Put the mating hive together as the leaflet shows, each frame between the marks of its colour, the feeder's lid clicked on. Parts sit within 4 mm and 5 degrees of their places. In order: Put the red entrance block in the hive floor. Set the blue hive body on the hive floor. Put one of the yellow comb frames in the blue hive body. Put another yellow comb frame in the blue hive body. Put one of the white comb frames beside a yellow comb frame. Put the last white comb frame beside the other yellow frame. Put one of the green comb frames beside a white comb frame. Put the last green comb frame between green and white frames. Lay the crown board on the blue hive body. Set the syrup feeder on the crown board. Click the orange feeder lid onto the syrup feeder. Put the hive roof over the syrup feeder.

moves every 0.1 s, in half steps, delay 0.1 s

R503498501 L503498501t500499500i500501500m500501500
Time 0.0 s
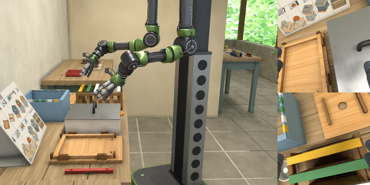C515 R408599737447584489511520597126t500425646i512574647m488574647e522539742 L454599603432571479514540591126t500575645i512426647m488426647e562539642

L508498494497504495500t500491500i500509500m500509500
L522498486492510484500t500488500i500512500m500512500
L539498469485522469500t500489500i500511500m500511500
L557498455477532455500t500489500i500511500m500511500
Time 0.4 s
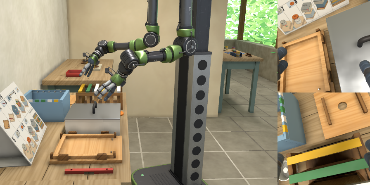C515 R408599737448584489511520597126t500425646i512574647m488574647e522539742 L456599601436574480519541589113t500566646i512436647m488436647e561539642

L572498442472542447500t500489500i500511500m500511500
L584500435467548443500t500489500i500511500m500511500
L592504429463556445500t500489500i500511500m500511500
L600510426462562451500t500489500i500511500m500511500
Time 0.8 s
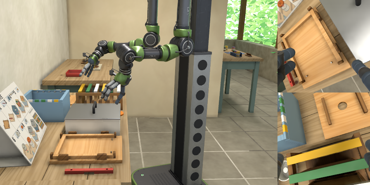C515 R408599737448584489511520597126t500425646i512574647m488574647e522539742 L469600591455587480554544572088t500553646i512448647m488448647e556539639

L604516426462564458500t500489500i500511500m500511500
L606522425463566462500t500489500i500511500m500511500
L603526427464566464500t500489500i500512500m500512500
L598528430468564466500t500488500i500512500m500512500
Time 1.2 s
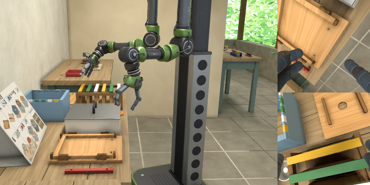C515 R408599737448584489511520597126t500425646i512574647m488574647e522539742 L487603578469592475586538535063t500541646i512460647m488460647e556539639

L584526442473554470500t500488500i500512500m500512500
R500500500 L564520455480542477500t500498500i500501500m500501500
L540514473487526484500t500490497i500508498m500508498
Lt500495500i500505500m500505500
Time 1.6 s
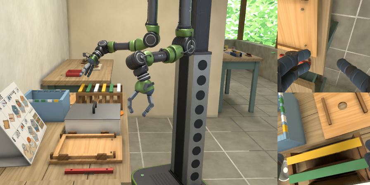C515 R408599737448584489511520597126t500425646i512574647m488574647e522539742 L499607569475592471596527503042t500530646i512471647m488471647e560539642

L508502497t500490497i500508498m500508498
Lt500481494i500515496m500515496
Lt500497500i500503500m500503500
Lt500490497i500508498m500508498
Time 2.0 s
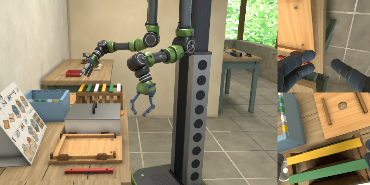C515 R408599737448584489511520597126t500425646i512574647m488574647e522539742 L502608567477592469597523498025t500520643i512478645m488478645e560539643

Lt500510504i500494503m500494503
hold
L503498501i500494502m500494502
hold
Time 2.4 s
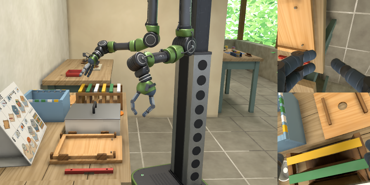C515 R408599737448584489511520597126t500425646i512574647m488574647e522539742 L502608567477592469597523498026t500522645i512479646m488478646e560539643

hold
Lt500501500
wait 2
B501500499
B507503495
B518507487
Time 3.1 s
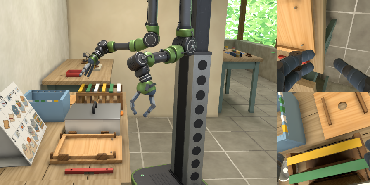C515 R408599737448584489511520597126t500425646i512574647m488574647e522539742 L502608567477592469597523498031t500525645i512477647m488477647e560539643

B530511478
L494504494500500500500 B540513471
B548516465
B554518461
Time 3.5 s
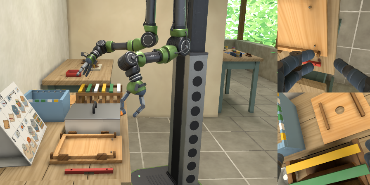C515 R402599739447584492517520596126t500425646i512574647m488574647e515539736 L486607564475592470597524492031t500525645i512477647m488477647e548539635

B556519459
B555518459
B551517462
B544515467
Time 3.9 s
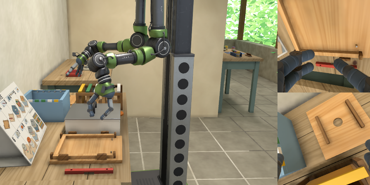C515 R387599741446584498528520594126t500425646i512574647m488574647e500539727 L450608558472592474595524480031t500525645i512477647m488477647e521539622

B536512473
B526509480
B514505489
hold
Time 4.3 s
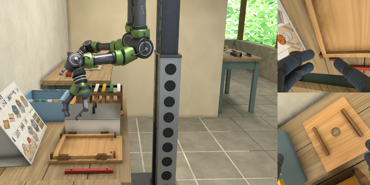C515 R377599745447585503536520591126t500425646i512574647m488574647e490539721 L425608557470592476593524473031t500525645i512477647m488477647e502539616

hold
hold
hold
hold
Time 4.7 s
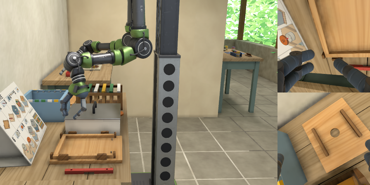C515 R378599746446584503536520591126t500425646i512574647m488574647e489539720 L425607558469592476593524472031t500525645i512477647m488477647e501539615

hold
hold
hold
hold
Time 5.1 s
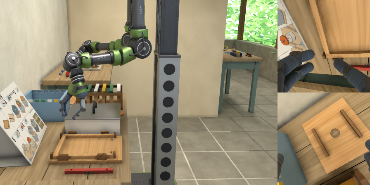C515 R377599746447584503536520591126t500425646i512574647m488574647e488539721 L423608558469592476593524472031t500525645i512477647m488477647e500539615

hold
hold
hold
L510504486497508495500
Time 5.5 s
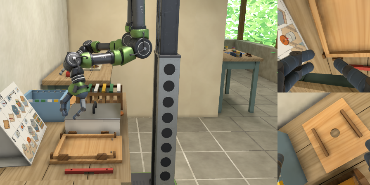C515 R378599746446584503536520591126t500425646i512574647m488574647e489539721 L424608558469592476593524472031t500525645i512477647m488477647e500539615

L522510471492520491500
L541518449486534486500
L553526431480544480500
L564532419475552476500
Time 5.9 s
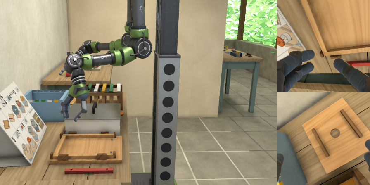C515 R377599746446584503536520591126t500425646i512574647m488574647e489539721 L427609553471593476591518462031t500525645i512477647m488477647e501539616

L567538412473558474500
L567542410476560471500
L567544410480560470500
L564546409486560468500
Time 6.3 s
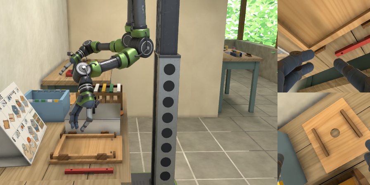C515 R377599746446584503536520591126t500425646i512574647m488574647e489539721 L438616539476593472574498433031t500525645i512477647m488477647e502539619

L566550411495560467500
L564556412507560467500
L561562414518558466500
L556566422526554471500
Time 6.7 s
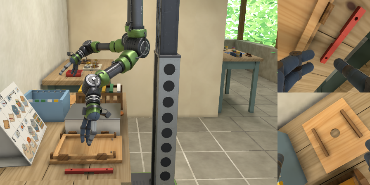C515 R377599746446584503536520591126t500425646i512574647m488574647e489539721 L448623525484595474547485413031t500525645i512477647m488477647e497539616

L549566434528550474500
L540554452524538479500
L528540470517528486500
L517520486509514492500
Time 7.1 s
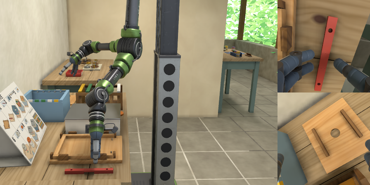C515 R377599746446584503536520591126t500425646i512574647m488574647e489539721 L458636513495600494514494401031t500525645i512477647m488477647e488538600

hold
hold
hold
hold
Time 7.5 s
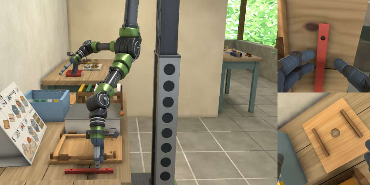C515 R377599745446584503536520591126t500425646i512574647m488574647e489539721 L461640510500600500506500400031t500525645i512477647m488477647e487538595

hold
hold
L503512505501500502500
L504524507
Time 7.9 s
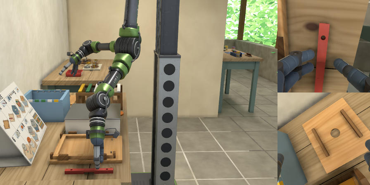C515 R377599745446584503536520591126t500425646i512574647m488574647e489539721 L460640510500600500506500400031t500525645i512477647m488477647e487538595

L504532507
L503532505
L502528503
L501522502
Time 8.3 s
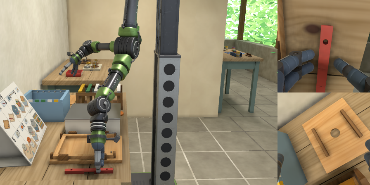C515 R377599746446584503536520591126t500425646i512574647m488574647e489539721 L461645511500600500506500400031t500525645i512477647m488477647e486537593

hold
L501504502
hold
hold
Lt500496500i500504500m500504500
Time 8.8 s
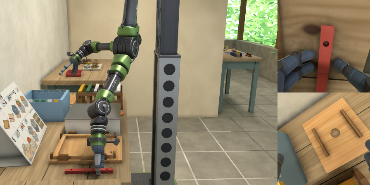C515 R377599746446584503536520591126t500425646i512574647m488574647e489539721 L461647511500600500506500400031t500525645i512477647m488477647e485536590

Lt500495500i500505500m500505500
Li500505500m500505500
Lt500495500i500505500m500505500
Lt500495500i500505500m500505500
Lt500495500i500505500m500505500
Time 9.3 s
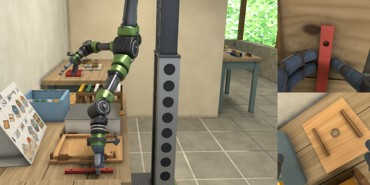C515 R377599745446584503536520591126t500425646i512574647m488574647e489539721 L461647511500600500506500400021t500520645i512482647m488482647e485536590

Lt500495500i500505500m500505500
Lt500498499i500502499m500502499
Lt500493497i500505498m500505498
Lt500489495i500508496m500508496
Lt500487494i500510496m500510496
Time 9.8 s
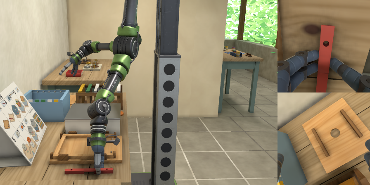C515 R377599746446584503536520591126t500425646i512574647m488574647e489539721 L461647511500600500506500400015t500517646i512485647m488485647e485536590

hold
L503494501t500488495
L503480501
L504462502500496500500
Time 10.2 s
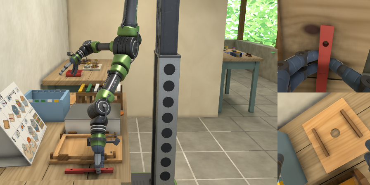C515 R377599745446584503536520591126t500425646i512574647m488574647e489539721 L461647511500600500506500400013t500515644i512485646m488485646e485536590

L508436509500484500500
L515422523500470500500
L520422542500458500500
L523436559500448500500
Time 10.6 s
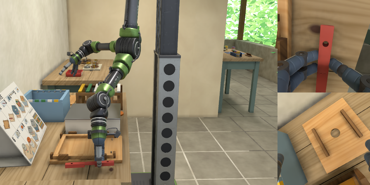C515 R377599745446584503536520591126t500425646i512574647m488574647e489539721 L462638512500600500514500401013t500515644i512485646m488485646e488538598

L522456572500444500500
L518472577500442500500
L515486581502442499500
L515492581502442499500
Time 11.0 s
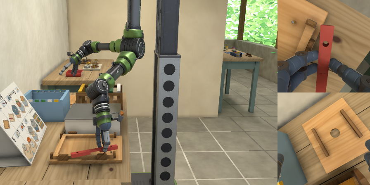C515 R377599746446584503536520591126t500425646i512574647m488574647e489539721 L465629524499600500545500411013t500515644i512485646m488485646e493539611

L514498582502444499500
L511500582500444500500
L511504582500444500500
L510504580500442500500
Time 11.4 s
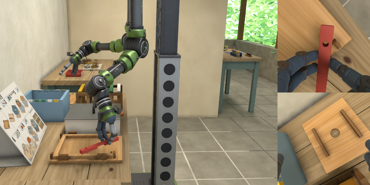C515 R377599746446584503536520591126t500425646i512574647m488574647e489539721 L467628538500600500573500431013t500515644i512485646m488485646e497539618

L510506580502442499500
L506506578503444501500
L506510578503444501500
L505512576501444502500
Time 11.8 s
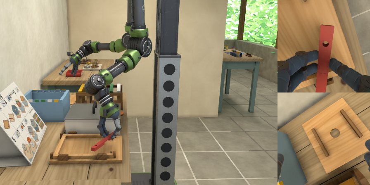C515 R377599746446584503536520591126t500425646i512574647m488574647e489539721 L468629552500600500592500461013t500515644i512485646m488485646e501538621

L506516570500446500500
L507518565502450499500
L504516550502460499500
L504512536503472501500
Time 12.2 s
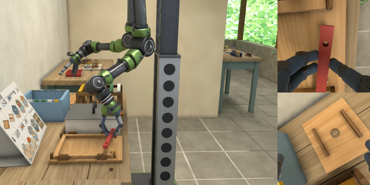C515 R377599746446584503536520591126t500425646i512574647m488574647e489539721 L469631564500600499599500489013t500515644i512485646m488485646e504538623

L502508518501484502500
L503504508
Lt500489496i500511496m500511496
hold
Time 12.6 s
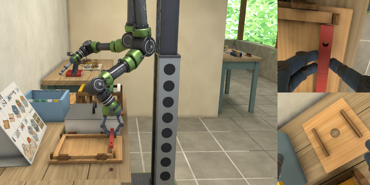C515 R377599746446584503536520591126t500425646i512574647m488574647e489539721 L469634570500600500600500506013t500515644i512485646m488485646e505538623

hold
L500512500499502503500
L499524498497502507500
L499530498497502507500
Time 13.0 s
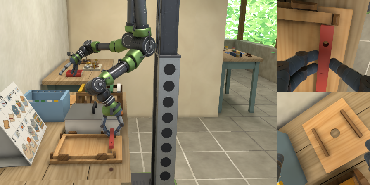C515 R377599746446584503536520591126t500425646i512574647m488574647e489539721 L469634570500600500600500506013t500515645i512485646m488485646e505538623

L502528499
L502526499
L502526499501500502500
L502524499
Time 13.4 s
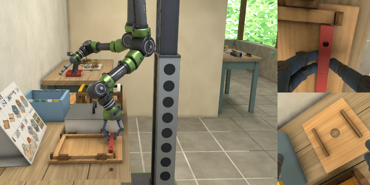C515 R377599746446584503536520591126t500425646i512574647m488574647e489539721 L469640570497600499600503505013t500515645i512485646m488485646e504538623

L503522501
hold
hold
hold
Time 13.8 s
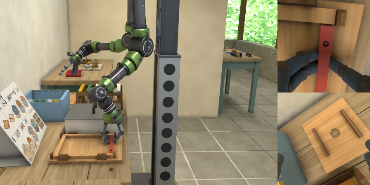C515 R377599746446584503536520591126t500425646i512574647m488574647e489539721 L469643570496600499600504505013t500515645i512485646m488485646e502538621

Rt500504500i500496500m500496500 L500504500t500492497i500508497m500508497
R502500499t500512500i500488500m500488500 Lt500497499i500503499m500503499
Lt500501500i500499500m500499500
R501498497t500511499i500489499m500489499 L502500499t500502500i500498500m500498500
R498496494502498499500t500511499i500490499m500490499 L503482501t500504500i500497500m500497500
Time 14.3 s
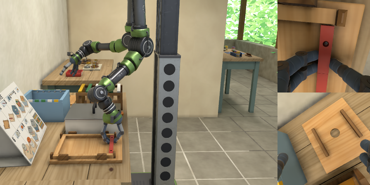C515 R377599746446584503536520591112t500435646i512564647m488564647e489539721 L469643570496600499600504505014t500516644i512485646m488485646e502538621

R496494486503496498500t500511500i500489500m500489500 L497460502498498501500t500505500i500496500m500496500
R491492475504494495500t500512500i500488500m500488500 L471438507496490508500t500513501i500487500m500487500
R487490466504492492500t500513500i500487500m500487500 L442430514493480514500t500512501m500487500
R485490462506490491500t500512500i500488500m500488500 L413434522493472522500i500490500
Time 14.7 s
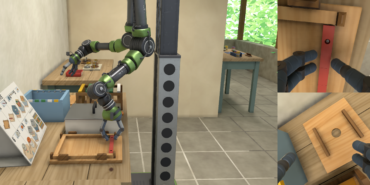C515 R376599743448585503535518592088t500447645i512552647m488552647e488539721 L467638570495600498600505507025t500522645i512480647m488480647e505538623

R482490462506488491500t500512500i500488500m500488500 L396446531494466528500
R482492462504488492500t500512500i500488500m500488500 L386454538498462533500t500502500
R482492462504488492500t500503500i500498500m500498500 L383458544502460532500
R485496462504490492500t500513498i500490499m500490499 L383458549508458531500
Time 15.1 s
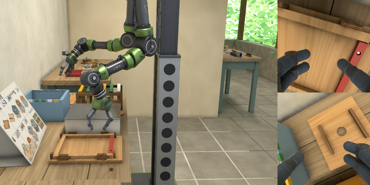C515 R373597737452588503530513595059t500461646i512538647m488538647e485539722 L450627575482598491595520525044t500531645i512470647m488470647e508537622

R486496464504490492500t500505500i500495500m500495500 L387458554515460526500
R485498462503488493500t500512498i500491499m500491499 L389460557520460523500
R485500462502488496500t500499501i500499501m500499501 L390462561524462518500
R485502462502488496500 L391466568526460514500
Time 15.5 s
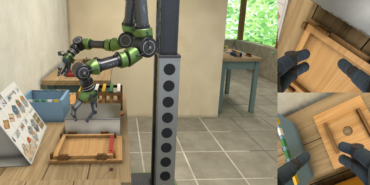C515 R370597730456590503524509597043t500470645i512530646m488530646e482539723 L429620583469594491581532549045t500531645i512470647m488469647e506538618

R485504462502488499500 L393468574528460510500
R485506462502488499500 L396472579530460509500
R485510462503488501500 L398472582529462507500
R485512462503488501500 L402476587528462506500
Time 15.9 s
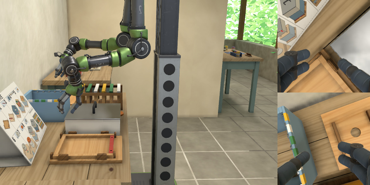C515 R367598723457590501517507598045t500469646i512531647m488531647e478539723 L410614596464593497564528571045t500531645i512470647m488469647e498539613

R486514461503488501500 L403476589527460504500
R486516461501488502500 L408478592527460504500
R483516461501488502500 L409478594526460502500
R485518459504488502500 L412480599523460502500
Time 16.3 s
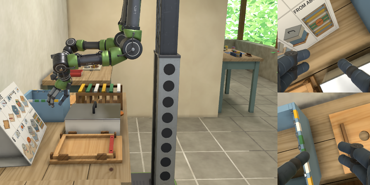C515 R364601716457590499510505599045t500468646i512531647m488531647e475538723 L392610611462592502545517588045t500531645i512470647m488469647e489539611

R485520459504488502500 L413482601520460501500
R485522459504488499500 L416488604518458502500
R485524462504488499500 L418492605514458503500
R486526464504488499500 L424504603509460503500
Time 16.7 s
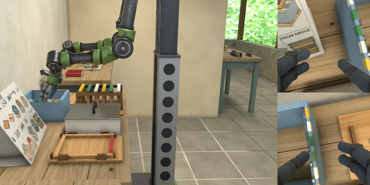C515 R361604710456590498503503600045t500468646i512531647m488531647e471538723 L378608626461592504525507597045t500531645i512470647m488469647e480538611

R485524467504490499500 L432512596508464504500
R490520473503492498500 L446518577505472504500
R492512481502494499500 L462518554503480505500
R498506489 L480512528501488504500
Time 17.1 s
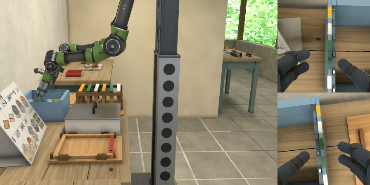C515 R358609703457590498496500600045t500468646i512531647m488531647e465537722 L364609646459591499500501600045t500531645i512470647m488469647e470536615

hold
L501500502
hold
R503500501
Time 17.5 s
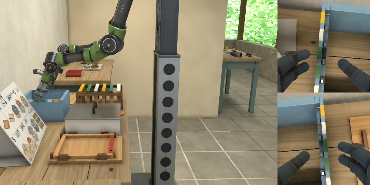C515 R358610702458591497494500600045t500468646i512531647m488531647e464537722 L361611649458591497494501600045t500531645i512470647m488469647e467535617

R503502501 L502500499
R502514499 L501514497
R503528498 L502528496
R503546498 L502546496
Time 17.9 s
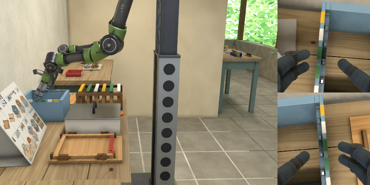C515 R358610702458591497494500600045t500468646i512531647m488531647e464536722 L361611649457590497495501600045t500531645i512470647m488469647e467535617

R503556498 L502556496
R502556499 L502556499
R502550499 L502550499
R502538499 L502538499
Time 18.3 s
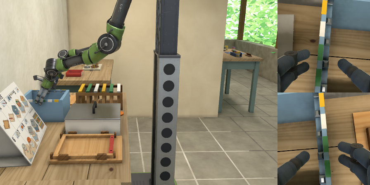C515 R358620702458591497494500600045t500468646i512531647m488531647e460536721 L361621649458590497494501600045t500531645i512470647m488469647e463534617

R504528499 L502528499
R503514501
hold
L503500501
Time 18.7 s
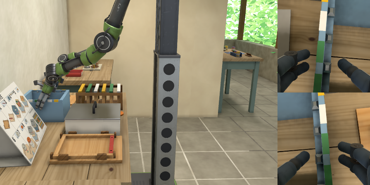C515 R358626702458591497494500600045t500468646i512531647m488531647e457535721 L361627649457590497495501600045t500531645i512470647m488469647e459533618

hold
hold
L502498499
hold
hold
R503498498
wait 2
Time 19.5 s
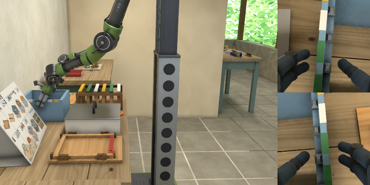C515 R358626702458591497494500600045t500468646i512531647m488531647e457535721 L361627649457590497494501600045t500531645i512470647m488469647e459533618

hold
Rt500504500i500495500m500495500 Lt500496500i500504500m500504500
Rt500505500i500494500m500494500 Lt500495500i500505500m500505500
Rt500505500 Li500505500
Rt500505500i500494500m500494500 Lt500495500i500505500m500505500
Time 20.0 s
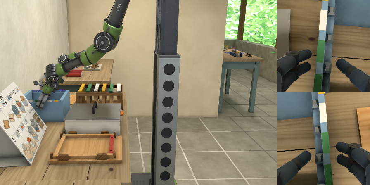C515 R358626701458591497494500600040t500471646i512528647m488528647e457535721 L361627649457590497495501600040t500529645i512472647m488472647e459533618

Rt500505500i500494500m500494500 Lt500495500i500505500m500505500
Rt500505500i500494500m500494500 Lt500495500i500505500m500505500
Rt500505500i500494500m500494500 Lt500495500i500505500m500505500
Rt500505500i500494500m500494500 Lt500495500i500505500m500505500
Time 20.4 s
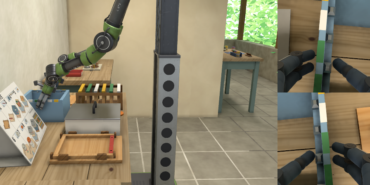C515 R358626701458591497494500600027t500477646i512521647m488521647e457535721 L361627649457590497495501600029t500523645i512478647m488477647e459533618

Rt500505500i500494500m500494500 Lt500495500i500505500m500505500
Rt500505500i500494500m500494500 Lt500495500i500505500m500505500
Rt500505500i500494500m500494500 Lt500495500i500505500m500505500
Rt500501500i500498499m500498499 Lt500495500i500501500m500505500
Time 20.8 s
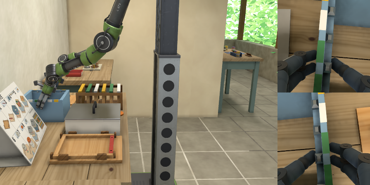C515 R358626702458591497494500600016t500482646i512516647m488516647e457535721 L361627649457590497494501600018t500517645i512483647m488483647e459533618

Rt500511495i500490496m500490496 Lt500496499i500504499m500504499
R502498499t500522488i500482491m500482491 Lt500485493i500513495m500512495
Rt500529483i500476488m500475488 Lt500475486i500522490m500520490
Ri500476488m500476488 Lt500472484i500524489m500523489
Rt500527485 Li500524489m500523489
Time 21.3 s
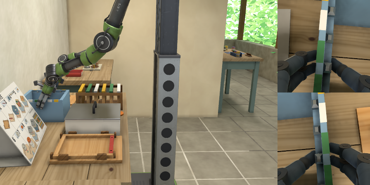C515 R358626702458591498495500600012t500485644i512514647m488514647e457535721 L361627649458590497495501600012t500514645i512485646m488485646e459533618

L503496501
R503490501 L503492501
R503474498 L503476498
R507450493501502502500 L504452492500502500500
R519422478501504502500 L507422478500506500500
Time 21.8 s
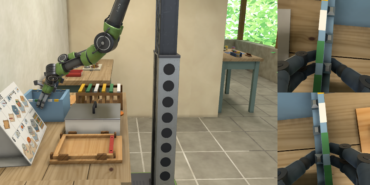C515 R358624701458591498495500600012t500485644i512514647m488514647e458535721 L361625649458591497495501600012t500514645i512485646m488485646e460533618

R535400462501508502500 L519398463500510500500
R553386453500510500500 L534386453501510502500
R566384451500510500500 L550384452501508502500
R578390455498504501500 L569392456
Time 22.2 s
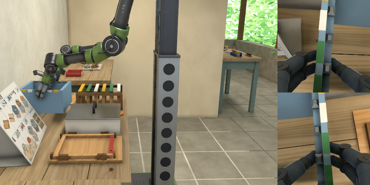C515 R364608696458591501500499600012t500485644i512514647m488514647e470538720 L364609643457590499500500600012t500514645i512485646m488485646e470536615

R585400462498500501500 L584400464500500500500
R587410471498496501500 L595410473500496500500
R584420478500494500500 L597420479500494500500
R568436483500494500500 L581438485
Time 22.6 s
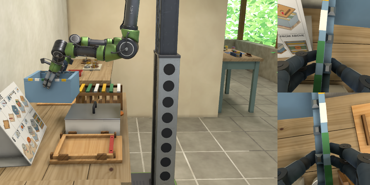C515 R379591689457590500500499600012t500485644i512514647m488514647e486539722 L379592636457590499499500600012t500514645i512485646m488485646e487539612

R552454487500494500500 L560456489500496500500
R529474493 L533474495
hold
hold
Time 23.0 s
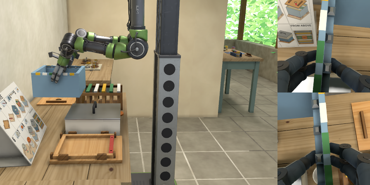C515 R387584687457590500497499600012t500485644i512514647m488514647e494539723 L388585635457590498497501600012t500514645i512485646m488485646e498539611

hold
hold
hold
B496506505
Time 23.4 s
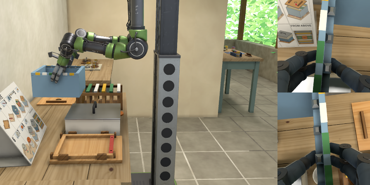C515 R387584687458591499497499600012t500485644i512514647m488514647e495539723 L388585635457590498497501600012t500514645i512485646m488485646e499539611

B488515513
B478526522
B471535529
B465542535
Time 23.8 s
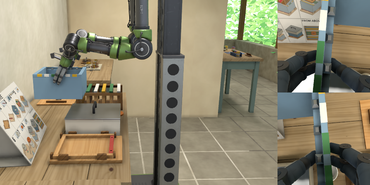C515 R390585679458591497494500600012t500485644i512514647m488514647e498539718 L393585627458591496494501600012t500514645i512485646m488485646e506539605

B461546539
B458548541
L501496504 B459547540
B463543537
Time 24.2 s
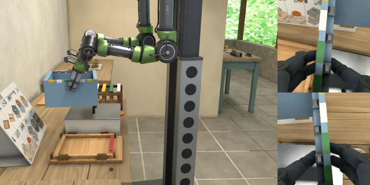C515 R412584642458590493481499598012t500485644i512514647m488514647e510539699 L421585590458590492481500598012t500514645i512485646m488485646e531539588

B468537533
B474530526
B482521518
B492511509
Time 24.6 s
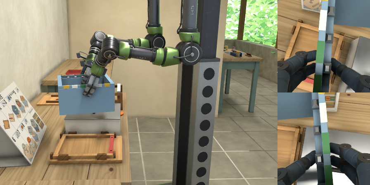C515 R427584621459590489473499596012t500485644i512514647m488514647e522539683 L441585570459590488473500596012t500514645i512485646m488485646e553539575

hold
hold
hold
hold
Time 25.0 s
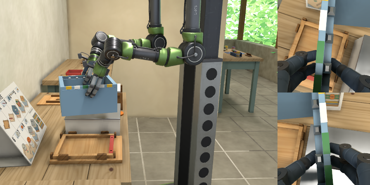C515 R429584618459591489471499596012t500485644i512514647m488514647e524539680 L444585567459590487471501596012t500514645i512485646m488485646e557539573

hold
hold
hold
hold
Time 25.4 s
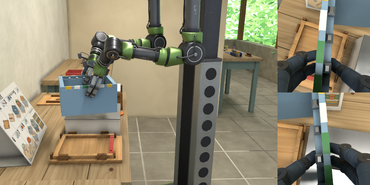C515 R430584618459590489471499596012t500485644i512514647m488514647e524539681 L445585567459590487471501596012t500514645i512485646m488485646e557539573

hold
hold
hold
R508500487498504501500 L502496484500504500500
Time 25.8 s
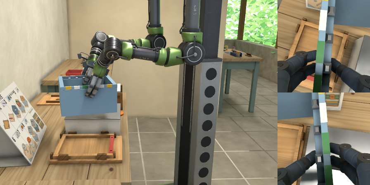C515 R429584618459591489471499596012t500485644i512514647m488514647e524539680 L444585567459590487471501596012t500514645i512485646m488485646e557539573

R513508470497508499500t500526486i500476488m500476488 L501500466500508500500
R518518445497512499500 L497510437500512500500
R522528425500516500500 L495524420500516500500
R526538413500520500500 L490538406500520500500
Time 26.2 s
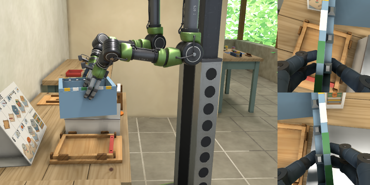C515 R431586612459591490477500597012t500485644i512514647m488514647e524539681 L444586560459590489476501597012t500514645i512485646m488485646e555539573

R528548409500522500500 L491550403500522500500
R528560412498520501500 L492560405500522500500
R527568417498518501500 L495568412500518500500
R524574431498512501500 L499572426500512500500
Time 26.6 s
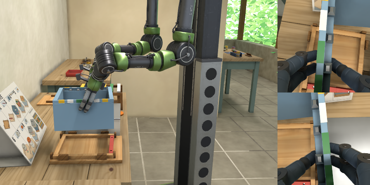C515 R435595598458591495488500599012t500485644i512514646m488514647e518539678 L442595545458591494488501599012t500514645i512485646m488485646e545539569

R518572445500508500500 L503570443500508500500
R513560462 L505558461
R508542476 L505540475500502500500
R505522489 L504520488
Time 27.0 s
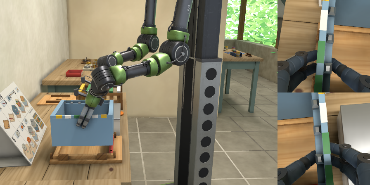C515 R438609586458591498494499600012t500485644i512514646m488514646e513539672 L442609533458591497494500600012t500514645i512485646m488485646e538538563

hold
hold
hold
R501506504 L502508503
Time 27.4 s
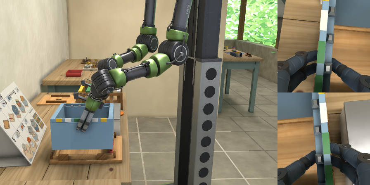C515 R439611585458591498494500600012t500485644i512514646m488514646e512539671 L442611532458591497494500600012t500514645i512485646m488485646e536537562

R501518504501500502500 L502520503503500501500
R501526504 L502530503
R501526502 L501528502
R501522502500500500500 L501524502
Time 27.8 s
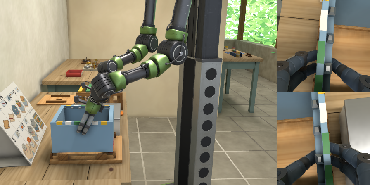C515 R439614585457590498494499600012t500485644i512514646m488514646e512539670 L442615532458591498494499600012t500514645i512485646m488485646e535537561

R502520503 L503518501
L501512502
hold
hold
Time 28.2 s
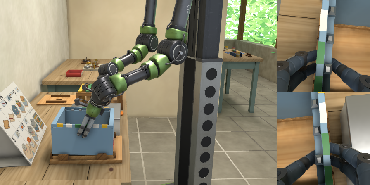C515 R439617585457590498494499600011t500485644i512513646m488513646e511539669 L442618532457590498494499600011t500514645i512485646m488485646e534537560

hold
R499502503 L499500503
R499494503502500499500 L499492503
R499486503 L501486502
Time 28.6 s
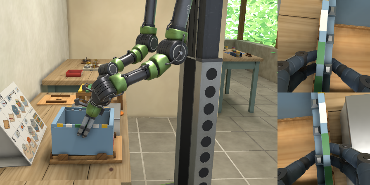C515 R439617585457590498494499600011t500485644i512513646m488513646e511539669 L442618532457590498494499600011t500514644i512485646m488485646e534537560

R499480503 L501480502
L502480503
hold
R505492504
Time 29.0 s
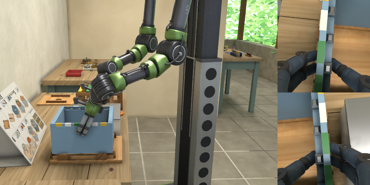C515 R438615585458591499494498600012t500485644i512513646m488513646e511539670 L441616532458591498494499600012t500514644i512485646m488485646e535537561

hold
hold
R503498501
R503500501 L501498502
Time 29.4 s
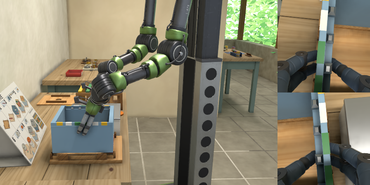C515 R439614585457590499494498600012t500485644i512513646m488513646e512539670 L442615532457590498494499600011t500514644i512485646m488485646e535537561

R504502502 L503502501502502499500
R504504502 L504504502
R504506502 L504504502
R504506502 L502506503
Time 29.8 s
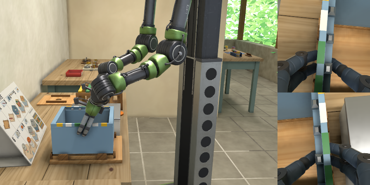C515 R439615585457590499494499600012t500485644i512513646m488513646e512539670 L442616532458591499495499600012t500514644i512485646m488485646e535537561

R501508502 L501506502
R501508502499500498500 L501506502
R501506502 L501504502
R501504502 L502504503
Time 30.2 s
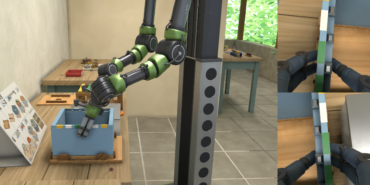C515 R439618585458591499494499600012t500485644i512513646m488513646e511539669 L442618532458591499495499600012t500514644i512485646m488485646e534537560

L502500503
hold
hold
R502506503t500514495i500487495m500487495 L502504503t500486494i500513495m500512495
Rt500499500i500499500m500499500 Lt500501500i500501500m500501500
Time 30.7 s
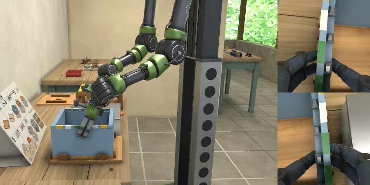C515 R439618585458591499494499600012t500485644i512513646m488513646e511539669 L442619532458591499495499600011t500514644i512485646m488485646e533537560

Rt500498500i500501500m500501500 Lt500502500i500499500m500499500
R501502502t500497500i500503500m500503500 L502500503t500503500i500497500m500498500
R501484502t500497500i500504500m500504500 L501484502499500498500t500503500i500497500m500497500
R501460502t500492500i500510500m500510500 L501460502t500508500i500492500m500492500
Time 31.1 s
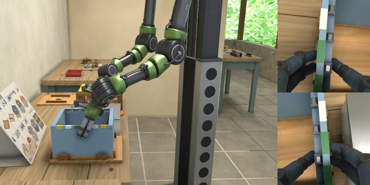C515 R439618585458591499494499600016t500482645i512515647m488515647e511539669 L442619532458591499495499600016t500516645i512483647m488483646e533537560

R502432503 L501430502t500508501m500492500
R506412508499498498500t500495501 L504412502500498500500m500494500
R518408531491488494500 L506406498502488499500
R534416559484476487500 L510416493504476495500t500502500
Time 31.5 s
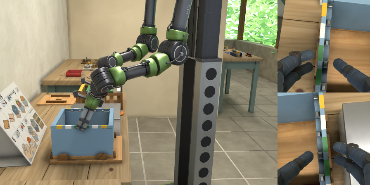C515 R439609585458591498494499600032t500475645i512524647m488524647e513539671 L442609532458591498494499600031t500524645i512476647m488476646e536537562

R553438587480464484500 L514438488504464495500
R562458600479456487500 L516460487504458495500
R570476605486454493500t500499500 L519478485504454499500
R571486607494456499500 L519488482504452502500
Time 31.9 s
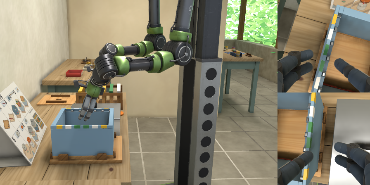C515 R448596600469593480473512595034t500474646i512525647m488525647e524539683 L444597530462592492473497596034t500526645i512475647m488475646e541538565

R573492606505458504500 L521492481506452506500
R574496607512460507500 L521494481509454506500
R574500607516460509500 L518496481510454508500
R574500607517460511500 L518496481512456507500
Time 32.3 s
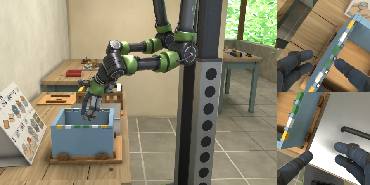C515 R460594619473593474449509586035t500474646i512525647m488525647e539536690 L448596526463592485446492584034t500526645i512475647m488475646e547539569

R570502602517462511500 L518496483512456507500
R565502594516466509500 L518494483512460507500
R551502577513472506500 L516496487509468506500
R537502555509480503500 L511498491505478504500
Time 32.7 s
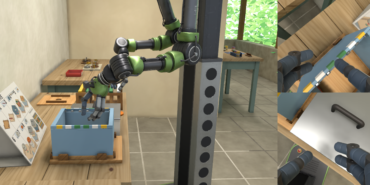C515 R471594634472593476433499574035t500473646i512525647m488525647e554530691 L450595524464592483429485569034t500526645i512475647m488475646e552539572

R521502532 L506498494504488502500
R509502513503496501500
hold
hold
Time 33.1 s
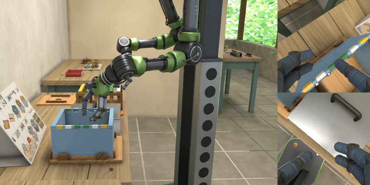C515 R475595642473593477426495567035t500473646i512525647m488525647e560528688 L451595522464592482423481560034t500526645i512475647m488475646e554539573

hold
hold
R501500502
hold
R501500502
R501500502
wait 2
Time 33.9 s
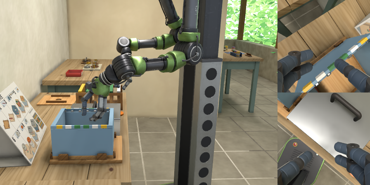C515 R475595642473593477426495567035t500473646i512525647m488525647e560528688 L451595522464592482423481561034t500526645i512475647m488475646e554539573

B499498500
B496492498
B492482496
B487473494
B483464493
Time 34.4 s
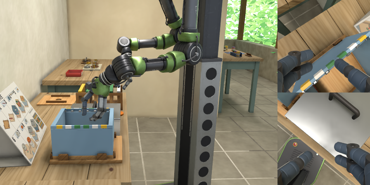C515 R476595645473594478427494568035t500473646i512525647m488525647e561528692 L451595525464592483423481561034t500526645i512475647m488475646e554539577

B479456491
R503500508 L503496508 B476449489
B474445488
B472441488
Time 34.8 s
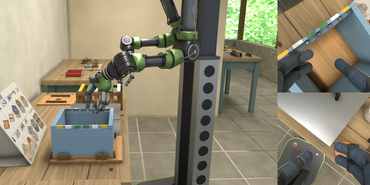C515 R478595664472594478428495569035t500473646i512525647m488525647e565528711 L451595545463592483424481563034t500526645i512475647m488475646e555539597

B471438487
B470437487
B471438487
B472439487
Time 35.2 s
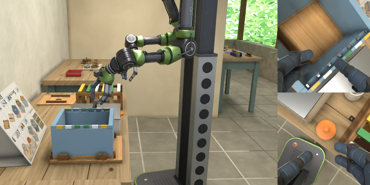C515 R484595699471594479431495572035t500473646i512525647m488525647e571528739 L451595581463592485427481566034t500526645i512475647m488475646e557539625

B473442487
B475447489
B478454490
B481460492
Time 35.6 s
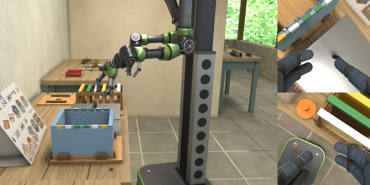C515 R489595726471593480434495575035t500473646i512525647m488525647e579528765 L453595609462591486429482568034t500526645i512475647m488475646e560539652

B485468493
L500502493500500500500 B489477495
L499502496 B494487497
B498494499
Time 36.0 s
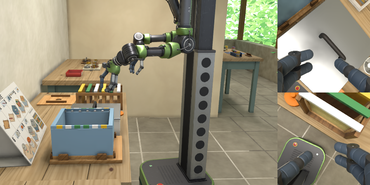C515 R494595746470593481435495576035t500473646i512525647m488525647e583528781 L455594631462591486431482570034t500526645i512475647m488475646e563539668

B500493499
B500486497
B499475495
B498466493
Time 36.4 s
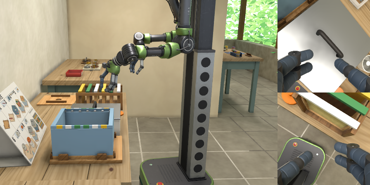C515 R494595749470594482436494577035t500473646i512525647m488525647e584528784 L454595633462591487431481570034t500526645i512475647m488475646e562539672

B498457492
B498449490
B498443489
B497440488
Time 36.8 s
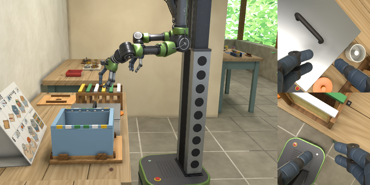C515 R492595769469593482438495578035t500473646i512525647m488525647e582528800 L450595655461591488433482572034t500526645i512475647m488475646e559539689

B497437488
B497435487
B497434487
B497435487
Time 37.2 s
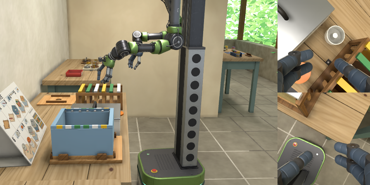C515 R489595798469594483441495580035t500473646i512525647m488525647e581528827 L443595685461591489436482574034t500526645i512475647m488475646e553539716

B498437488
B498441489
B498446490
B498453490
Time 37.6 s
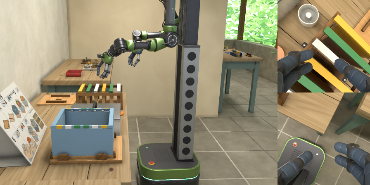C515 R488595828468593484444495582035t500473646i512525647m488525647e581528853 L438595717461591490438482577034t500526645i512475647m488475646e549539743

B498460492
B499468494
B499477496
B500487497
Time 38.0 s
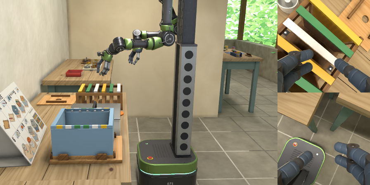C515 R488595848468593485446495584035t500473646i512525647m488525647e582528871 L435595738461591491440482578034t500526645i512475647m488475646e547539761

hold
hold
hold
hold
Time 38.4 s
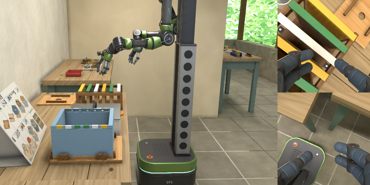C515 R488595851468593485446495584035t500473646i512525647m488525647e582528874 L434595741460591491441482578034t500526645i512475647m488475646e546539765

hold
hold
hold
hold
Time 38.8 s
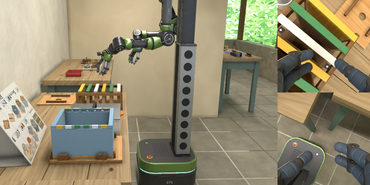C515 R488595851468593485446495584035t500473646i512525647m488525647e582528873 L434595741460591492441482578034t500526645i512475647m488475646e547539764

hold
hold
L504506495504490499500t500499500i500501500m500501500
L509512492509478499500t500495499i500504499m500504499
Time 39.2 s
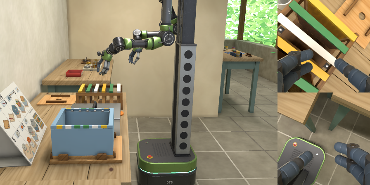C515 R488595851468593485446495584035t500473646i512525647m488525647e582528874 L434595741460591492441482578034t500526645i512475647m488475646e547539765

L513522487517462496500t500498500i500502500m500501500
L516528480521448496500t500500501i500501500
L518534473525438491500t500502501
L520536472526432485500i500499500
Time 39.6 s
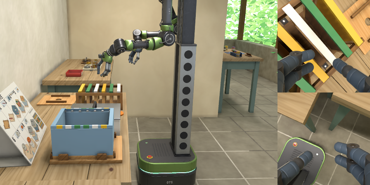C515 R488595851468593485446495584035t500473646i512525647m488525647e582528874 L436598740463593492429478567029t500523645i512477646m488477646e548539765

L518538473523432477500
L514536474522434471500
L512534475518440466500
L510528479516446466500
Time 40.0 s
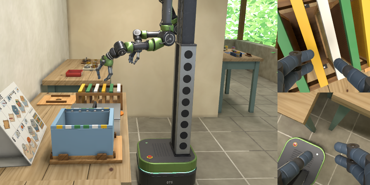C515 R488595851468593485446495584035t500473646i512525647m488525647e582528874 L440605734479598494405481525032t500525646i512476646m488476646e547539765

L507524486512460471500
L505516489507470478500
L504508495504484488500
hold
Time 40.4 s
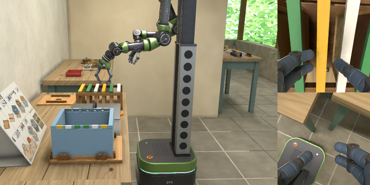C515 R488595851468593485446495584035t500473646i512525647m488525647e582528874 L441610731497600499400497497032t500525646i512476646m488476646e540539762

hold
hold
hold
L502512503
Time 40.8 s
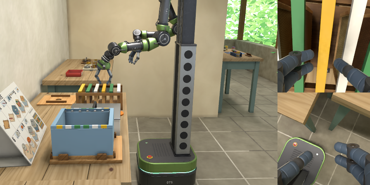C515 R488595851468593485446495584035t500473646i512525647m488525647e582528874 L442611731500600500400500494032t500525646i512476646m488476646e539539762

L502524503
L503532505
L502532503
L502528503
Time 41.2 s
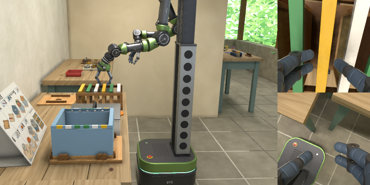C515 R488595851468593485446495584035t500473646i512525647m488525647e582528874 L442614731500600500400500494032t500525646i512476646m488476646e538539761

L501522502
L503512501
L502506499
hold
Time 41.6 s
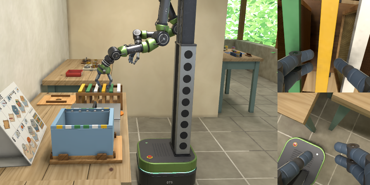C515 R488595851468593485446495584035t500473646i512525647m488525647e582528874 L442618731500600500400500494032t500525646i512476646m488476646e537539761

hold
hold
Lt500494499i500505500m500504500
hold
Lm500504500
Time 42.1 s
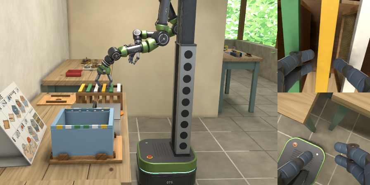C515 R488595851468593485446495584035t500473646i512525647m488525647e582528874 L442619731500600500400500494028t500523646i512478646m488478646e537539761

Lt500495500i500505500m500504500
Li500505500m500504500
Lt500501500m500504500
Li500500499m500504500
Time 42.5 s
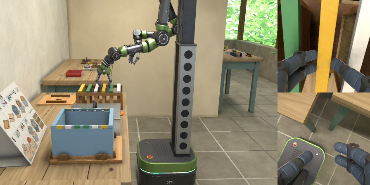C515 R488595851468593485446495584035t500473646i512525647m488525647e582528874 L442619731500600500400500494020t500520646i512483647m488482647e537539761

Lt500496499i500502499m500501500
Lt500491498i500505499m500503499
Lt500487496i500508498m500506498
L501498502i500508497m500507497
Lt500489496i500509497m500508497
L503486501
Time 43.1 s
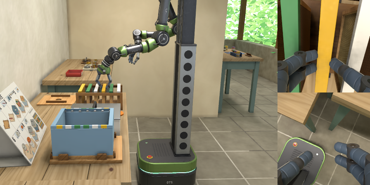C515 R488595851468594485446495584035t500473646i512525647m488525647e582528874 L442619731500600500400500494017t500517645i512483646m488483646e537539761

L503470501
L500444500
L501420502
L503398501
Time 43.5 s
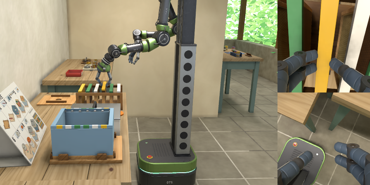C515 R488595851468594485446495584035t500473646i512525647m488525647e582528874 L442615731500600500400500494017t500517645i512483647m488483646e538539761

L503390501
L502388499
L503390498
L509392484500502500500
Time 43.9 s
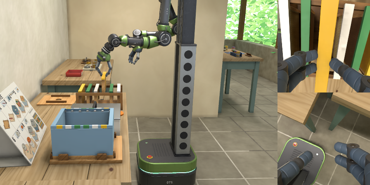C515 R488595851468594485446495584035t500473646i512525647m488525647e582528874 L442597731500600500400500494017t500517645i512483647m488483646e541539762

L522394464500506500500
L533406442500510500500
L545424427502514499500
L545448427502514499500
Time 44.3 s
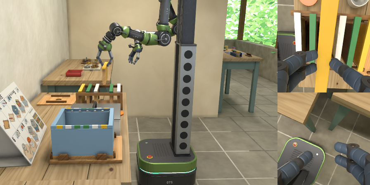C515 R488595851468594485446495584035t500473646i512525647m488525647e582528874 L446577724499600500400499498017t500517645i512483647m488483646e540539762

L537466440500512500500
L524480460
hold
hold
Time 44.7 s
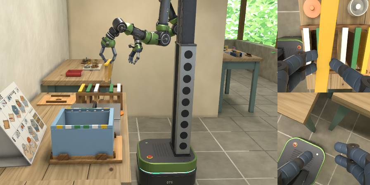C515 R488595851468593485446495584035t500473646i512525647m488525647e582528874 L451572715499600501400499505017t500517645i512483647m488483646e539539760

L503496501499500498500
hold
hold
B500502501
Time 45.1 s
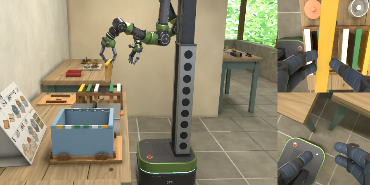C515 R488595851468594485446495584035t500473646i512525647m488525647e582528874 L452572714500600500400500505017t500517645i512483647m488483646e538539760

B501509503
B502519506
L502500496 B503529510
B503538513
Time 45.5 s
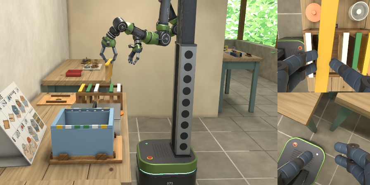C515 R488595846468593484445495583035t500473646i512525647m488525647e581528870 L453571709500600499400500504017t500517645i512483647m488483646e539539756

B503546516
B504553518
B505558520
B505561521
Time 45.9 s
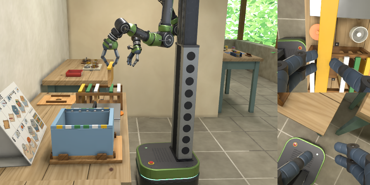C515 R486595821469593483441495580035t500473646i512525647m488525647e579528852 L458572682500600500400500499017t500517645i512483647m488483646e542539736

B504562522
B504562522
B505561521
B505558520
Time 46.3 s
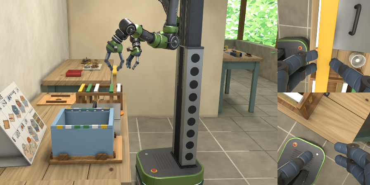C515 R486595789470594481436495577035t500473646i512525647m488525647e577528827 L468572649500600500400500492017t500517645i512483647m488483646e547539709

B504554518
B504548516
B503540514
B503531511
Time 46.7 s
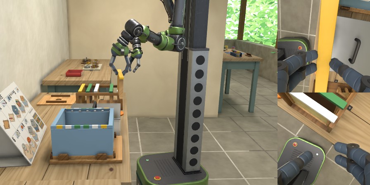C515 R488595765471594480432495573035t500473646i512525647m488525647e576528804 L476572624500600500401500488017t500517645i512483647m488483646e553539685

B502521508
B501511504
B503504502
B511503502
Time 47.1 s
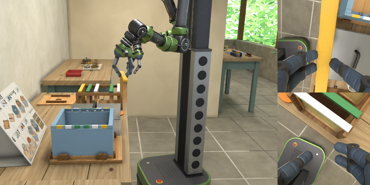C515 R489595753471594479431495572035t500473646i512525647m488525647e576528794 L480572612500600500401500485017t500517645i512483647m488483646e556539675

B522505504
B534509505
B544513507
B552515509
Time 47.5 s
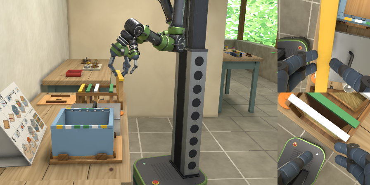C515 R483595750471593478430495571035t500473646i512525647m488525647e568528791 L476571609499600499401499484017t500517645i512483647m488483646e549539671

B556516510
B557516510
L503494505 B555516509
B551514508
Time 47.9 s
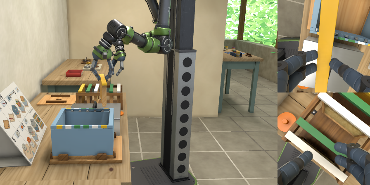C515 R457595732472594478428495569035t500473646i512525647m488525647e546528778 L454572590500600500402500481017t500517645i512483647m488483646e531539657

B545513508
B536510507
B526507505
B514504502
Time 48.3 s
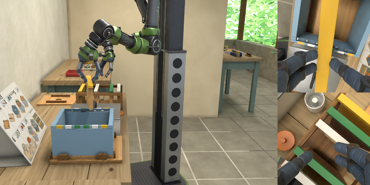C515 R443595721473594477426495567035t500473646i512525647m488525647e528528767 L443572580500600500402500479017t500517645i512483647m488483646e515539646

hold
hold
hold
hold
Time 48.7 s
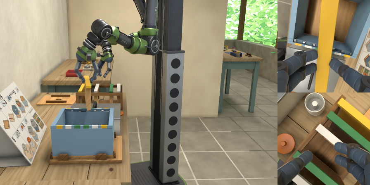C515 R440595719473594477426495567035t500473646i512525647m488525647e525528765 L441572577500600500402500479017t500517645i512483647m488483646e513539645

hold
hold
hold
hold
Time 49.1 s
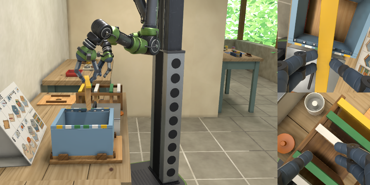C515 R440595719473593477426495567035t500473646i512525647m488525647e525528765 L441572578500600500402500479017t500517645i512483647m488483646e512539644

hold
hold
L514496493500504500500
L527500475500506500500
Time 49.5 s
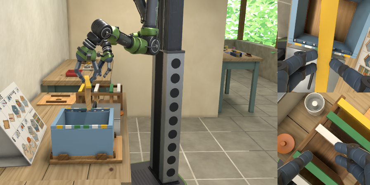C515 R440595719473593477426495567035t500473646i512525647m488525647e525528765 L441572578500600500402500479017t500517645i512483647m488483646e512539644

L547502455500512500500
L564504441500516500500
L571508434500518500500
L571510434500516500500
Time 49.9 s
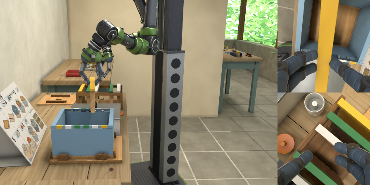C515 R440595719473594477426495567035t500473646i512525647m488525647e525528765 L449573570500600500401500486017t500517645i512483647m488483646e512539642

L556512446500512500500
L539510462497510499500
L521506481
hold
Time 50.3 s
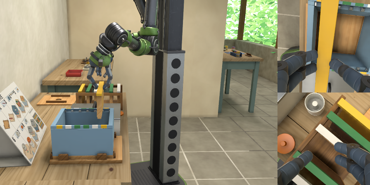C515 R440595719473593477426495567035t500473646i512525647m488525647e525528765 L458575560500600500400500494017t500517645i512483647m488483646e512538638

L503496501500500500500
hold
hold
hold
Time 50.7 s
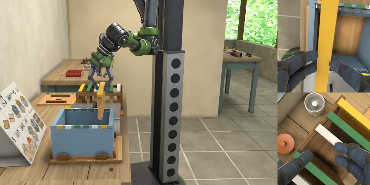C515 R440595719473594477426495567035t500473646i512525647m488525647e525528765 L459576560500600500400500494017t500517645i512483647m488483646e512538637

Lt500490497m500509497
L501496504
hold
hold
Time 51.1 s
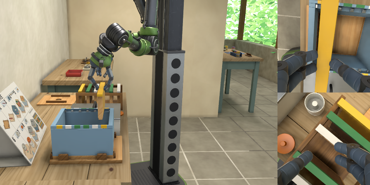C515 R440595719473594477426495567035t500473646i512525647m488525647e525528765 L459576560500600500400500494017t500517645i512483647m488483646e512538637

hold
L498514501
L498534501499500498500
L498564501
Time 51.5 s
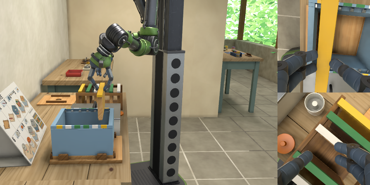C515 R440595719473594477426495567035t500473646i512525647m488525647e525528765 L458577560500600500400500494017t500517646i512483647m488483646e512538638

L501586502
L501600502
L501602502
L501588502
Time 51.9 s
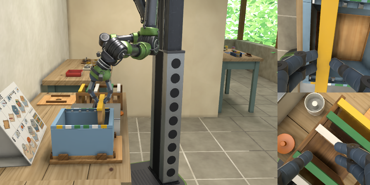C515 R440595719473594477426495567035t500473646i512525647m488525647e525528765 L458593560501600500400501494017t500518646i512483647m488483646e512539639

L502570503
L502548503
L501532502
L501514502
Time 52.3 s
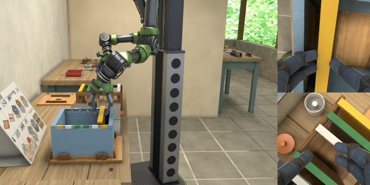C515 R440595719473594477426495567035t500473646i512525647m488525647e525528765 L458606560501600500400501494017t500518646i512483647m488483646e512538639

L501504502
hold
hold
hold
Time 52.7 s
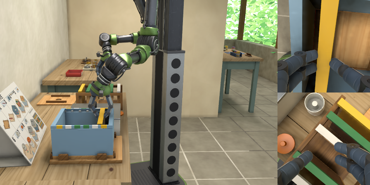C515 R440595719473594477426495567035t500473646i512525647m488525647e525528765 L458607559501600499400501494017t500518646i512483647m488483646e512538638

L502498503t500495498i500505498m500504498
Lt500500499i500501500m500501500
Lt500502500i500498500m500498500
Lt500503500i500497500m500497500
L501498502t500503500i500496500m500497500
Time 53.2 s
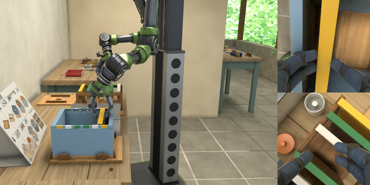C515 R440595719473593477426495567035t500473646i512525647m488525647e525528765 L458607560501600499400501494020t500519645i512482647m488482647e512538638

Lt500502500
hold
hold
L501498502501500497500
L498496501501500490500
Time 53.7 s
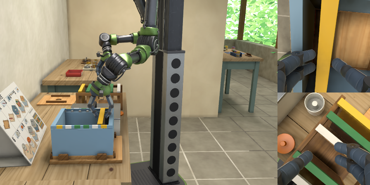C515 R440595719473593477426495567035t500473646i512525647m488525647e525528765 L458607560501600499400501494026t500522646i512479647m488480647e512538638

L498494501502500484500
L497494502501500480500
L497496502501500480500
L496496501500500478500
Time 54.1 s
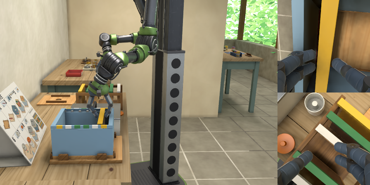C515 R440595719473593477426495567035t500473646i512525647m488525647e525528765 L458607560510599500401510494026t500522646i512478647m488480647e510538637

L498496501500500478500
L498494501502500477500
L506494501501500483500
L516496502501500490500
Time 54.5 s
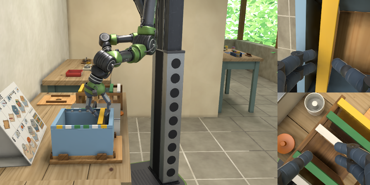C515 R440595719473593477426495567035t500473646i512525647m488525647e525528765 L458606559523597501403523494026t500522646i512478647m488480647e507537633

L527498504499500496500
L531498503
L527498504
L518498502
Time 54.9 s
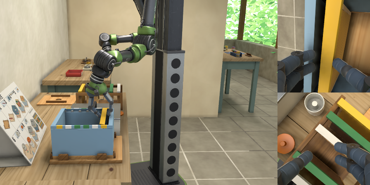C515 R440595719473594477426495567035t500473646i512525647m488525647e525528765 L462606560526596501404526494027t500523646i512478647m488480647e508537634

L508498502
hold
hold
hold
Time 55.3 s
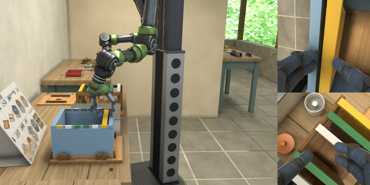C515 R440595719473593477426495567035t500473646i512525647m488525647e525528765 L463606560526596501404526494026t500522646i512478647m488480647e508538635

hold
hold
hold
hold
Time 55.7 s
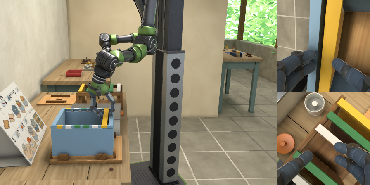C515 R440595719473593477426495567035t500473646i512525647m488525647e525528765 L463606560526596501404526494026t500522646i512478647m488480647e508538635

hold
hold
hold
hold
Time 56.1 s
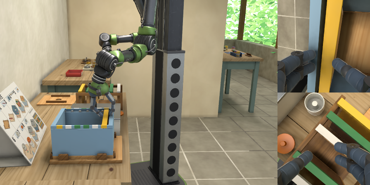C515 R440595719473593477426495567035t500473646i512525647m488525647e525528765 L463606560526596501404526494026t500522646i512478647m488480647e508538635

hold
hold
hold
hold
hold
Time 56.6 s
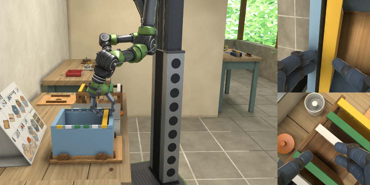C515 R440595719473593477426495567035t500473646i512525647m488525647e525528765 L463606560526596501404526494026t500522646i512478647m488480647e508538635

L501500502
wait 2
L501494502
L501482502
L500466500
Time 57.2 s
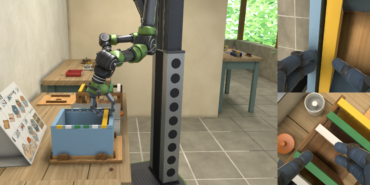C515 R440595719473593477426495567035t500473646i512525647m488525647e525528765 L463606560526596501404526494026t500522646i512478647m488480647e508538635

L492448498492498510500
L479438494486494522500
L466446492475488538500
L452464486470484549500
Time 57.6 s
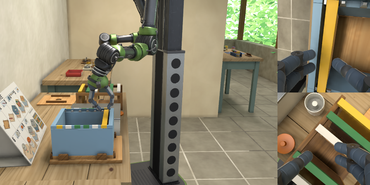C515 R440595719473594477426495567035t500473646i512525647m488525647e525528765 L461597559519598496402519491026t500522646i512478647m488479647e510538637

L444484484468482553500
L443494483471482550500i500501500
L454500485478484539500
L465502487484488527500
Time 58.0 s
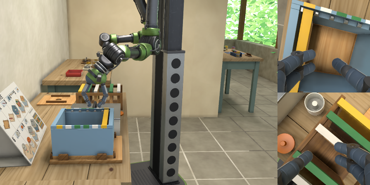C515 R440595719473593477426495567035t500473646i512525647m488525647e525528765 L450594555491597478403486480026t500522646i512479647m488479647e515539645

L481502493491494516500
hold
L498500501
hold
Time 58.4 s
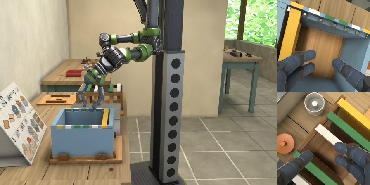C515 R440595719473593477426495567035t500473646i512525647m488525647e525528765 L447594554483595473405476477026t500522646i512479647m488479647e516539648

hold
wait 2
B493497497
B481492492
B467486486
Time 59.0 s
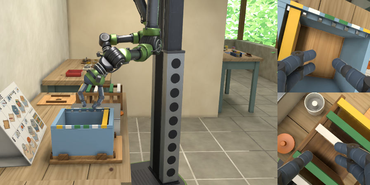C515 R440595719473594477426495567035t500473646i512525647m488525647e525528766 L446594554483595473405476478026t500522646i512479647m488479647e516539648

B456482482
B448478479
B444477477
B444477477
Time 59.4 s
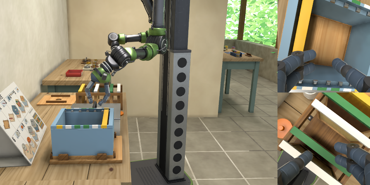C515 R456595736472594479430495571035t500473646i512525647m488525647e543528777 L453594570481595474404476482026t500522646i512479647m488479647e528539661

B449479479
B457482482
B468487486
B481493492
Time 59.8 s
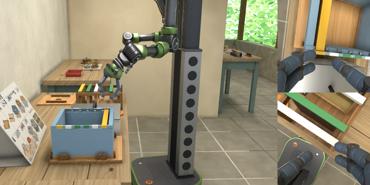C515 R477595756470593480434495575035t500473646i512525647m488525647e565528791 L464594591479594475404476489026t500522646i512479647m488479647e543539675

B494496496
B499492495
B498483489
B495472481
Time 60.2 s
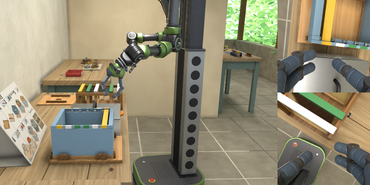C515 R481595760470593481436495576035t500473646i512525647m488525647e570528795 L466594596479595475403476490026t500522646i512479647m488479647e545539679

B493461475
B491452469
B489445464
B487440460
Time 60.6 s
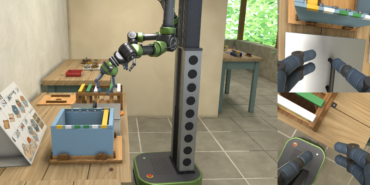C515 R482595781469594483441495581035t500473646i512525647m488525647e574528808 L454595618478595477403476497026t500522646i512479647m488479647e542539696

B487436458
B487435457
B487435456
B487436457
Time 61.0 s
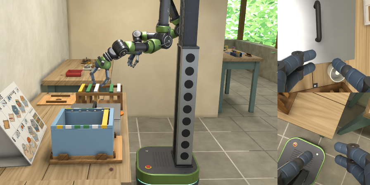C515 R488595817467594487452495587035t500473646i512525647m488525647e583528834 L441594659475595480403476509026t500522646i512479647m488479647e537539725

B487439459
B488444463
B490450467
B492458472
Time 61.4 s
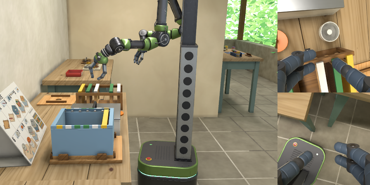C515 R498595848466593491461495592035t500473646i512525647m488525647e596528856 L434594696473595482405476520026t500522646i512479647m488479647e536539754

B494467478
B496477485
B498488492
hold
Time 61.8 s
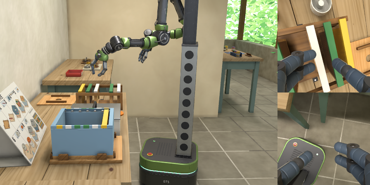C515 R508595871465593493469495595035t500473646i512525647m488525647e603528869 L431594724471595484407476527026t500522646i512479647m488479647e537539771

hold
hold
hold
hold
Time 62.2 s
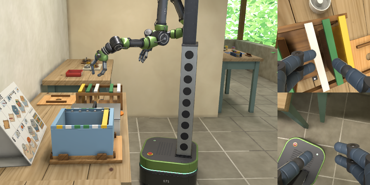C515 R508595871465594494469495595035t500473646i512525647m488525647e604528869 L431594724471595485407476528026t500522646i512479647m488479647e538539771

hold
hold
hold
hold
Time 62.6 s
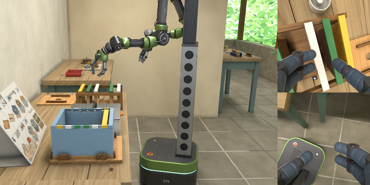C515 R508595871465593494469495595035t500473646i512525647m488525647e604528869 L431594725471595485407476528026t500522646i512479647m488479647e538539771

hold
L485510503503494501500t500503500i500497500m500497500
L464522507507488500500
L434540513514478496500m500497500
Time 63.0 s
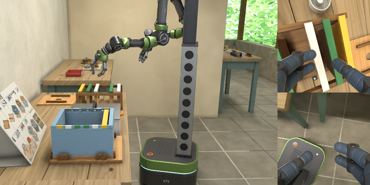C515 R508595871465593494469495595035t500473646i512525647m488525647e604528869 L430595725472595485407476527026t500522646i512479647m488479647e537539771

L413554514518472488500
L399562514522466476500
L399560514523466466500
L415546513520472465500
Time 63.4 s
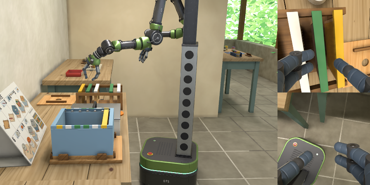C515 R508595871465593494469495595035t500473646i512525647m488525647e604528869 L419602727477597490403479513031t500525646i512477647m488476647e523537765

L440532511514480471500
L471516507508488483500
hold
L504498502501498497500
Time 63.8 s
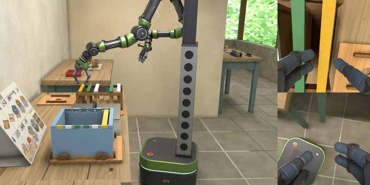C515 R507595871465594494469495595035t500473646i512525647m488525647e604528869 L404611729499600500400499495032t500525646i512477647m488476647e501530758

hold
hold
L499510503
L499522506500502500500
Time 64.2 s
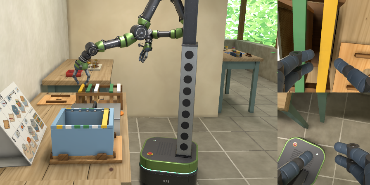C515 R508595871465593494469495595035t500473646i512525647m488525647e604528869 L405611729500600500400500494032t500525646i512476647m488476647e500529758

L499530506
L502530503
L504526502
L503520501
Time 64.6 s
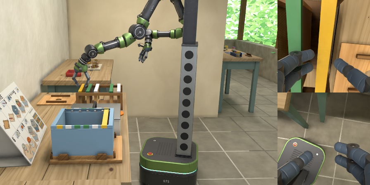C515 R508595871465594494469495595035t500473646i512525647m488525647e604528869 L404615729501600500400501494032t500525646i512476647m488476647e497528757

L501512502
hold
hold
hold
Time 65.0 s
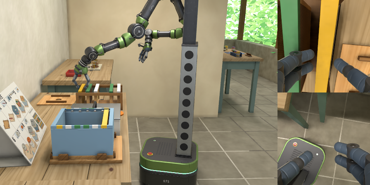C515 R508595871465593494469495595035t500473646i512525647m488525647e604528869 L404619730500600500400500494032t500525646i512476647m488476647e496527757

hold
Lt500495500i500506500m500505500
hold
Lt500495500m500505500
Lt500495500i500506500m500505500
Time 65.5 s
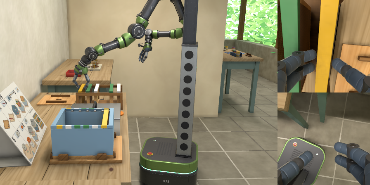C515 R508595871465593494469495595035t500473646i512525647m488525647e604528869 L404619730500600500400500494024t500521646i512481647m488480647e496527757

Lt500495500i500506500m500505500
Lt500495500i500501500m500505500
Lt500497499i500503498m500502499
L503498501t500493497i500507497m500505498
Lt500490495i500510496m500508496
Lt500489496
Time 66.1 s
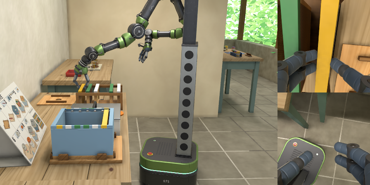C515 R508595871465594494469495595035t500473646i512525647m488525647e604528869 L404619730500600500400500494018t500518646i512483647m488483647e496527757

Lt500489496i500510497m500508497
hold
L503484501
L501466502
L501440502
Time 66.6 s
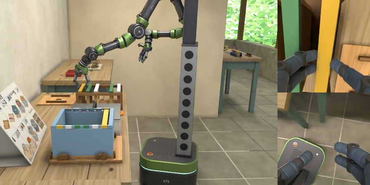C515 R508595871465594494469495595035t500473646i512525647m488525647e604528869 L404618730501600500400501494017t500518645i512483647m488483646e496527757

L501416502
L501396502
L501388502
L501386502
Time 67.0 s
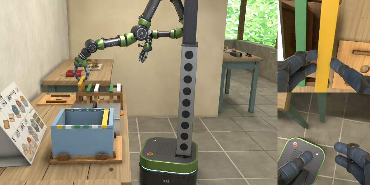C515 R508595871465594494469495595035t500473646i512525647m488525647e604528869 L404604730500600500400500494017t500518645i512483647m488483646e501530759

L503386501
L501384494499504498500
L498386487500510500500
L497398481500514500500
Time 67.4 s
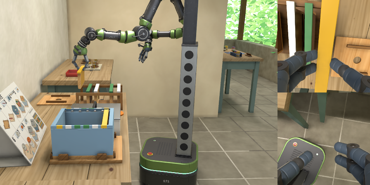C515 R508595871465594494469495595035t500473646i512525647m488525647e604528869 L404587729500600500400500495017t500518645i512483647m488483646e503531759

L497420481500514500500
L499448484500512500500
hold
hold
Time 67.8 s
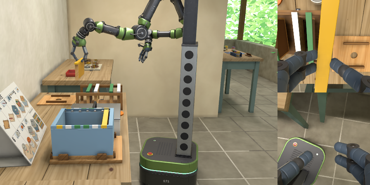C515 R508595871465594494469495595035t500473646i512525647m488525647e604528869 L403572726500600500400500504017t500518645i512483647m488483646e501529757

L501494502
hold
hold
B500501500
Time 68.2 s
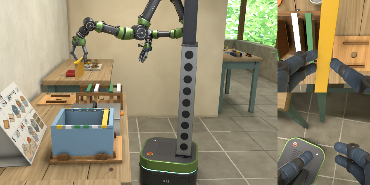C515 R508595871465594494469495595035t500473646i512525647m488525647e604528869 L403571725500600500400500504017t500518645i512483647m488483646e500529757

B500506502
B500514504
B501522506
B501528508
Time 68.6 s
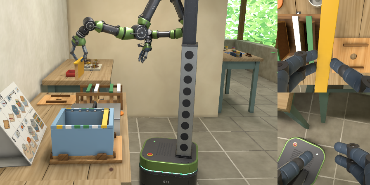C515 R507595868465593493469495595035t500473646i512525647m488525647e603528867 L403571722500600500400500504017t500518645i512483647m488483646e500529754

B500535511
B500541513
B501546514
B501551515
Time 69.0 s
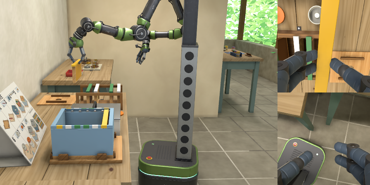C515 R502595850465593492465495594035t500473646i512525647m488525647e599528854 L403571700500600500400500500017t500518645i512483647m488483646e499529738

B500555516
B500559517
B501561518
B501564519
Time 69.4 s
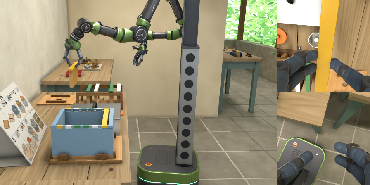C515 R496595823466593491461495592035t500473646i512525647m488525647e593528833 L405571669500600500400500495017t500518645i512483647m488483646e499529712

B500565520
B500565520
B500564519
B501563519
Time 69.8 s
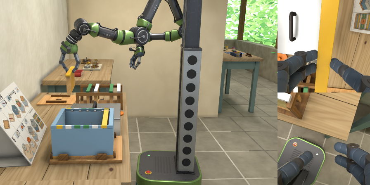C515 R491595791466594489456495589035t500473646i512525647m488525647e587528807 L409572632500600500401500490017t500518645i512483647m488483646e500529681

B501561518
B501557517
B500553516
B500549515
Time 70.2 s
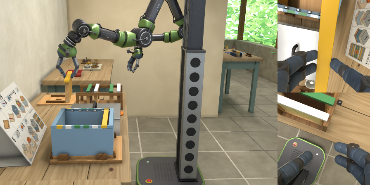C515 R488595765467594487452495587035t500473646i512525647m488525647e583528782 L413572602500600500401500485017t500518645i512483647m488483646e503529652

B500545513
B501539512
B501532510
B500525508
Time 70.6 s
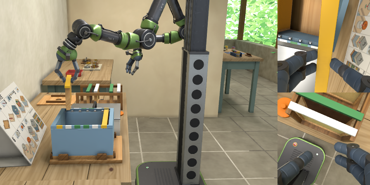C515 R487595743467594486448495585035t500473646i512525647m488525647e581528764 L419572577500600500402500481017t500518645i512483647m488483646e506529631

B500518505
B500511503
hold
L503494505
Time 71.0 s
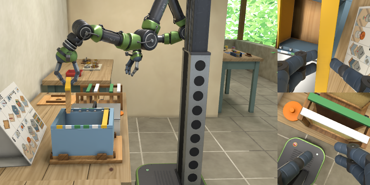C515 R486595733468594485447495584035t500473646i512525647m488525647e580528756 L421572566500600500402500479017t500518645i512483647m488483646e508529621

hold
hold
hold
hold
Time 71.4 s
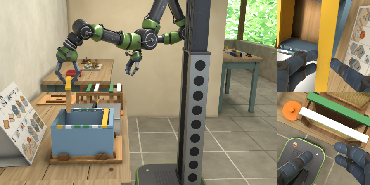C515 R486595734468593485447495584035t500473646i512525647m488525647e580528756 L421571567500600500402500479017t500518645i512483647m488483646e508529621

hold
hold
hold
L502494503
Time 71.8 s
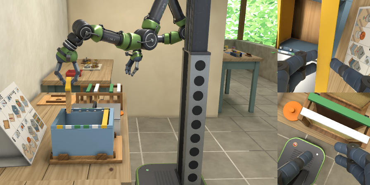C515 R486595733468594485447495584035t500473646i512525647m488525647e580528756 L422572566500600500402500479017t500518645i512483647m488483646e508529621

L503498493500506500500
L503502479500510500500
L504510466500516500500
L504514459498520501500
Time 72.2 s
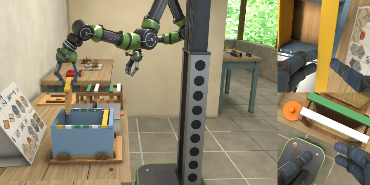C515 R486595734468594485447495584035t500473646i512525647m488525647e580528756 L422572564500600500401500483017t500518645i512483647m488483646e507529620

L504516463498520501500
L503512472498514501500
L503506486500508500500
hold
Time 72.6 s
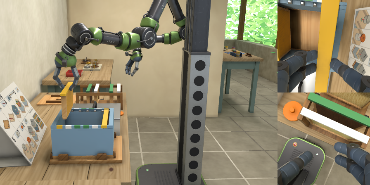C515 R486595733468594485447495584035t500473646i512525647m488525647e580528756 L422576558500600500400500493017t500518645i512483647m488483646e506526616

hold
Li500511496
hold
hold
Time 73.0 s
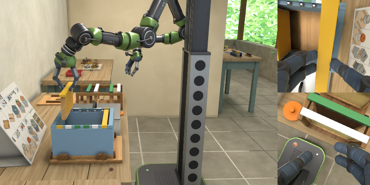C515 R486595734468594485447495584035t500473646i512525647m488525647e580528756 L422576558500600500400500494017t500518645i512483647m488483646e505526615

hold
L504514502497498499500
L505534504496498498500
L503564505
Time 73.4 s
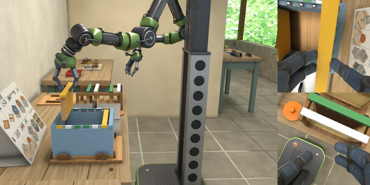C515 R486595734468594485447495584035t500473646i512525647m488525647e580528756 L422577557500600499400500494017t500518645i512483647m488483646e505526615

L502584503
L502600503
L501602502
L502590503
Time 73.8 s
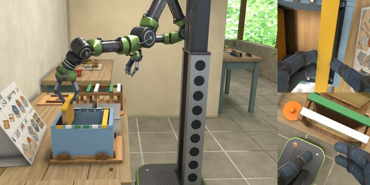C515 R486595734468594485447495584035t500473646i512525647m488525647e580528756 L422593558502600499400501493017t500518645i512483647m488483646e505526615

L502570503498500501500
L502548503
L504530502
L504514502
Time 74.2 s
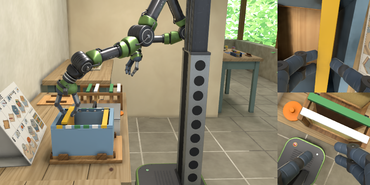C515 R486595733468594485447495584035t500473646i512525647m488525647e580528756 L422606558501600498400501493017t500518645i512483647m488483646e502524613

hold
hold
hold
L501498502t500495498i500505498m500504499
Lt500501500i500501500m500501500
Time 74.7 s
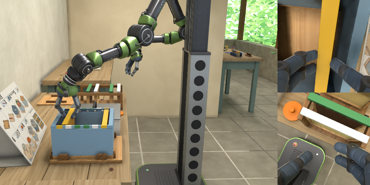C515 R486595734468594485447495584035t500473646i512525647m488525647e580528756 L422608558501600498400501493017t500518645i512483647m488483646e502523613

Lt500502500i500498500m500498500
Lt500502500i500497500m500497500
Lt500502500i500497500m500497500
hold
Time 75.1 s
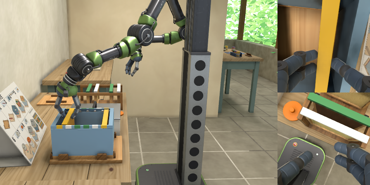C515 R486595734468594485447495584035t500473646i512525647m488525647e580528756 L422608558501600498400501493021t500520645i512482647m488482646e502523613

Li500497500
Li500498500
L504498502499500503500
L504496502499500510500t500501500
L504496502498500516500
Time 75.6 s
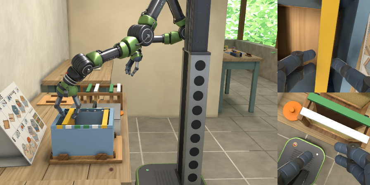C515 R486595734468594485447495584035t500473646i512525647m488525647e580528756 L422608558500600498400500493025t500521645i512478647m488480647e502523613

L507496503499500520500i500500499
L507494503500500522500
L507494503500500522500
L504494502498500523500
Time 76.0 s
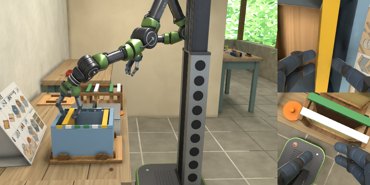C515 R486595734468594485447495584035t500473646i512525647m488525647e580528756 L423607558490599497401490493026t500522645i512479646m488480647e507527615

L506496501498500523500
L498494501498500518500
L487496502
L477496501501500504500
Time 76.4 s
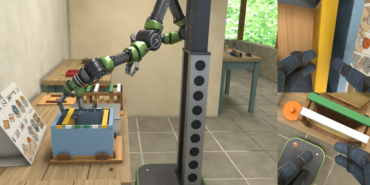C515 R486595734468594485447495584035t500473646i512525647m488525647e580528756 L422607558477597496403476494026t500522645i512479646m488480647e512530618

L471498500
L476498499i500501501m500501500
hold
L497498502i500501500
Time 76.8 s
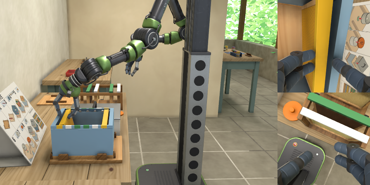C515 R486595734468594485447495584035t500473646i512525647m488525647e580528756 L418607557476597497403476494027t500522645i512478647m488478647e509528616

hold
hold
hold
hold
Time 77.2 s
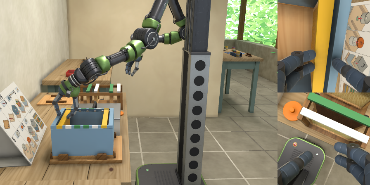C515 R486595734468593485447495584035t500473646i512525647m488525647e580528756 L417607558476597497403476494026t500522645i512479646m488479647e508527615

L501498502
hold
L501498502
hold
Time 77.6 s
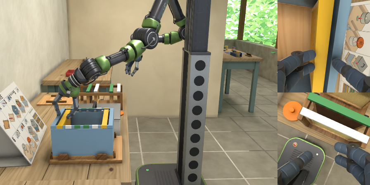C515 R486595734468594485447495584035t500473646i512525647m488525647e580528756 L417607557476597497403476494026t500522645i512479646m488479647e508527615

hold
L503494501
L503482501
L504464502498500501500
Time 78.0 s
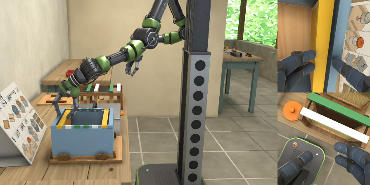C515 R486595734468594485447495584035t500473646i512525647m488525647e580528756 L417606557476597497403476494026t500522645i512479646m488479647e508527615

L513444513495498503500
L528432527492494506500
L554444548485490510500
L571460563482486512500
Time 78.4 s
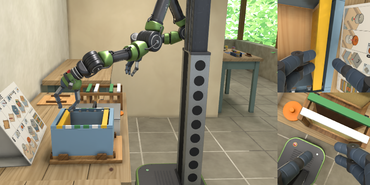C515 R486595733468594485447495584035t500473646i512525647m488525647e580528756 L420597560474596493404473492026t500522645i512479646m488479647e513531620

L580482569482486512500
L573492567486486512500
L559502552491490508500
L540504536496492505500
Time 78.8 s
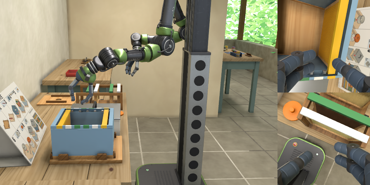C515 R486595734468593485447495584035t500473646i512525647m488525647e580528756 L433594571468593481407466488026t500522645i512479646m488479647e531538637

L522502519
L510500508498498501500
hold
hold
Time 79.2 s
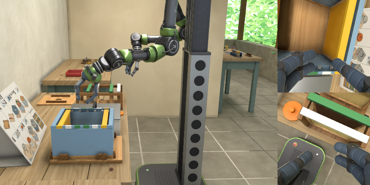C515 R486595734468593485447495584035t500473646i512525647m488525647e580528756 L436594574467592479408464486026t500522645i512479646m488479647e537539643

hold
B500498499
B498492498
B496484495
B494474492
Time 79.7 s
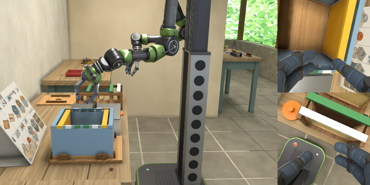C515 R487595735468594486447495585035t500473646i512525647m488525647e580528757 L436595575467592479408464486026t500522645i512479646m488479647e537539644

B493466489
B491458486
B489451484
B487445482
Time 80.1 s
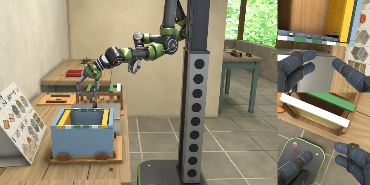C515 R491595754467594487450495586035t500473646i512525647m488525647e584528769 L434594597467592480407464490026t500522645i512479646m488479647e538539659

B486441481
B486437479
B485434478
B484431478
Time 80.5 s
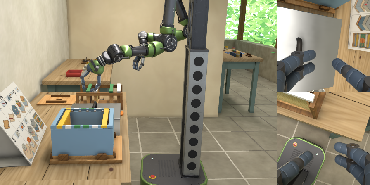C515 R498595784466594489455495589035t500473646i512525647m488525647e593528794 L433594630465592482407464495026t500522645i512479646m488479647e540539685

B484431478
B484431478
B484433478
B485435479
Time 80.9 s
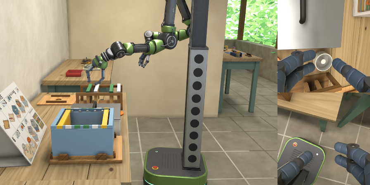C515 R510595818466593491461495592035t500473646i512525647m488525647e604528821 L434594669464592484407464501026t500522645i512479646m488479647e544539716

B486440480
B487445481
B489450483
B491457486
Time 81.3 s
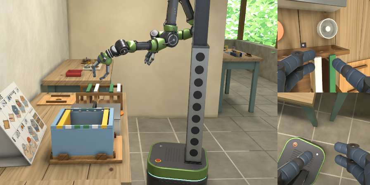C515 R520595843465593492466495594035t500473646i512525647m488525647e616528844 L437594698464592486407464506026t500522645i512479646m488479647e550539743

B492464489
B493473491
B496481494
B498490497
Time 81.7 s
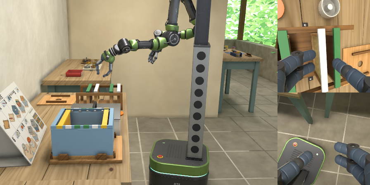C515 R528595862465593493470495595035t500473646i512525647m488525647e624528858 L440594720463592487407464510026t500522645i512479646m488479647e554539759

hold
hold
hold
hold
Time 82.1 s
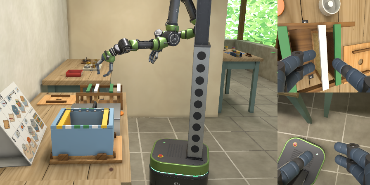C515 R529595863465593494470495595035t500473646i512525647m488525647e625528860 L440594721463592488407464510026t500522645i512479646m488479647e555539762

hold
hold
L516504509502498499500t500503500i500497500m500497500
L529514512502496496500
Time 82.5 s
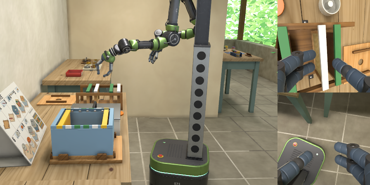C515 R529595863465593494470495595035t500473646i512525647m488525647e625528860 L440594721463592488407464510026t500522645i512479646m488479647e555539762

L549528520504494492500
L567538528507492486500
L581546535512490478500
L586548539513488470500
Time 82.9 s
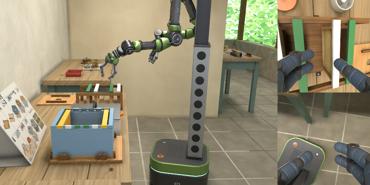C515 R529595863465594494470495595035t500473646i512525647m488525647e625528860 L449600725469595489405469505032t500525646i512476646m488476647e560539764

L582546537514488464500
L573544533514488460500
L556536523513492465500
L539528515508494473500
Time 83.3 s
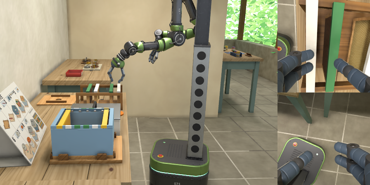C515 R529595863465593494470495595035t500473646i512525647m488525647e625528860 L463608732490599497401490496032t500525646i512476646m488476647e565539766

L520514508
L509506506502498492500
hold
hold
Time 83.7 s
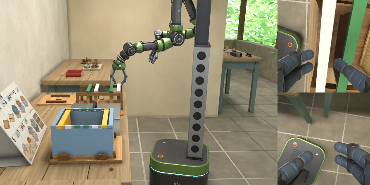C515 R529595863465593494470495595035t500473646i512525647m488525647e625528860 L467611733500600499400500494032t500525646i512476646m488476647e564539765

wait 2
L502498499
L502504499
L501516497501502502500
L501528497
L501532497
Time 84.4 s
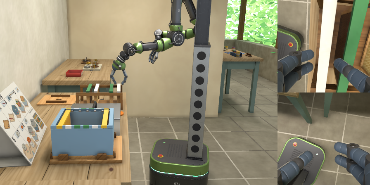C515 R529595863465593494470495595035t500473646i512525647m488525647e625528860 L467612733500600500400500494032t500525646i512476646m488476647e563539765

L500530500
L500526500
L500520500
hold
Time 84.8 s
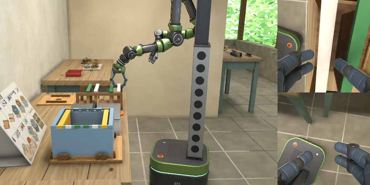C515 R529595863465593494470495595035t500473646i512525647m488525647e625528860 L467617733500600500400500495032t500525646i512476646m488476647e562539765

L503502501
hold
hold
hold
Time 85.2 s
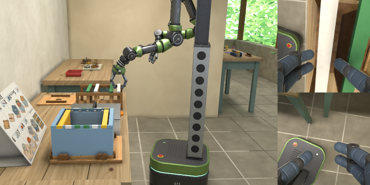C515 R529595863465593494470495595035t500473646i512525647m488525647e625528860 L467619733500600500400500495032t500525646i512476646m488476647e562539765

hold
hold
L500500500
hold
hold
L502500499
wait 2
Lt500496500i500504500m500505500
Lt500495500i500505500m500506500
Lt500495500
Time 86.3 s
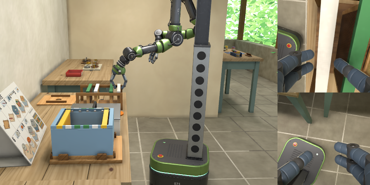C515 R529595863465593494470495595035t500473646i512525647m488525647e625528860 L467619733500600500400500495031t500525646i512477646m488476647e562539764

Lt500495500i500505500m500506500
Lt500495500i500505500m500506500
Lt500495500i500505500m500506500
Lt500499500i500501500m500502499
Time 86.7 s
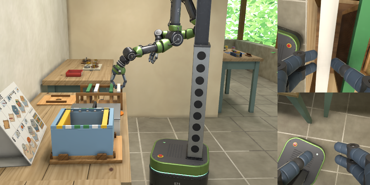C515 R529595863465593494470495595035t500473646i512525647m488525647e625528860 L467619733500600500400500495020t500519646i512482647m488483647e562539764

Lt500495498i500503499m500504498
Lt500491496i500506498m500507497
Lt500488495i500508497m500509497
Lm500509497
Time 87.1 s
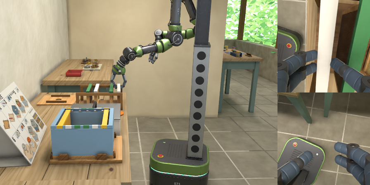C515 R529595863465593494470495595035t500473646i512525647m488525647e625528860 L467619733500600500400500495018t500518645i512483647m488483647e562539764

Li500509496m500510496
L500494500i500509497
L500478500
L501460502
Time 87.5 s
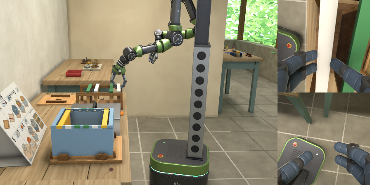C515 R529595863465593494470495595035t500473646i512525647m488525647e625528860 L467618733500600500400500495017t500518645i512483646m488484647e562539764

L503436501
L503416501
L503402501
L503398501
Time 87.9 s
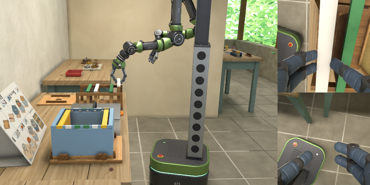C515 R529595863465593494470495595035t500473646i512525647m488525647e625528860 L467609733500600500400500495017t500517645i512483646m488484647e564539765

L503396501
L499396496
L497396478500504500500
L496398457500508500500
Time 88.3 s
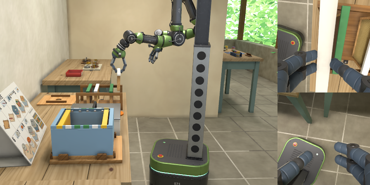C515 R529595863465593494470495595035t500473646i512525647m488525647e625528860 L467591733499600500400499495017t500517645i512483646m488484647e565539766

L492414433500512500500
L490432423500514500500
L490456427500514500500
L494472444499510498500
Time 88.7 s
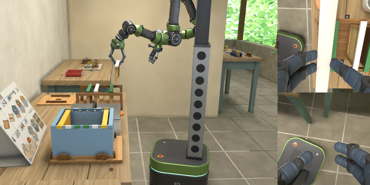C515 R529595863465593494470495595035t500473646i512525647m488525647e625528860 L465575723499600500400499501017t500517645i512483646m488484647e558539763

L499486469499506498500
hold
hold
L501498502
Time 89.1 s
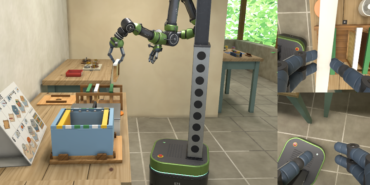C515 R529595862465594494470495595035t500473646i512525647m488525647e625528860 L465572715500600500400500506017t500517645i512483646m488484647e553539759

hold
B500501500
B501504501
B504511504
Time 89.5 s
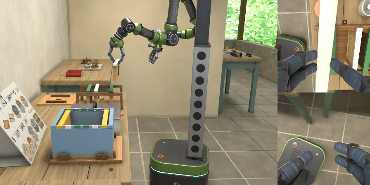C515 R529595863465593494470495595035t500473646i512525647m488525647e625528860 L465572716500600500400500506017t500517645i512483646m488484647e553539759

B507520507
B510529510
B512536513
B514543515
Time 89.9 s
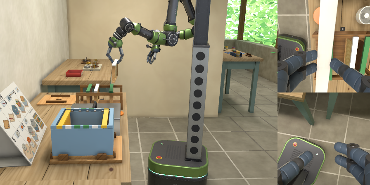C515 R523595853465593493468495594035t500473646i512525647m488525647e620528854 L462571705499600499400500503017t500517645i512483646m488484647e550539752

B516549517
B517554519
B518557521
B519561522
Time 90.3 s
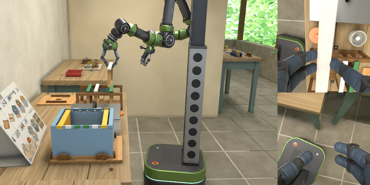C515 R510595829466593491463495593035t500473646i512525647m488525647e608528837 L457572678500600499400500498017t500517645i512483646m488484647e543539731

B521564522
B521565523
B521565523
B520564523
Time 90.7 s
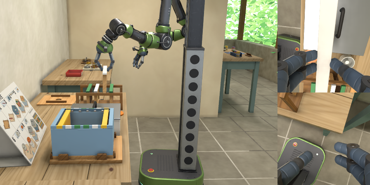C515 R497595803466593489457495590035t500473646i512525647m488525647e593528813 L453572648500600499400500492017t500517645i512483646m488484647e535539703

B520562522
B519559521
B518555519
B516550517
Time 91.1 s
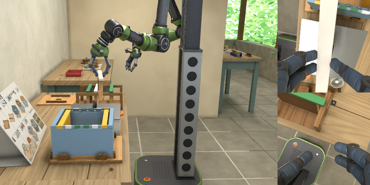C515 R483595768467594487451495587035t500473646i512525647m488525647e580528789 L451572611500600500401500485017t500517645i512483646m488484647e529539675

B514544515
B512537513
B510529511
B507522508
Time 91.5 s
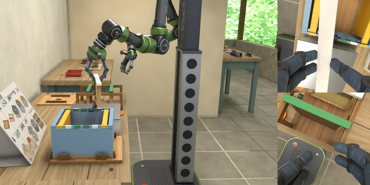C515 R476595747468594486447495585035t500473646i512525647m488525647e571528770 L451572588500600500402500481017t500517645i512483646m488484647e526539655

B505514505
hold
hold
hold
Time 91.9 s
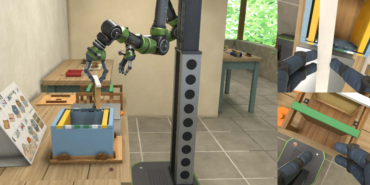C515 R475595741468594485446495584035t500473646i512525647m488525647e568528764 L451572582500600500402500479017t500517645i512483646m488484647e525539648

L504498488500504500500t500490497i500510496m500510497 B500501500
L506500465500506500500
L507504435500512500500
L510508417500514500500
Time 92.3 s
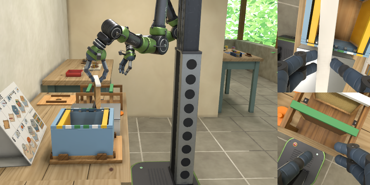C515 R475595742468593485446495584035t500473646i512525647m488525647e568528764 L451572581500600499402500481017t500518645i512484646m488484647e524539646

L511510411500516500500
L512512417500516500500
L510512436500514500500
L508510454
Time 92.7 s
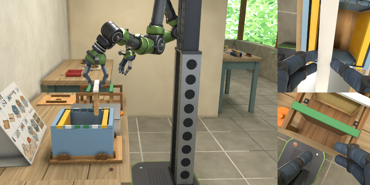C515 R475595741468594485446495584035t500473646i512525647m488525647e568528764 L453574564500600500400500491017t500518645i512484646m488484647e519537637

L505506475
hold
hold
hold
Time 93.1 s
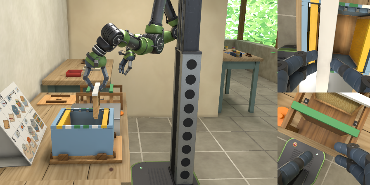C515 R475595741468593485446495584035t500473646i512525647m488525647e568528764 L454576559500600500400500494017t500518645i512484646m488484647e517536632

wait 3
L502496506
L502496506500502500500
hold
hold
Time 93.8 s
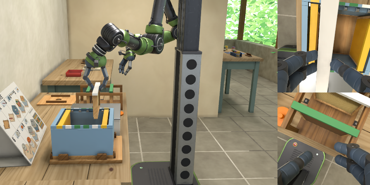C515 R475595741468594485446495584035t500473646i512525647m488525647e568528764 L454576560500600500400500494017t500518645i512484646m488484647e517536633

hold
L503516498502500499500
L504540495504502499500
L502572496
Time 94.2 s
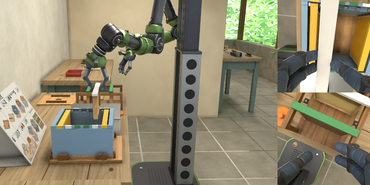C515 R475595741468593485446495584035t500473646i512525647m488525647e568528764 L454577560500600501400500495017t500518645i512484646m488484647e517536632

L501594497
L501608502
L501610502
L502592503
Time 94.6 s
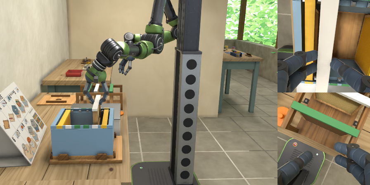C515 R475595741468594485446495584035t500473646i512525647m488525647e568528764 L454594559501600503400501496017t500518645i512484646m488484647e517535632

L502570503i500508497m500509497
L502548503
L503534501
L501518502
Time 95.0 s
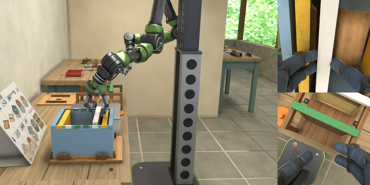C515 R475595741468594485446495584035t500473646i512525647m488525647e568528764 L454607559501600502400501496017t500518645i512484646m488484647e516535631

hold
hold
hold
L502500503t500495499i500504499m500505499
R501502502 Lt500499500i500501500m500501500
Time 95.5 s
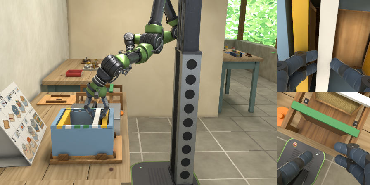C515 R475595741468594485446495584035t500473646i512525647m488525647e568528764 L454608559500600502400501496017t500518645i512484646m488484647e516535630

R501500502 Lt500501500i500498500m500498500
L504496502t500502500i500497500m500497500
R508498502501494502500 L504482502t500502499i500496500m500496500
R516498502504486502500 L502462503
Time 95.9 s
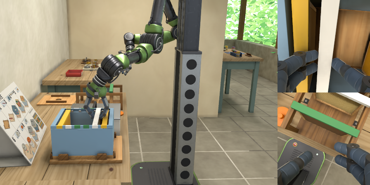C515 R475595741468594485446495584035t500473646i512525647m488525647e568528764 L454608559501600502400501496020t500521646i512483646m488484647e516535631

R531498503508470504500 L497436509493498504500m500496500
R547498505511456505500 L492424520488494511500
R561498505514440507500 L483436535478490522500
R569498507516430509500 L474458548472488530500
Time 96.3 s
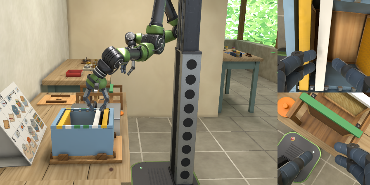C515 R480595741468593483431489572035t500473646i512525647m488525647e570527765 L453598561497600498400497494025t500522645i512480646m488479647e518536634

R569498507517428511500 L472480555472486533500
R564500506516434509500 L472490552473486532500
R551500505512448507500 L477498542481490525500
R535500503508462504500 L483500528488492518500
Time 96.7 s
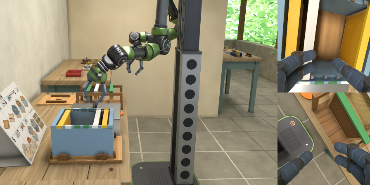C515 R492595742470593480409479536035t500473646i512525647m488525647e576523771 L447594569479596480404477488026t500522645i512480646m488479647e527539649

R520500501504478502500 L490500514494496509500
hold
hold
hold
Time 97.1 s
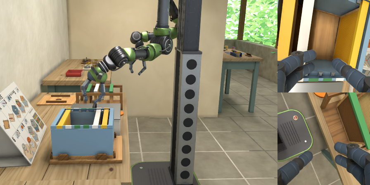C515 R495595742472593478405477523035t500473646i512525647m488525647e577522775 L445594571475594476405471487026t500522645i512480646m488479647e530539654

L501500502
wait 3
R499498503 L500500500
hold
L500500500
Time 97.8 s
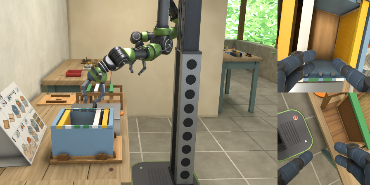C515 R495595742472593478405477523035t500473646i512525647m488525647e577522775 L445594572475594476405471487026t500522645i512480646m488479647e530539654

R500500500
hold
hold
B500498499
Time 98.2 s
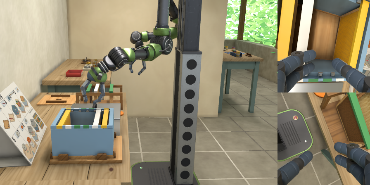C515 R495595742472593478405477523035t500473646i512525647m488525647e577522774 L445594571475594476405471487026t500522645i512480646m488479647e530539654

B499492498
B498483495
B496474492
L502494511498500501500 B495466489
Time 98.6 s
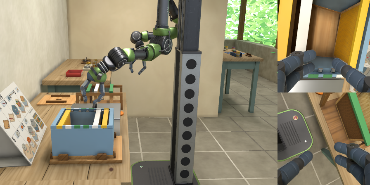C515 R496594746471593479406477524035t500473646i512525647m488525647e578522777 L444595576475594476405471487026t500522645i512480646m488479647e530539657

B494458486
B493451484
B492445482
B491441480
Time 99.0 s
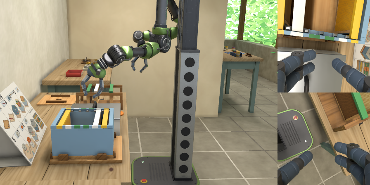C515 R499595769471593480407477528035t500473646i512525647m488525647e582522793 L440595600473594477405471492026t500522645i512480646m488479647e530539676

B490437479
B490434478
B489431477
B489430477
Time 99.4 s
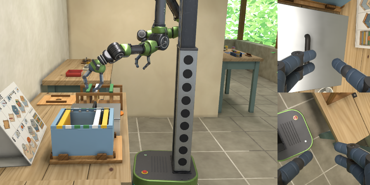C515 R505595799469593482409477534035t500473646i512525647m488525647e590522818 L436595635472594479404471498026t500522645i512480646m488479647e530539703

B489431477
B490433478
B490436479
B491440480
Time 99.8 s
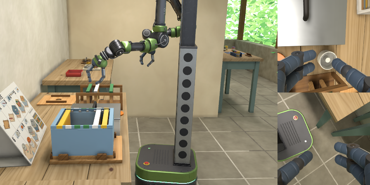C515 R515595831468593483411477540035t500473646i512525647m488525647e600522844 L434594672470593480404471504026t500522645i512480646m488479647e533539734

B492445481
B493450483
B493457486
B494464489
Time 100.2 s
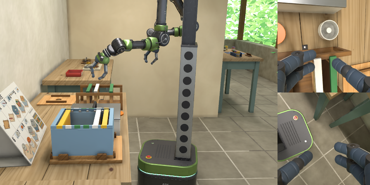C515 R523595856467593485414477544035t500473646i512525647m488525647e610522865 L435594702469593482405471509026t500522645i512480646m488479647e536539759

B496472491
B498481493
B499490496
hold
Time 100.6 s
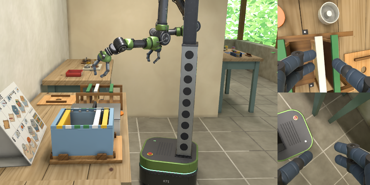C515 R528595868467593486415477547035t500473646i512525647m488525647e615522876 L436594715469593483405471512026t500522645i512480646m488479647e539539772

hold
hold
hold
hold
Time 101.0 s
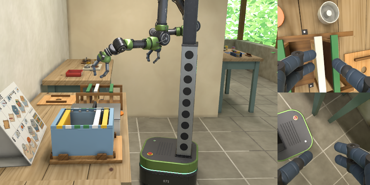C515 R528595867467593486415477547035t500473646i512525647m488525647e616522877 L435595714469594483405471512026t500522645i512480646m488479647e539539772

hold
L497508514503498498500t500503501i500496501m500497500
L492522524507494493500
L483540540512490485500t500503500i500497500m500498500
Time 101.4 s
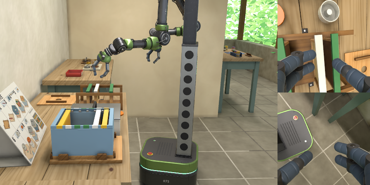C515 R528595867467593486415477547035t500473646i512525647m488525647e616522877 L435595716470594484405471511028t500523646i512478647m488478647e539539772

L479554552516486477500
L475560560521484470500
L475558560522484464500
L479546548518488466500
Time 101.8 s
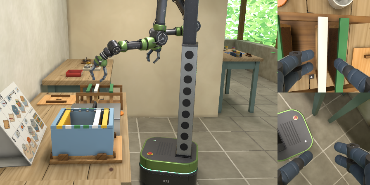C515 R528595867467593486415477547035t500473646i512525647m488525647e616522877 L432605725485599492401485500032t500525645i512476646m488476647e534539770

L487532535514490474500
L493516519507494486500
L498506508
hold
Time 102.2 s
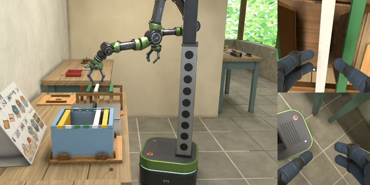C515 R528595867467593486415477547035t500473646i512525647m488525647e616522877 L429611731500600499400500494032t500525645i512476646m488476647e525538766

hold
hold
hold
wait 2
L502500499
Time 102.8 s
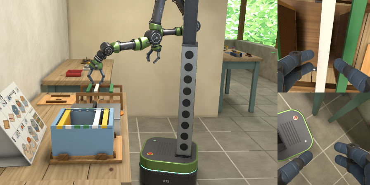C515 R528595867467593486415477547035t500473646i512525647m488525647e616522877 L429611731500600499400500494032t500525645i512476646m488476647e525538766

hold
L502498499
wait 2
L502512499502500499500
L502524499
L502532499
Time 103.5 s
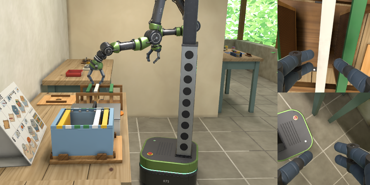C515 R528595867467593486415477547035t500473646i512525647m488525647e616522877 L429611731500600499400500494032t500525645i512476646m488476647e524538766

L500530500
L501526502
L503522501
hold
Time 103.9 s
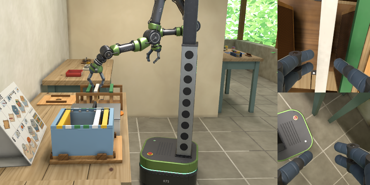C515 R528595867467593486415477547035t500473646i512525647m488525647e616522877 L429617731500600500400500494032t500525645i512476646m488476647e523537765

L503506501
hold
hold
hold
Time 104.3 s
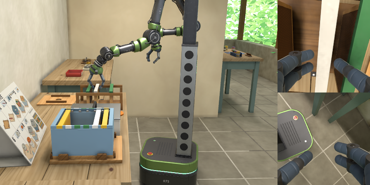C515 R528595867467593486415477547035t500473646i512525647m488525647e616522877 L429619731500600500400500494032t500525645i512476646m488476647e522537765

Lt500496500i500504500m500505500
Lt500495500
Li500504500m500506500
Lt500495500i500504500m500506500
Lt500495500i500504500m500506500
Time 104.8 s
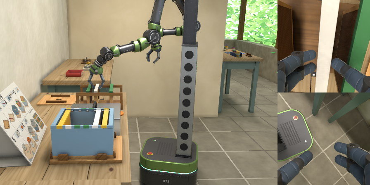C515 R528595867467593486415477547035t500473646i512525647m488525647e616522877 L429619731500600500400500494023t500521645i512480646m488481647e522537765

Li500504500m500506500
Lt500501500i500504500m500501499
Lt500498499i500501500m500503499
Lt500493498i500503499m500506498
Lt500488496i500505498m500509497
Lt500487495i500507497m500510496
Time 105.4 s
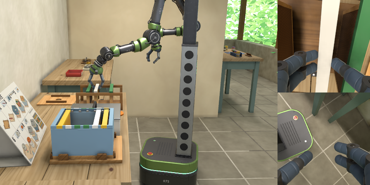C515 R528595867467593486415477547035t500473646i512525647m488525647e616522877 L429619731500600500400500494020t500520646i512483647m488483647e522537765

L500496500i500508497
L500492500t500489496m500511496
L500478500
L503460501
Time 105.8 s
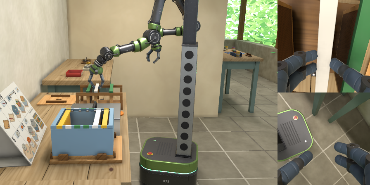C515 R528595867467593486415477547035t500473646i512525647m488525647e616522877 L429618731500600500400500494017t500517645i512483646m488483647e522537765

L503434501
L503414501
L501400502
L503396501
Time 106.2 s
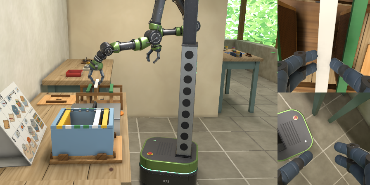C515 R528595867467593486415477547035t500473646i512525647m488525647e616522877 L429609731500600500400500494017t500517645i512483646m488483647e525538766

L503396501
L499394498500502500500
L494388492
L487382484500504500500
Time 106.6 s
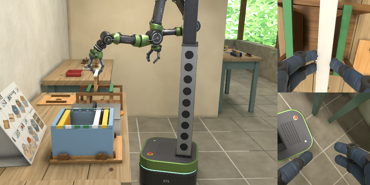C515 R528595867467593486415477547035t500473646i512525647m488525647e616522877 L429591731500600500400500494017t500517645i512483646m488483647e526538767

L483380478502504499500
L480378473502506499500
L476380468500508500500
L474380464500508500500
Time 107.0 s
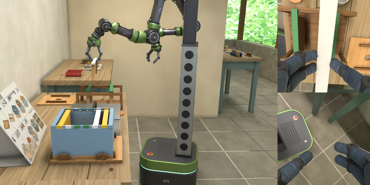C515 R528595867467593486415477547035t500473646i512525647m488525647e616522877 L427572728500600500400500496017t500517645i512483646m488483647e520537763

L473382463500508500500
L474382464500508500500
L474388464500508500500
L476396468500506500500
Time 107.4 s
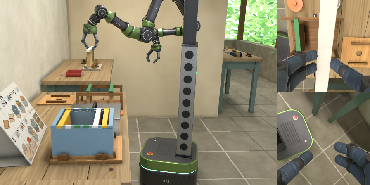C515 R528595867467593486415477547035t500473646i512525647m488525647e616522877 L422549721500600500400500502017t500517645i512483646m488483647e508532756

L482418473
L488440482500504500500
L494466492
hold
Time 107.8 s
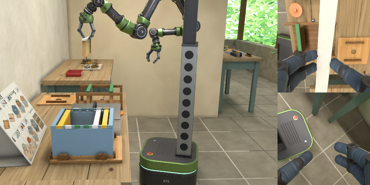C515 R528595867467593486415477547035t500473646i512525647m488525647e616522877 L418534715500600500400500505017t500517645i512483646m488483647e498526749

hold
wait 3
Lt500491497i500509497
L504498502
hold
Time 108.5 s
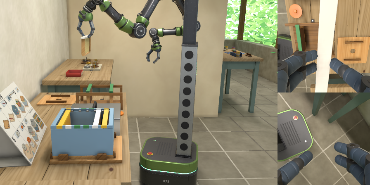C515 R528595867467593486415477547035t500473646i512525647m488525647e616522877 L417532715500600500400500506017t500517645i512483646m488483647e497526749

hold
B500502501
B500508503
B501515505
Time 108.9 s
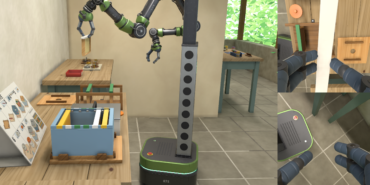C515 R528595867467593486415477547035t500473646i512525647m488525647e616522877 L417532715500600500400500506017t500518645i512483646m488484647e497526748

B502524508
B502531511
B502539514
B502545517
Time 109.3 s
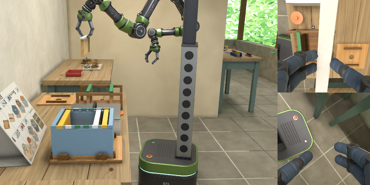C515 R524595856467593485413477544035t500473646i512525647m488525647e612522869 L418532701500600500400500503017t500518645i512483646m488484647e496526738

B502550519
B502554520
B502558521
B502561523
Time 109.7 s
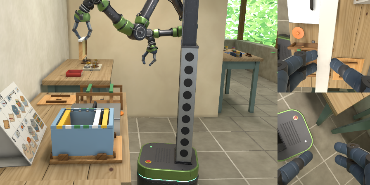C515 R517595831468593483411477539035t500473646i512525647m488525647e605522851 L420532670500600500400500497017t500518645i512483646m488484647e496526714

B502563524
B503564524
B503563523
B503561522
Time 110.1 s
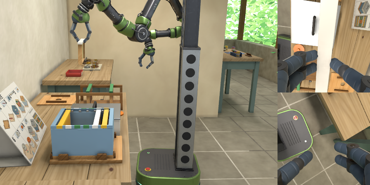C515 R510595801469593481408477533035t500473646i512525647m488525647e597522827 L425532634500600500400500490017t500518645i512483646m488484647e498526683

B502558521
B502555520
B502550519
B502545517
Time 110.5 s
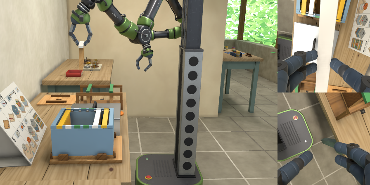C515 R506595773471593480407477527035t500473646i512525647m488525647e591522804 L431532601500600500401500484017t500518645i512483646m488484647e501526654

L503496505 B502538514
B501531511
B501524509
B501516506
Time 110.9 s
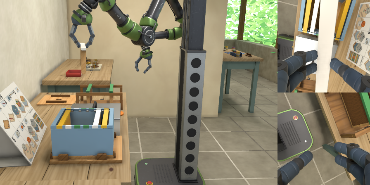C515 R505595755472593479406477523035t500473646i512525647m488525647e588522788 L437533580500600500402500480017t500518645i512483646m488484647e505526635

B501508503
hold
hold
hold
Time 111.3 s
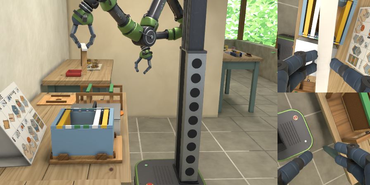C515 R505595752472593478405477523035t500473646i512525647m488525647e587522784 L438532577500600500402500479017t500518645i512483646m488484647e506526630

hold
hold
hold
hold
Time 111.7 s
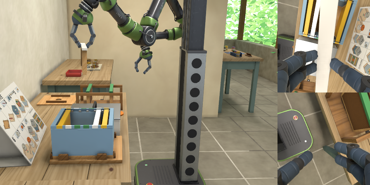C515 R505595753472593478405477523035t500473646i512525647m488525647e587522785 L438532577500600500402500480017t500518645i512483646m488484647e506526630

hold
hold
Li500510496m500510497
R502504503 L502502503
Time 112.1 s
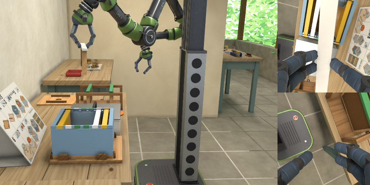C515 R504595752472593478405477523035t500473646i512525647m488525647e587522785 L438532577500600500402500480017t500518645i512483646m488484647e506526630

R501514502e500514500 L503512501e500514500
R503528501e500530500 L503526501e500530500
R503542501e501546502 L503540501e499544498
R503554501e500552500 L502552503e501552502
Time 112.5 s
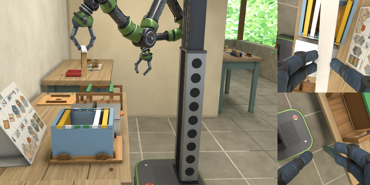C515 R504597753472593478405477523035t500473646i512525647m488525647e587524785 L438535577500600500402500480017t500518645i512484646m488484647e506528630

R501562502e497554499 L502560503e503556505
R501560502e497552499 L502558503e502554503
R502554503e499552498 L502552503e501552502
R502550503e500550500 L503548501e500550500
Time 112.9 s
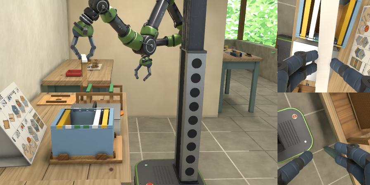C515 R504608752472593478405477523035t500473646i512525647m488525647e586533785 L438546577500600500402500479017t500518645i512484646m488484647e506537631

R501550502e500550500 L503548501e500550500
R503550501e500550500 L503548501e500550500
R503550501e500550500 L502548503e500550500
R501548502e500550500 L502546503e500550500
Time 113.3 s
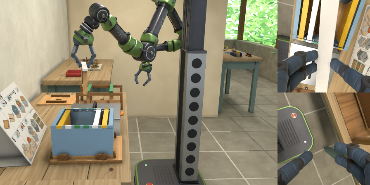C515 R505618752472593478405477523035t500473646i512525647m488525647e586542785 L438555577500600500402500480017t500518645i512484646m488484647e506546631

R501546502e500550500 L502544503e499548498
R501546502e500550500 L502544503e499548498
R501548502e500550500 L501546502e499550498
R503550501e500550500 L503548501e500550500
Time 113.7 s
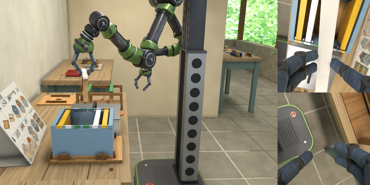C515 R504625752472593478405477523035t500473646i512525647m488525647e586551785 L438563577500600500402500480017t500518645i512484646m488484647e506555631

R503546501e502550499 L503542501e499548498
R504536502e503546501 L504532502e495544496
R502520503e503530501 L502518503e495528496
hold
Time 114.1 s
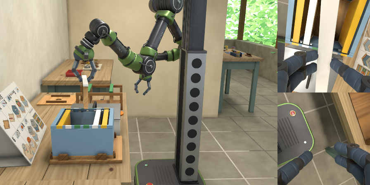C515 R505634752472593478405477523035t500473646i512525647m488525647e587560785 L438571577500600500402500480017t500518645i512484646m488484647e506564630

hold
hold
L495500489500502500500
L485502474500506500500
L471504452500512500500
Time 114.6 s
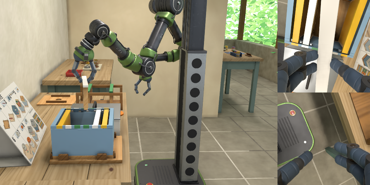C515 R505634753472593478405477523035t500473646i512525647m488525647e587561785 L438572577500600500402500480017t500518645i512484646m488484647e506565630

L461508437500516500500
L457512428500516500500
L461516430498516501500
L470514443498512501500
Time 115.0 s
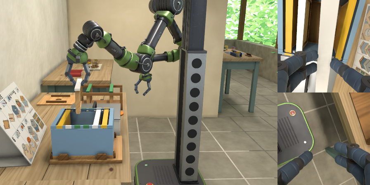C515 R505634753472593478405477523035t500473646i512525647m488525647e587561785 L433573568500600501401500487017t500518645i512484646m488484647e501559623

L480512463498508501500
L491506482
L498502494498502501500
hold
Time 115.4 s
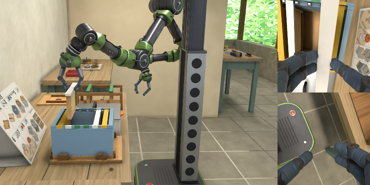C515 R505634752472593478405477523035t500473646i512525647m488525647e587561785 L427576558500600500400500494017t500518645i512484646m488484647e498554618

hold
hold
L501516502502502499500
L501540502505502497500
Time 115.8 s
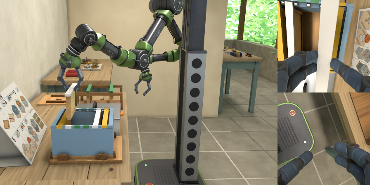C515 R505634753472593478405477523035t500473646i512525647m488525647e587561785 L427576558500600500400500494017t500518645i512484646m488484647e498554618

L502572503
L502594503
L502608503
L502606503
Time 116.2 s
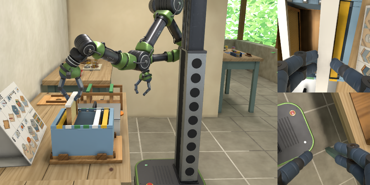C515 R505634753472593478405477523035t500473646i512525647m488525647e587561785 L427587558502600502400502495017t500518645i512484646m488484647e499556619

L504588502
L504566502
L503544501
L502532503
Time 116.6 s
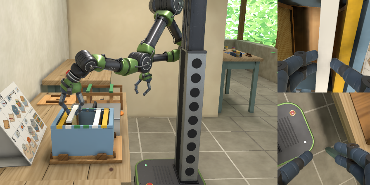C515 R505634753472593478405477523035t500473646i512525647m488525647e587561785 L427604558502600502400502495017t500518645i512484646m488484647e501558621

L501518502
hold
L501498502
hold
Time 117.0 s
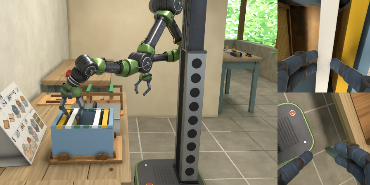C515 R505634753472593478405477523035t500473646i512525647m488525647e587561785 L427609558502600502400502495017t500518645i512484646m488484647e501559621

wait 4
L502496503
hold
hold
L501496502
hold
hold
Rt500501500i500499500m500499500 Lt500495498i500504498m500505498
R501502502 L502498503t500501500i500501500m500501500
Lt500502500i500499500m500498500
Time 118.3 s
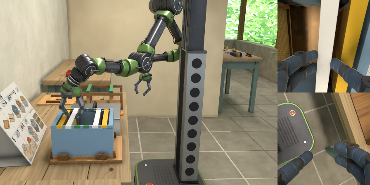C515 R505634753472593478405477523034t500474646i512525647m488525647e587561785 L427608558502600502400502495017t500518645i512484646m488484647e501559621

R499498503501498502500t500501500 L501494502t500503500i500497500m500497500
R492490510503488505500 L501478502t500503500
R481480518509474511500 L501460502m500498500
R466470532515456519500 L504446507498500504500m500497500
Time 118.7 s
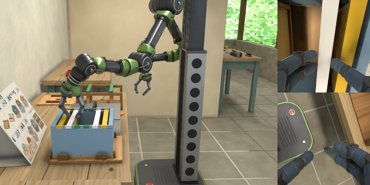C515 R504633753471593478405475518032t500475646i512524647m488524647e587561785 L427606558502600502400502495023t500521645i512481646m488481647e501559621

R454462543522440526500 L508444512494500509500
R447456550527428530500 L511454517490500514500i500499500m500499499
R443452552530424531500 L512466518485500517500
R442448550532422527500 L513478523482500519500
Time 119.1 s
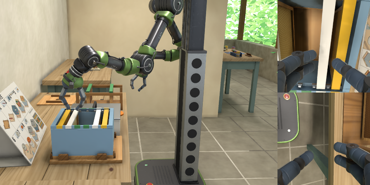C515 R495627760465591478411460480032t500475646i512524647m488524647e584563783 L428598559496600498400496495025t500522645i512480646m488479647e503561623

R438446548534420523500 L513480523481500522500
R436448540535418517500 L514480524481500522500
R431452529537418512500 L514476524481500522500
R431460515537418509500 L514474524481500522500
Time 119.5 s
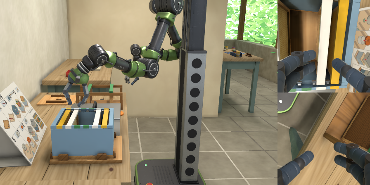C515 R484617768463590478438459433032t500475646i512524647m488524647e579566782 L429594563483598486402482496025t500522645i512479646m488479646e511567631

R433466504537418509500 L513472523483500518500
R442472495535418510500 L513472523487500516500
R447474489533418514500 L512470521491500511500
R453478481530416516500 L512472521494500509500
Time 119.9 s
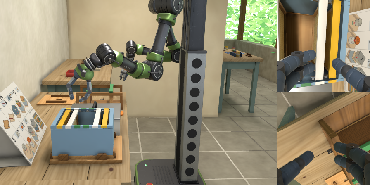C515 R472612768469593481482475405032t500475646i512524647m488524647e569571784 L431590566473593477404471499025t500522645i512479646m488479646e517572639

R458480473529416519500 L511472519498500504500
R462484465529416519500 L511472519
R468486459529418519500 L511470519502500499500
R470490451530418516500 L511472519503500498500
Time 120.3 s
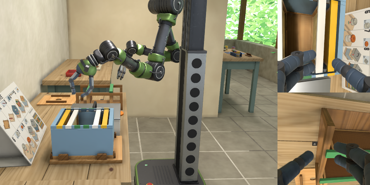C515 R465608764468593482528491404032t500475646i512524647m488524647e567572787 L432585569470592475405469499025t500522645i512479646m488479646e519573642

R472492444529416512500 L511472519
R474496436530416506500 L511472519
R476500432531418499500 L511472519499500503500
R478504428531418489500 L512472518498500504500
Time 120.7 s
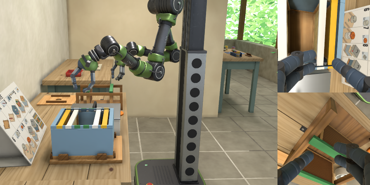C515 R459607752472595484576512436032t500475646i512524647m488524647e564572791 L434580573471593476405470499025t500522645i512479646m488479646e519573642

R479508425531420482500 L512474518496500505500
R480512427529422476500 L511476517496500505500
R483514432526428473500 L508478516496500505500
R488514446519442475500 L509482513496500505500
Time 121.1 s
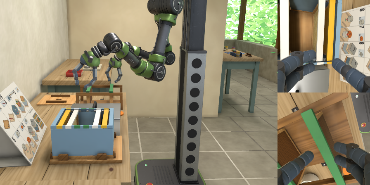C515 R456609741486599492596512475032t500475646i512524647m488524647e552576786 L435576576469591475405467499025t500522645i512479646m488479646e521574644

R491510461514460481500 L507486510
R496506479507478488500
hold
L502496503
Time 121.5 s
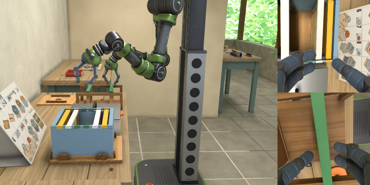C515 R454611733500600500600500505032t500475646i512524647m488524647e541578780 L436574577467590473406465500025t500522645i512479646m488479646e522575645

L502496503498500501500
hold
hold
R504510502498500501500
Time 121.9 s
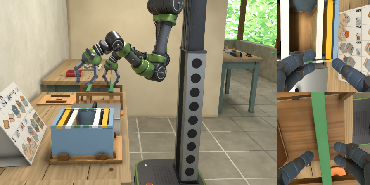C515 R454611733500600500600500505032t500475646i512524647m488524647e541578780 L436574577466590473406465500025t500522645i512479646m488479646e522575646

R504522502499498503500
R504530502
R501530502
R501526502498500501500
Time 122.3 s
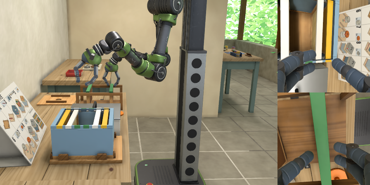C515 R454614733499600500600501506032t500475646i512524647m488524647e542578781 L436574577466590472406465500025t500522645i512479646m488479646e522575646

R501522502
hold
hold
hold
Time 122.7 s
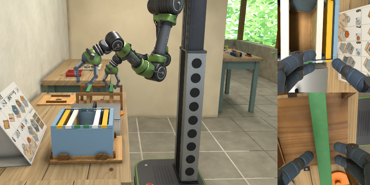C515 R454618733499600499600501506032t500475646i512524647m488524647e543578781 L436574577466590472406465500025t500522645i512479646m488479646e522575646

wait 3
R503498501
hold
hold
Rt500505500i500495500m500495500
hold
Rt500505500i500495500m500495500
Rt500505500i500495500m500495500
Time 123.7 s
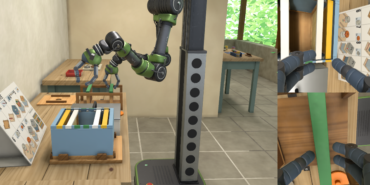C515 R454618732499600499600501506029t500477646i512522647m488522647e543578781 L436574577466590472406465500025t500522645i512479646m488479646e522575646

Rt500501500i500495500m500495500
Ri500495500m500495500
Rt500503499i500499499m500499499
Rt500508498i500497499m500497499
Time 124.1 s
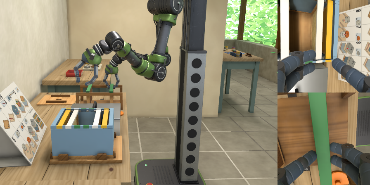C515 R454618732499600499600501506020t500480646i512518647m488517647e543578781 L436574577466590472406465500025t500522645i512479646m488479646e522575646

Rt500513496i500495498m500495498
Rt500512495i500493497m500492497
Rt500511496i500491497m500491497
hold
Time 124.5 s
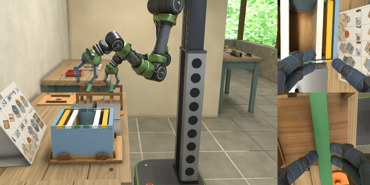C515 R454618732499600499600501506017t500483645i512517647m488517647e543578781 L436574577466590472406465500025t500522645i512479646m488479646e522575646

R503486501
R503468501
R501442502
R501418502
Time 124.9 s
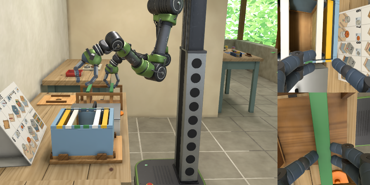C515 R455617732499600499600501506017t500483645i512517647m488517647e543578781 L436574577466590472406465500025t500522645i512479646m488479646e522575646

R501398502
R501390502
R499386498
R497386495502502499500
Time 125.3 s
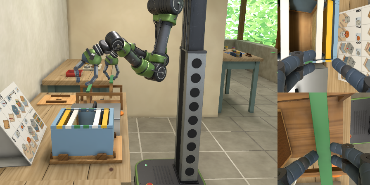C515 R454601732499600499600501506017t500483645i512517647m488517647e539578778 L436574577466590472406465500025t500522645i512479646m488479646e522575646

R483390482502508499500
R465400461501516497500
R444416441499524498500
R431436426499530498500
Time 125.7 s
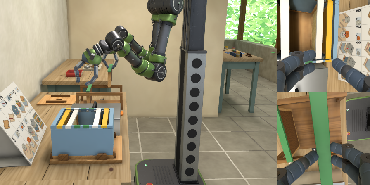C515 R452581729499600500600501502017t500483645i512517647m488517647e526578769 L436574577466590472406465500025t500522645i512479646m488479646e522575646

R435458428500528500500
R450474442500522500500
R470484465500514500500
hold
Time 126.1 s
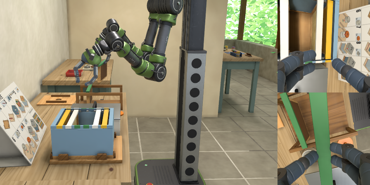C515 R440573717500600500599500485017t500483645i512517647m488517647e509573755 L436574577466590473406465500025t500522645i512479646m488479646e522575646

R496496498
hold
hold
hold
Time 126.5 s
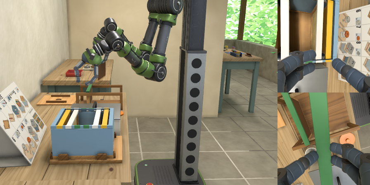C515 R438572715500600500598500482017t500483645i512517647m488517647e507572753 L436574577466590472406465500025t500522645i512479646m488479646e522575646

B501503503
B504510511
B508521524
B513532536
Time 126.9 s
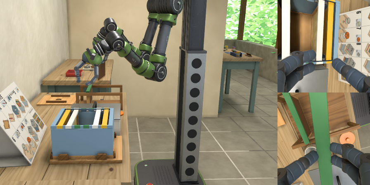C515 R438572712500600499599500484017t500483645i512517647m488517647e506572751 L437573575467590472406465499025t500522645i512479646m488479646e523575644

B516542547
B519550555
B520555562
B521559567
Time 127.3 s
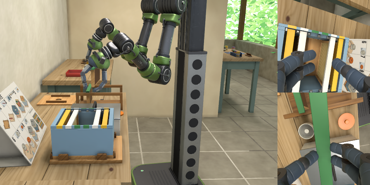C515 R435572679500600499600500497017t500483645i512517647m488517647e497572727 L452574543471590468407465487025t500522645i512479646m488479646e528575623

B521560569
B521560568
B520557564
B519552558
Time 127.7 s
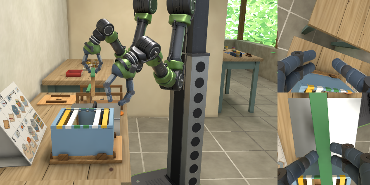C515 R438572635500600500599500514017t500483645i512517647m488517647e491572689 L479574504477590463411465471025t500522645i512479646m488479646e542575593

B516544550
Rt500509497i500490497m500490496 B513535540
B510524529
B506513516
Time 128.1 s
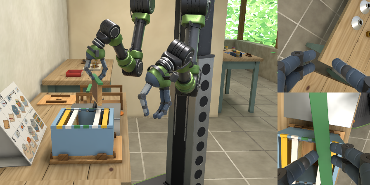C515 R450572592500600500595500531017t500483645i512517647m488517647e492572659 L513575470483590460418465455025t500522645i512479646m488479646e557575572

hold
hold
hold
hold
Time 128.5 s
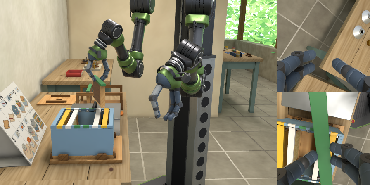C515 R452572587500600500594500534017t500483645i512517647m488517646e492572654 L518574467485590459419465453025t500522645i512479646m488479646e559575569

hold
R503498498
hold
hold
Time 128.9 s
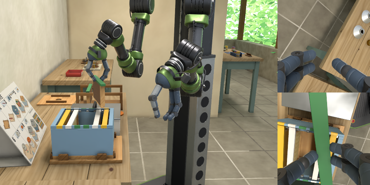C515 R452572586500600500594500534017t500483645i512517647m488517646e492572654 L519574466485590459419465453025t500522645i512479646m488479646e559575569

hold
hold
hold
hold
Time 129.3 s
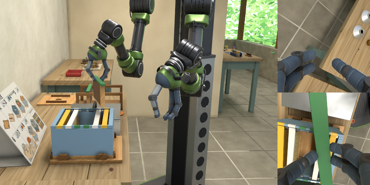C515 R452572587500600500594500534017t500483645i512517647m488517646e492572654 L518574466485590459419465453025t500522645i512479646m488479646e559575569

R496498483500506500500
R490500463500512500500
R480502434500522500500
R475506411500528500500
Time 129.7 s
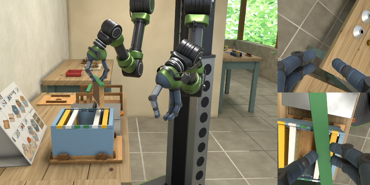C515 R451572585500600500595500532017t500483645i512517647m488517646e491571652 L519574466485590459419465453025t500522645i512479646m488479646e559575569

R470510397500532500500
R471512399498532501500
R478514421498526501500
R485512445498518501500
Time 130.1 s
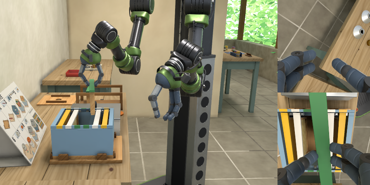C515 R446574567501600500599499514017t500483645i512517647m488517646e488564638 L518574466485590459419465453025t500522645i512479646m488479646e559575569

R494508473
hold
hold
hold
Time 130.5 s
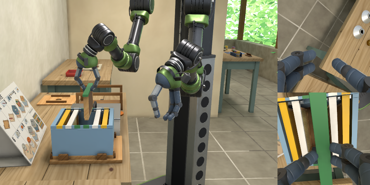C515 R445576559500600500600500506017t500483645i512517647m488517646e486560633 L518574466485590459419465453025t500522645i512479646m488479646e559575569

hold
R499518503
R499540503501500502500
R499572506
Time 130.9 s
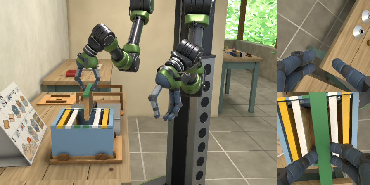C515 R445577559500600500600500506017t500483645i512517647m488517646e487560633 L518574466485590459419465453025t500522645i512479646m488479646e559575569

R501594504
R501606504
R502606503
R501588502
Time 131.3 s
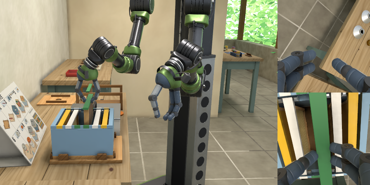C515 R444592559500600501600500506017t500483645i512517647m488517646e488564638 L518574466485590459419465453025t500522645i512479646m488479646e559575569

R501566502
R499544503
R501532504
hold
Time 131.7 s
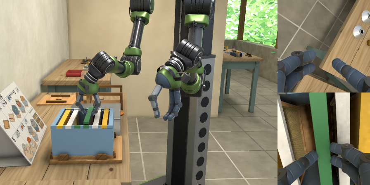C515 R445606559500600501600500506017t500483645i512517647m488517646e489566640 L518574466485590459419465453025t500522645i512479646m488479646e559575569

R501506504
hold
hold
R501500502t500505499i500495499m500496499
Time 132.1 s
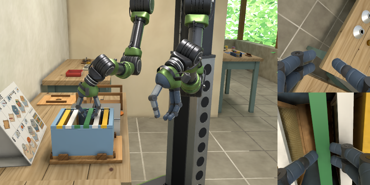C515 R444608559500600500600500506017t500482645i512517647m488517646e489566641 L518574466485590459419465453025t500522645i512479646m488479646e559575569

Rt500501500i500500501m500500501
Rt500499500i500502500m500502500
R501496502t500498500i500503500m500503500
R502484503t500497499i500503499m500503499
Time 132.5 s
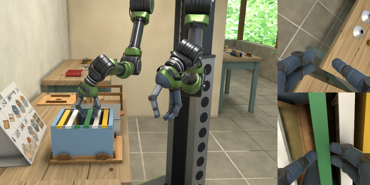C515 R444608559500600500600500506019t500481646i512517647m488517647e489566641 L518574466485590459419465453025t500522645i512479646m488479646e559575569

R501466504500498500500i500503500m500503500
R496444512493494504500i500503500
R490432521484488508500
R483442533474480515500i500501500
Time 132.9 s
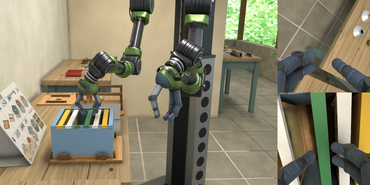C515 R444605559500600500600500507024t500478645i512520646m488520646e489566641 L519574466485590459419465453025t500522645i512479646m488479646e559575569

R480462542470474520500
R482482541473476520500
R485492532479480516500
R492496517
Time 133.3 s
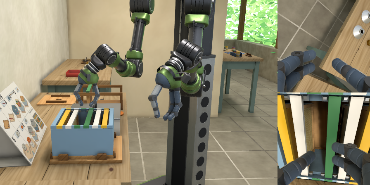C515 R441596565490598483597513519026t500478645i512521647m488520646e492572654 L518574466485590459419465453025t500522645i512479646m488479646e559575569

hold
R499500503498500501500
hold
hold
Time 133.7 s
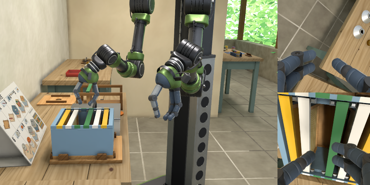C515 R440595566488597477596518523026t500478645i512521647m488520646e493574659 L519574466485590459419465453025t500522645i512479646m488479646e559575569

hold
R501498504
R501498504
R501498504
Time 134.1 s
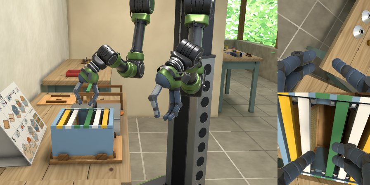C515 R440595567487597477596518523026t500478645i512521647m488520646e493574659 L519574466485590459419465453025t500522645i512479646m488479646e559575569

R501498504
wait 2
B499498498
B496491491
B492480480
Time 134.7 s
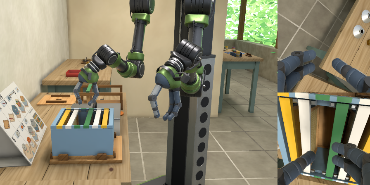C515 R439595568487597477596518523026t500478645i512521647m488520646e493574659 L518574467484590460419465453025t500522645i512479646m488479646e559575569

B487469469
B482460460
B478452453
B476446446
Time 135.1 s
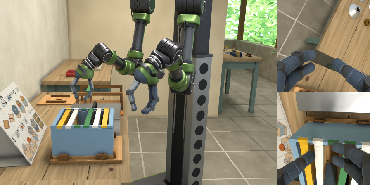C515 R429595594485597479598518513026t500478645i512521647m488520646e492574677 L497574486481590461414465462025t500522645i512479646m488479646e550575582

B474442442
B472440439
B471439438
B472440438
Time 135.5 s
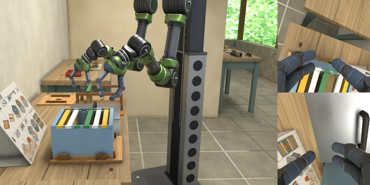C515 R418595637482597481598518498026t500478645i512521647m488520646e494574713 L470574520475590465410465475025t500522645i512479646m488479646e535575609

B473443442
B476448447
B479454454
B483462461
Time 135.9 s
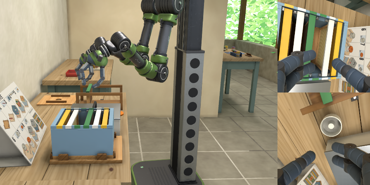C515 R415595693479596484596518480026t500478645i512521647m488520646e502574748 L443573568469590469407465493025t500522645i512479646m488479646e525575639

B487471471
B492482481
B497492492
hold
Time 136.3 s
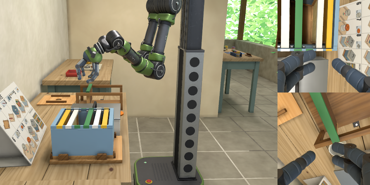C515 R417595715478596486594518472026t500478645i512521647m488520646e509574767 L435573589467590472406465500025t500522645i512479646m488479646e521575655

hold
hold
hold
hold
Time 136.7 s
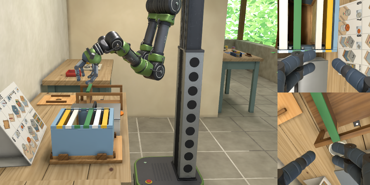C515 R416595713478597487594518472026t500478645i512521647m488520646e509574767 L435574586467590473406465500025t500522645i512479646m488479646e521575656

hold
hold
hold
hold
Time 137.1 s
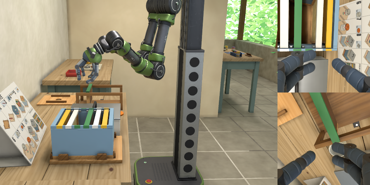C515 R417595714478597486594518472026t500478645i512521647m488520646e509574767 L435574588466590472406465500025t500522645i512479646m488479646e521575656

hold
hold
R503508515502494499500t500497500i500503500m500504500
R503522527504486499500
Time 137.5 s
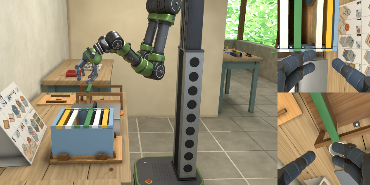C515 R417595714478597487594518472026t500478645i512521647m488520646e509574767 L435574587466590472406465500025t500522645i512479646m488479646e521575656

R503540544509476496500
R502552557513470491500
R501558567518466481500
R502556564521466474500
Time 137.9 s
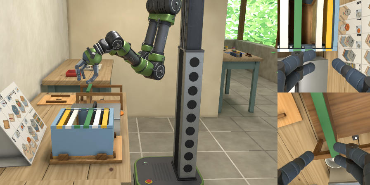C515 R417602721483598490598516487032t500475645i512524647m488524646e512575771 L435574587466590472406465500025t500522645i512479646m488479646e521575656

R500544550518472473500
R500530536513480479500
R501516519507488488500
hold
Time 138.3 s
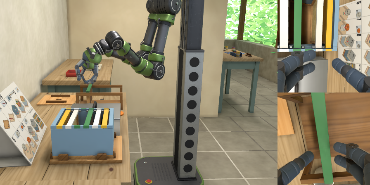C515 R417610729497600498600503503032t500475645i512524647m488524646e509575772 L435574587466590472406465500025t500522645i512479646m488479646e521575656

hold
hold
hold
hold
hold
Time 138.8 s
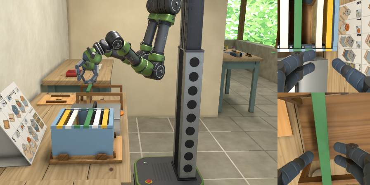C515 R417611730500600500600500506032t500475645i512524647m488524646e508575772 L435574587466590472406465500025t500522645i512479646m488479646e521575656

hold
hold
R501500502
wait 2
R501498502
hold
R503504501
R504516502
R504526502501500497500
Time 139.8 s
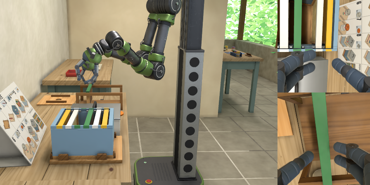C515 R417611730500600500600500506032t500475645i512524647m488524646e508575772 L435574587466590472406465500025t500522645i512479646m488479646e521575656

R502530503
R501528502
R501524502
R501518502
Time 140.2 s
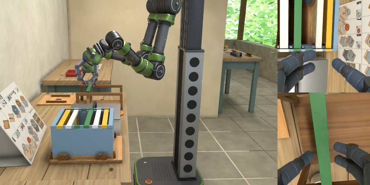C515 R417617730501600500600499506032t500475645i512524647m488524646e509575772 L435574587466590472406465500025t500522645i512479646m488479646e521575656

hold
hold
hold
Rt500503500i500496500m500496500
Rt500504500i500495500
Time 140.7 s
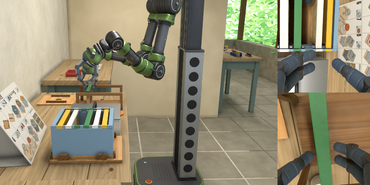C515 R417618730501600500600499506032t500475645i512524647m488524646e509575772 L435574587466590472406465500025t500522645i512479646m488479646e521575656

Ri500495500m500496500
Rt500504500i500495500m500496500
Rt500504500i500495500m500496500
Rt500504500i500495500m500496500
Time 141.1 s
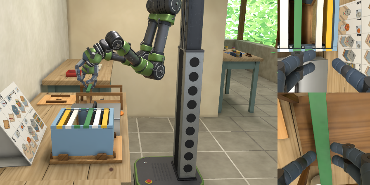C515 R417618730501600500600499506022t500480645i512518647m488519646e509575772 L435574587466590472406465500025t500522645i512479646m488479646e521575656

Rt500499500i500499500m500496500
Rm500499500
Rt500504498i500496498m500498499
Rt500510497i500493497m500496498
Rt500513496i500491497m500494498
Rt500511497m500493498
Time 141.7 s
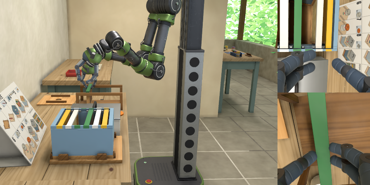C515 R417618730501600500600499506019t500481645i512516646m488517646e509575772 L435574587466590472406465500025t500522645i512479646m488479646e521575656

R504494502i500491497
R504480502t500509497
R504462502
R501436502
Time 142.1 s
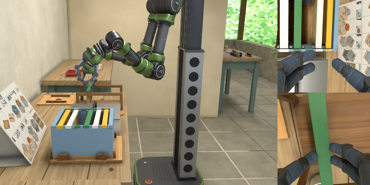C515 R417617730501600500600499506017t500482645i512517647m488517646e509575772 L435574587466590472406465500025t500522645i512479646m488479646e521575656

R501414502
R501402502
R504398502
R504396502
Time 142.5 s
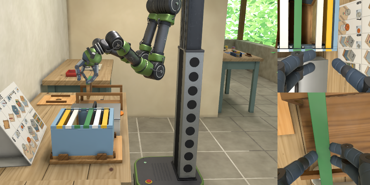C515 R417602730501600500600499506017t500482645i512517647m488517646e507574771 L435574587466590472406465500025t500522645i512479646m488479646e521575656

R502396499
R501394483500508500500
R499398462500516500500
R498412439500526500500
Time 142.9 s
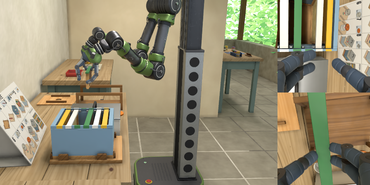C515 R417584729500600500600500503017t500482645i512517647m488517646e501572768 L435574587466590472406465500025t500522645i512479646m488479646e521575656

R496432428500530500500
R496454433501528502500
R497470449501522502500
R499484474
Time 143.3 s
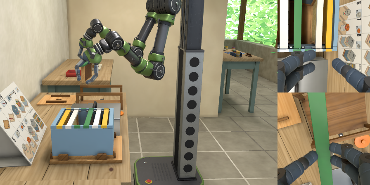C515 R416574718500600500599500488017t500482645i512517647m488517646e493566757 L435574587467590472406465500025t500522645i512479646m488479646e521575656

R502492492
hold
hold
hold
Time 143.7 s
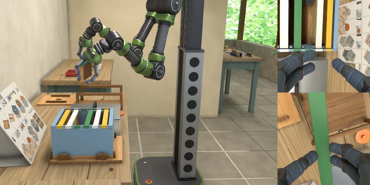C515 R416572714500600500599500483017t500482645i512517647m488517646e491564754 L435574587466590472406465500025t500522645i512479646m488479646e521575656

hold
B503505506
B509515518
R501500497500502500500 B515526531
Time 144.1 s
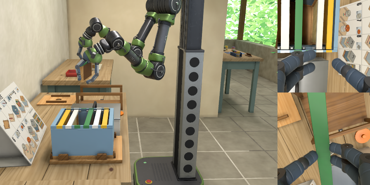C515 R416572712500600500599500485017t500482645i512517647m488517646e491564754 L436573585467590472406465499025t500522645i512479646m488479646e522575655

R498500489 B520536542
B524545552
R502498492 B527552560
B529556565
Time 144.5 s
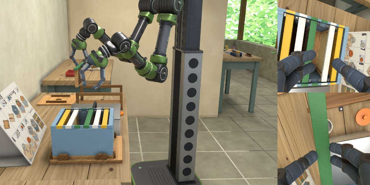C515 R412572682500600500600500495017t500482645i512517647m488517646e482564731 L446574559470590468407465488025t500522645i512479646m488479646e524575637

B530558568
B530559568
B529557566
B527552562
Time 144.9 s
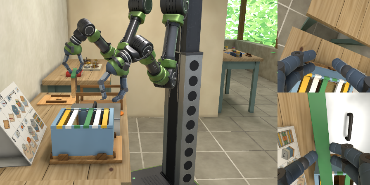C515 R415572629500600500599500514017t500482645i512517647m488517646e474564691 L473574514477590463411465470025t500522645i512479646m488479646e533575607

Rm500492497 B524546555
B520538545
B516528533
B510517521
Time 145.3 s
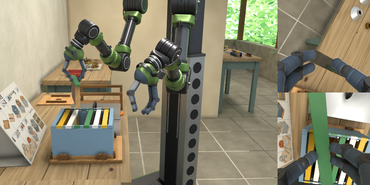C515 R426572582500600500595500532017t500482645i512516647m488517646e473564657 L504574480484590460418465455025t500522645i512479646m488479646e546575584

B504507509
hold
hold
hold
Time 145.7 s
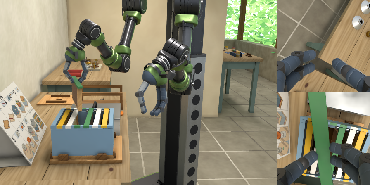C515 R428572577500600500594500534017t500482645i512516647m488517646e473564649 L508574477485590459419465453025t500522645i512479646m488479646e549575579

hold
hold
hold
hold
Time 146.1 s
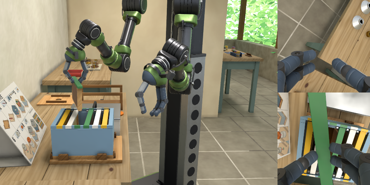C515 R428572577500600500594500534017t500482645i512516647m488517646e473564649 L508574476485590459419465453025t500522645i512479646m488479646e549575579

hold
hold
hold
hold
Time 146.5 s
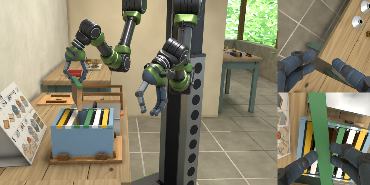C515 R428572577500600500594500534017t500482645i512516647m488517646e473564649 L508574477485590459419465453025t500522645i512479646m488479646e549575579

R507498488500506500500
R512498475500512500500
R521500455500522500500
R525504440500530500500
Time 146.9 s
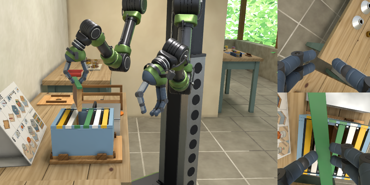C515 R429572574500600500595500530017t500482645i512516647m488517646e474563648 L508574476485590459419465453025t500522645i512479646m488479646e549575579

R528510431500532500500
R528514433500530500500
R522514447498524501500
R516512466498516501500
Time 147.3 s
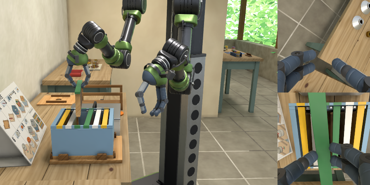C515 R434574562500600501599500512017t500482645i512516647m488517646e475557639 L508574476485590459419465453025t500522645i512479646m488479646e549575579

R509506484
R504500495499504498500
R501498502
hold
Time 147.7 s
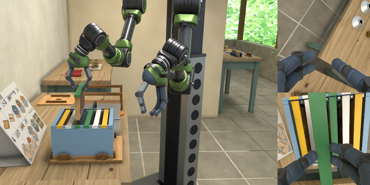C515 R436576558500600500600500506017t500482645i512516647m488517646e476555636 L508574476485590459419465453025t500522645i512479646m488479646e549575579

hold
R501518504501500497500
R501540504501500494500
R501572504
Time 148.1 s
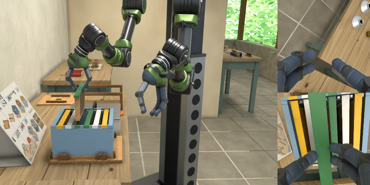C515 R436577558501600500600499506017t500482645i512516647m488517646e475555636 L508574476485590459419465453025t500522645i512479646m488479646e549575579

R499594503
R501608504
R501606504
R501588504
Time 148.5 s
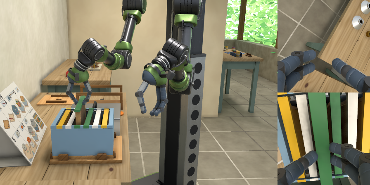C515 R436594558503600501600497506017t500482645i512516647m488517646e476557639 L508574476485590459419465453025t500522645i512479646m488479646e549575579

R501566502
R501546502
R501532502
R501516504
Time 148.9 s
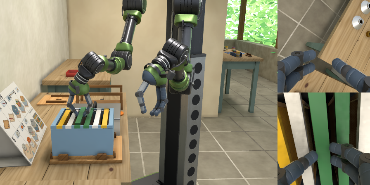C515 R436606558503600501600497506017t500482645i512516647m488517646e477559641 L508574476485590459419465453025t500522645i512479646m488479646e549575579

R501506504
hold
hold
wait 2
Rt500506498i500493498m500494498 Lt500503500i500497500m500497500
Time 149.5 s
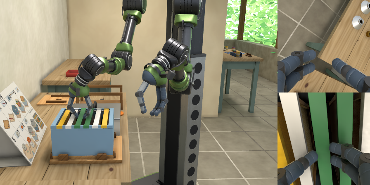C515 R436608558503600501600497506017t500482645i512516647m488517646e477560642 L508574476485590459419465453025t500522645i512479646m488479646e549575579

R501500502t500502499i500498499m500498499 L501500504
Rt500499500i500501500m500501500 L501498504
R501494502t500498500i500502500m500502500 L499498506
R499478503t500497500i500503500m500503500 L491498516500504500500
R498460504498502501500 L479500530501510497500
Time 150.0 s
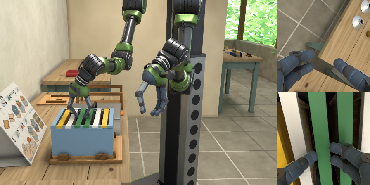C515 R436608558503600501600497506019t500481645i512517647m488518646e477560642 L508574477485590459419465453031t500525645i512477646m488476646e549575579

R485446510489516505500t500499500i500503500 L463504556499516496500
R470444520479532512500t500499500i500502500m500501500 L449508575501522494500
R452456529467550515500 L442510586501526497500
R441472537459562515500t500499501m500501500 L441510588501526497500
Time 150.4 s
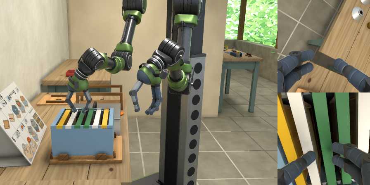C515 R433600559500600495600500498024t500479645i512521647m488520646e477561643 L502575484483591461415467460031t500525645i512476646m488476646e548576584

R434488539457570512500 L442514586501526497500
R431496541458574506500 L443516584502526499500
R427502541463576498500 L440518583500528500500
R426504544467578491500 L439520586500528500500
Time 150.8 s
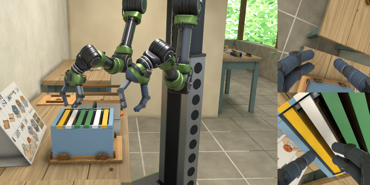C515 R422597565487595473591501458026t500478646i512521647m488521646e476565651 L492578499479591464409469474031t500525645i512476646m488476646e549578591

R424506548471578486500 L437522590500528500500
R424506553476578482500 L435524594500530500500
R429512556477578479500 L433528598502530499500
R436518562476576478500 L431532601502532499500
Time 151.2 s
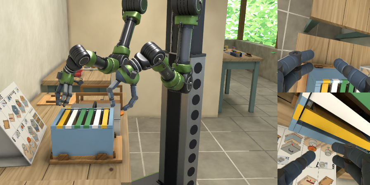C515 R408598572478591464561484422026t500478646i512521647m488521646e471565653 L480582514474591468405469490031t500525645i512476646m488476646e551578598

R445530565475574481500 L431534601500532500500
R456542570475572481500 L431536601500532500500
R469548573475566483500 L434536596501530502500
R481548573476560485500 L439534589501528502500
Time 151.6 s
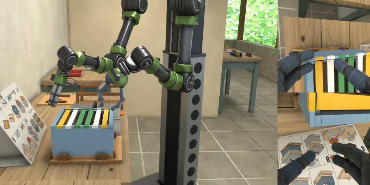C515 R397603583472588461518465408026t500478646i512521647m488521646e465565657 L467588532469591473405470508031t500525645i512476646m488476646e554579603

R489538560479548490500 L453528570501522502500
R495526544483534492500 L467518551500516500500
R499514524489520495500 L483508528501510502500
R499504510496508498500 L493504512
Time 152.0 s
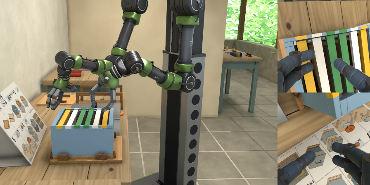C515 R394610593467585460488454412026t500478646i512521647m488521646e466569665 L458593544466591478407470521031t500525645i512476646m488476646e555579605

hold
hold
hold
hold
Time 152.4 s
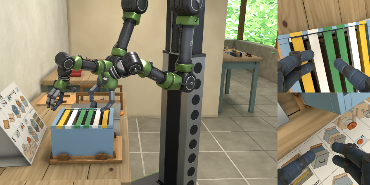C515 R394611595466585459482452414026t500478646i512521647m488521646e467570666 L457594546464591479408469524031t500525645i512476646m488476646e556579605

hold
B501497497
B504490487
B509479472
B514467457
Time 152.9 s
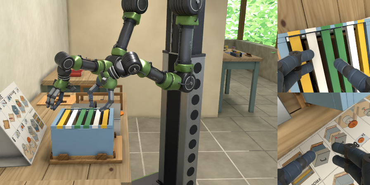C515 R392611597465585460481452414026t500478646i512521647m488521646e465570668 L454594548464591480408469525031t500525645i512476646m488476646e553579606

B517457445
L492498510 B519449436
B521444429
B522441426
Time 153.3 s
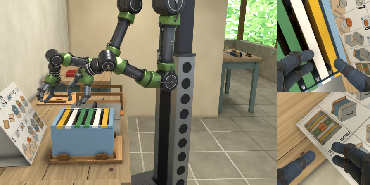C515 R369611632460585466468452418026t500478646i512521647m488521646e452570690 L422594573461591486413469539031t500525645i512476646m488476646e530579615

B521441426
B520444429
B518449434
B516457443
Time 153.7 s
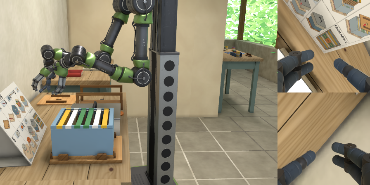C515 R348611680454585474453452426026t500478646i512521647m488521646e440570725 L389594612460591493422469554031t500525645i512476646m488476646e500579635

B513466455
B510476469
B506488484
hold
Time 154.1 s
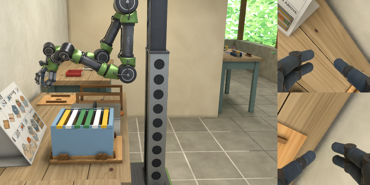C515 R338611722451585481442451434026t500478646i512521647m488521646e437570748 L369594648459591499431470566031t500525645i512476646m488476646e483579651

hold
hold
hold
hold
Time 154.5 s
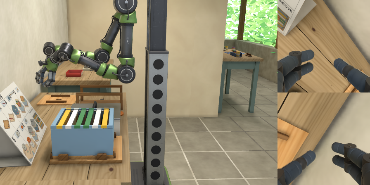C515 R338611724450585482441452435026t500478646i512521647m488521646e437570749 L367594650459591501432469567031t500525645i512476646m488476646e482579651

hold
hold
hold
hold
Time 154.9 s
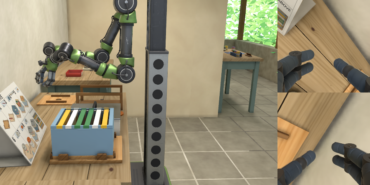C515 R338611725450585482441452435026t500478646i512521647m488521646e436570749 L367594651459591500432469567031t500525645i512476646m488476646e482579651

R490506514496510498500t500497500i500503500m500503500 L501508516500504500500
R474516534490524492500 L498518537499510498500
R454526562483544485500 L495534568498516497500
R443532581480562480500 L492544592496522498500
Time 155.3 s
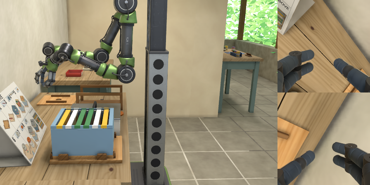C515 R336612727451585483437451439029t500476646i512523647m488523646e434569750 L367595653459591501434469569031t500525645i512476646m488476646e482579651

R442532594475574481500 L490554608497528499500
R450530595473580482500 L492558614499530503500
R463528592471582486500 L493558615502530503500
R477528588471584488500 L494558617503530505500
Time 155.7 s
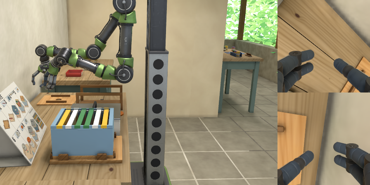C515 R326618742455589490414454478032t500475646i512524647m488524646e422562755 L364604671461592505445472578031t500525645i512476646m488476646e480579651

R494530581468584492500 L492558618501532504500
R509532575468584495500 L492560618499532503500
R530534567468584495500 L490560619498532501500
R545534561468584492500 L489558618496530498500
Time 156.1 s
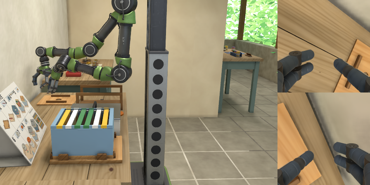C515 R323623755457590495412460525032t500475646i512524647m488524646e418560763 L363614689460591512459470586031t500525645i512476646m488476646e476578652

R564534553470582487500 L490556615492528491500
R575532548471582478500 L490554615486528483500
R587530541475580469500 L489554610482528473500
R590528534479578461500 L487550607479528468500
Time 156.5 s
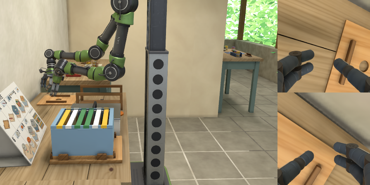C515 R333630767463593499440477576032t500475646i512524647m488524646e428566768 L360626713467593515476477594031t500525645i512476646m488476646e464577658

R590528527484572458500 L488546597478526464500
R585526523490566456500 L489540589478522464500
R570522516495552463500 L493532569482518469500
R552516509497538473500 L498522547487512477500
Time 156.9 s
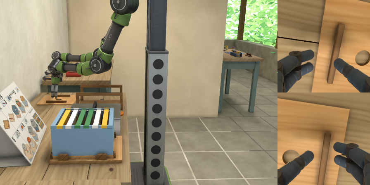C515 R348636773487599500477497597032t500475646i512524647m488524646e435570771 L358635731489599506488493599031t500525645i512476646m488476646e443568671

R531506503499520484500 L501510523494508487500
L503502508
R506498498501502497500
hold
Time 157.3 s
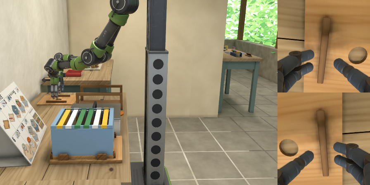C515 R355638774500600500493500600032t500475646i512524647m488524646e437570771 L357638737500600500494500600031t500525645i512476646m488476646e432560679

hold
hold
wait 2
R502496496 L502500496
hold
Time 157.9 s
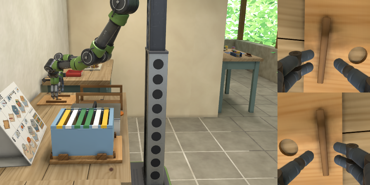C515 R355638774501600500494500600032t500475646i512524647m488524646e437570771 L357638737500600500494500600031t500525645i512476646m488476646e432560679

hold
R502498499
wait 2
R502510499501500502500 L503514498
R502520499 L503530498
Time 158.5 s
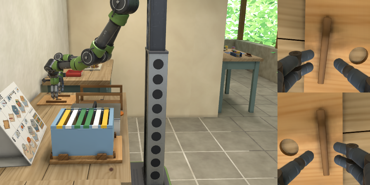C515 R355638774500600500494500600032t500475646i512524647m488524646e437570771 L357638737500600500494500600031t500525645i512476646m488476646e432560678

R503528498 L503538498
R502528499 L502532499
R502526499 L502520499
R502520499
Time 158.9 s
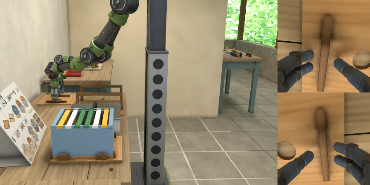C515 R355642774500600500494500600032t500475646i512524647m488524646e437570771 L358644737500600500494500600031t500525645i512476646m488476646e430558680

R502512499 L503500498500500500500
hold
hold
hold
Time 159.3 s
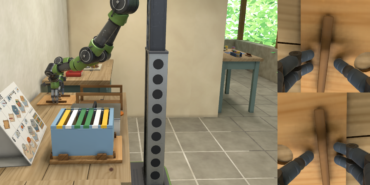C515 R355645774500600500494500600032t500475646i512524647m488524646e436570771 L358645737500600500494500600031t500525645i512476646m488476646e429558680

Rt500505500i500496500m500496500 Lt500496500i500503500m500504500
Rt500506500i500495500 Li500504500m500505500
Ri500495500m500496500 Lt500496500
Rt500506500i500495500m500496500 Lt500496500i500504500m500505500
Rt500506500i500495500m500496500 Lt500496500i500504500m500505500
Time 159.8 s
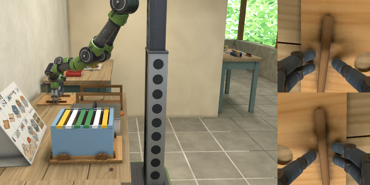C515 R355645774500600500494500600023t500480646i512520647m488520646e436570771 L358645737500600500494500600024t500521645i512479646m488480646e429558680

Rt500506500i500495500m500496500 Lt500496500
Rt500506500i500495500m500496500 Lt500496500i500504500m500505500
Rt500501500i500495500m500496501 Lt500496500i500504500m500505500
Ri500499499m500496500 Lt500496500m500505500
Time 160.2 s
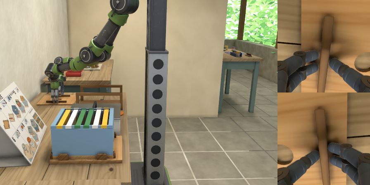C515 R355645774500600500494500600013t500486646i512515647m488516646e436570771 L358645737500600500494500600016t500517645i512483646m488485646e429558680

Rt500499499i500500499m500495500 Lt500501500i500504500m500505500
Rm500494499 Li500504501m500500499
Rt500508497i500495498m500496498
Rt500513495i500490497m500492496 Lt500498500i500500499m500502499
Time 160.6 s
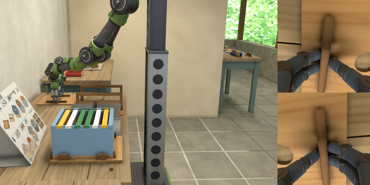C515 R355645774500600500494500600012t500485646i512515646m488513647e436570771 L358645737500600500494500600012t500517646i512487647m488487647e429558680

Rt500517493i500487496m500489495 Lt500493498i500504498m500507499
Rm500488495 Lt500487495i500508496m500511497
Lt500485493i500511495m500513495
hold
R502496499 Lt500486494i500510496m500513495
R503492498 L502492499
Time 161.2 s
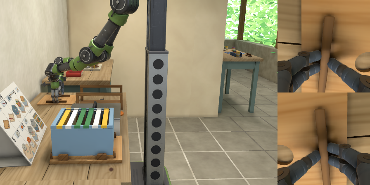C515 R355645774500600500494500600009t500487645i512513646m488513646e436570771 L358645737500600500494500600009t500514645i512489646m488489646e429558680

R503478498 L502478496
R504458492500502500500 L503460493
R504434478 L503436479
R506414462 L502416463500502500500
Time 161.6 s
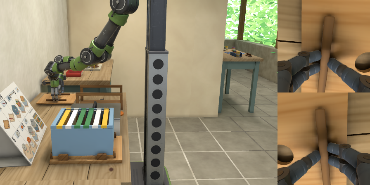C515 R355643774500600500494500600009t500487645i512513646m488513646e437570771 L358643737500600500494500600009t500514645i512488646m488489647e431559679

R507402445500502500500 L503400447
R507396435 L503396436500502500500
R508396430499504498500 L501394430500504500500
R507398428499504498500t500514494i500487495 L502396427
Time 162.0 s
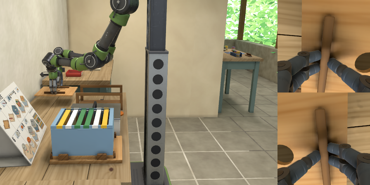C515 R356627766499600501495499600009t500487645i512513646m488513646e441572768 L358627729500600500495500600009t500514645i512488646m488488647e437564673

R506400426499506498500 L502398427499504498500m500514494
R506402426 L501400425499506498500
R507406428500506500500 L500406428500506500500
R509414434500506500500 L499414433500506500500
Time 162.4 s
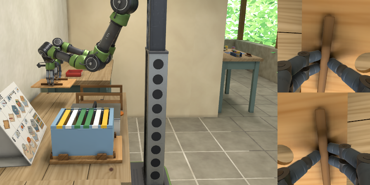C515 R357607752500600500499500600009t500487645i512513646m488513646e441572764 L358607715500600500499500600009t500514645i512488646m488489647e438567668

R508432447500506500500 L499432448500506500500
R506452462 L499450462
R504474478 L501472480
R503488491497502499500 L502486492
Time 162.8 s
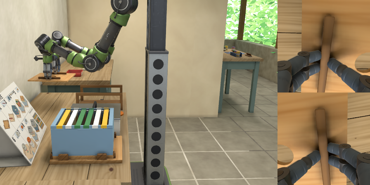C515 R358596743500600501502499600009t500487645i512513646m488513646e439572761 L358596706500600500502500600009t500514645i512488646m488489647e437566665

hold
hold
R502498499500500500500 Lt500487495i500509497m500515494
L502498499
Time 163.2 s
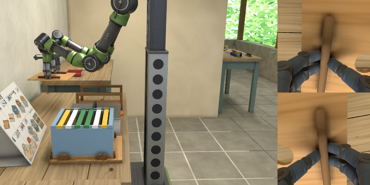C515 R358595743500600500503500600009t500487645i512513646m488513646e439572761 L358595705500600500502500600009t500514645i512488646m488489647e436566664

B498503500
L502498499500500500500 B496509500
R505496497 B492516500
B489522500
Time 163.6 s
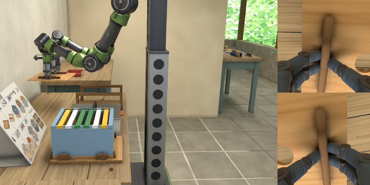C515 R359596742500600500502500600009t500487645i512513646m488513646e440572760 L358595704500600500502500600009t500515645i512489646m488489647e437566663

Ri500486494 B486528500
B483534500
B480540500
B477545500
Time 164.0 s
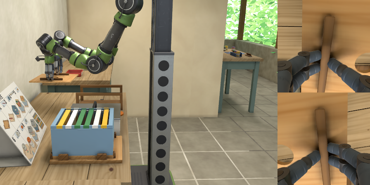C515 R366595730500600500502500600009t500487645i512513646m488513646e446572749 L365595693500600500502500600009t500515645i512489646m488489647e444566652

B475549501
B473553501
B472557501
B470561500
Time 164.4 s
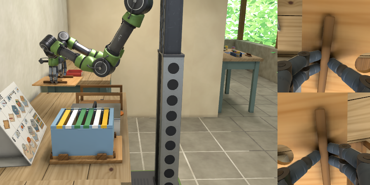C515 R377595710500600500502500600009t500487645i512513646m488513646e458572729 L376595673500600500502500600009t500515645i512489646m488489647e455566632

Li500508497m500515493 B469563500
Rt500513495 B468564500
B467565501
B467566501
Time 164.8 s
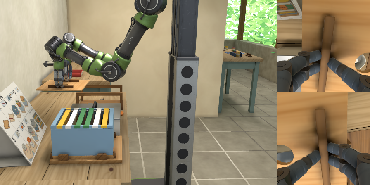C515 R392595684500600500502500600009t500487645i512513646m488513646e473572703 L391595647500600500502500600009t500515645i512488646m488489647e470566606

B467566500
B468565500
B468564500
B469562501
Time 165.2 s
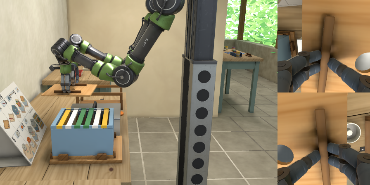C515 R410595654500600500502500600009t500487645i512513646m488513646e488572676 L409595616500600500502500600009t500515645i512488646m488489646e486566579

B471559501
B473555501
B474552500
B476547500
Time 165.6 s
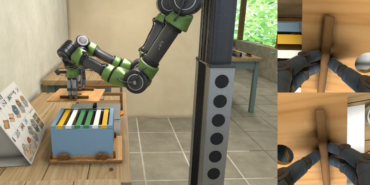C515 R423595629500600500502500600009t500487645i512513646m488513646e502572651 L423595592500600500501500600009t500515645i512488646m488489646e500566554

Lm500516492 B479542500
B482537500
B484532500
B487525500
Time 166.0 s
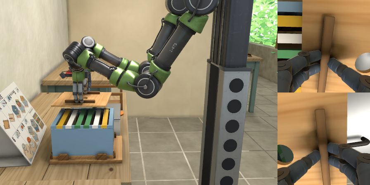C515 R433595612500600500502500600009t500487645i512513646m488513646e513572633 L432595575500600500501500600009t500515645i512488646m488489646e510566537

B490519500
B494513500
Ri500485494
hold
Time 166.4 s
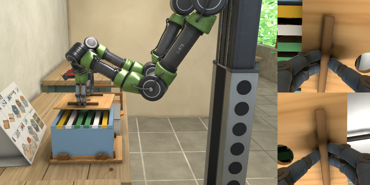C515 R437595605500600500502500600009t500487645i512513646m488513646e518572625 L437595568500600500501500600009t500515645i512488646m488489646e515566528

hold
hold
hold
hold
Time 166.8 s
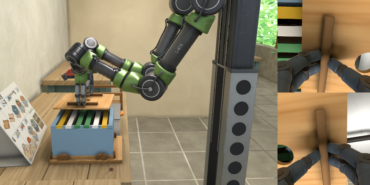C515 R437595606500600500502500600009t500487645i512513646m488513646e518572625 L436595569500600500501500600009t500515645i512488646m488489646e515566528

hold
Li500507498
hold
hold
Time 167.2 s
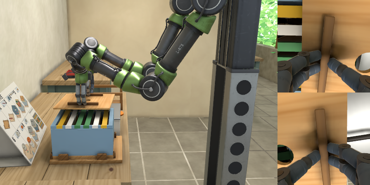C515 R437595606500600500502500600009t500487645i512513646m488513646e518572625 L437595568500600500501500600009t500514645i512488646m488489646e515566528

hold
hold
R504498481500498500500 L506498479500498500500
R506500458500496500500 L510500457500496500500
R506502426500492500500t500513495i500485493 L516502427500494500500
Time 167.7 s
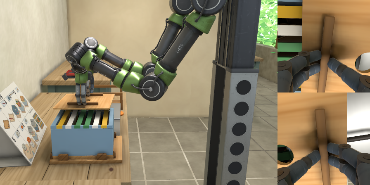C515 R437595605500600500502500600009t500487645i512513646m488513646e518572624 L436595568500600500501500600009t500515645i512488647m488489646e516566528

R507504402500490500500 L520504403500490500500
R508506389500490500500 L521506390501490502500
R509506391500490500500 L522508392500490500500
R509506412498492501500 L519508413500492500500
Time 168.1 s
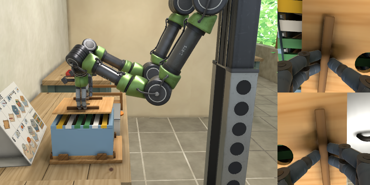C515 R438596590501600500497500600009t500487645i512513646m488513646e517571620 L439596553500600500497500600009t500515645i512488647m488489646e520569522

R507504438498494501500 L514506438500494500500
R506502465 L508504468500496500500
R503500486 L504500488
hold
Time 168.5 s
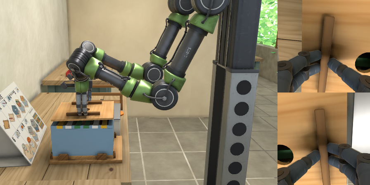C515 R439597577500600500493500600009t500487646i512513646m488513646e516571616 L442598540500600500493500600009t500515645i512488647m488489646e525572517

hold
hold
R503512501499500503500 L501510502498500501500
R503524501498500504500 L501520502498500504500
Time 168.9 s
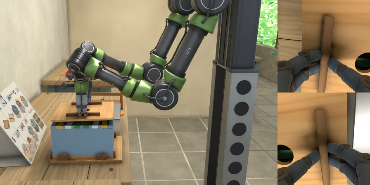C515 R439598577500600500493500600009t500487646i512513646m488513646e516571615 L442598539500600500492500600009t500514645i512488647m488489646e525572517

R503532501 L501528502m500517492
R503526501 L501524502
R503516501 L501516502
hold
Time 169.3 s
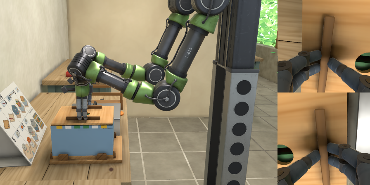C515 R439603577499600499493501600009t500487646i512513646m488513646e519572616 L442603540498600499493501600009t500514645i512488647m488489646e526572517

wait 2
R502502499t500506498i500492497m500495498 Lt500494498i500504499m500509496
Rt500500501i500499500m500500501 L501502502t500501500i500501500m500501500
Rt500498500i500501500m500502500 L501500502t500502500i500498500m500499500
R502498499t500497500i500502500m500503500 L501496502t500503500i500497500m500497500
R503480501t500496499i500503499m500503499 L502478499t500503500i500496500m500496500
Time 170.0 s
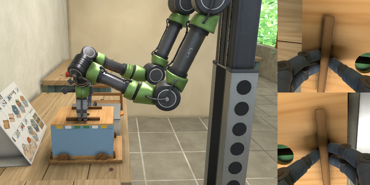C515 R439603577499600499493501600011t500486646i512514646m488514647e519572616 L442603540498600499493501600011t500516645i512487647m488487647e527572517

R500458507499502503500t500491500i500508500m500508500 L503458498t500507500i500491500m500492500
R494444538496512519500t500484500i500517500m500515500 L507442488501500509500t500505500m500492500
R488446573493524533500t500478500i500523501m500522500 L510438479502500518500m500494500
R484464606491534544500t500474500i500527500m500527500 L513450470502500525500
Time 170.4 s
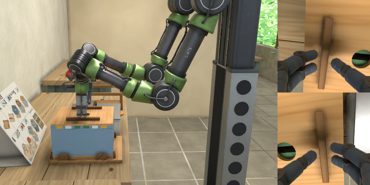C515 R438598579496600498495501600027t500477646i512521646m488521647e519572617 L442598539497600499493500600024t500521645i512480647m488481647e526572517

R481482623489538545500t500473500i500528500m500529500 L516462466502502528500t500501500
R477500631488540539500t500480500i500520500m500520500 L516478463502500528500
R472512631489540531500t500488499 L513486462503500527500
R471518630493540522500 L511492462503500522500
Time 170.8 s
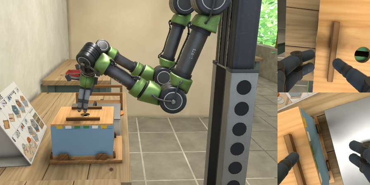C515 R434593599470595495515510598087t500448646i512552647m488552647e533576624 L444590533481598501493498600028t500523645i512478647m488478647e533574515

R471522630493538514500 L511496462501500519500
R472526627494538509500m500501500 L512498463500500514500
R472532627494540506500 L513498465499500513500
R473534626495540503500 L513500465498500508500
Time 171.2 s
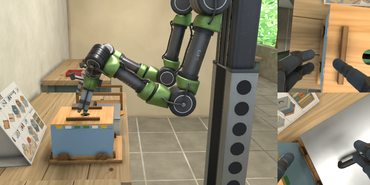C515 R428596619460591498534517593096t500443645i512556647m488555647e538577627 L445589528470595502493496600028t500523645i512477647m488478647e540576514

R472538624497540502500 L513502465497500507500
R471540623497538499500 L511506466
R470544621499538498500 L510508465497500502500
R472548620502540496500 L510508465
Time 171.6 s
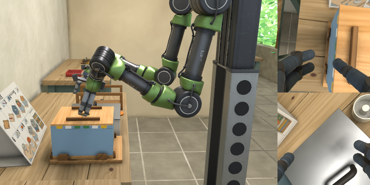C515 R422604644459591506557521580096t500443645i512556647m488556647e536577630 L447590521465594501494497600028t500523645i512477647m488478647e544577513

R472554617506540494500 L511510466497498502500
R472562613511540491500 L511510466498498504500
R473568607514538488500 L511512466496498505500
R476578590520534487500 L511512466497500507500
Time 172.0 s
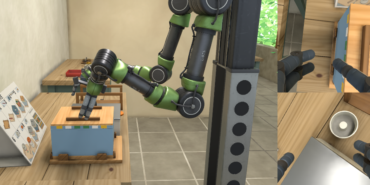C515 R417614665465592516575517564096t500443645i512556647m488556647e529575635 L448591515464593499493498600028t500523645i512477647m488478647e546578512

R480584571522530486500 L510514472497500507500
R487576545521520488500 L509512477499500506500
R491558526518514491500 L508508483
R497532509
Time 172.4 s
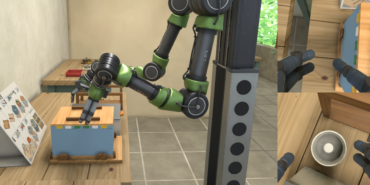C515 R413628680477592532587504550096t500443645i512556647m488556647e521572638 L450594510460592498493500600028t500523645i512477647m488478647e550578512

R499514503 L504500495501500502500
hold
R502498499
hold
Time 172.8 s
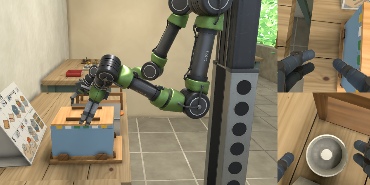C515 R412633682480591537588500547096t500443645i512556647m488556647e519571638 L450594508459591498493499600028t500523645i512477647m488478647e551578512

hold
hold
R506508501500494500500
R508518502500488500500
R511536502500486500500
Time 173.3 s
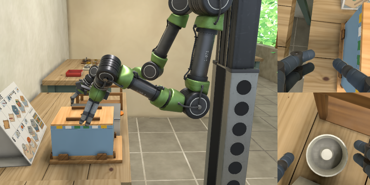C515 R412633682479591537587500549096t500443645i512556647m488556647e519571638 L450594508459591498493499600028t500523645i512477647m488478647e551578512

R507548500500490500500
R507548500
R503536501
R503520501
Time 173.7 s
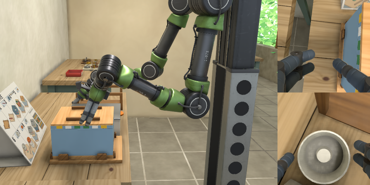C515 R413641682477591536584500554096t500443645i512556647m488556647e519571639 L450594508459591498493499600028t500523645i512477647m488478647e551578512

hold
hold
hold
Rt500505500i500497499m500497499
Rt500506500i500496499m500496499
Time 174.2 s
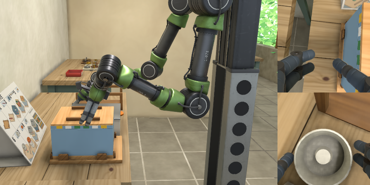C515 R414643682477591536584500554096t500443645i512556647m488555647e519571640 L450594508459591498493499600028t500523645i512477647m488478647e551578512

Ri500496500m500496500
Rt500506500i500495500m500494500
Rt500506500i500494500m500494500
Rt500506500
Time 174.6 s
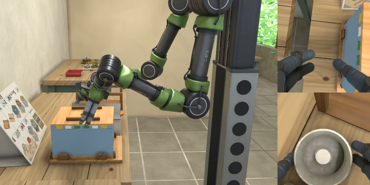C515 R413643682477591536584500554084t500450645i512551647m488550646e519571640 L450594508459591498493499600028t500523645i512477647m488478647e551578512

Rt500506500i500495500m500495500
Rt500505500i500494500m500494500
Rt500500501m500499500
Rt500503500i500498500m500498500
Rt500508500i500496500m500495500
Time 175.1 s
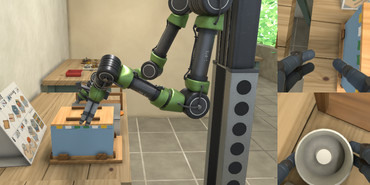C515 R414643682477591536584500554076t500453646i512545646m488546646e519571640 L450594508459591498493499600028t500523645i512477647m488478647e551578512

Rt500513499i500494500m500492500
R502498499i500493500
R502496499i500491500m500491500
R502492499t500511499m500490500
R502478499
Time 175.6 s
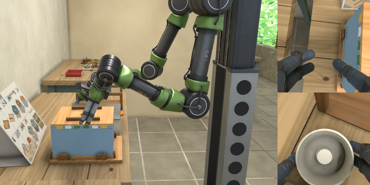C515 R413643682477591536584500554073t500455645i512546646m488546646e519571640 L450594508459591498493499600028t500523645i512477647m488478647e551578512

R499458498
R494428494500502500500
R491404487
R496388472500498500500
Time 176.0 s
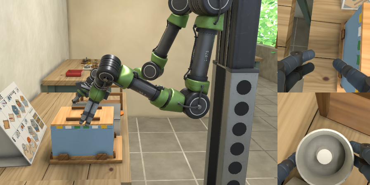C515 R413635682478591536585500553073t500456645i512546646m488546646e520571639 L450594508459591498493499600028t500523645i512477647m488478647e551578512

R505384456500492500500
R513390436500486500500
R518402423500482500500
R523418408500476500500
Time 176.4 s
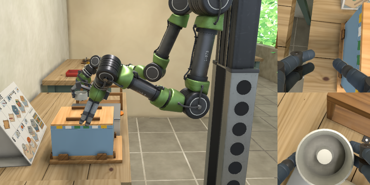C515 R413615673475591535582500558073t500456645i512546646m488546646e522573636 L450594508459591498493499600028t500523645i512477647m488478647e551578512

R527432396500474500500
R528444387500470500500
R531452384499470498500
R531458381499470498500
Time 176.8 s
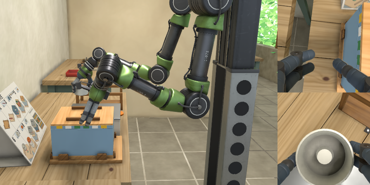C515 R418603655470590531571500570073t500456645i512546646m488546646e528575632 L450594508459591498493499600028t500523645i512477647m488478647e551578512

R530462379499470498500
R532468378500468500500
R532470378500468500500
R533472380499468498500
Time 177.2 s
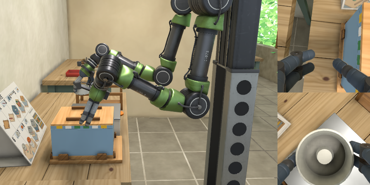C515 R423597633465590525557499582073t500456645i512546646m488546646e533576627 L450594508459591498493499600028t500523645i512477647m488478647e551578512

R530472379497470499500
R530476379497468499500
R532478378498468501500
R532480378500468500500
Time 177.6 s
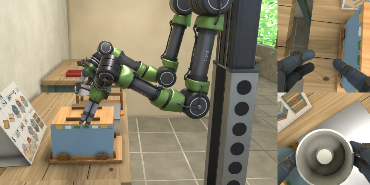C515 R429593612461591517540500592073t500456645i512546646m488546646e536577624 L450594508459591498493499600028t500523645i512477647m488478647e551578512

R531482376500468500500
R531484376499468498500
R531486376497468499500
R531492376497468499500
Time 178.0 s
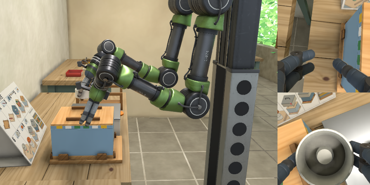C515 R434590590459591510522499598073t500456645i512546646m488546646e536577621 L450594508459591498493499600028t500523645i512477647m488478647e551578512

R532500378498468501500
R529512385500470500500
R527522396500472500500
R522526421499478498500
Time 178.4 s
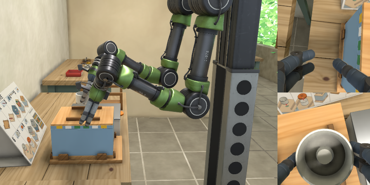C515 R439591568458591502503499600073t500456645i512546646m488546646e535576617 L450594508459591498493499600028t500523645i512477647m488478647e551578512

R517524446497484499500
R510514472
R505506489498496501500
hold
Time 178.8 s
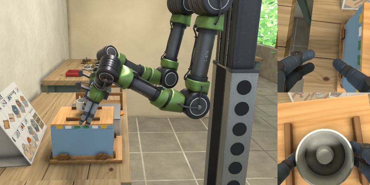C515 R442594558458591498494500600073t500456645i512546646m488546646e535576615 L450594508459591498493499600028t500523645i512477647m488478647e551578512

hold
hold
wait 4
R499514503501500497500
R497526502499500496500
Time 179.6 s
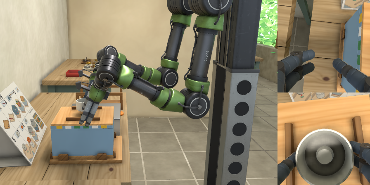C515 R442594558458591497493500600073t500456645i512546646m488546646e535576615 L450594508459591498493499600028t500523645i512477647m488478647e551578512

R497534502
R498530501
hold
R503508501
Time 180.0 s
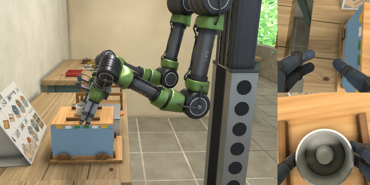C515 R441600559460591497493500600073t500456645i512546646m488546646e535576616 L450594508459591498493499600028t500523645i512477647m488478647e551578512

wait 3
Rt500505500i500496500m500495500
R501500502t500499500i500500501m500500501
Rt500498500i500502500m500502500
R501494502t500497500i500503500m500503500
R503476501t500497500i500504500m500504500
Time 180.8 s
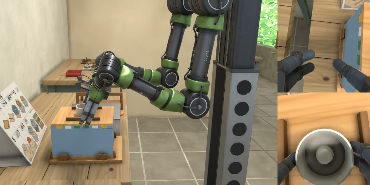C515 R441601559460591497493500600075t500454645i512547647m488547647e535576616 L450594508459591498493499600028t500523645i512477647m488478647e551578512

R503456501t500491500i500507500m500507500
R503446501t500492500m500505500
R501448502t500494500
R500464500
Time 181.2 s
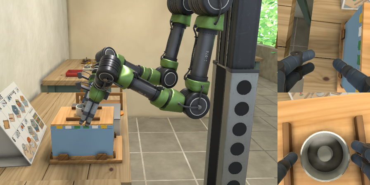C515 R441595559460591497493500600089t500447645i512553647m488553647e534576615 L450594508459591498493499600028t500523645i512477647m488478647e551578512

hold
hold
hold
R506490520496504498500t500504500i500496500m500496500
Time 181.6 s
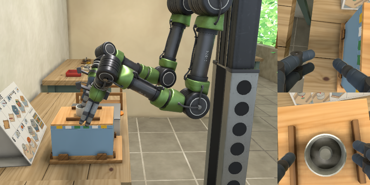C515 R441591558460591497493500600092t500445645i512554647m488553647e532576614 L450594508459591498493499600028t500523645i512477647m488478647e551578512

R510484541492506498500t500512500i500489500m500488500
R517480575486512497500t500512500i500489500
R520484599482516498500t500512500i500488500m500488500
R524492619481520496500t500512500i500488500m500488500
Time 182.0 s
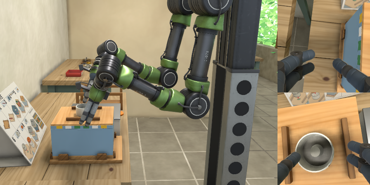C515 R442588567461592494498506600072t500455645i512545647m488544647e534576617 L450594508459591498493499600028t500523645i512477647m488478647e551578512

R525504628483522497500t500512500i500488500m500488500
R526514629488522496500t500512500i500488500m500488500
R528522628492522498500t500501500i500499500m500499500
R526528627496522501500t500505499i500496499m500496499
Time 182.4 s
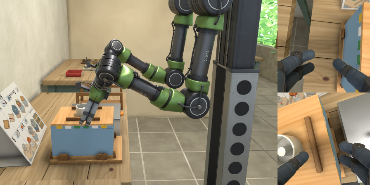C515 R446589586462592489510515598049t500467646i512533647m488532647e545578624 L450594508459591498493499600028t500523645i512477647m488478647e551578512

R525532625500522500500t500503500i500496500m500496500
R525532625502522499500t500503500i500497500m500497500
R525532625502522499500t500505499i500495499m500495499
R525534625503524498500t500502500i500497500m500498500
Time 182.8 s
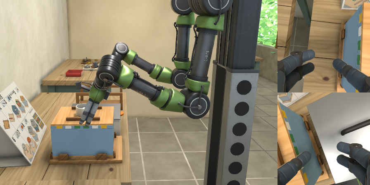C515 R450595611461592493524518595041t500471645i512529647m488528647e555579625 L450594508459591498493499600028t500523645i512477647m488478647e551578512

R524534623504524499500t500503500m500497500
R526536622504524499500t500500501m500500501
R526536622504524499500t500503500i500498500m500498500
R524536623505524497500t500499500i500499500m500501500
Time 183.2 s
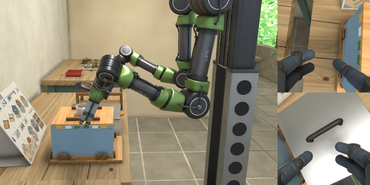C515 R454601633460592500537516591036t500473645i512526647m488526647e560578623 L450594508459591498493499600028t500523645i512477647m488478647e551578512

R524536623504524495500m500500499
R524538623503524493500m500501500
R524542623501522490500
R523546622500522486500
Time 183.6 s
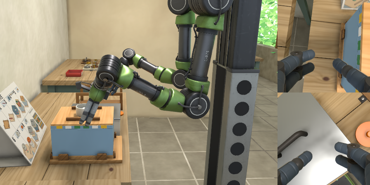C515 R458608655464593506551514585036t500473645i512526647m488526646e559578622 L450594508459591498493499600028t500523645i512477647m488478647e551578512

R524552616497520481500
R524564609494520473500
R524576597491518468500
R522588577490512463500
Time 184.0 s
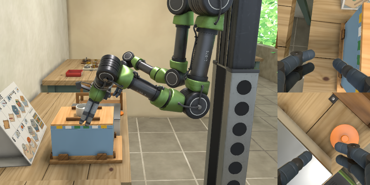C515 R461617673474596508561510579037t500472645i512526647m488527647e551579627 L450594508459591498493499600028t500523645i512477647m488478647e551578512

R520592556488508464500
R518580534490502471500
R513558520494500480500
R509532506498500489500
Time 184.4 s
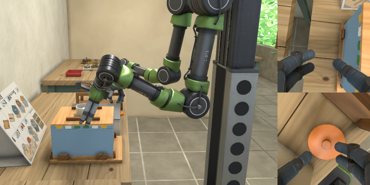C515 R465634685497600501566501575037t500472645i512526647m488527647e541577637 L450594508459591498493499600028t500523645i512477647m488478647e551578512

hold
hold
R502498499
hold
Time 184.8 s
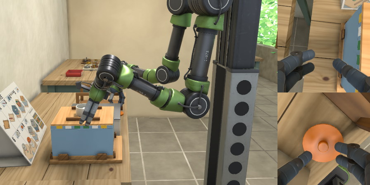C515 R466637686500600501567499575037t500472645i512526647m488527647e540577639 L450594508459591498493499600028t500523645i512477647m488478647e551578512

hold
hold
hold
R501498497
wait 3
R502512499
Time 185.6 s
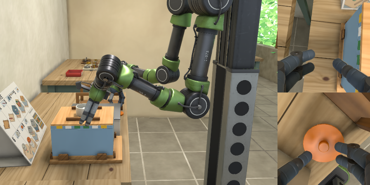C515 R466637686500600501566499575037t500472645i512526647m488527647e540577639 L450594508459591498493499600028t500523645i512477647m488478647e551578512

R502524499
R501532497
R501532497
R502528499500498500500
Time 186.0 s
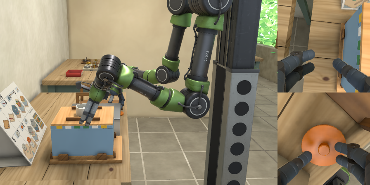C515 R466641685500600500567499575037t500472645i512526647m488527647e539577639 L450594508459591498493499600028t500523645i512477647m488478647e551578512

R502522499
R502512499
hold
R502500499
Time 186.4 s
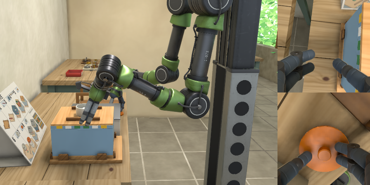C515 R466645685500600500566499575037t500472645i512526647m488527647e539576639 L450594508459591498493499600028t500523645i512477647m488478647e551578512

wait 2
Rt500504500i500495500m500495500
hold
Rt500504500i500495500m500495500
Rt500504500i500495500m500495500
Rt500504500i500495500m500495500
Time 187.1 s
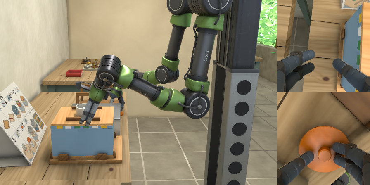C515 R466645685500600501566499575029t500476645i512521647m488522647e539576639 L450594508459591498493499600028t500523645i512477647m488478647e551578512

Rt500504500i500495500m500495500
Rt500504500i500495500m500495500
Rt500504500i500495500m500495500
Rt500504500i500495500m500495500
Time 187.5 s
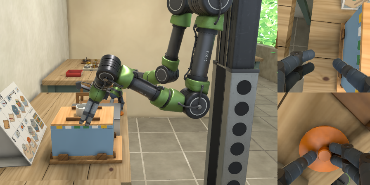C515 R466645685500600501566499575020t500480645i512517647m488518647e539576639 L450594508459591498493499600028t500523645i512477647m488478647e551578512

Rt500504500i500495500m500495500
Rt500501500i500499500m500499500
Rt500506498i500495498m500496498
Rt500512495i500491496m500491496
Rt500516493i500488495m500488495
Ri500488495
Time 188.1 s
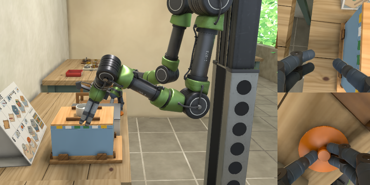C515 R466645685500600501566499575013t500483645i512513647m488513646e539576639 L450594508459591498493499600028t500523645i512477647m488478647e551578512

Rt500515494i500488495
R502486499m500488495
R502468499498502501500
R499440496498506501500i500487495
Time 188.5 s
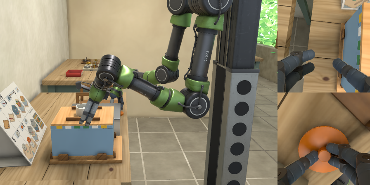C515 R466645685500600501566499575012t500484645i512513646m488513646e539577639 L450594508459591498493499600028t500523645i512477647m488478647e551578512

R496412491500510500500
R492390481500510500500
R488380472500508500500
R486382454
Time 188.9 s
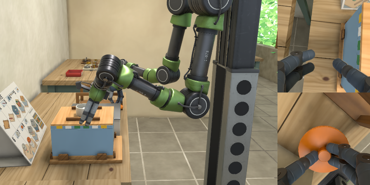C515 R465634685500600500569500573012t500484645i512513646m488513646e540577637 L450594508459591498493499600028t500523645i512477647m488478647e551578512

R483392435500500500500
R481406414499496498500
R480420398499494498500
R481434388499494498500
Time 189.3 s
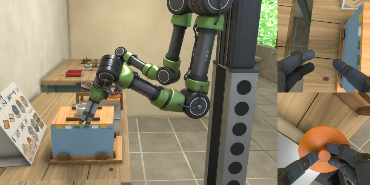C515 R462612674500600500570500571012t500484645i512513646m488513646e541577635 L450594508459591498493499600028t500523645i512477647m488478647e551578512

R481444381500494500500
R481450378498494501500
R480452376498494501500
R480456376498494501500
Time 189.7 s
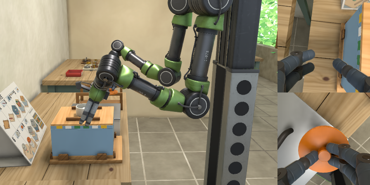C515 R458601653500600501567499574012t500484645i512513646m488513646e542578631 L450594508459591498493499600028t500523645i512477647m488478647e551578512

R479460377498494501500
R477464376498494501500
R476466374498494501500
R478470373
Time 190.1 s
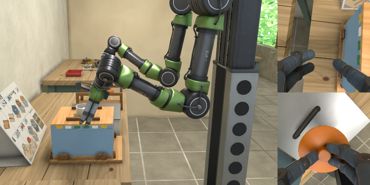C515 R454594631500600501565500576012t500484645i512513646m488513646e541578628 L450594508459591498493499600028t500523645i512477647m488478647e551578512

R476470374498496501500
R475472372498496501500
R475474372
R475476372497496499500
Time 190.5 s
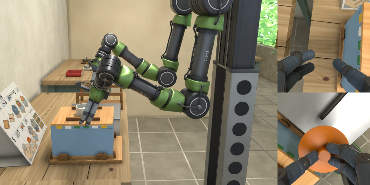C515 R451589612500600501563500578012t500484645i512513646m488513646e535577625 L450594508459591498493499600028t500523645i512477647m488478647e551578512

R474480373
R474482373498496501500
R474486371
R476492374
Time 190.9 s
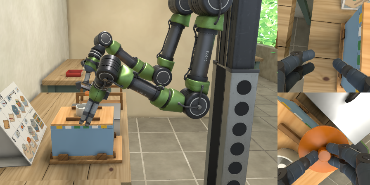C515 R446586589500600500561500579012t500484645i512513646m488513646e527575618 L450594508459591498493499600028t500523645i512477647m488478647e551578512

R476500381500498500500
R481508400
R485510423498498501500
R491510453
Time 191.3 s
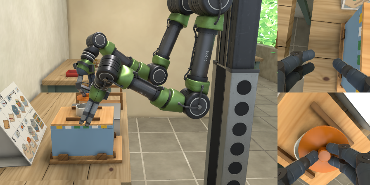C515 R441585567500600501560499580012t500484645i512513646m488513646e520571610 L450594508459591498493499600028t500523645i512477647m488478647e551578512

hold
R501502494
hold
hold
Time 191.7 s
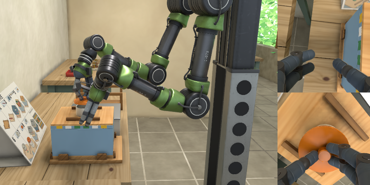C515 R440587558500600500559500580012t500484645i512513646m488513646e519570607 L450594508459591498493499600028t500523645i512477647m488478647e551578512

hold
hold
R502498503
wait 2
R502498503
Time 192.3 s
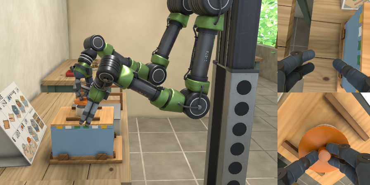C515 R440587558500600500559500581012t500484645i512513646m488513646e519570608 L450594508459591498493499600028t500523645i512477647m488478647e551578512

hold
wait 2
R504514499503500498500
R507528500505500497500
R507538500
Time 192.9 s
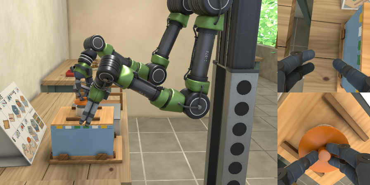C515 R440588559500600501559499580012t500484645i512513646m488513646e519570608 L450594508459591498493499600028t500523645i512477647m488478647e551578512

R503536501
R501534502
R501532502
R502542503
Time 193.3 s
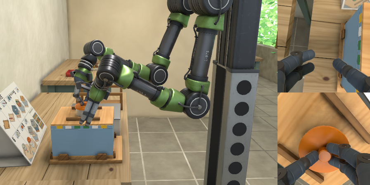C515 R440593558501600502559498580011t500485644i512513646m488513646e520571608 L450594508459591498493499600028t500523645i512477647m488478647e551578512

R502546503
R502538503
R502528503
R502514503
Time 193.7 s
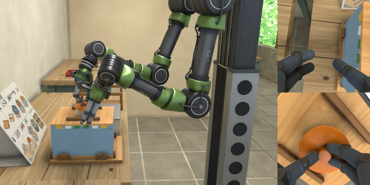C515 R440593558500600501559499580012t500485644i512513646m488513645e521571608 L451594508459591498493499600028t500523645i512477647m488478647e551578512

R502504503
R502494503
R502486503
hold
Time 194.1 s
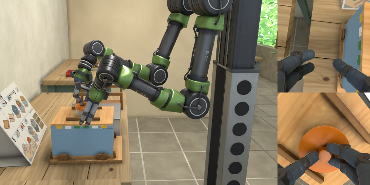C515 R440593558501600502559498581012t500484644i512513646m488513646e520571608 L450595508459591498493499600028t500523645i512477647m488478647e551578512

R504488502
hold
hold
hold
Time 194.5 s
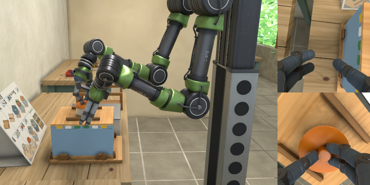C515 R440591559501600502559498580012t500484644i512513646m488513646e520571608 L450594508459591498493499600028t500523645i512477647m488478647e551578512

hold
R501506502
R501512502
hold
R503504501
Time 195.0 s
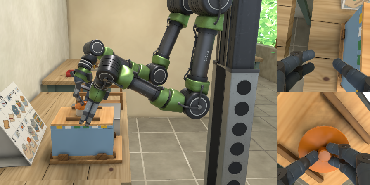C515 R440593559501600502559498580012t500484644i512513646m488513646e520571608 L450594508459591498493499600028t500523645i512477647m488478647e551578512

hold
hold
R503502501t500508497i500494498m500494498 L501500502t500504500i500497499m500496500
Rt500499500i500499500m500499500
Rt500498500i500501500m500501500 Li500497500
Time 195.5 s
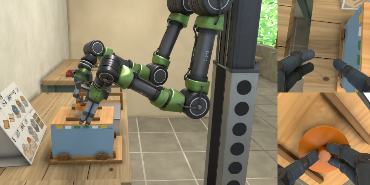C515 R440593559501600502559498580012t500484644i512513646m488513646e521571608 L450594508459591498493499600031t500525645i512477647m488477647e551578512

R503498501t500497500i500503500m500503500 L499498503498502501500
R501486502t500497500i500504500m500504500 L486496512496510501500
R501470502t500492500i500511500m500510500 L466492525491522501500
R503458512498500504500t500491501i500510500 L439488543487538502500
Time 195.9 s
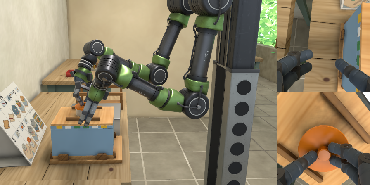C515 R440592559501600502559498581019t500481645i512516647m488517646e520571608 L449594509459591498496500600036t500527645i512474647m488474647e550578512

R507458529496500508500t500495501 L418488557482552502500
R510470548493500514500t500498501 L401488568480560506500
R513484563491500518500 L394492575479564509500
R517498573488500522500 L393496578479562512500
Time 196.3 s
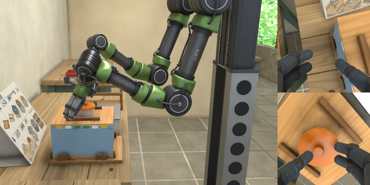C515 R441585564495600499559504581034t500474646i512525647m488524646e521572610 L433593519457590501527511596036t500527645i512474647m488474647e534575511

R518506574485498524500 L396502579480562513500
R520512573485498524500 L396506579478562514500
R520516570485500524500 L398510578476566514500
R522518565487500523500 L402512577470570513500
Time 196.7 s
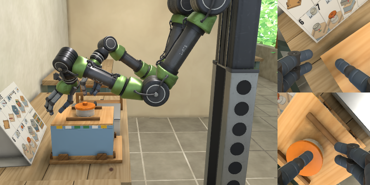C515 R443586576481598490557519580034t500474646i512525647m488525646e534576618 L414593532452587507559526576036t500527645i512474647m488474647e515567514

R522518562488500522500 L408510575468576509500
R523518559491500518500 L422506574467578508500
R525518556493500514500 L436502569466580506500
R524518551495500511500 L455496566464580504500
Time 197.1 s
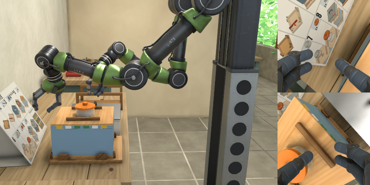C515 R446590587469594483554532578034t500474646i512525647m488525646e549579624 L398595546452587513584541536036t500527645i512474647m488474647e497554521

R527520547497500507500 L470486563463582503500
R529520543 L483480562463582503500
R531522539 L493478562464582504500
R534524537 L502482564468580507500
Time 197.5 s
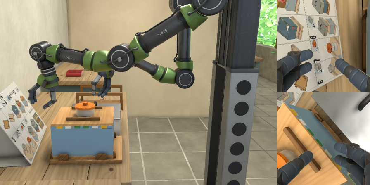C515 R451593596466592481552536577034t500474646i512525647m488525646e559578626 L392594557458589516588545482036t500527645i512474647m488474647e485539531

R536526536 L508484567469580508500
R540528531 L513490570472582512500
R543528529 L517496573471582514500
R547530524502500499500 L522502577472582516500
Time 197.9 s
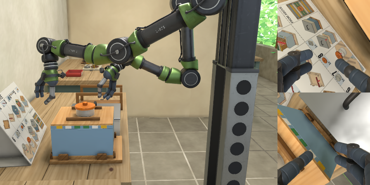C515 R457598602466592481552536577034t500474646i512525647m488525646e567578625 L392591569462590519564541435036t500527645i512474647m488474647e484533540

R549532520 L528508578472582516500
R553534515503500498500 L536512579473582518500
R555536511 L541514580474582519500
R558538507503500498500 L550518582474582519500
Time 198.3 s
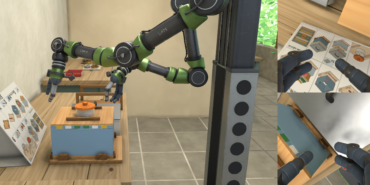C515 R465604606466592482553534578034t500474646i512525647m488525646e577576623 L397593584464590523519531407036t500527645i512474647m488474647e490538548

R560540503503500498500 L557520582473582520500
R562540500504500495500 L566520581474580522500
R564542496 L575520580474580522500
R567544492502502496500 L583518582471580522500
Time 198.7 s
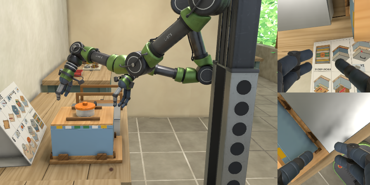C515 R476611607468593484553532578034t500474646i512525647m488525646e587572622 L407597599465590526468515406036t500527645i512474647m488474647e502548553

R568546491503502498500 L589518583467578522500
R569548488503500498500 L595516581464576522500
R569550488 L598516579458574520500
R568552486 L600516578452570518500
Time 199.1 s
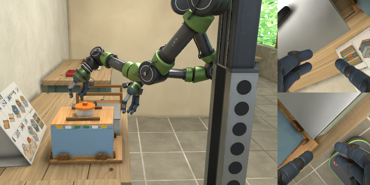C515 R488620606470594485554530579034t500474646i512525647m488525646e599567622 L422600613466591523428491431036t500527645i512474647m488474647e516557554

R567552485501500502500 L596520576448566515500
R562552485499500503500 L586532572447562514500
R558548486 L575544566448556513500
R546540489499500503500 L555544550458544509500
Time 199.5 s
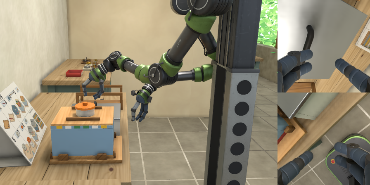C515 R499629604469594486554530579034t500474646i512525647m488525646e608561624 L438605627464593508410467472036t500527645i512474647m488474647e526561558

R532528491499500503500 L535538534470532506500
R517516493 L518524517485518503500
R508506494
hold
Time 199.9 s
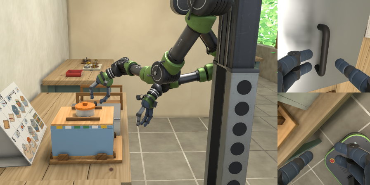C515 R504634603468593485554531579034t500474646i512525647m488525646e612558627 L444611633461592498408461495036t500527645i512474647m488474647e529559563

L502498499
L502498499500500500500
hold
hold
hold
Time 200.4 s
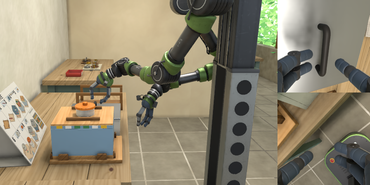C515 R504634602468593485554531579034t500474646i512525647m488525646e613558627 L444611633461592498408461496036t500527645i512474647m488474647e529559563

R501500497
R501500494
hold
hold
hold
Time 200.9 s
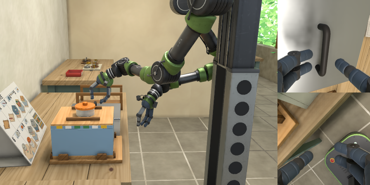C515 R504634602468593485554531579034t500474646i512525647m488525646e612558628 L444611633461592498408461496036t500527645i512474647m488474647e529559563

L492514498
L483528497
L476542497
L473544496
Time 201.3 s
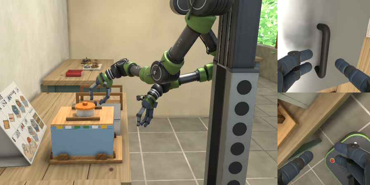C515 R504634602468593485554531579034t500474646i512525647m488525646e612558628 L443613633461592498408461496036t500527645i512474647m488474647e528558564

L478538496
L483528497
L493516497
hold
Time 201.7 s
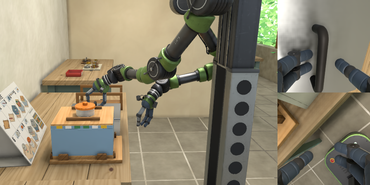C515 R504634602468593485554531579034t500474646i512525647m488525646e612558628 L438620632461592498408461496036t500527645i512474647m488474647e525555566

hold
hold
Lt500497500i500505500m500504500
Lt500496500m500505500
Lt500496500i500506500m500505500
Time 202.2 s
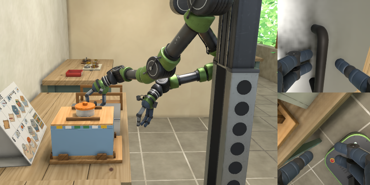C515 R504634602468593485554531579034t500474646i512525647m488525646e612558628 L438621632461592498408461496035t500527645i512475647m488474647e524555566

Lt500496500i500506500m500505500
Lt500496500i500506500m500505500
Lt500496500i500506500m500505500
Lt500496500i500506500m500505500
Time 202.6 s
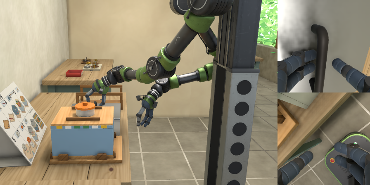C515 R504634602468593485554531579034t500474646i512525647m488525646e612558628 L438621632461592498408461496023t500522645i512482647m488480647e524555566

Lt500496501i500506500m500505500
Lt500496501i500506500m500505500
Lt500496500i500506500m500505500
Lt500494500i500506500m500505500
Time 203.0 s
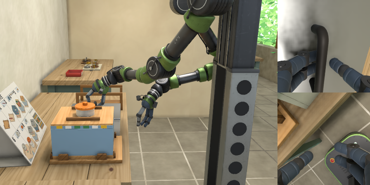C515 R504634602468593485554531579034t500474646i512525647m488525646e612558628 L438621632461592498408461496013t500517646i512488647m488486647e524555566

Lt500494500i500506500m500505500
Lt500495500m500505500
Lt500494500m500505500
Li500502499m500502499
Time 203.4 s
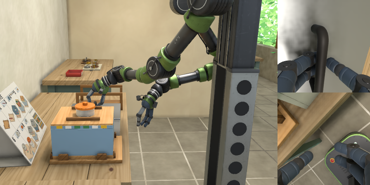C515 R504634602468593485554531579034t500474646i512525647m488525646e612558628 L438621632461592498408461496001t500511646i512494647m488491647e524555566

Lt500493497i500507497m500505498
L500494500t500485491i500514493m500511494
L500482500t500477484i500521488m500518490
L501466497m500517490
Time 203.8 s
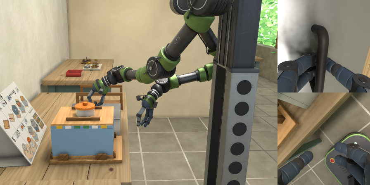C515 R504634602468593485554531579034t500474646i512525647m488525646e612558628 L438621632461592498408461496000t500505644i512496646m488496645e524555566

L501442494i500520489
L504422488t500481487i500521488m500518490
L507396481t500481488
L507380474501498502500
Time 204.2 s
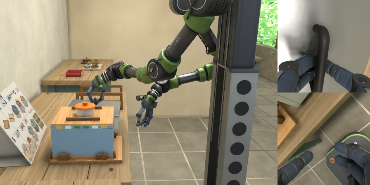C515 R504634602468594485554531578034t500474646i512525647m488525646e612558629 L438614632461592498408461496000t500501641i512498645m488497644e526557564

L506366472
L504362471
L503358469
L504360466
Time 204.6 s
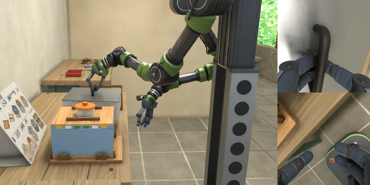C515 R504634602468593485554531579034t500474646i512525647m488525646e612558628 L438593627461592498408460495000t500501641i512499645m488497644e527560560

L504362459500498500500
L505368446
L503382426
L502400405
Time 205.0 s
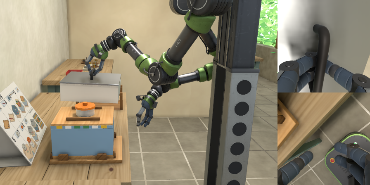C515 R504634602468593485554531579034t500474646i512525647m488525646e612558628 L439570621461592498408460494000t500501641i512498645m488497644e526560560

L501424386
L501444372
L501462365
L502474362
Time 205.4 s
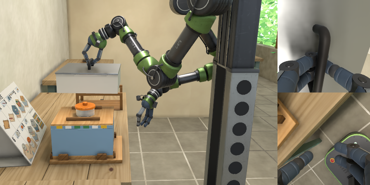C515 R504634602468593485554531579034t500474646i512525647m488525646e612558628 L438556602461592498408461494000t500501641i512499645m488497644e525563553

R502498499 L502484362
L502492362
L500504363
L500518370
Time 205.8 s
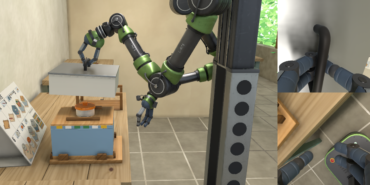C515 R504634602468593485554531579034t500474646i512525647m488525646e612558628 L438554578461592498408461494000t500501641i512499645m488497644e526568541

L503544400
L505568435
L503576469
L502570489
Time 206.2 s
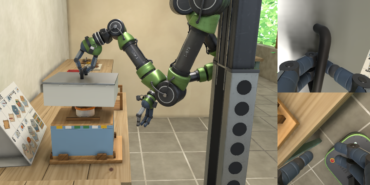C515 R504634602468594485554531579034t500474646i512525647m488525646e612558628 L438561559461592498408461494000t500501641i512499645m488497644e533573530

L503554501
L504538502
L504518499
hold
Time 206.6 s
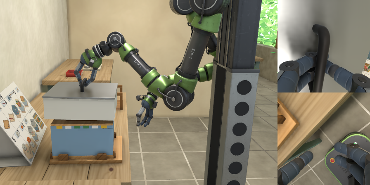C515 R504634602468594485554531579034t500474646i512525647m488525646e612558628 L438572558461592498408461494000t500500641i512499645m488497644e540576526

hold
hold
hold
hold
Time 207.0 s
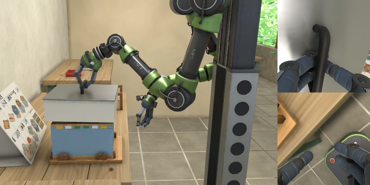C515 R504634602468594485554531579034t500474646i512525647m488525646e612558628 L438574558461592498408461494000t500500641i512499645m488497644e541576526

hold
L506492501502500499500
hold
hold
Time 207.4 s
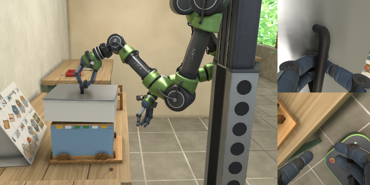C515 R504634602468594485554531579034t500474646i512525647m488525646e612558628 L438574558461592498408461494000t500500641i512499645m488497644e541576526

hold
hold
hold
hold
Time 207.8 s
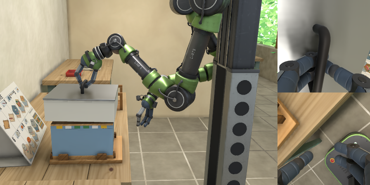C515 R504634602468594485554531579034t500474646i512525647m488525646e612558628 L438574558461592498408461494000t500500641i512499645m488497644e541576526

hold
hold
L503494501
L504496502500498500500
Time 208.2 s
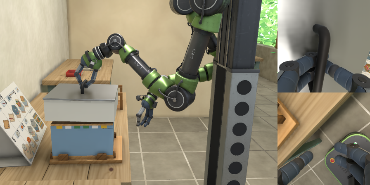C515 R504634602468594485554531579034t500474646i512525647m488525646e612558628 L438574558461592498408461494000t500500641i512499645m488497644e540576526

L504498502500496500500
L506500501
L506500501500496500500
L506500501500496500500
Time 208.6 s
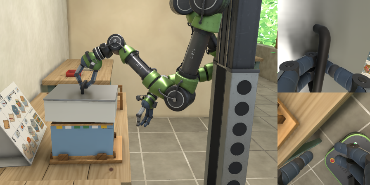C515 R504634602468594485554531579034t500474646i512525647m488525646e612558628 L438575558461592498408461492000t500500641i512499645m488497644e541576526

L504500502500496500500
L504502502500496500500
L504508502
L504516499
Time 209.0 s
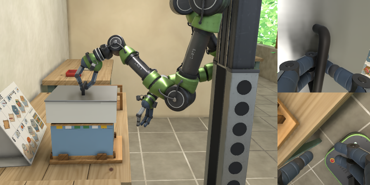C515 R504634602468594485554531579034t500474646i512525647m488525646e612558628 L438576559461592497409461490000t500500641i512499645m488497644e541576526

L504522499
L503524498
L502520496501500497500
L501512497502500496500
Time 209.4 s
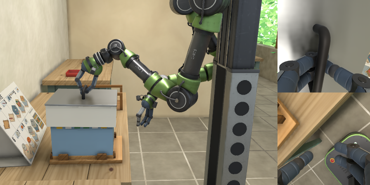C515 R504634602468594485554531579034t500474646i512525647m488525646e612558628 L438581559461592497409461490000t500500641i512499645m488497644e543576525

L501502497
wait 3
L503498501t500494497i500506496m500507497
Lt500506503i500495501m500497502
Lt500516504i500487501m500488502
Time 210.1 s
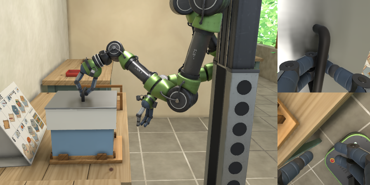C515 R504634602468594485554531579034t500474646i512525647m488525646e612558628 L438583558462593497408462489000t500500641i512499645m488497644e543576525

Lt500523504i500483501m500482502
Lt500522503i500482501m500482501
Lt500514501i500485501m500485501
hold
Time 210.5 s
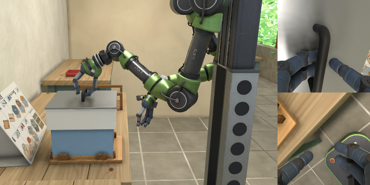C515 R504634602468593485554531579034t500474646i512525647m488525646e612558628 L438582559462593498408462489020t500521646i512484646m488482647e543576525

Li500495500m500496500
hold
Li500498500m500499500
L506490498i500498500
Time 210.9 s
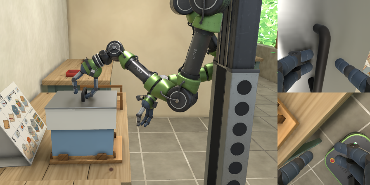C515 R504634602468593485554531579034t500474646i512525647m488525646e612558628 L438582559462593498408462489035t500527646i512475647m488475647e543576525

L516472499
L532452498
L547436495
L562428485
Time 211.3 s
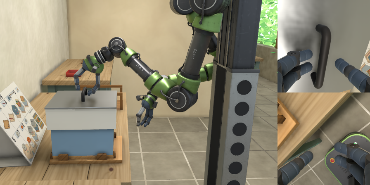C515 R504634602468593485554531579034t500474646i512525647m488525646e612558628 L441577558462593498408462489036t500527646i512474647m488474647e543576525

L574426477
L579428471
L583432469
L575440472
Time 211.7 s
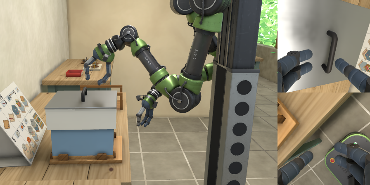C515 R504634602468593485554531579034t500474646i512525647m488525646e612558628 L454564555462592498408462489036t500527646i512474647m488474647e545577524

L561450476
L539468483
L521484491
hold
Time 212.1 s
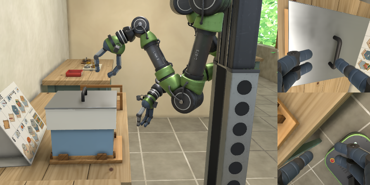C515 R504634602468593485554531579034t500474646i512525647m488525646e612558628 L463557551462592498408462489036t500527646i512474647m488474647e547577524

L502498499
hold
hold
hold
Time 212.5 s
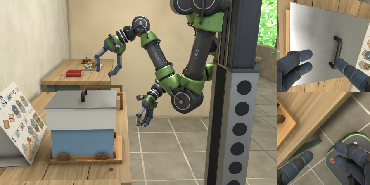C515 R504634602468593485554531579034t500474646i512525647m488525646e612558628 L464556551462593497408462489036t500527646i512474647m488474647e547577524

hold
L500500500
hold
hold
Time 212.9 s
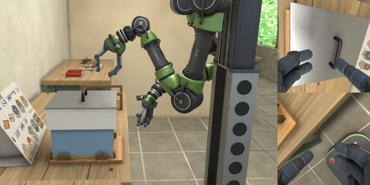C515 R504634602468593485554531579034t500474646i512525647m488525646e612558628 L464556551463593497408462489036t500527646i512474647m488474647e547577524

hold
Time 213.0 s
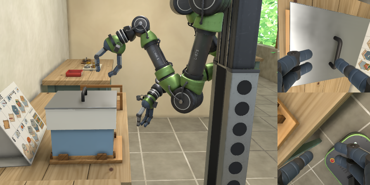C515 R504634602468593485554531579034t500474646i512525647m488525646e612558628 L464556551463593497408462489036t500527646i512474647m488474647e547577524

L502500499
done
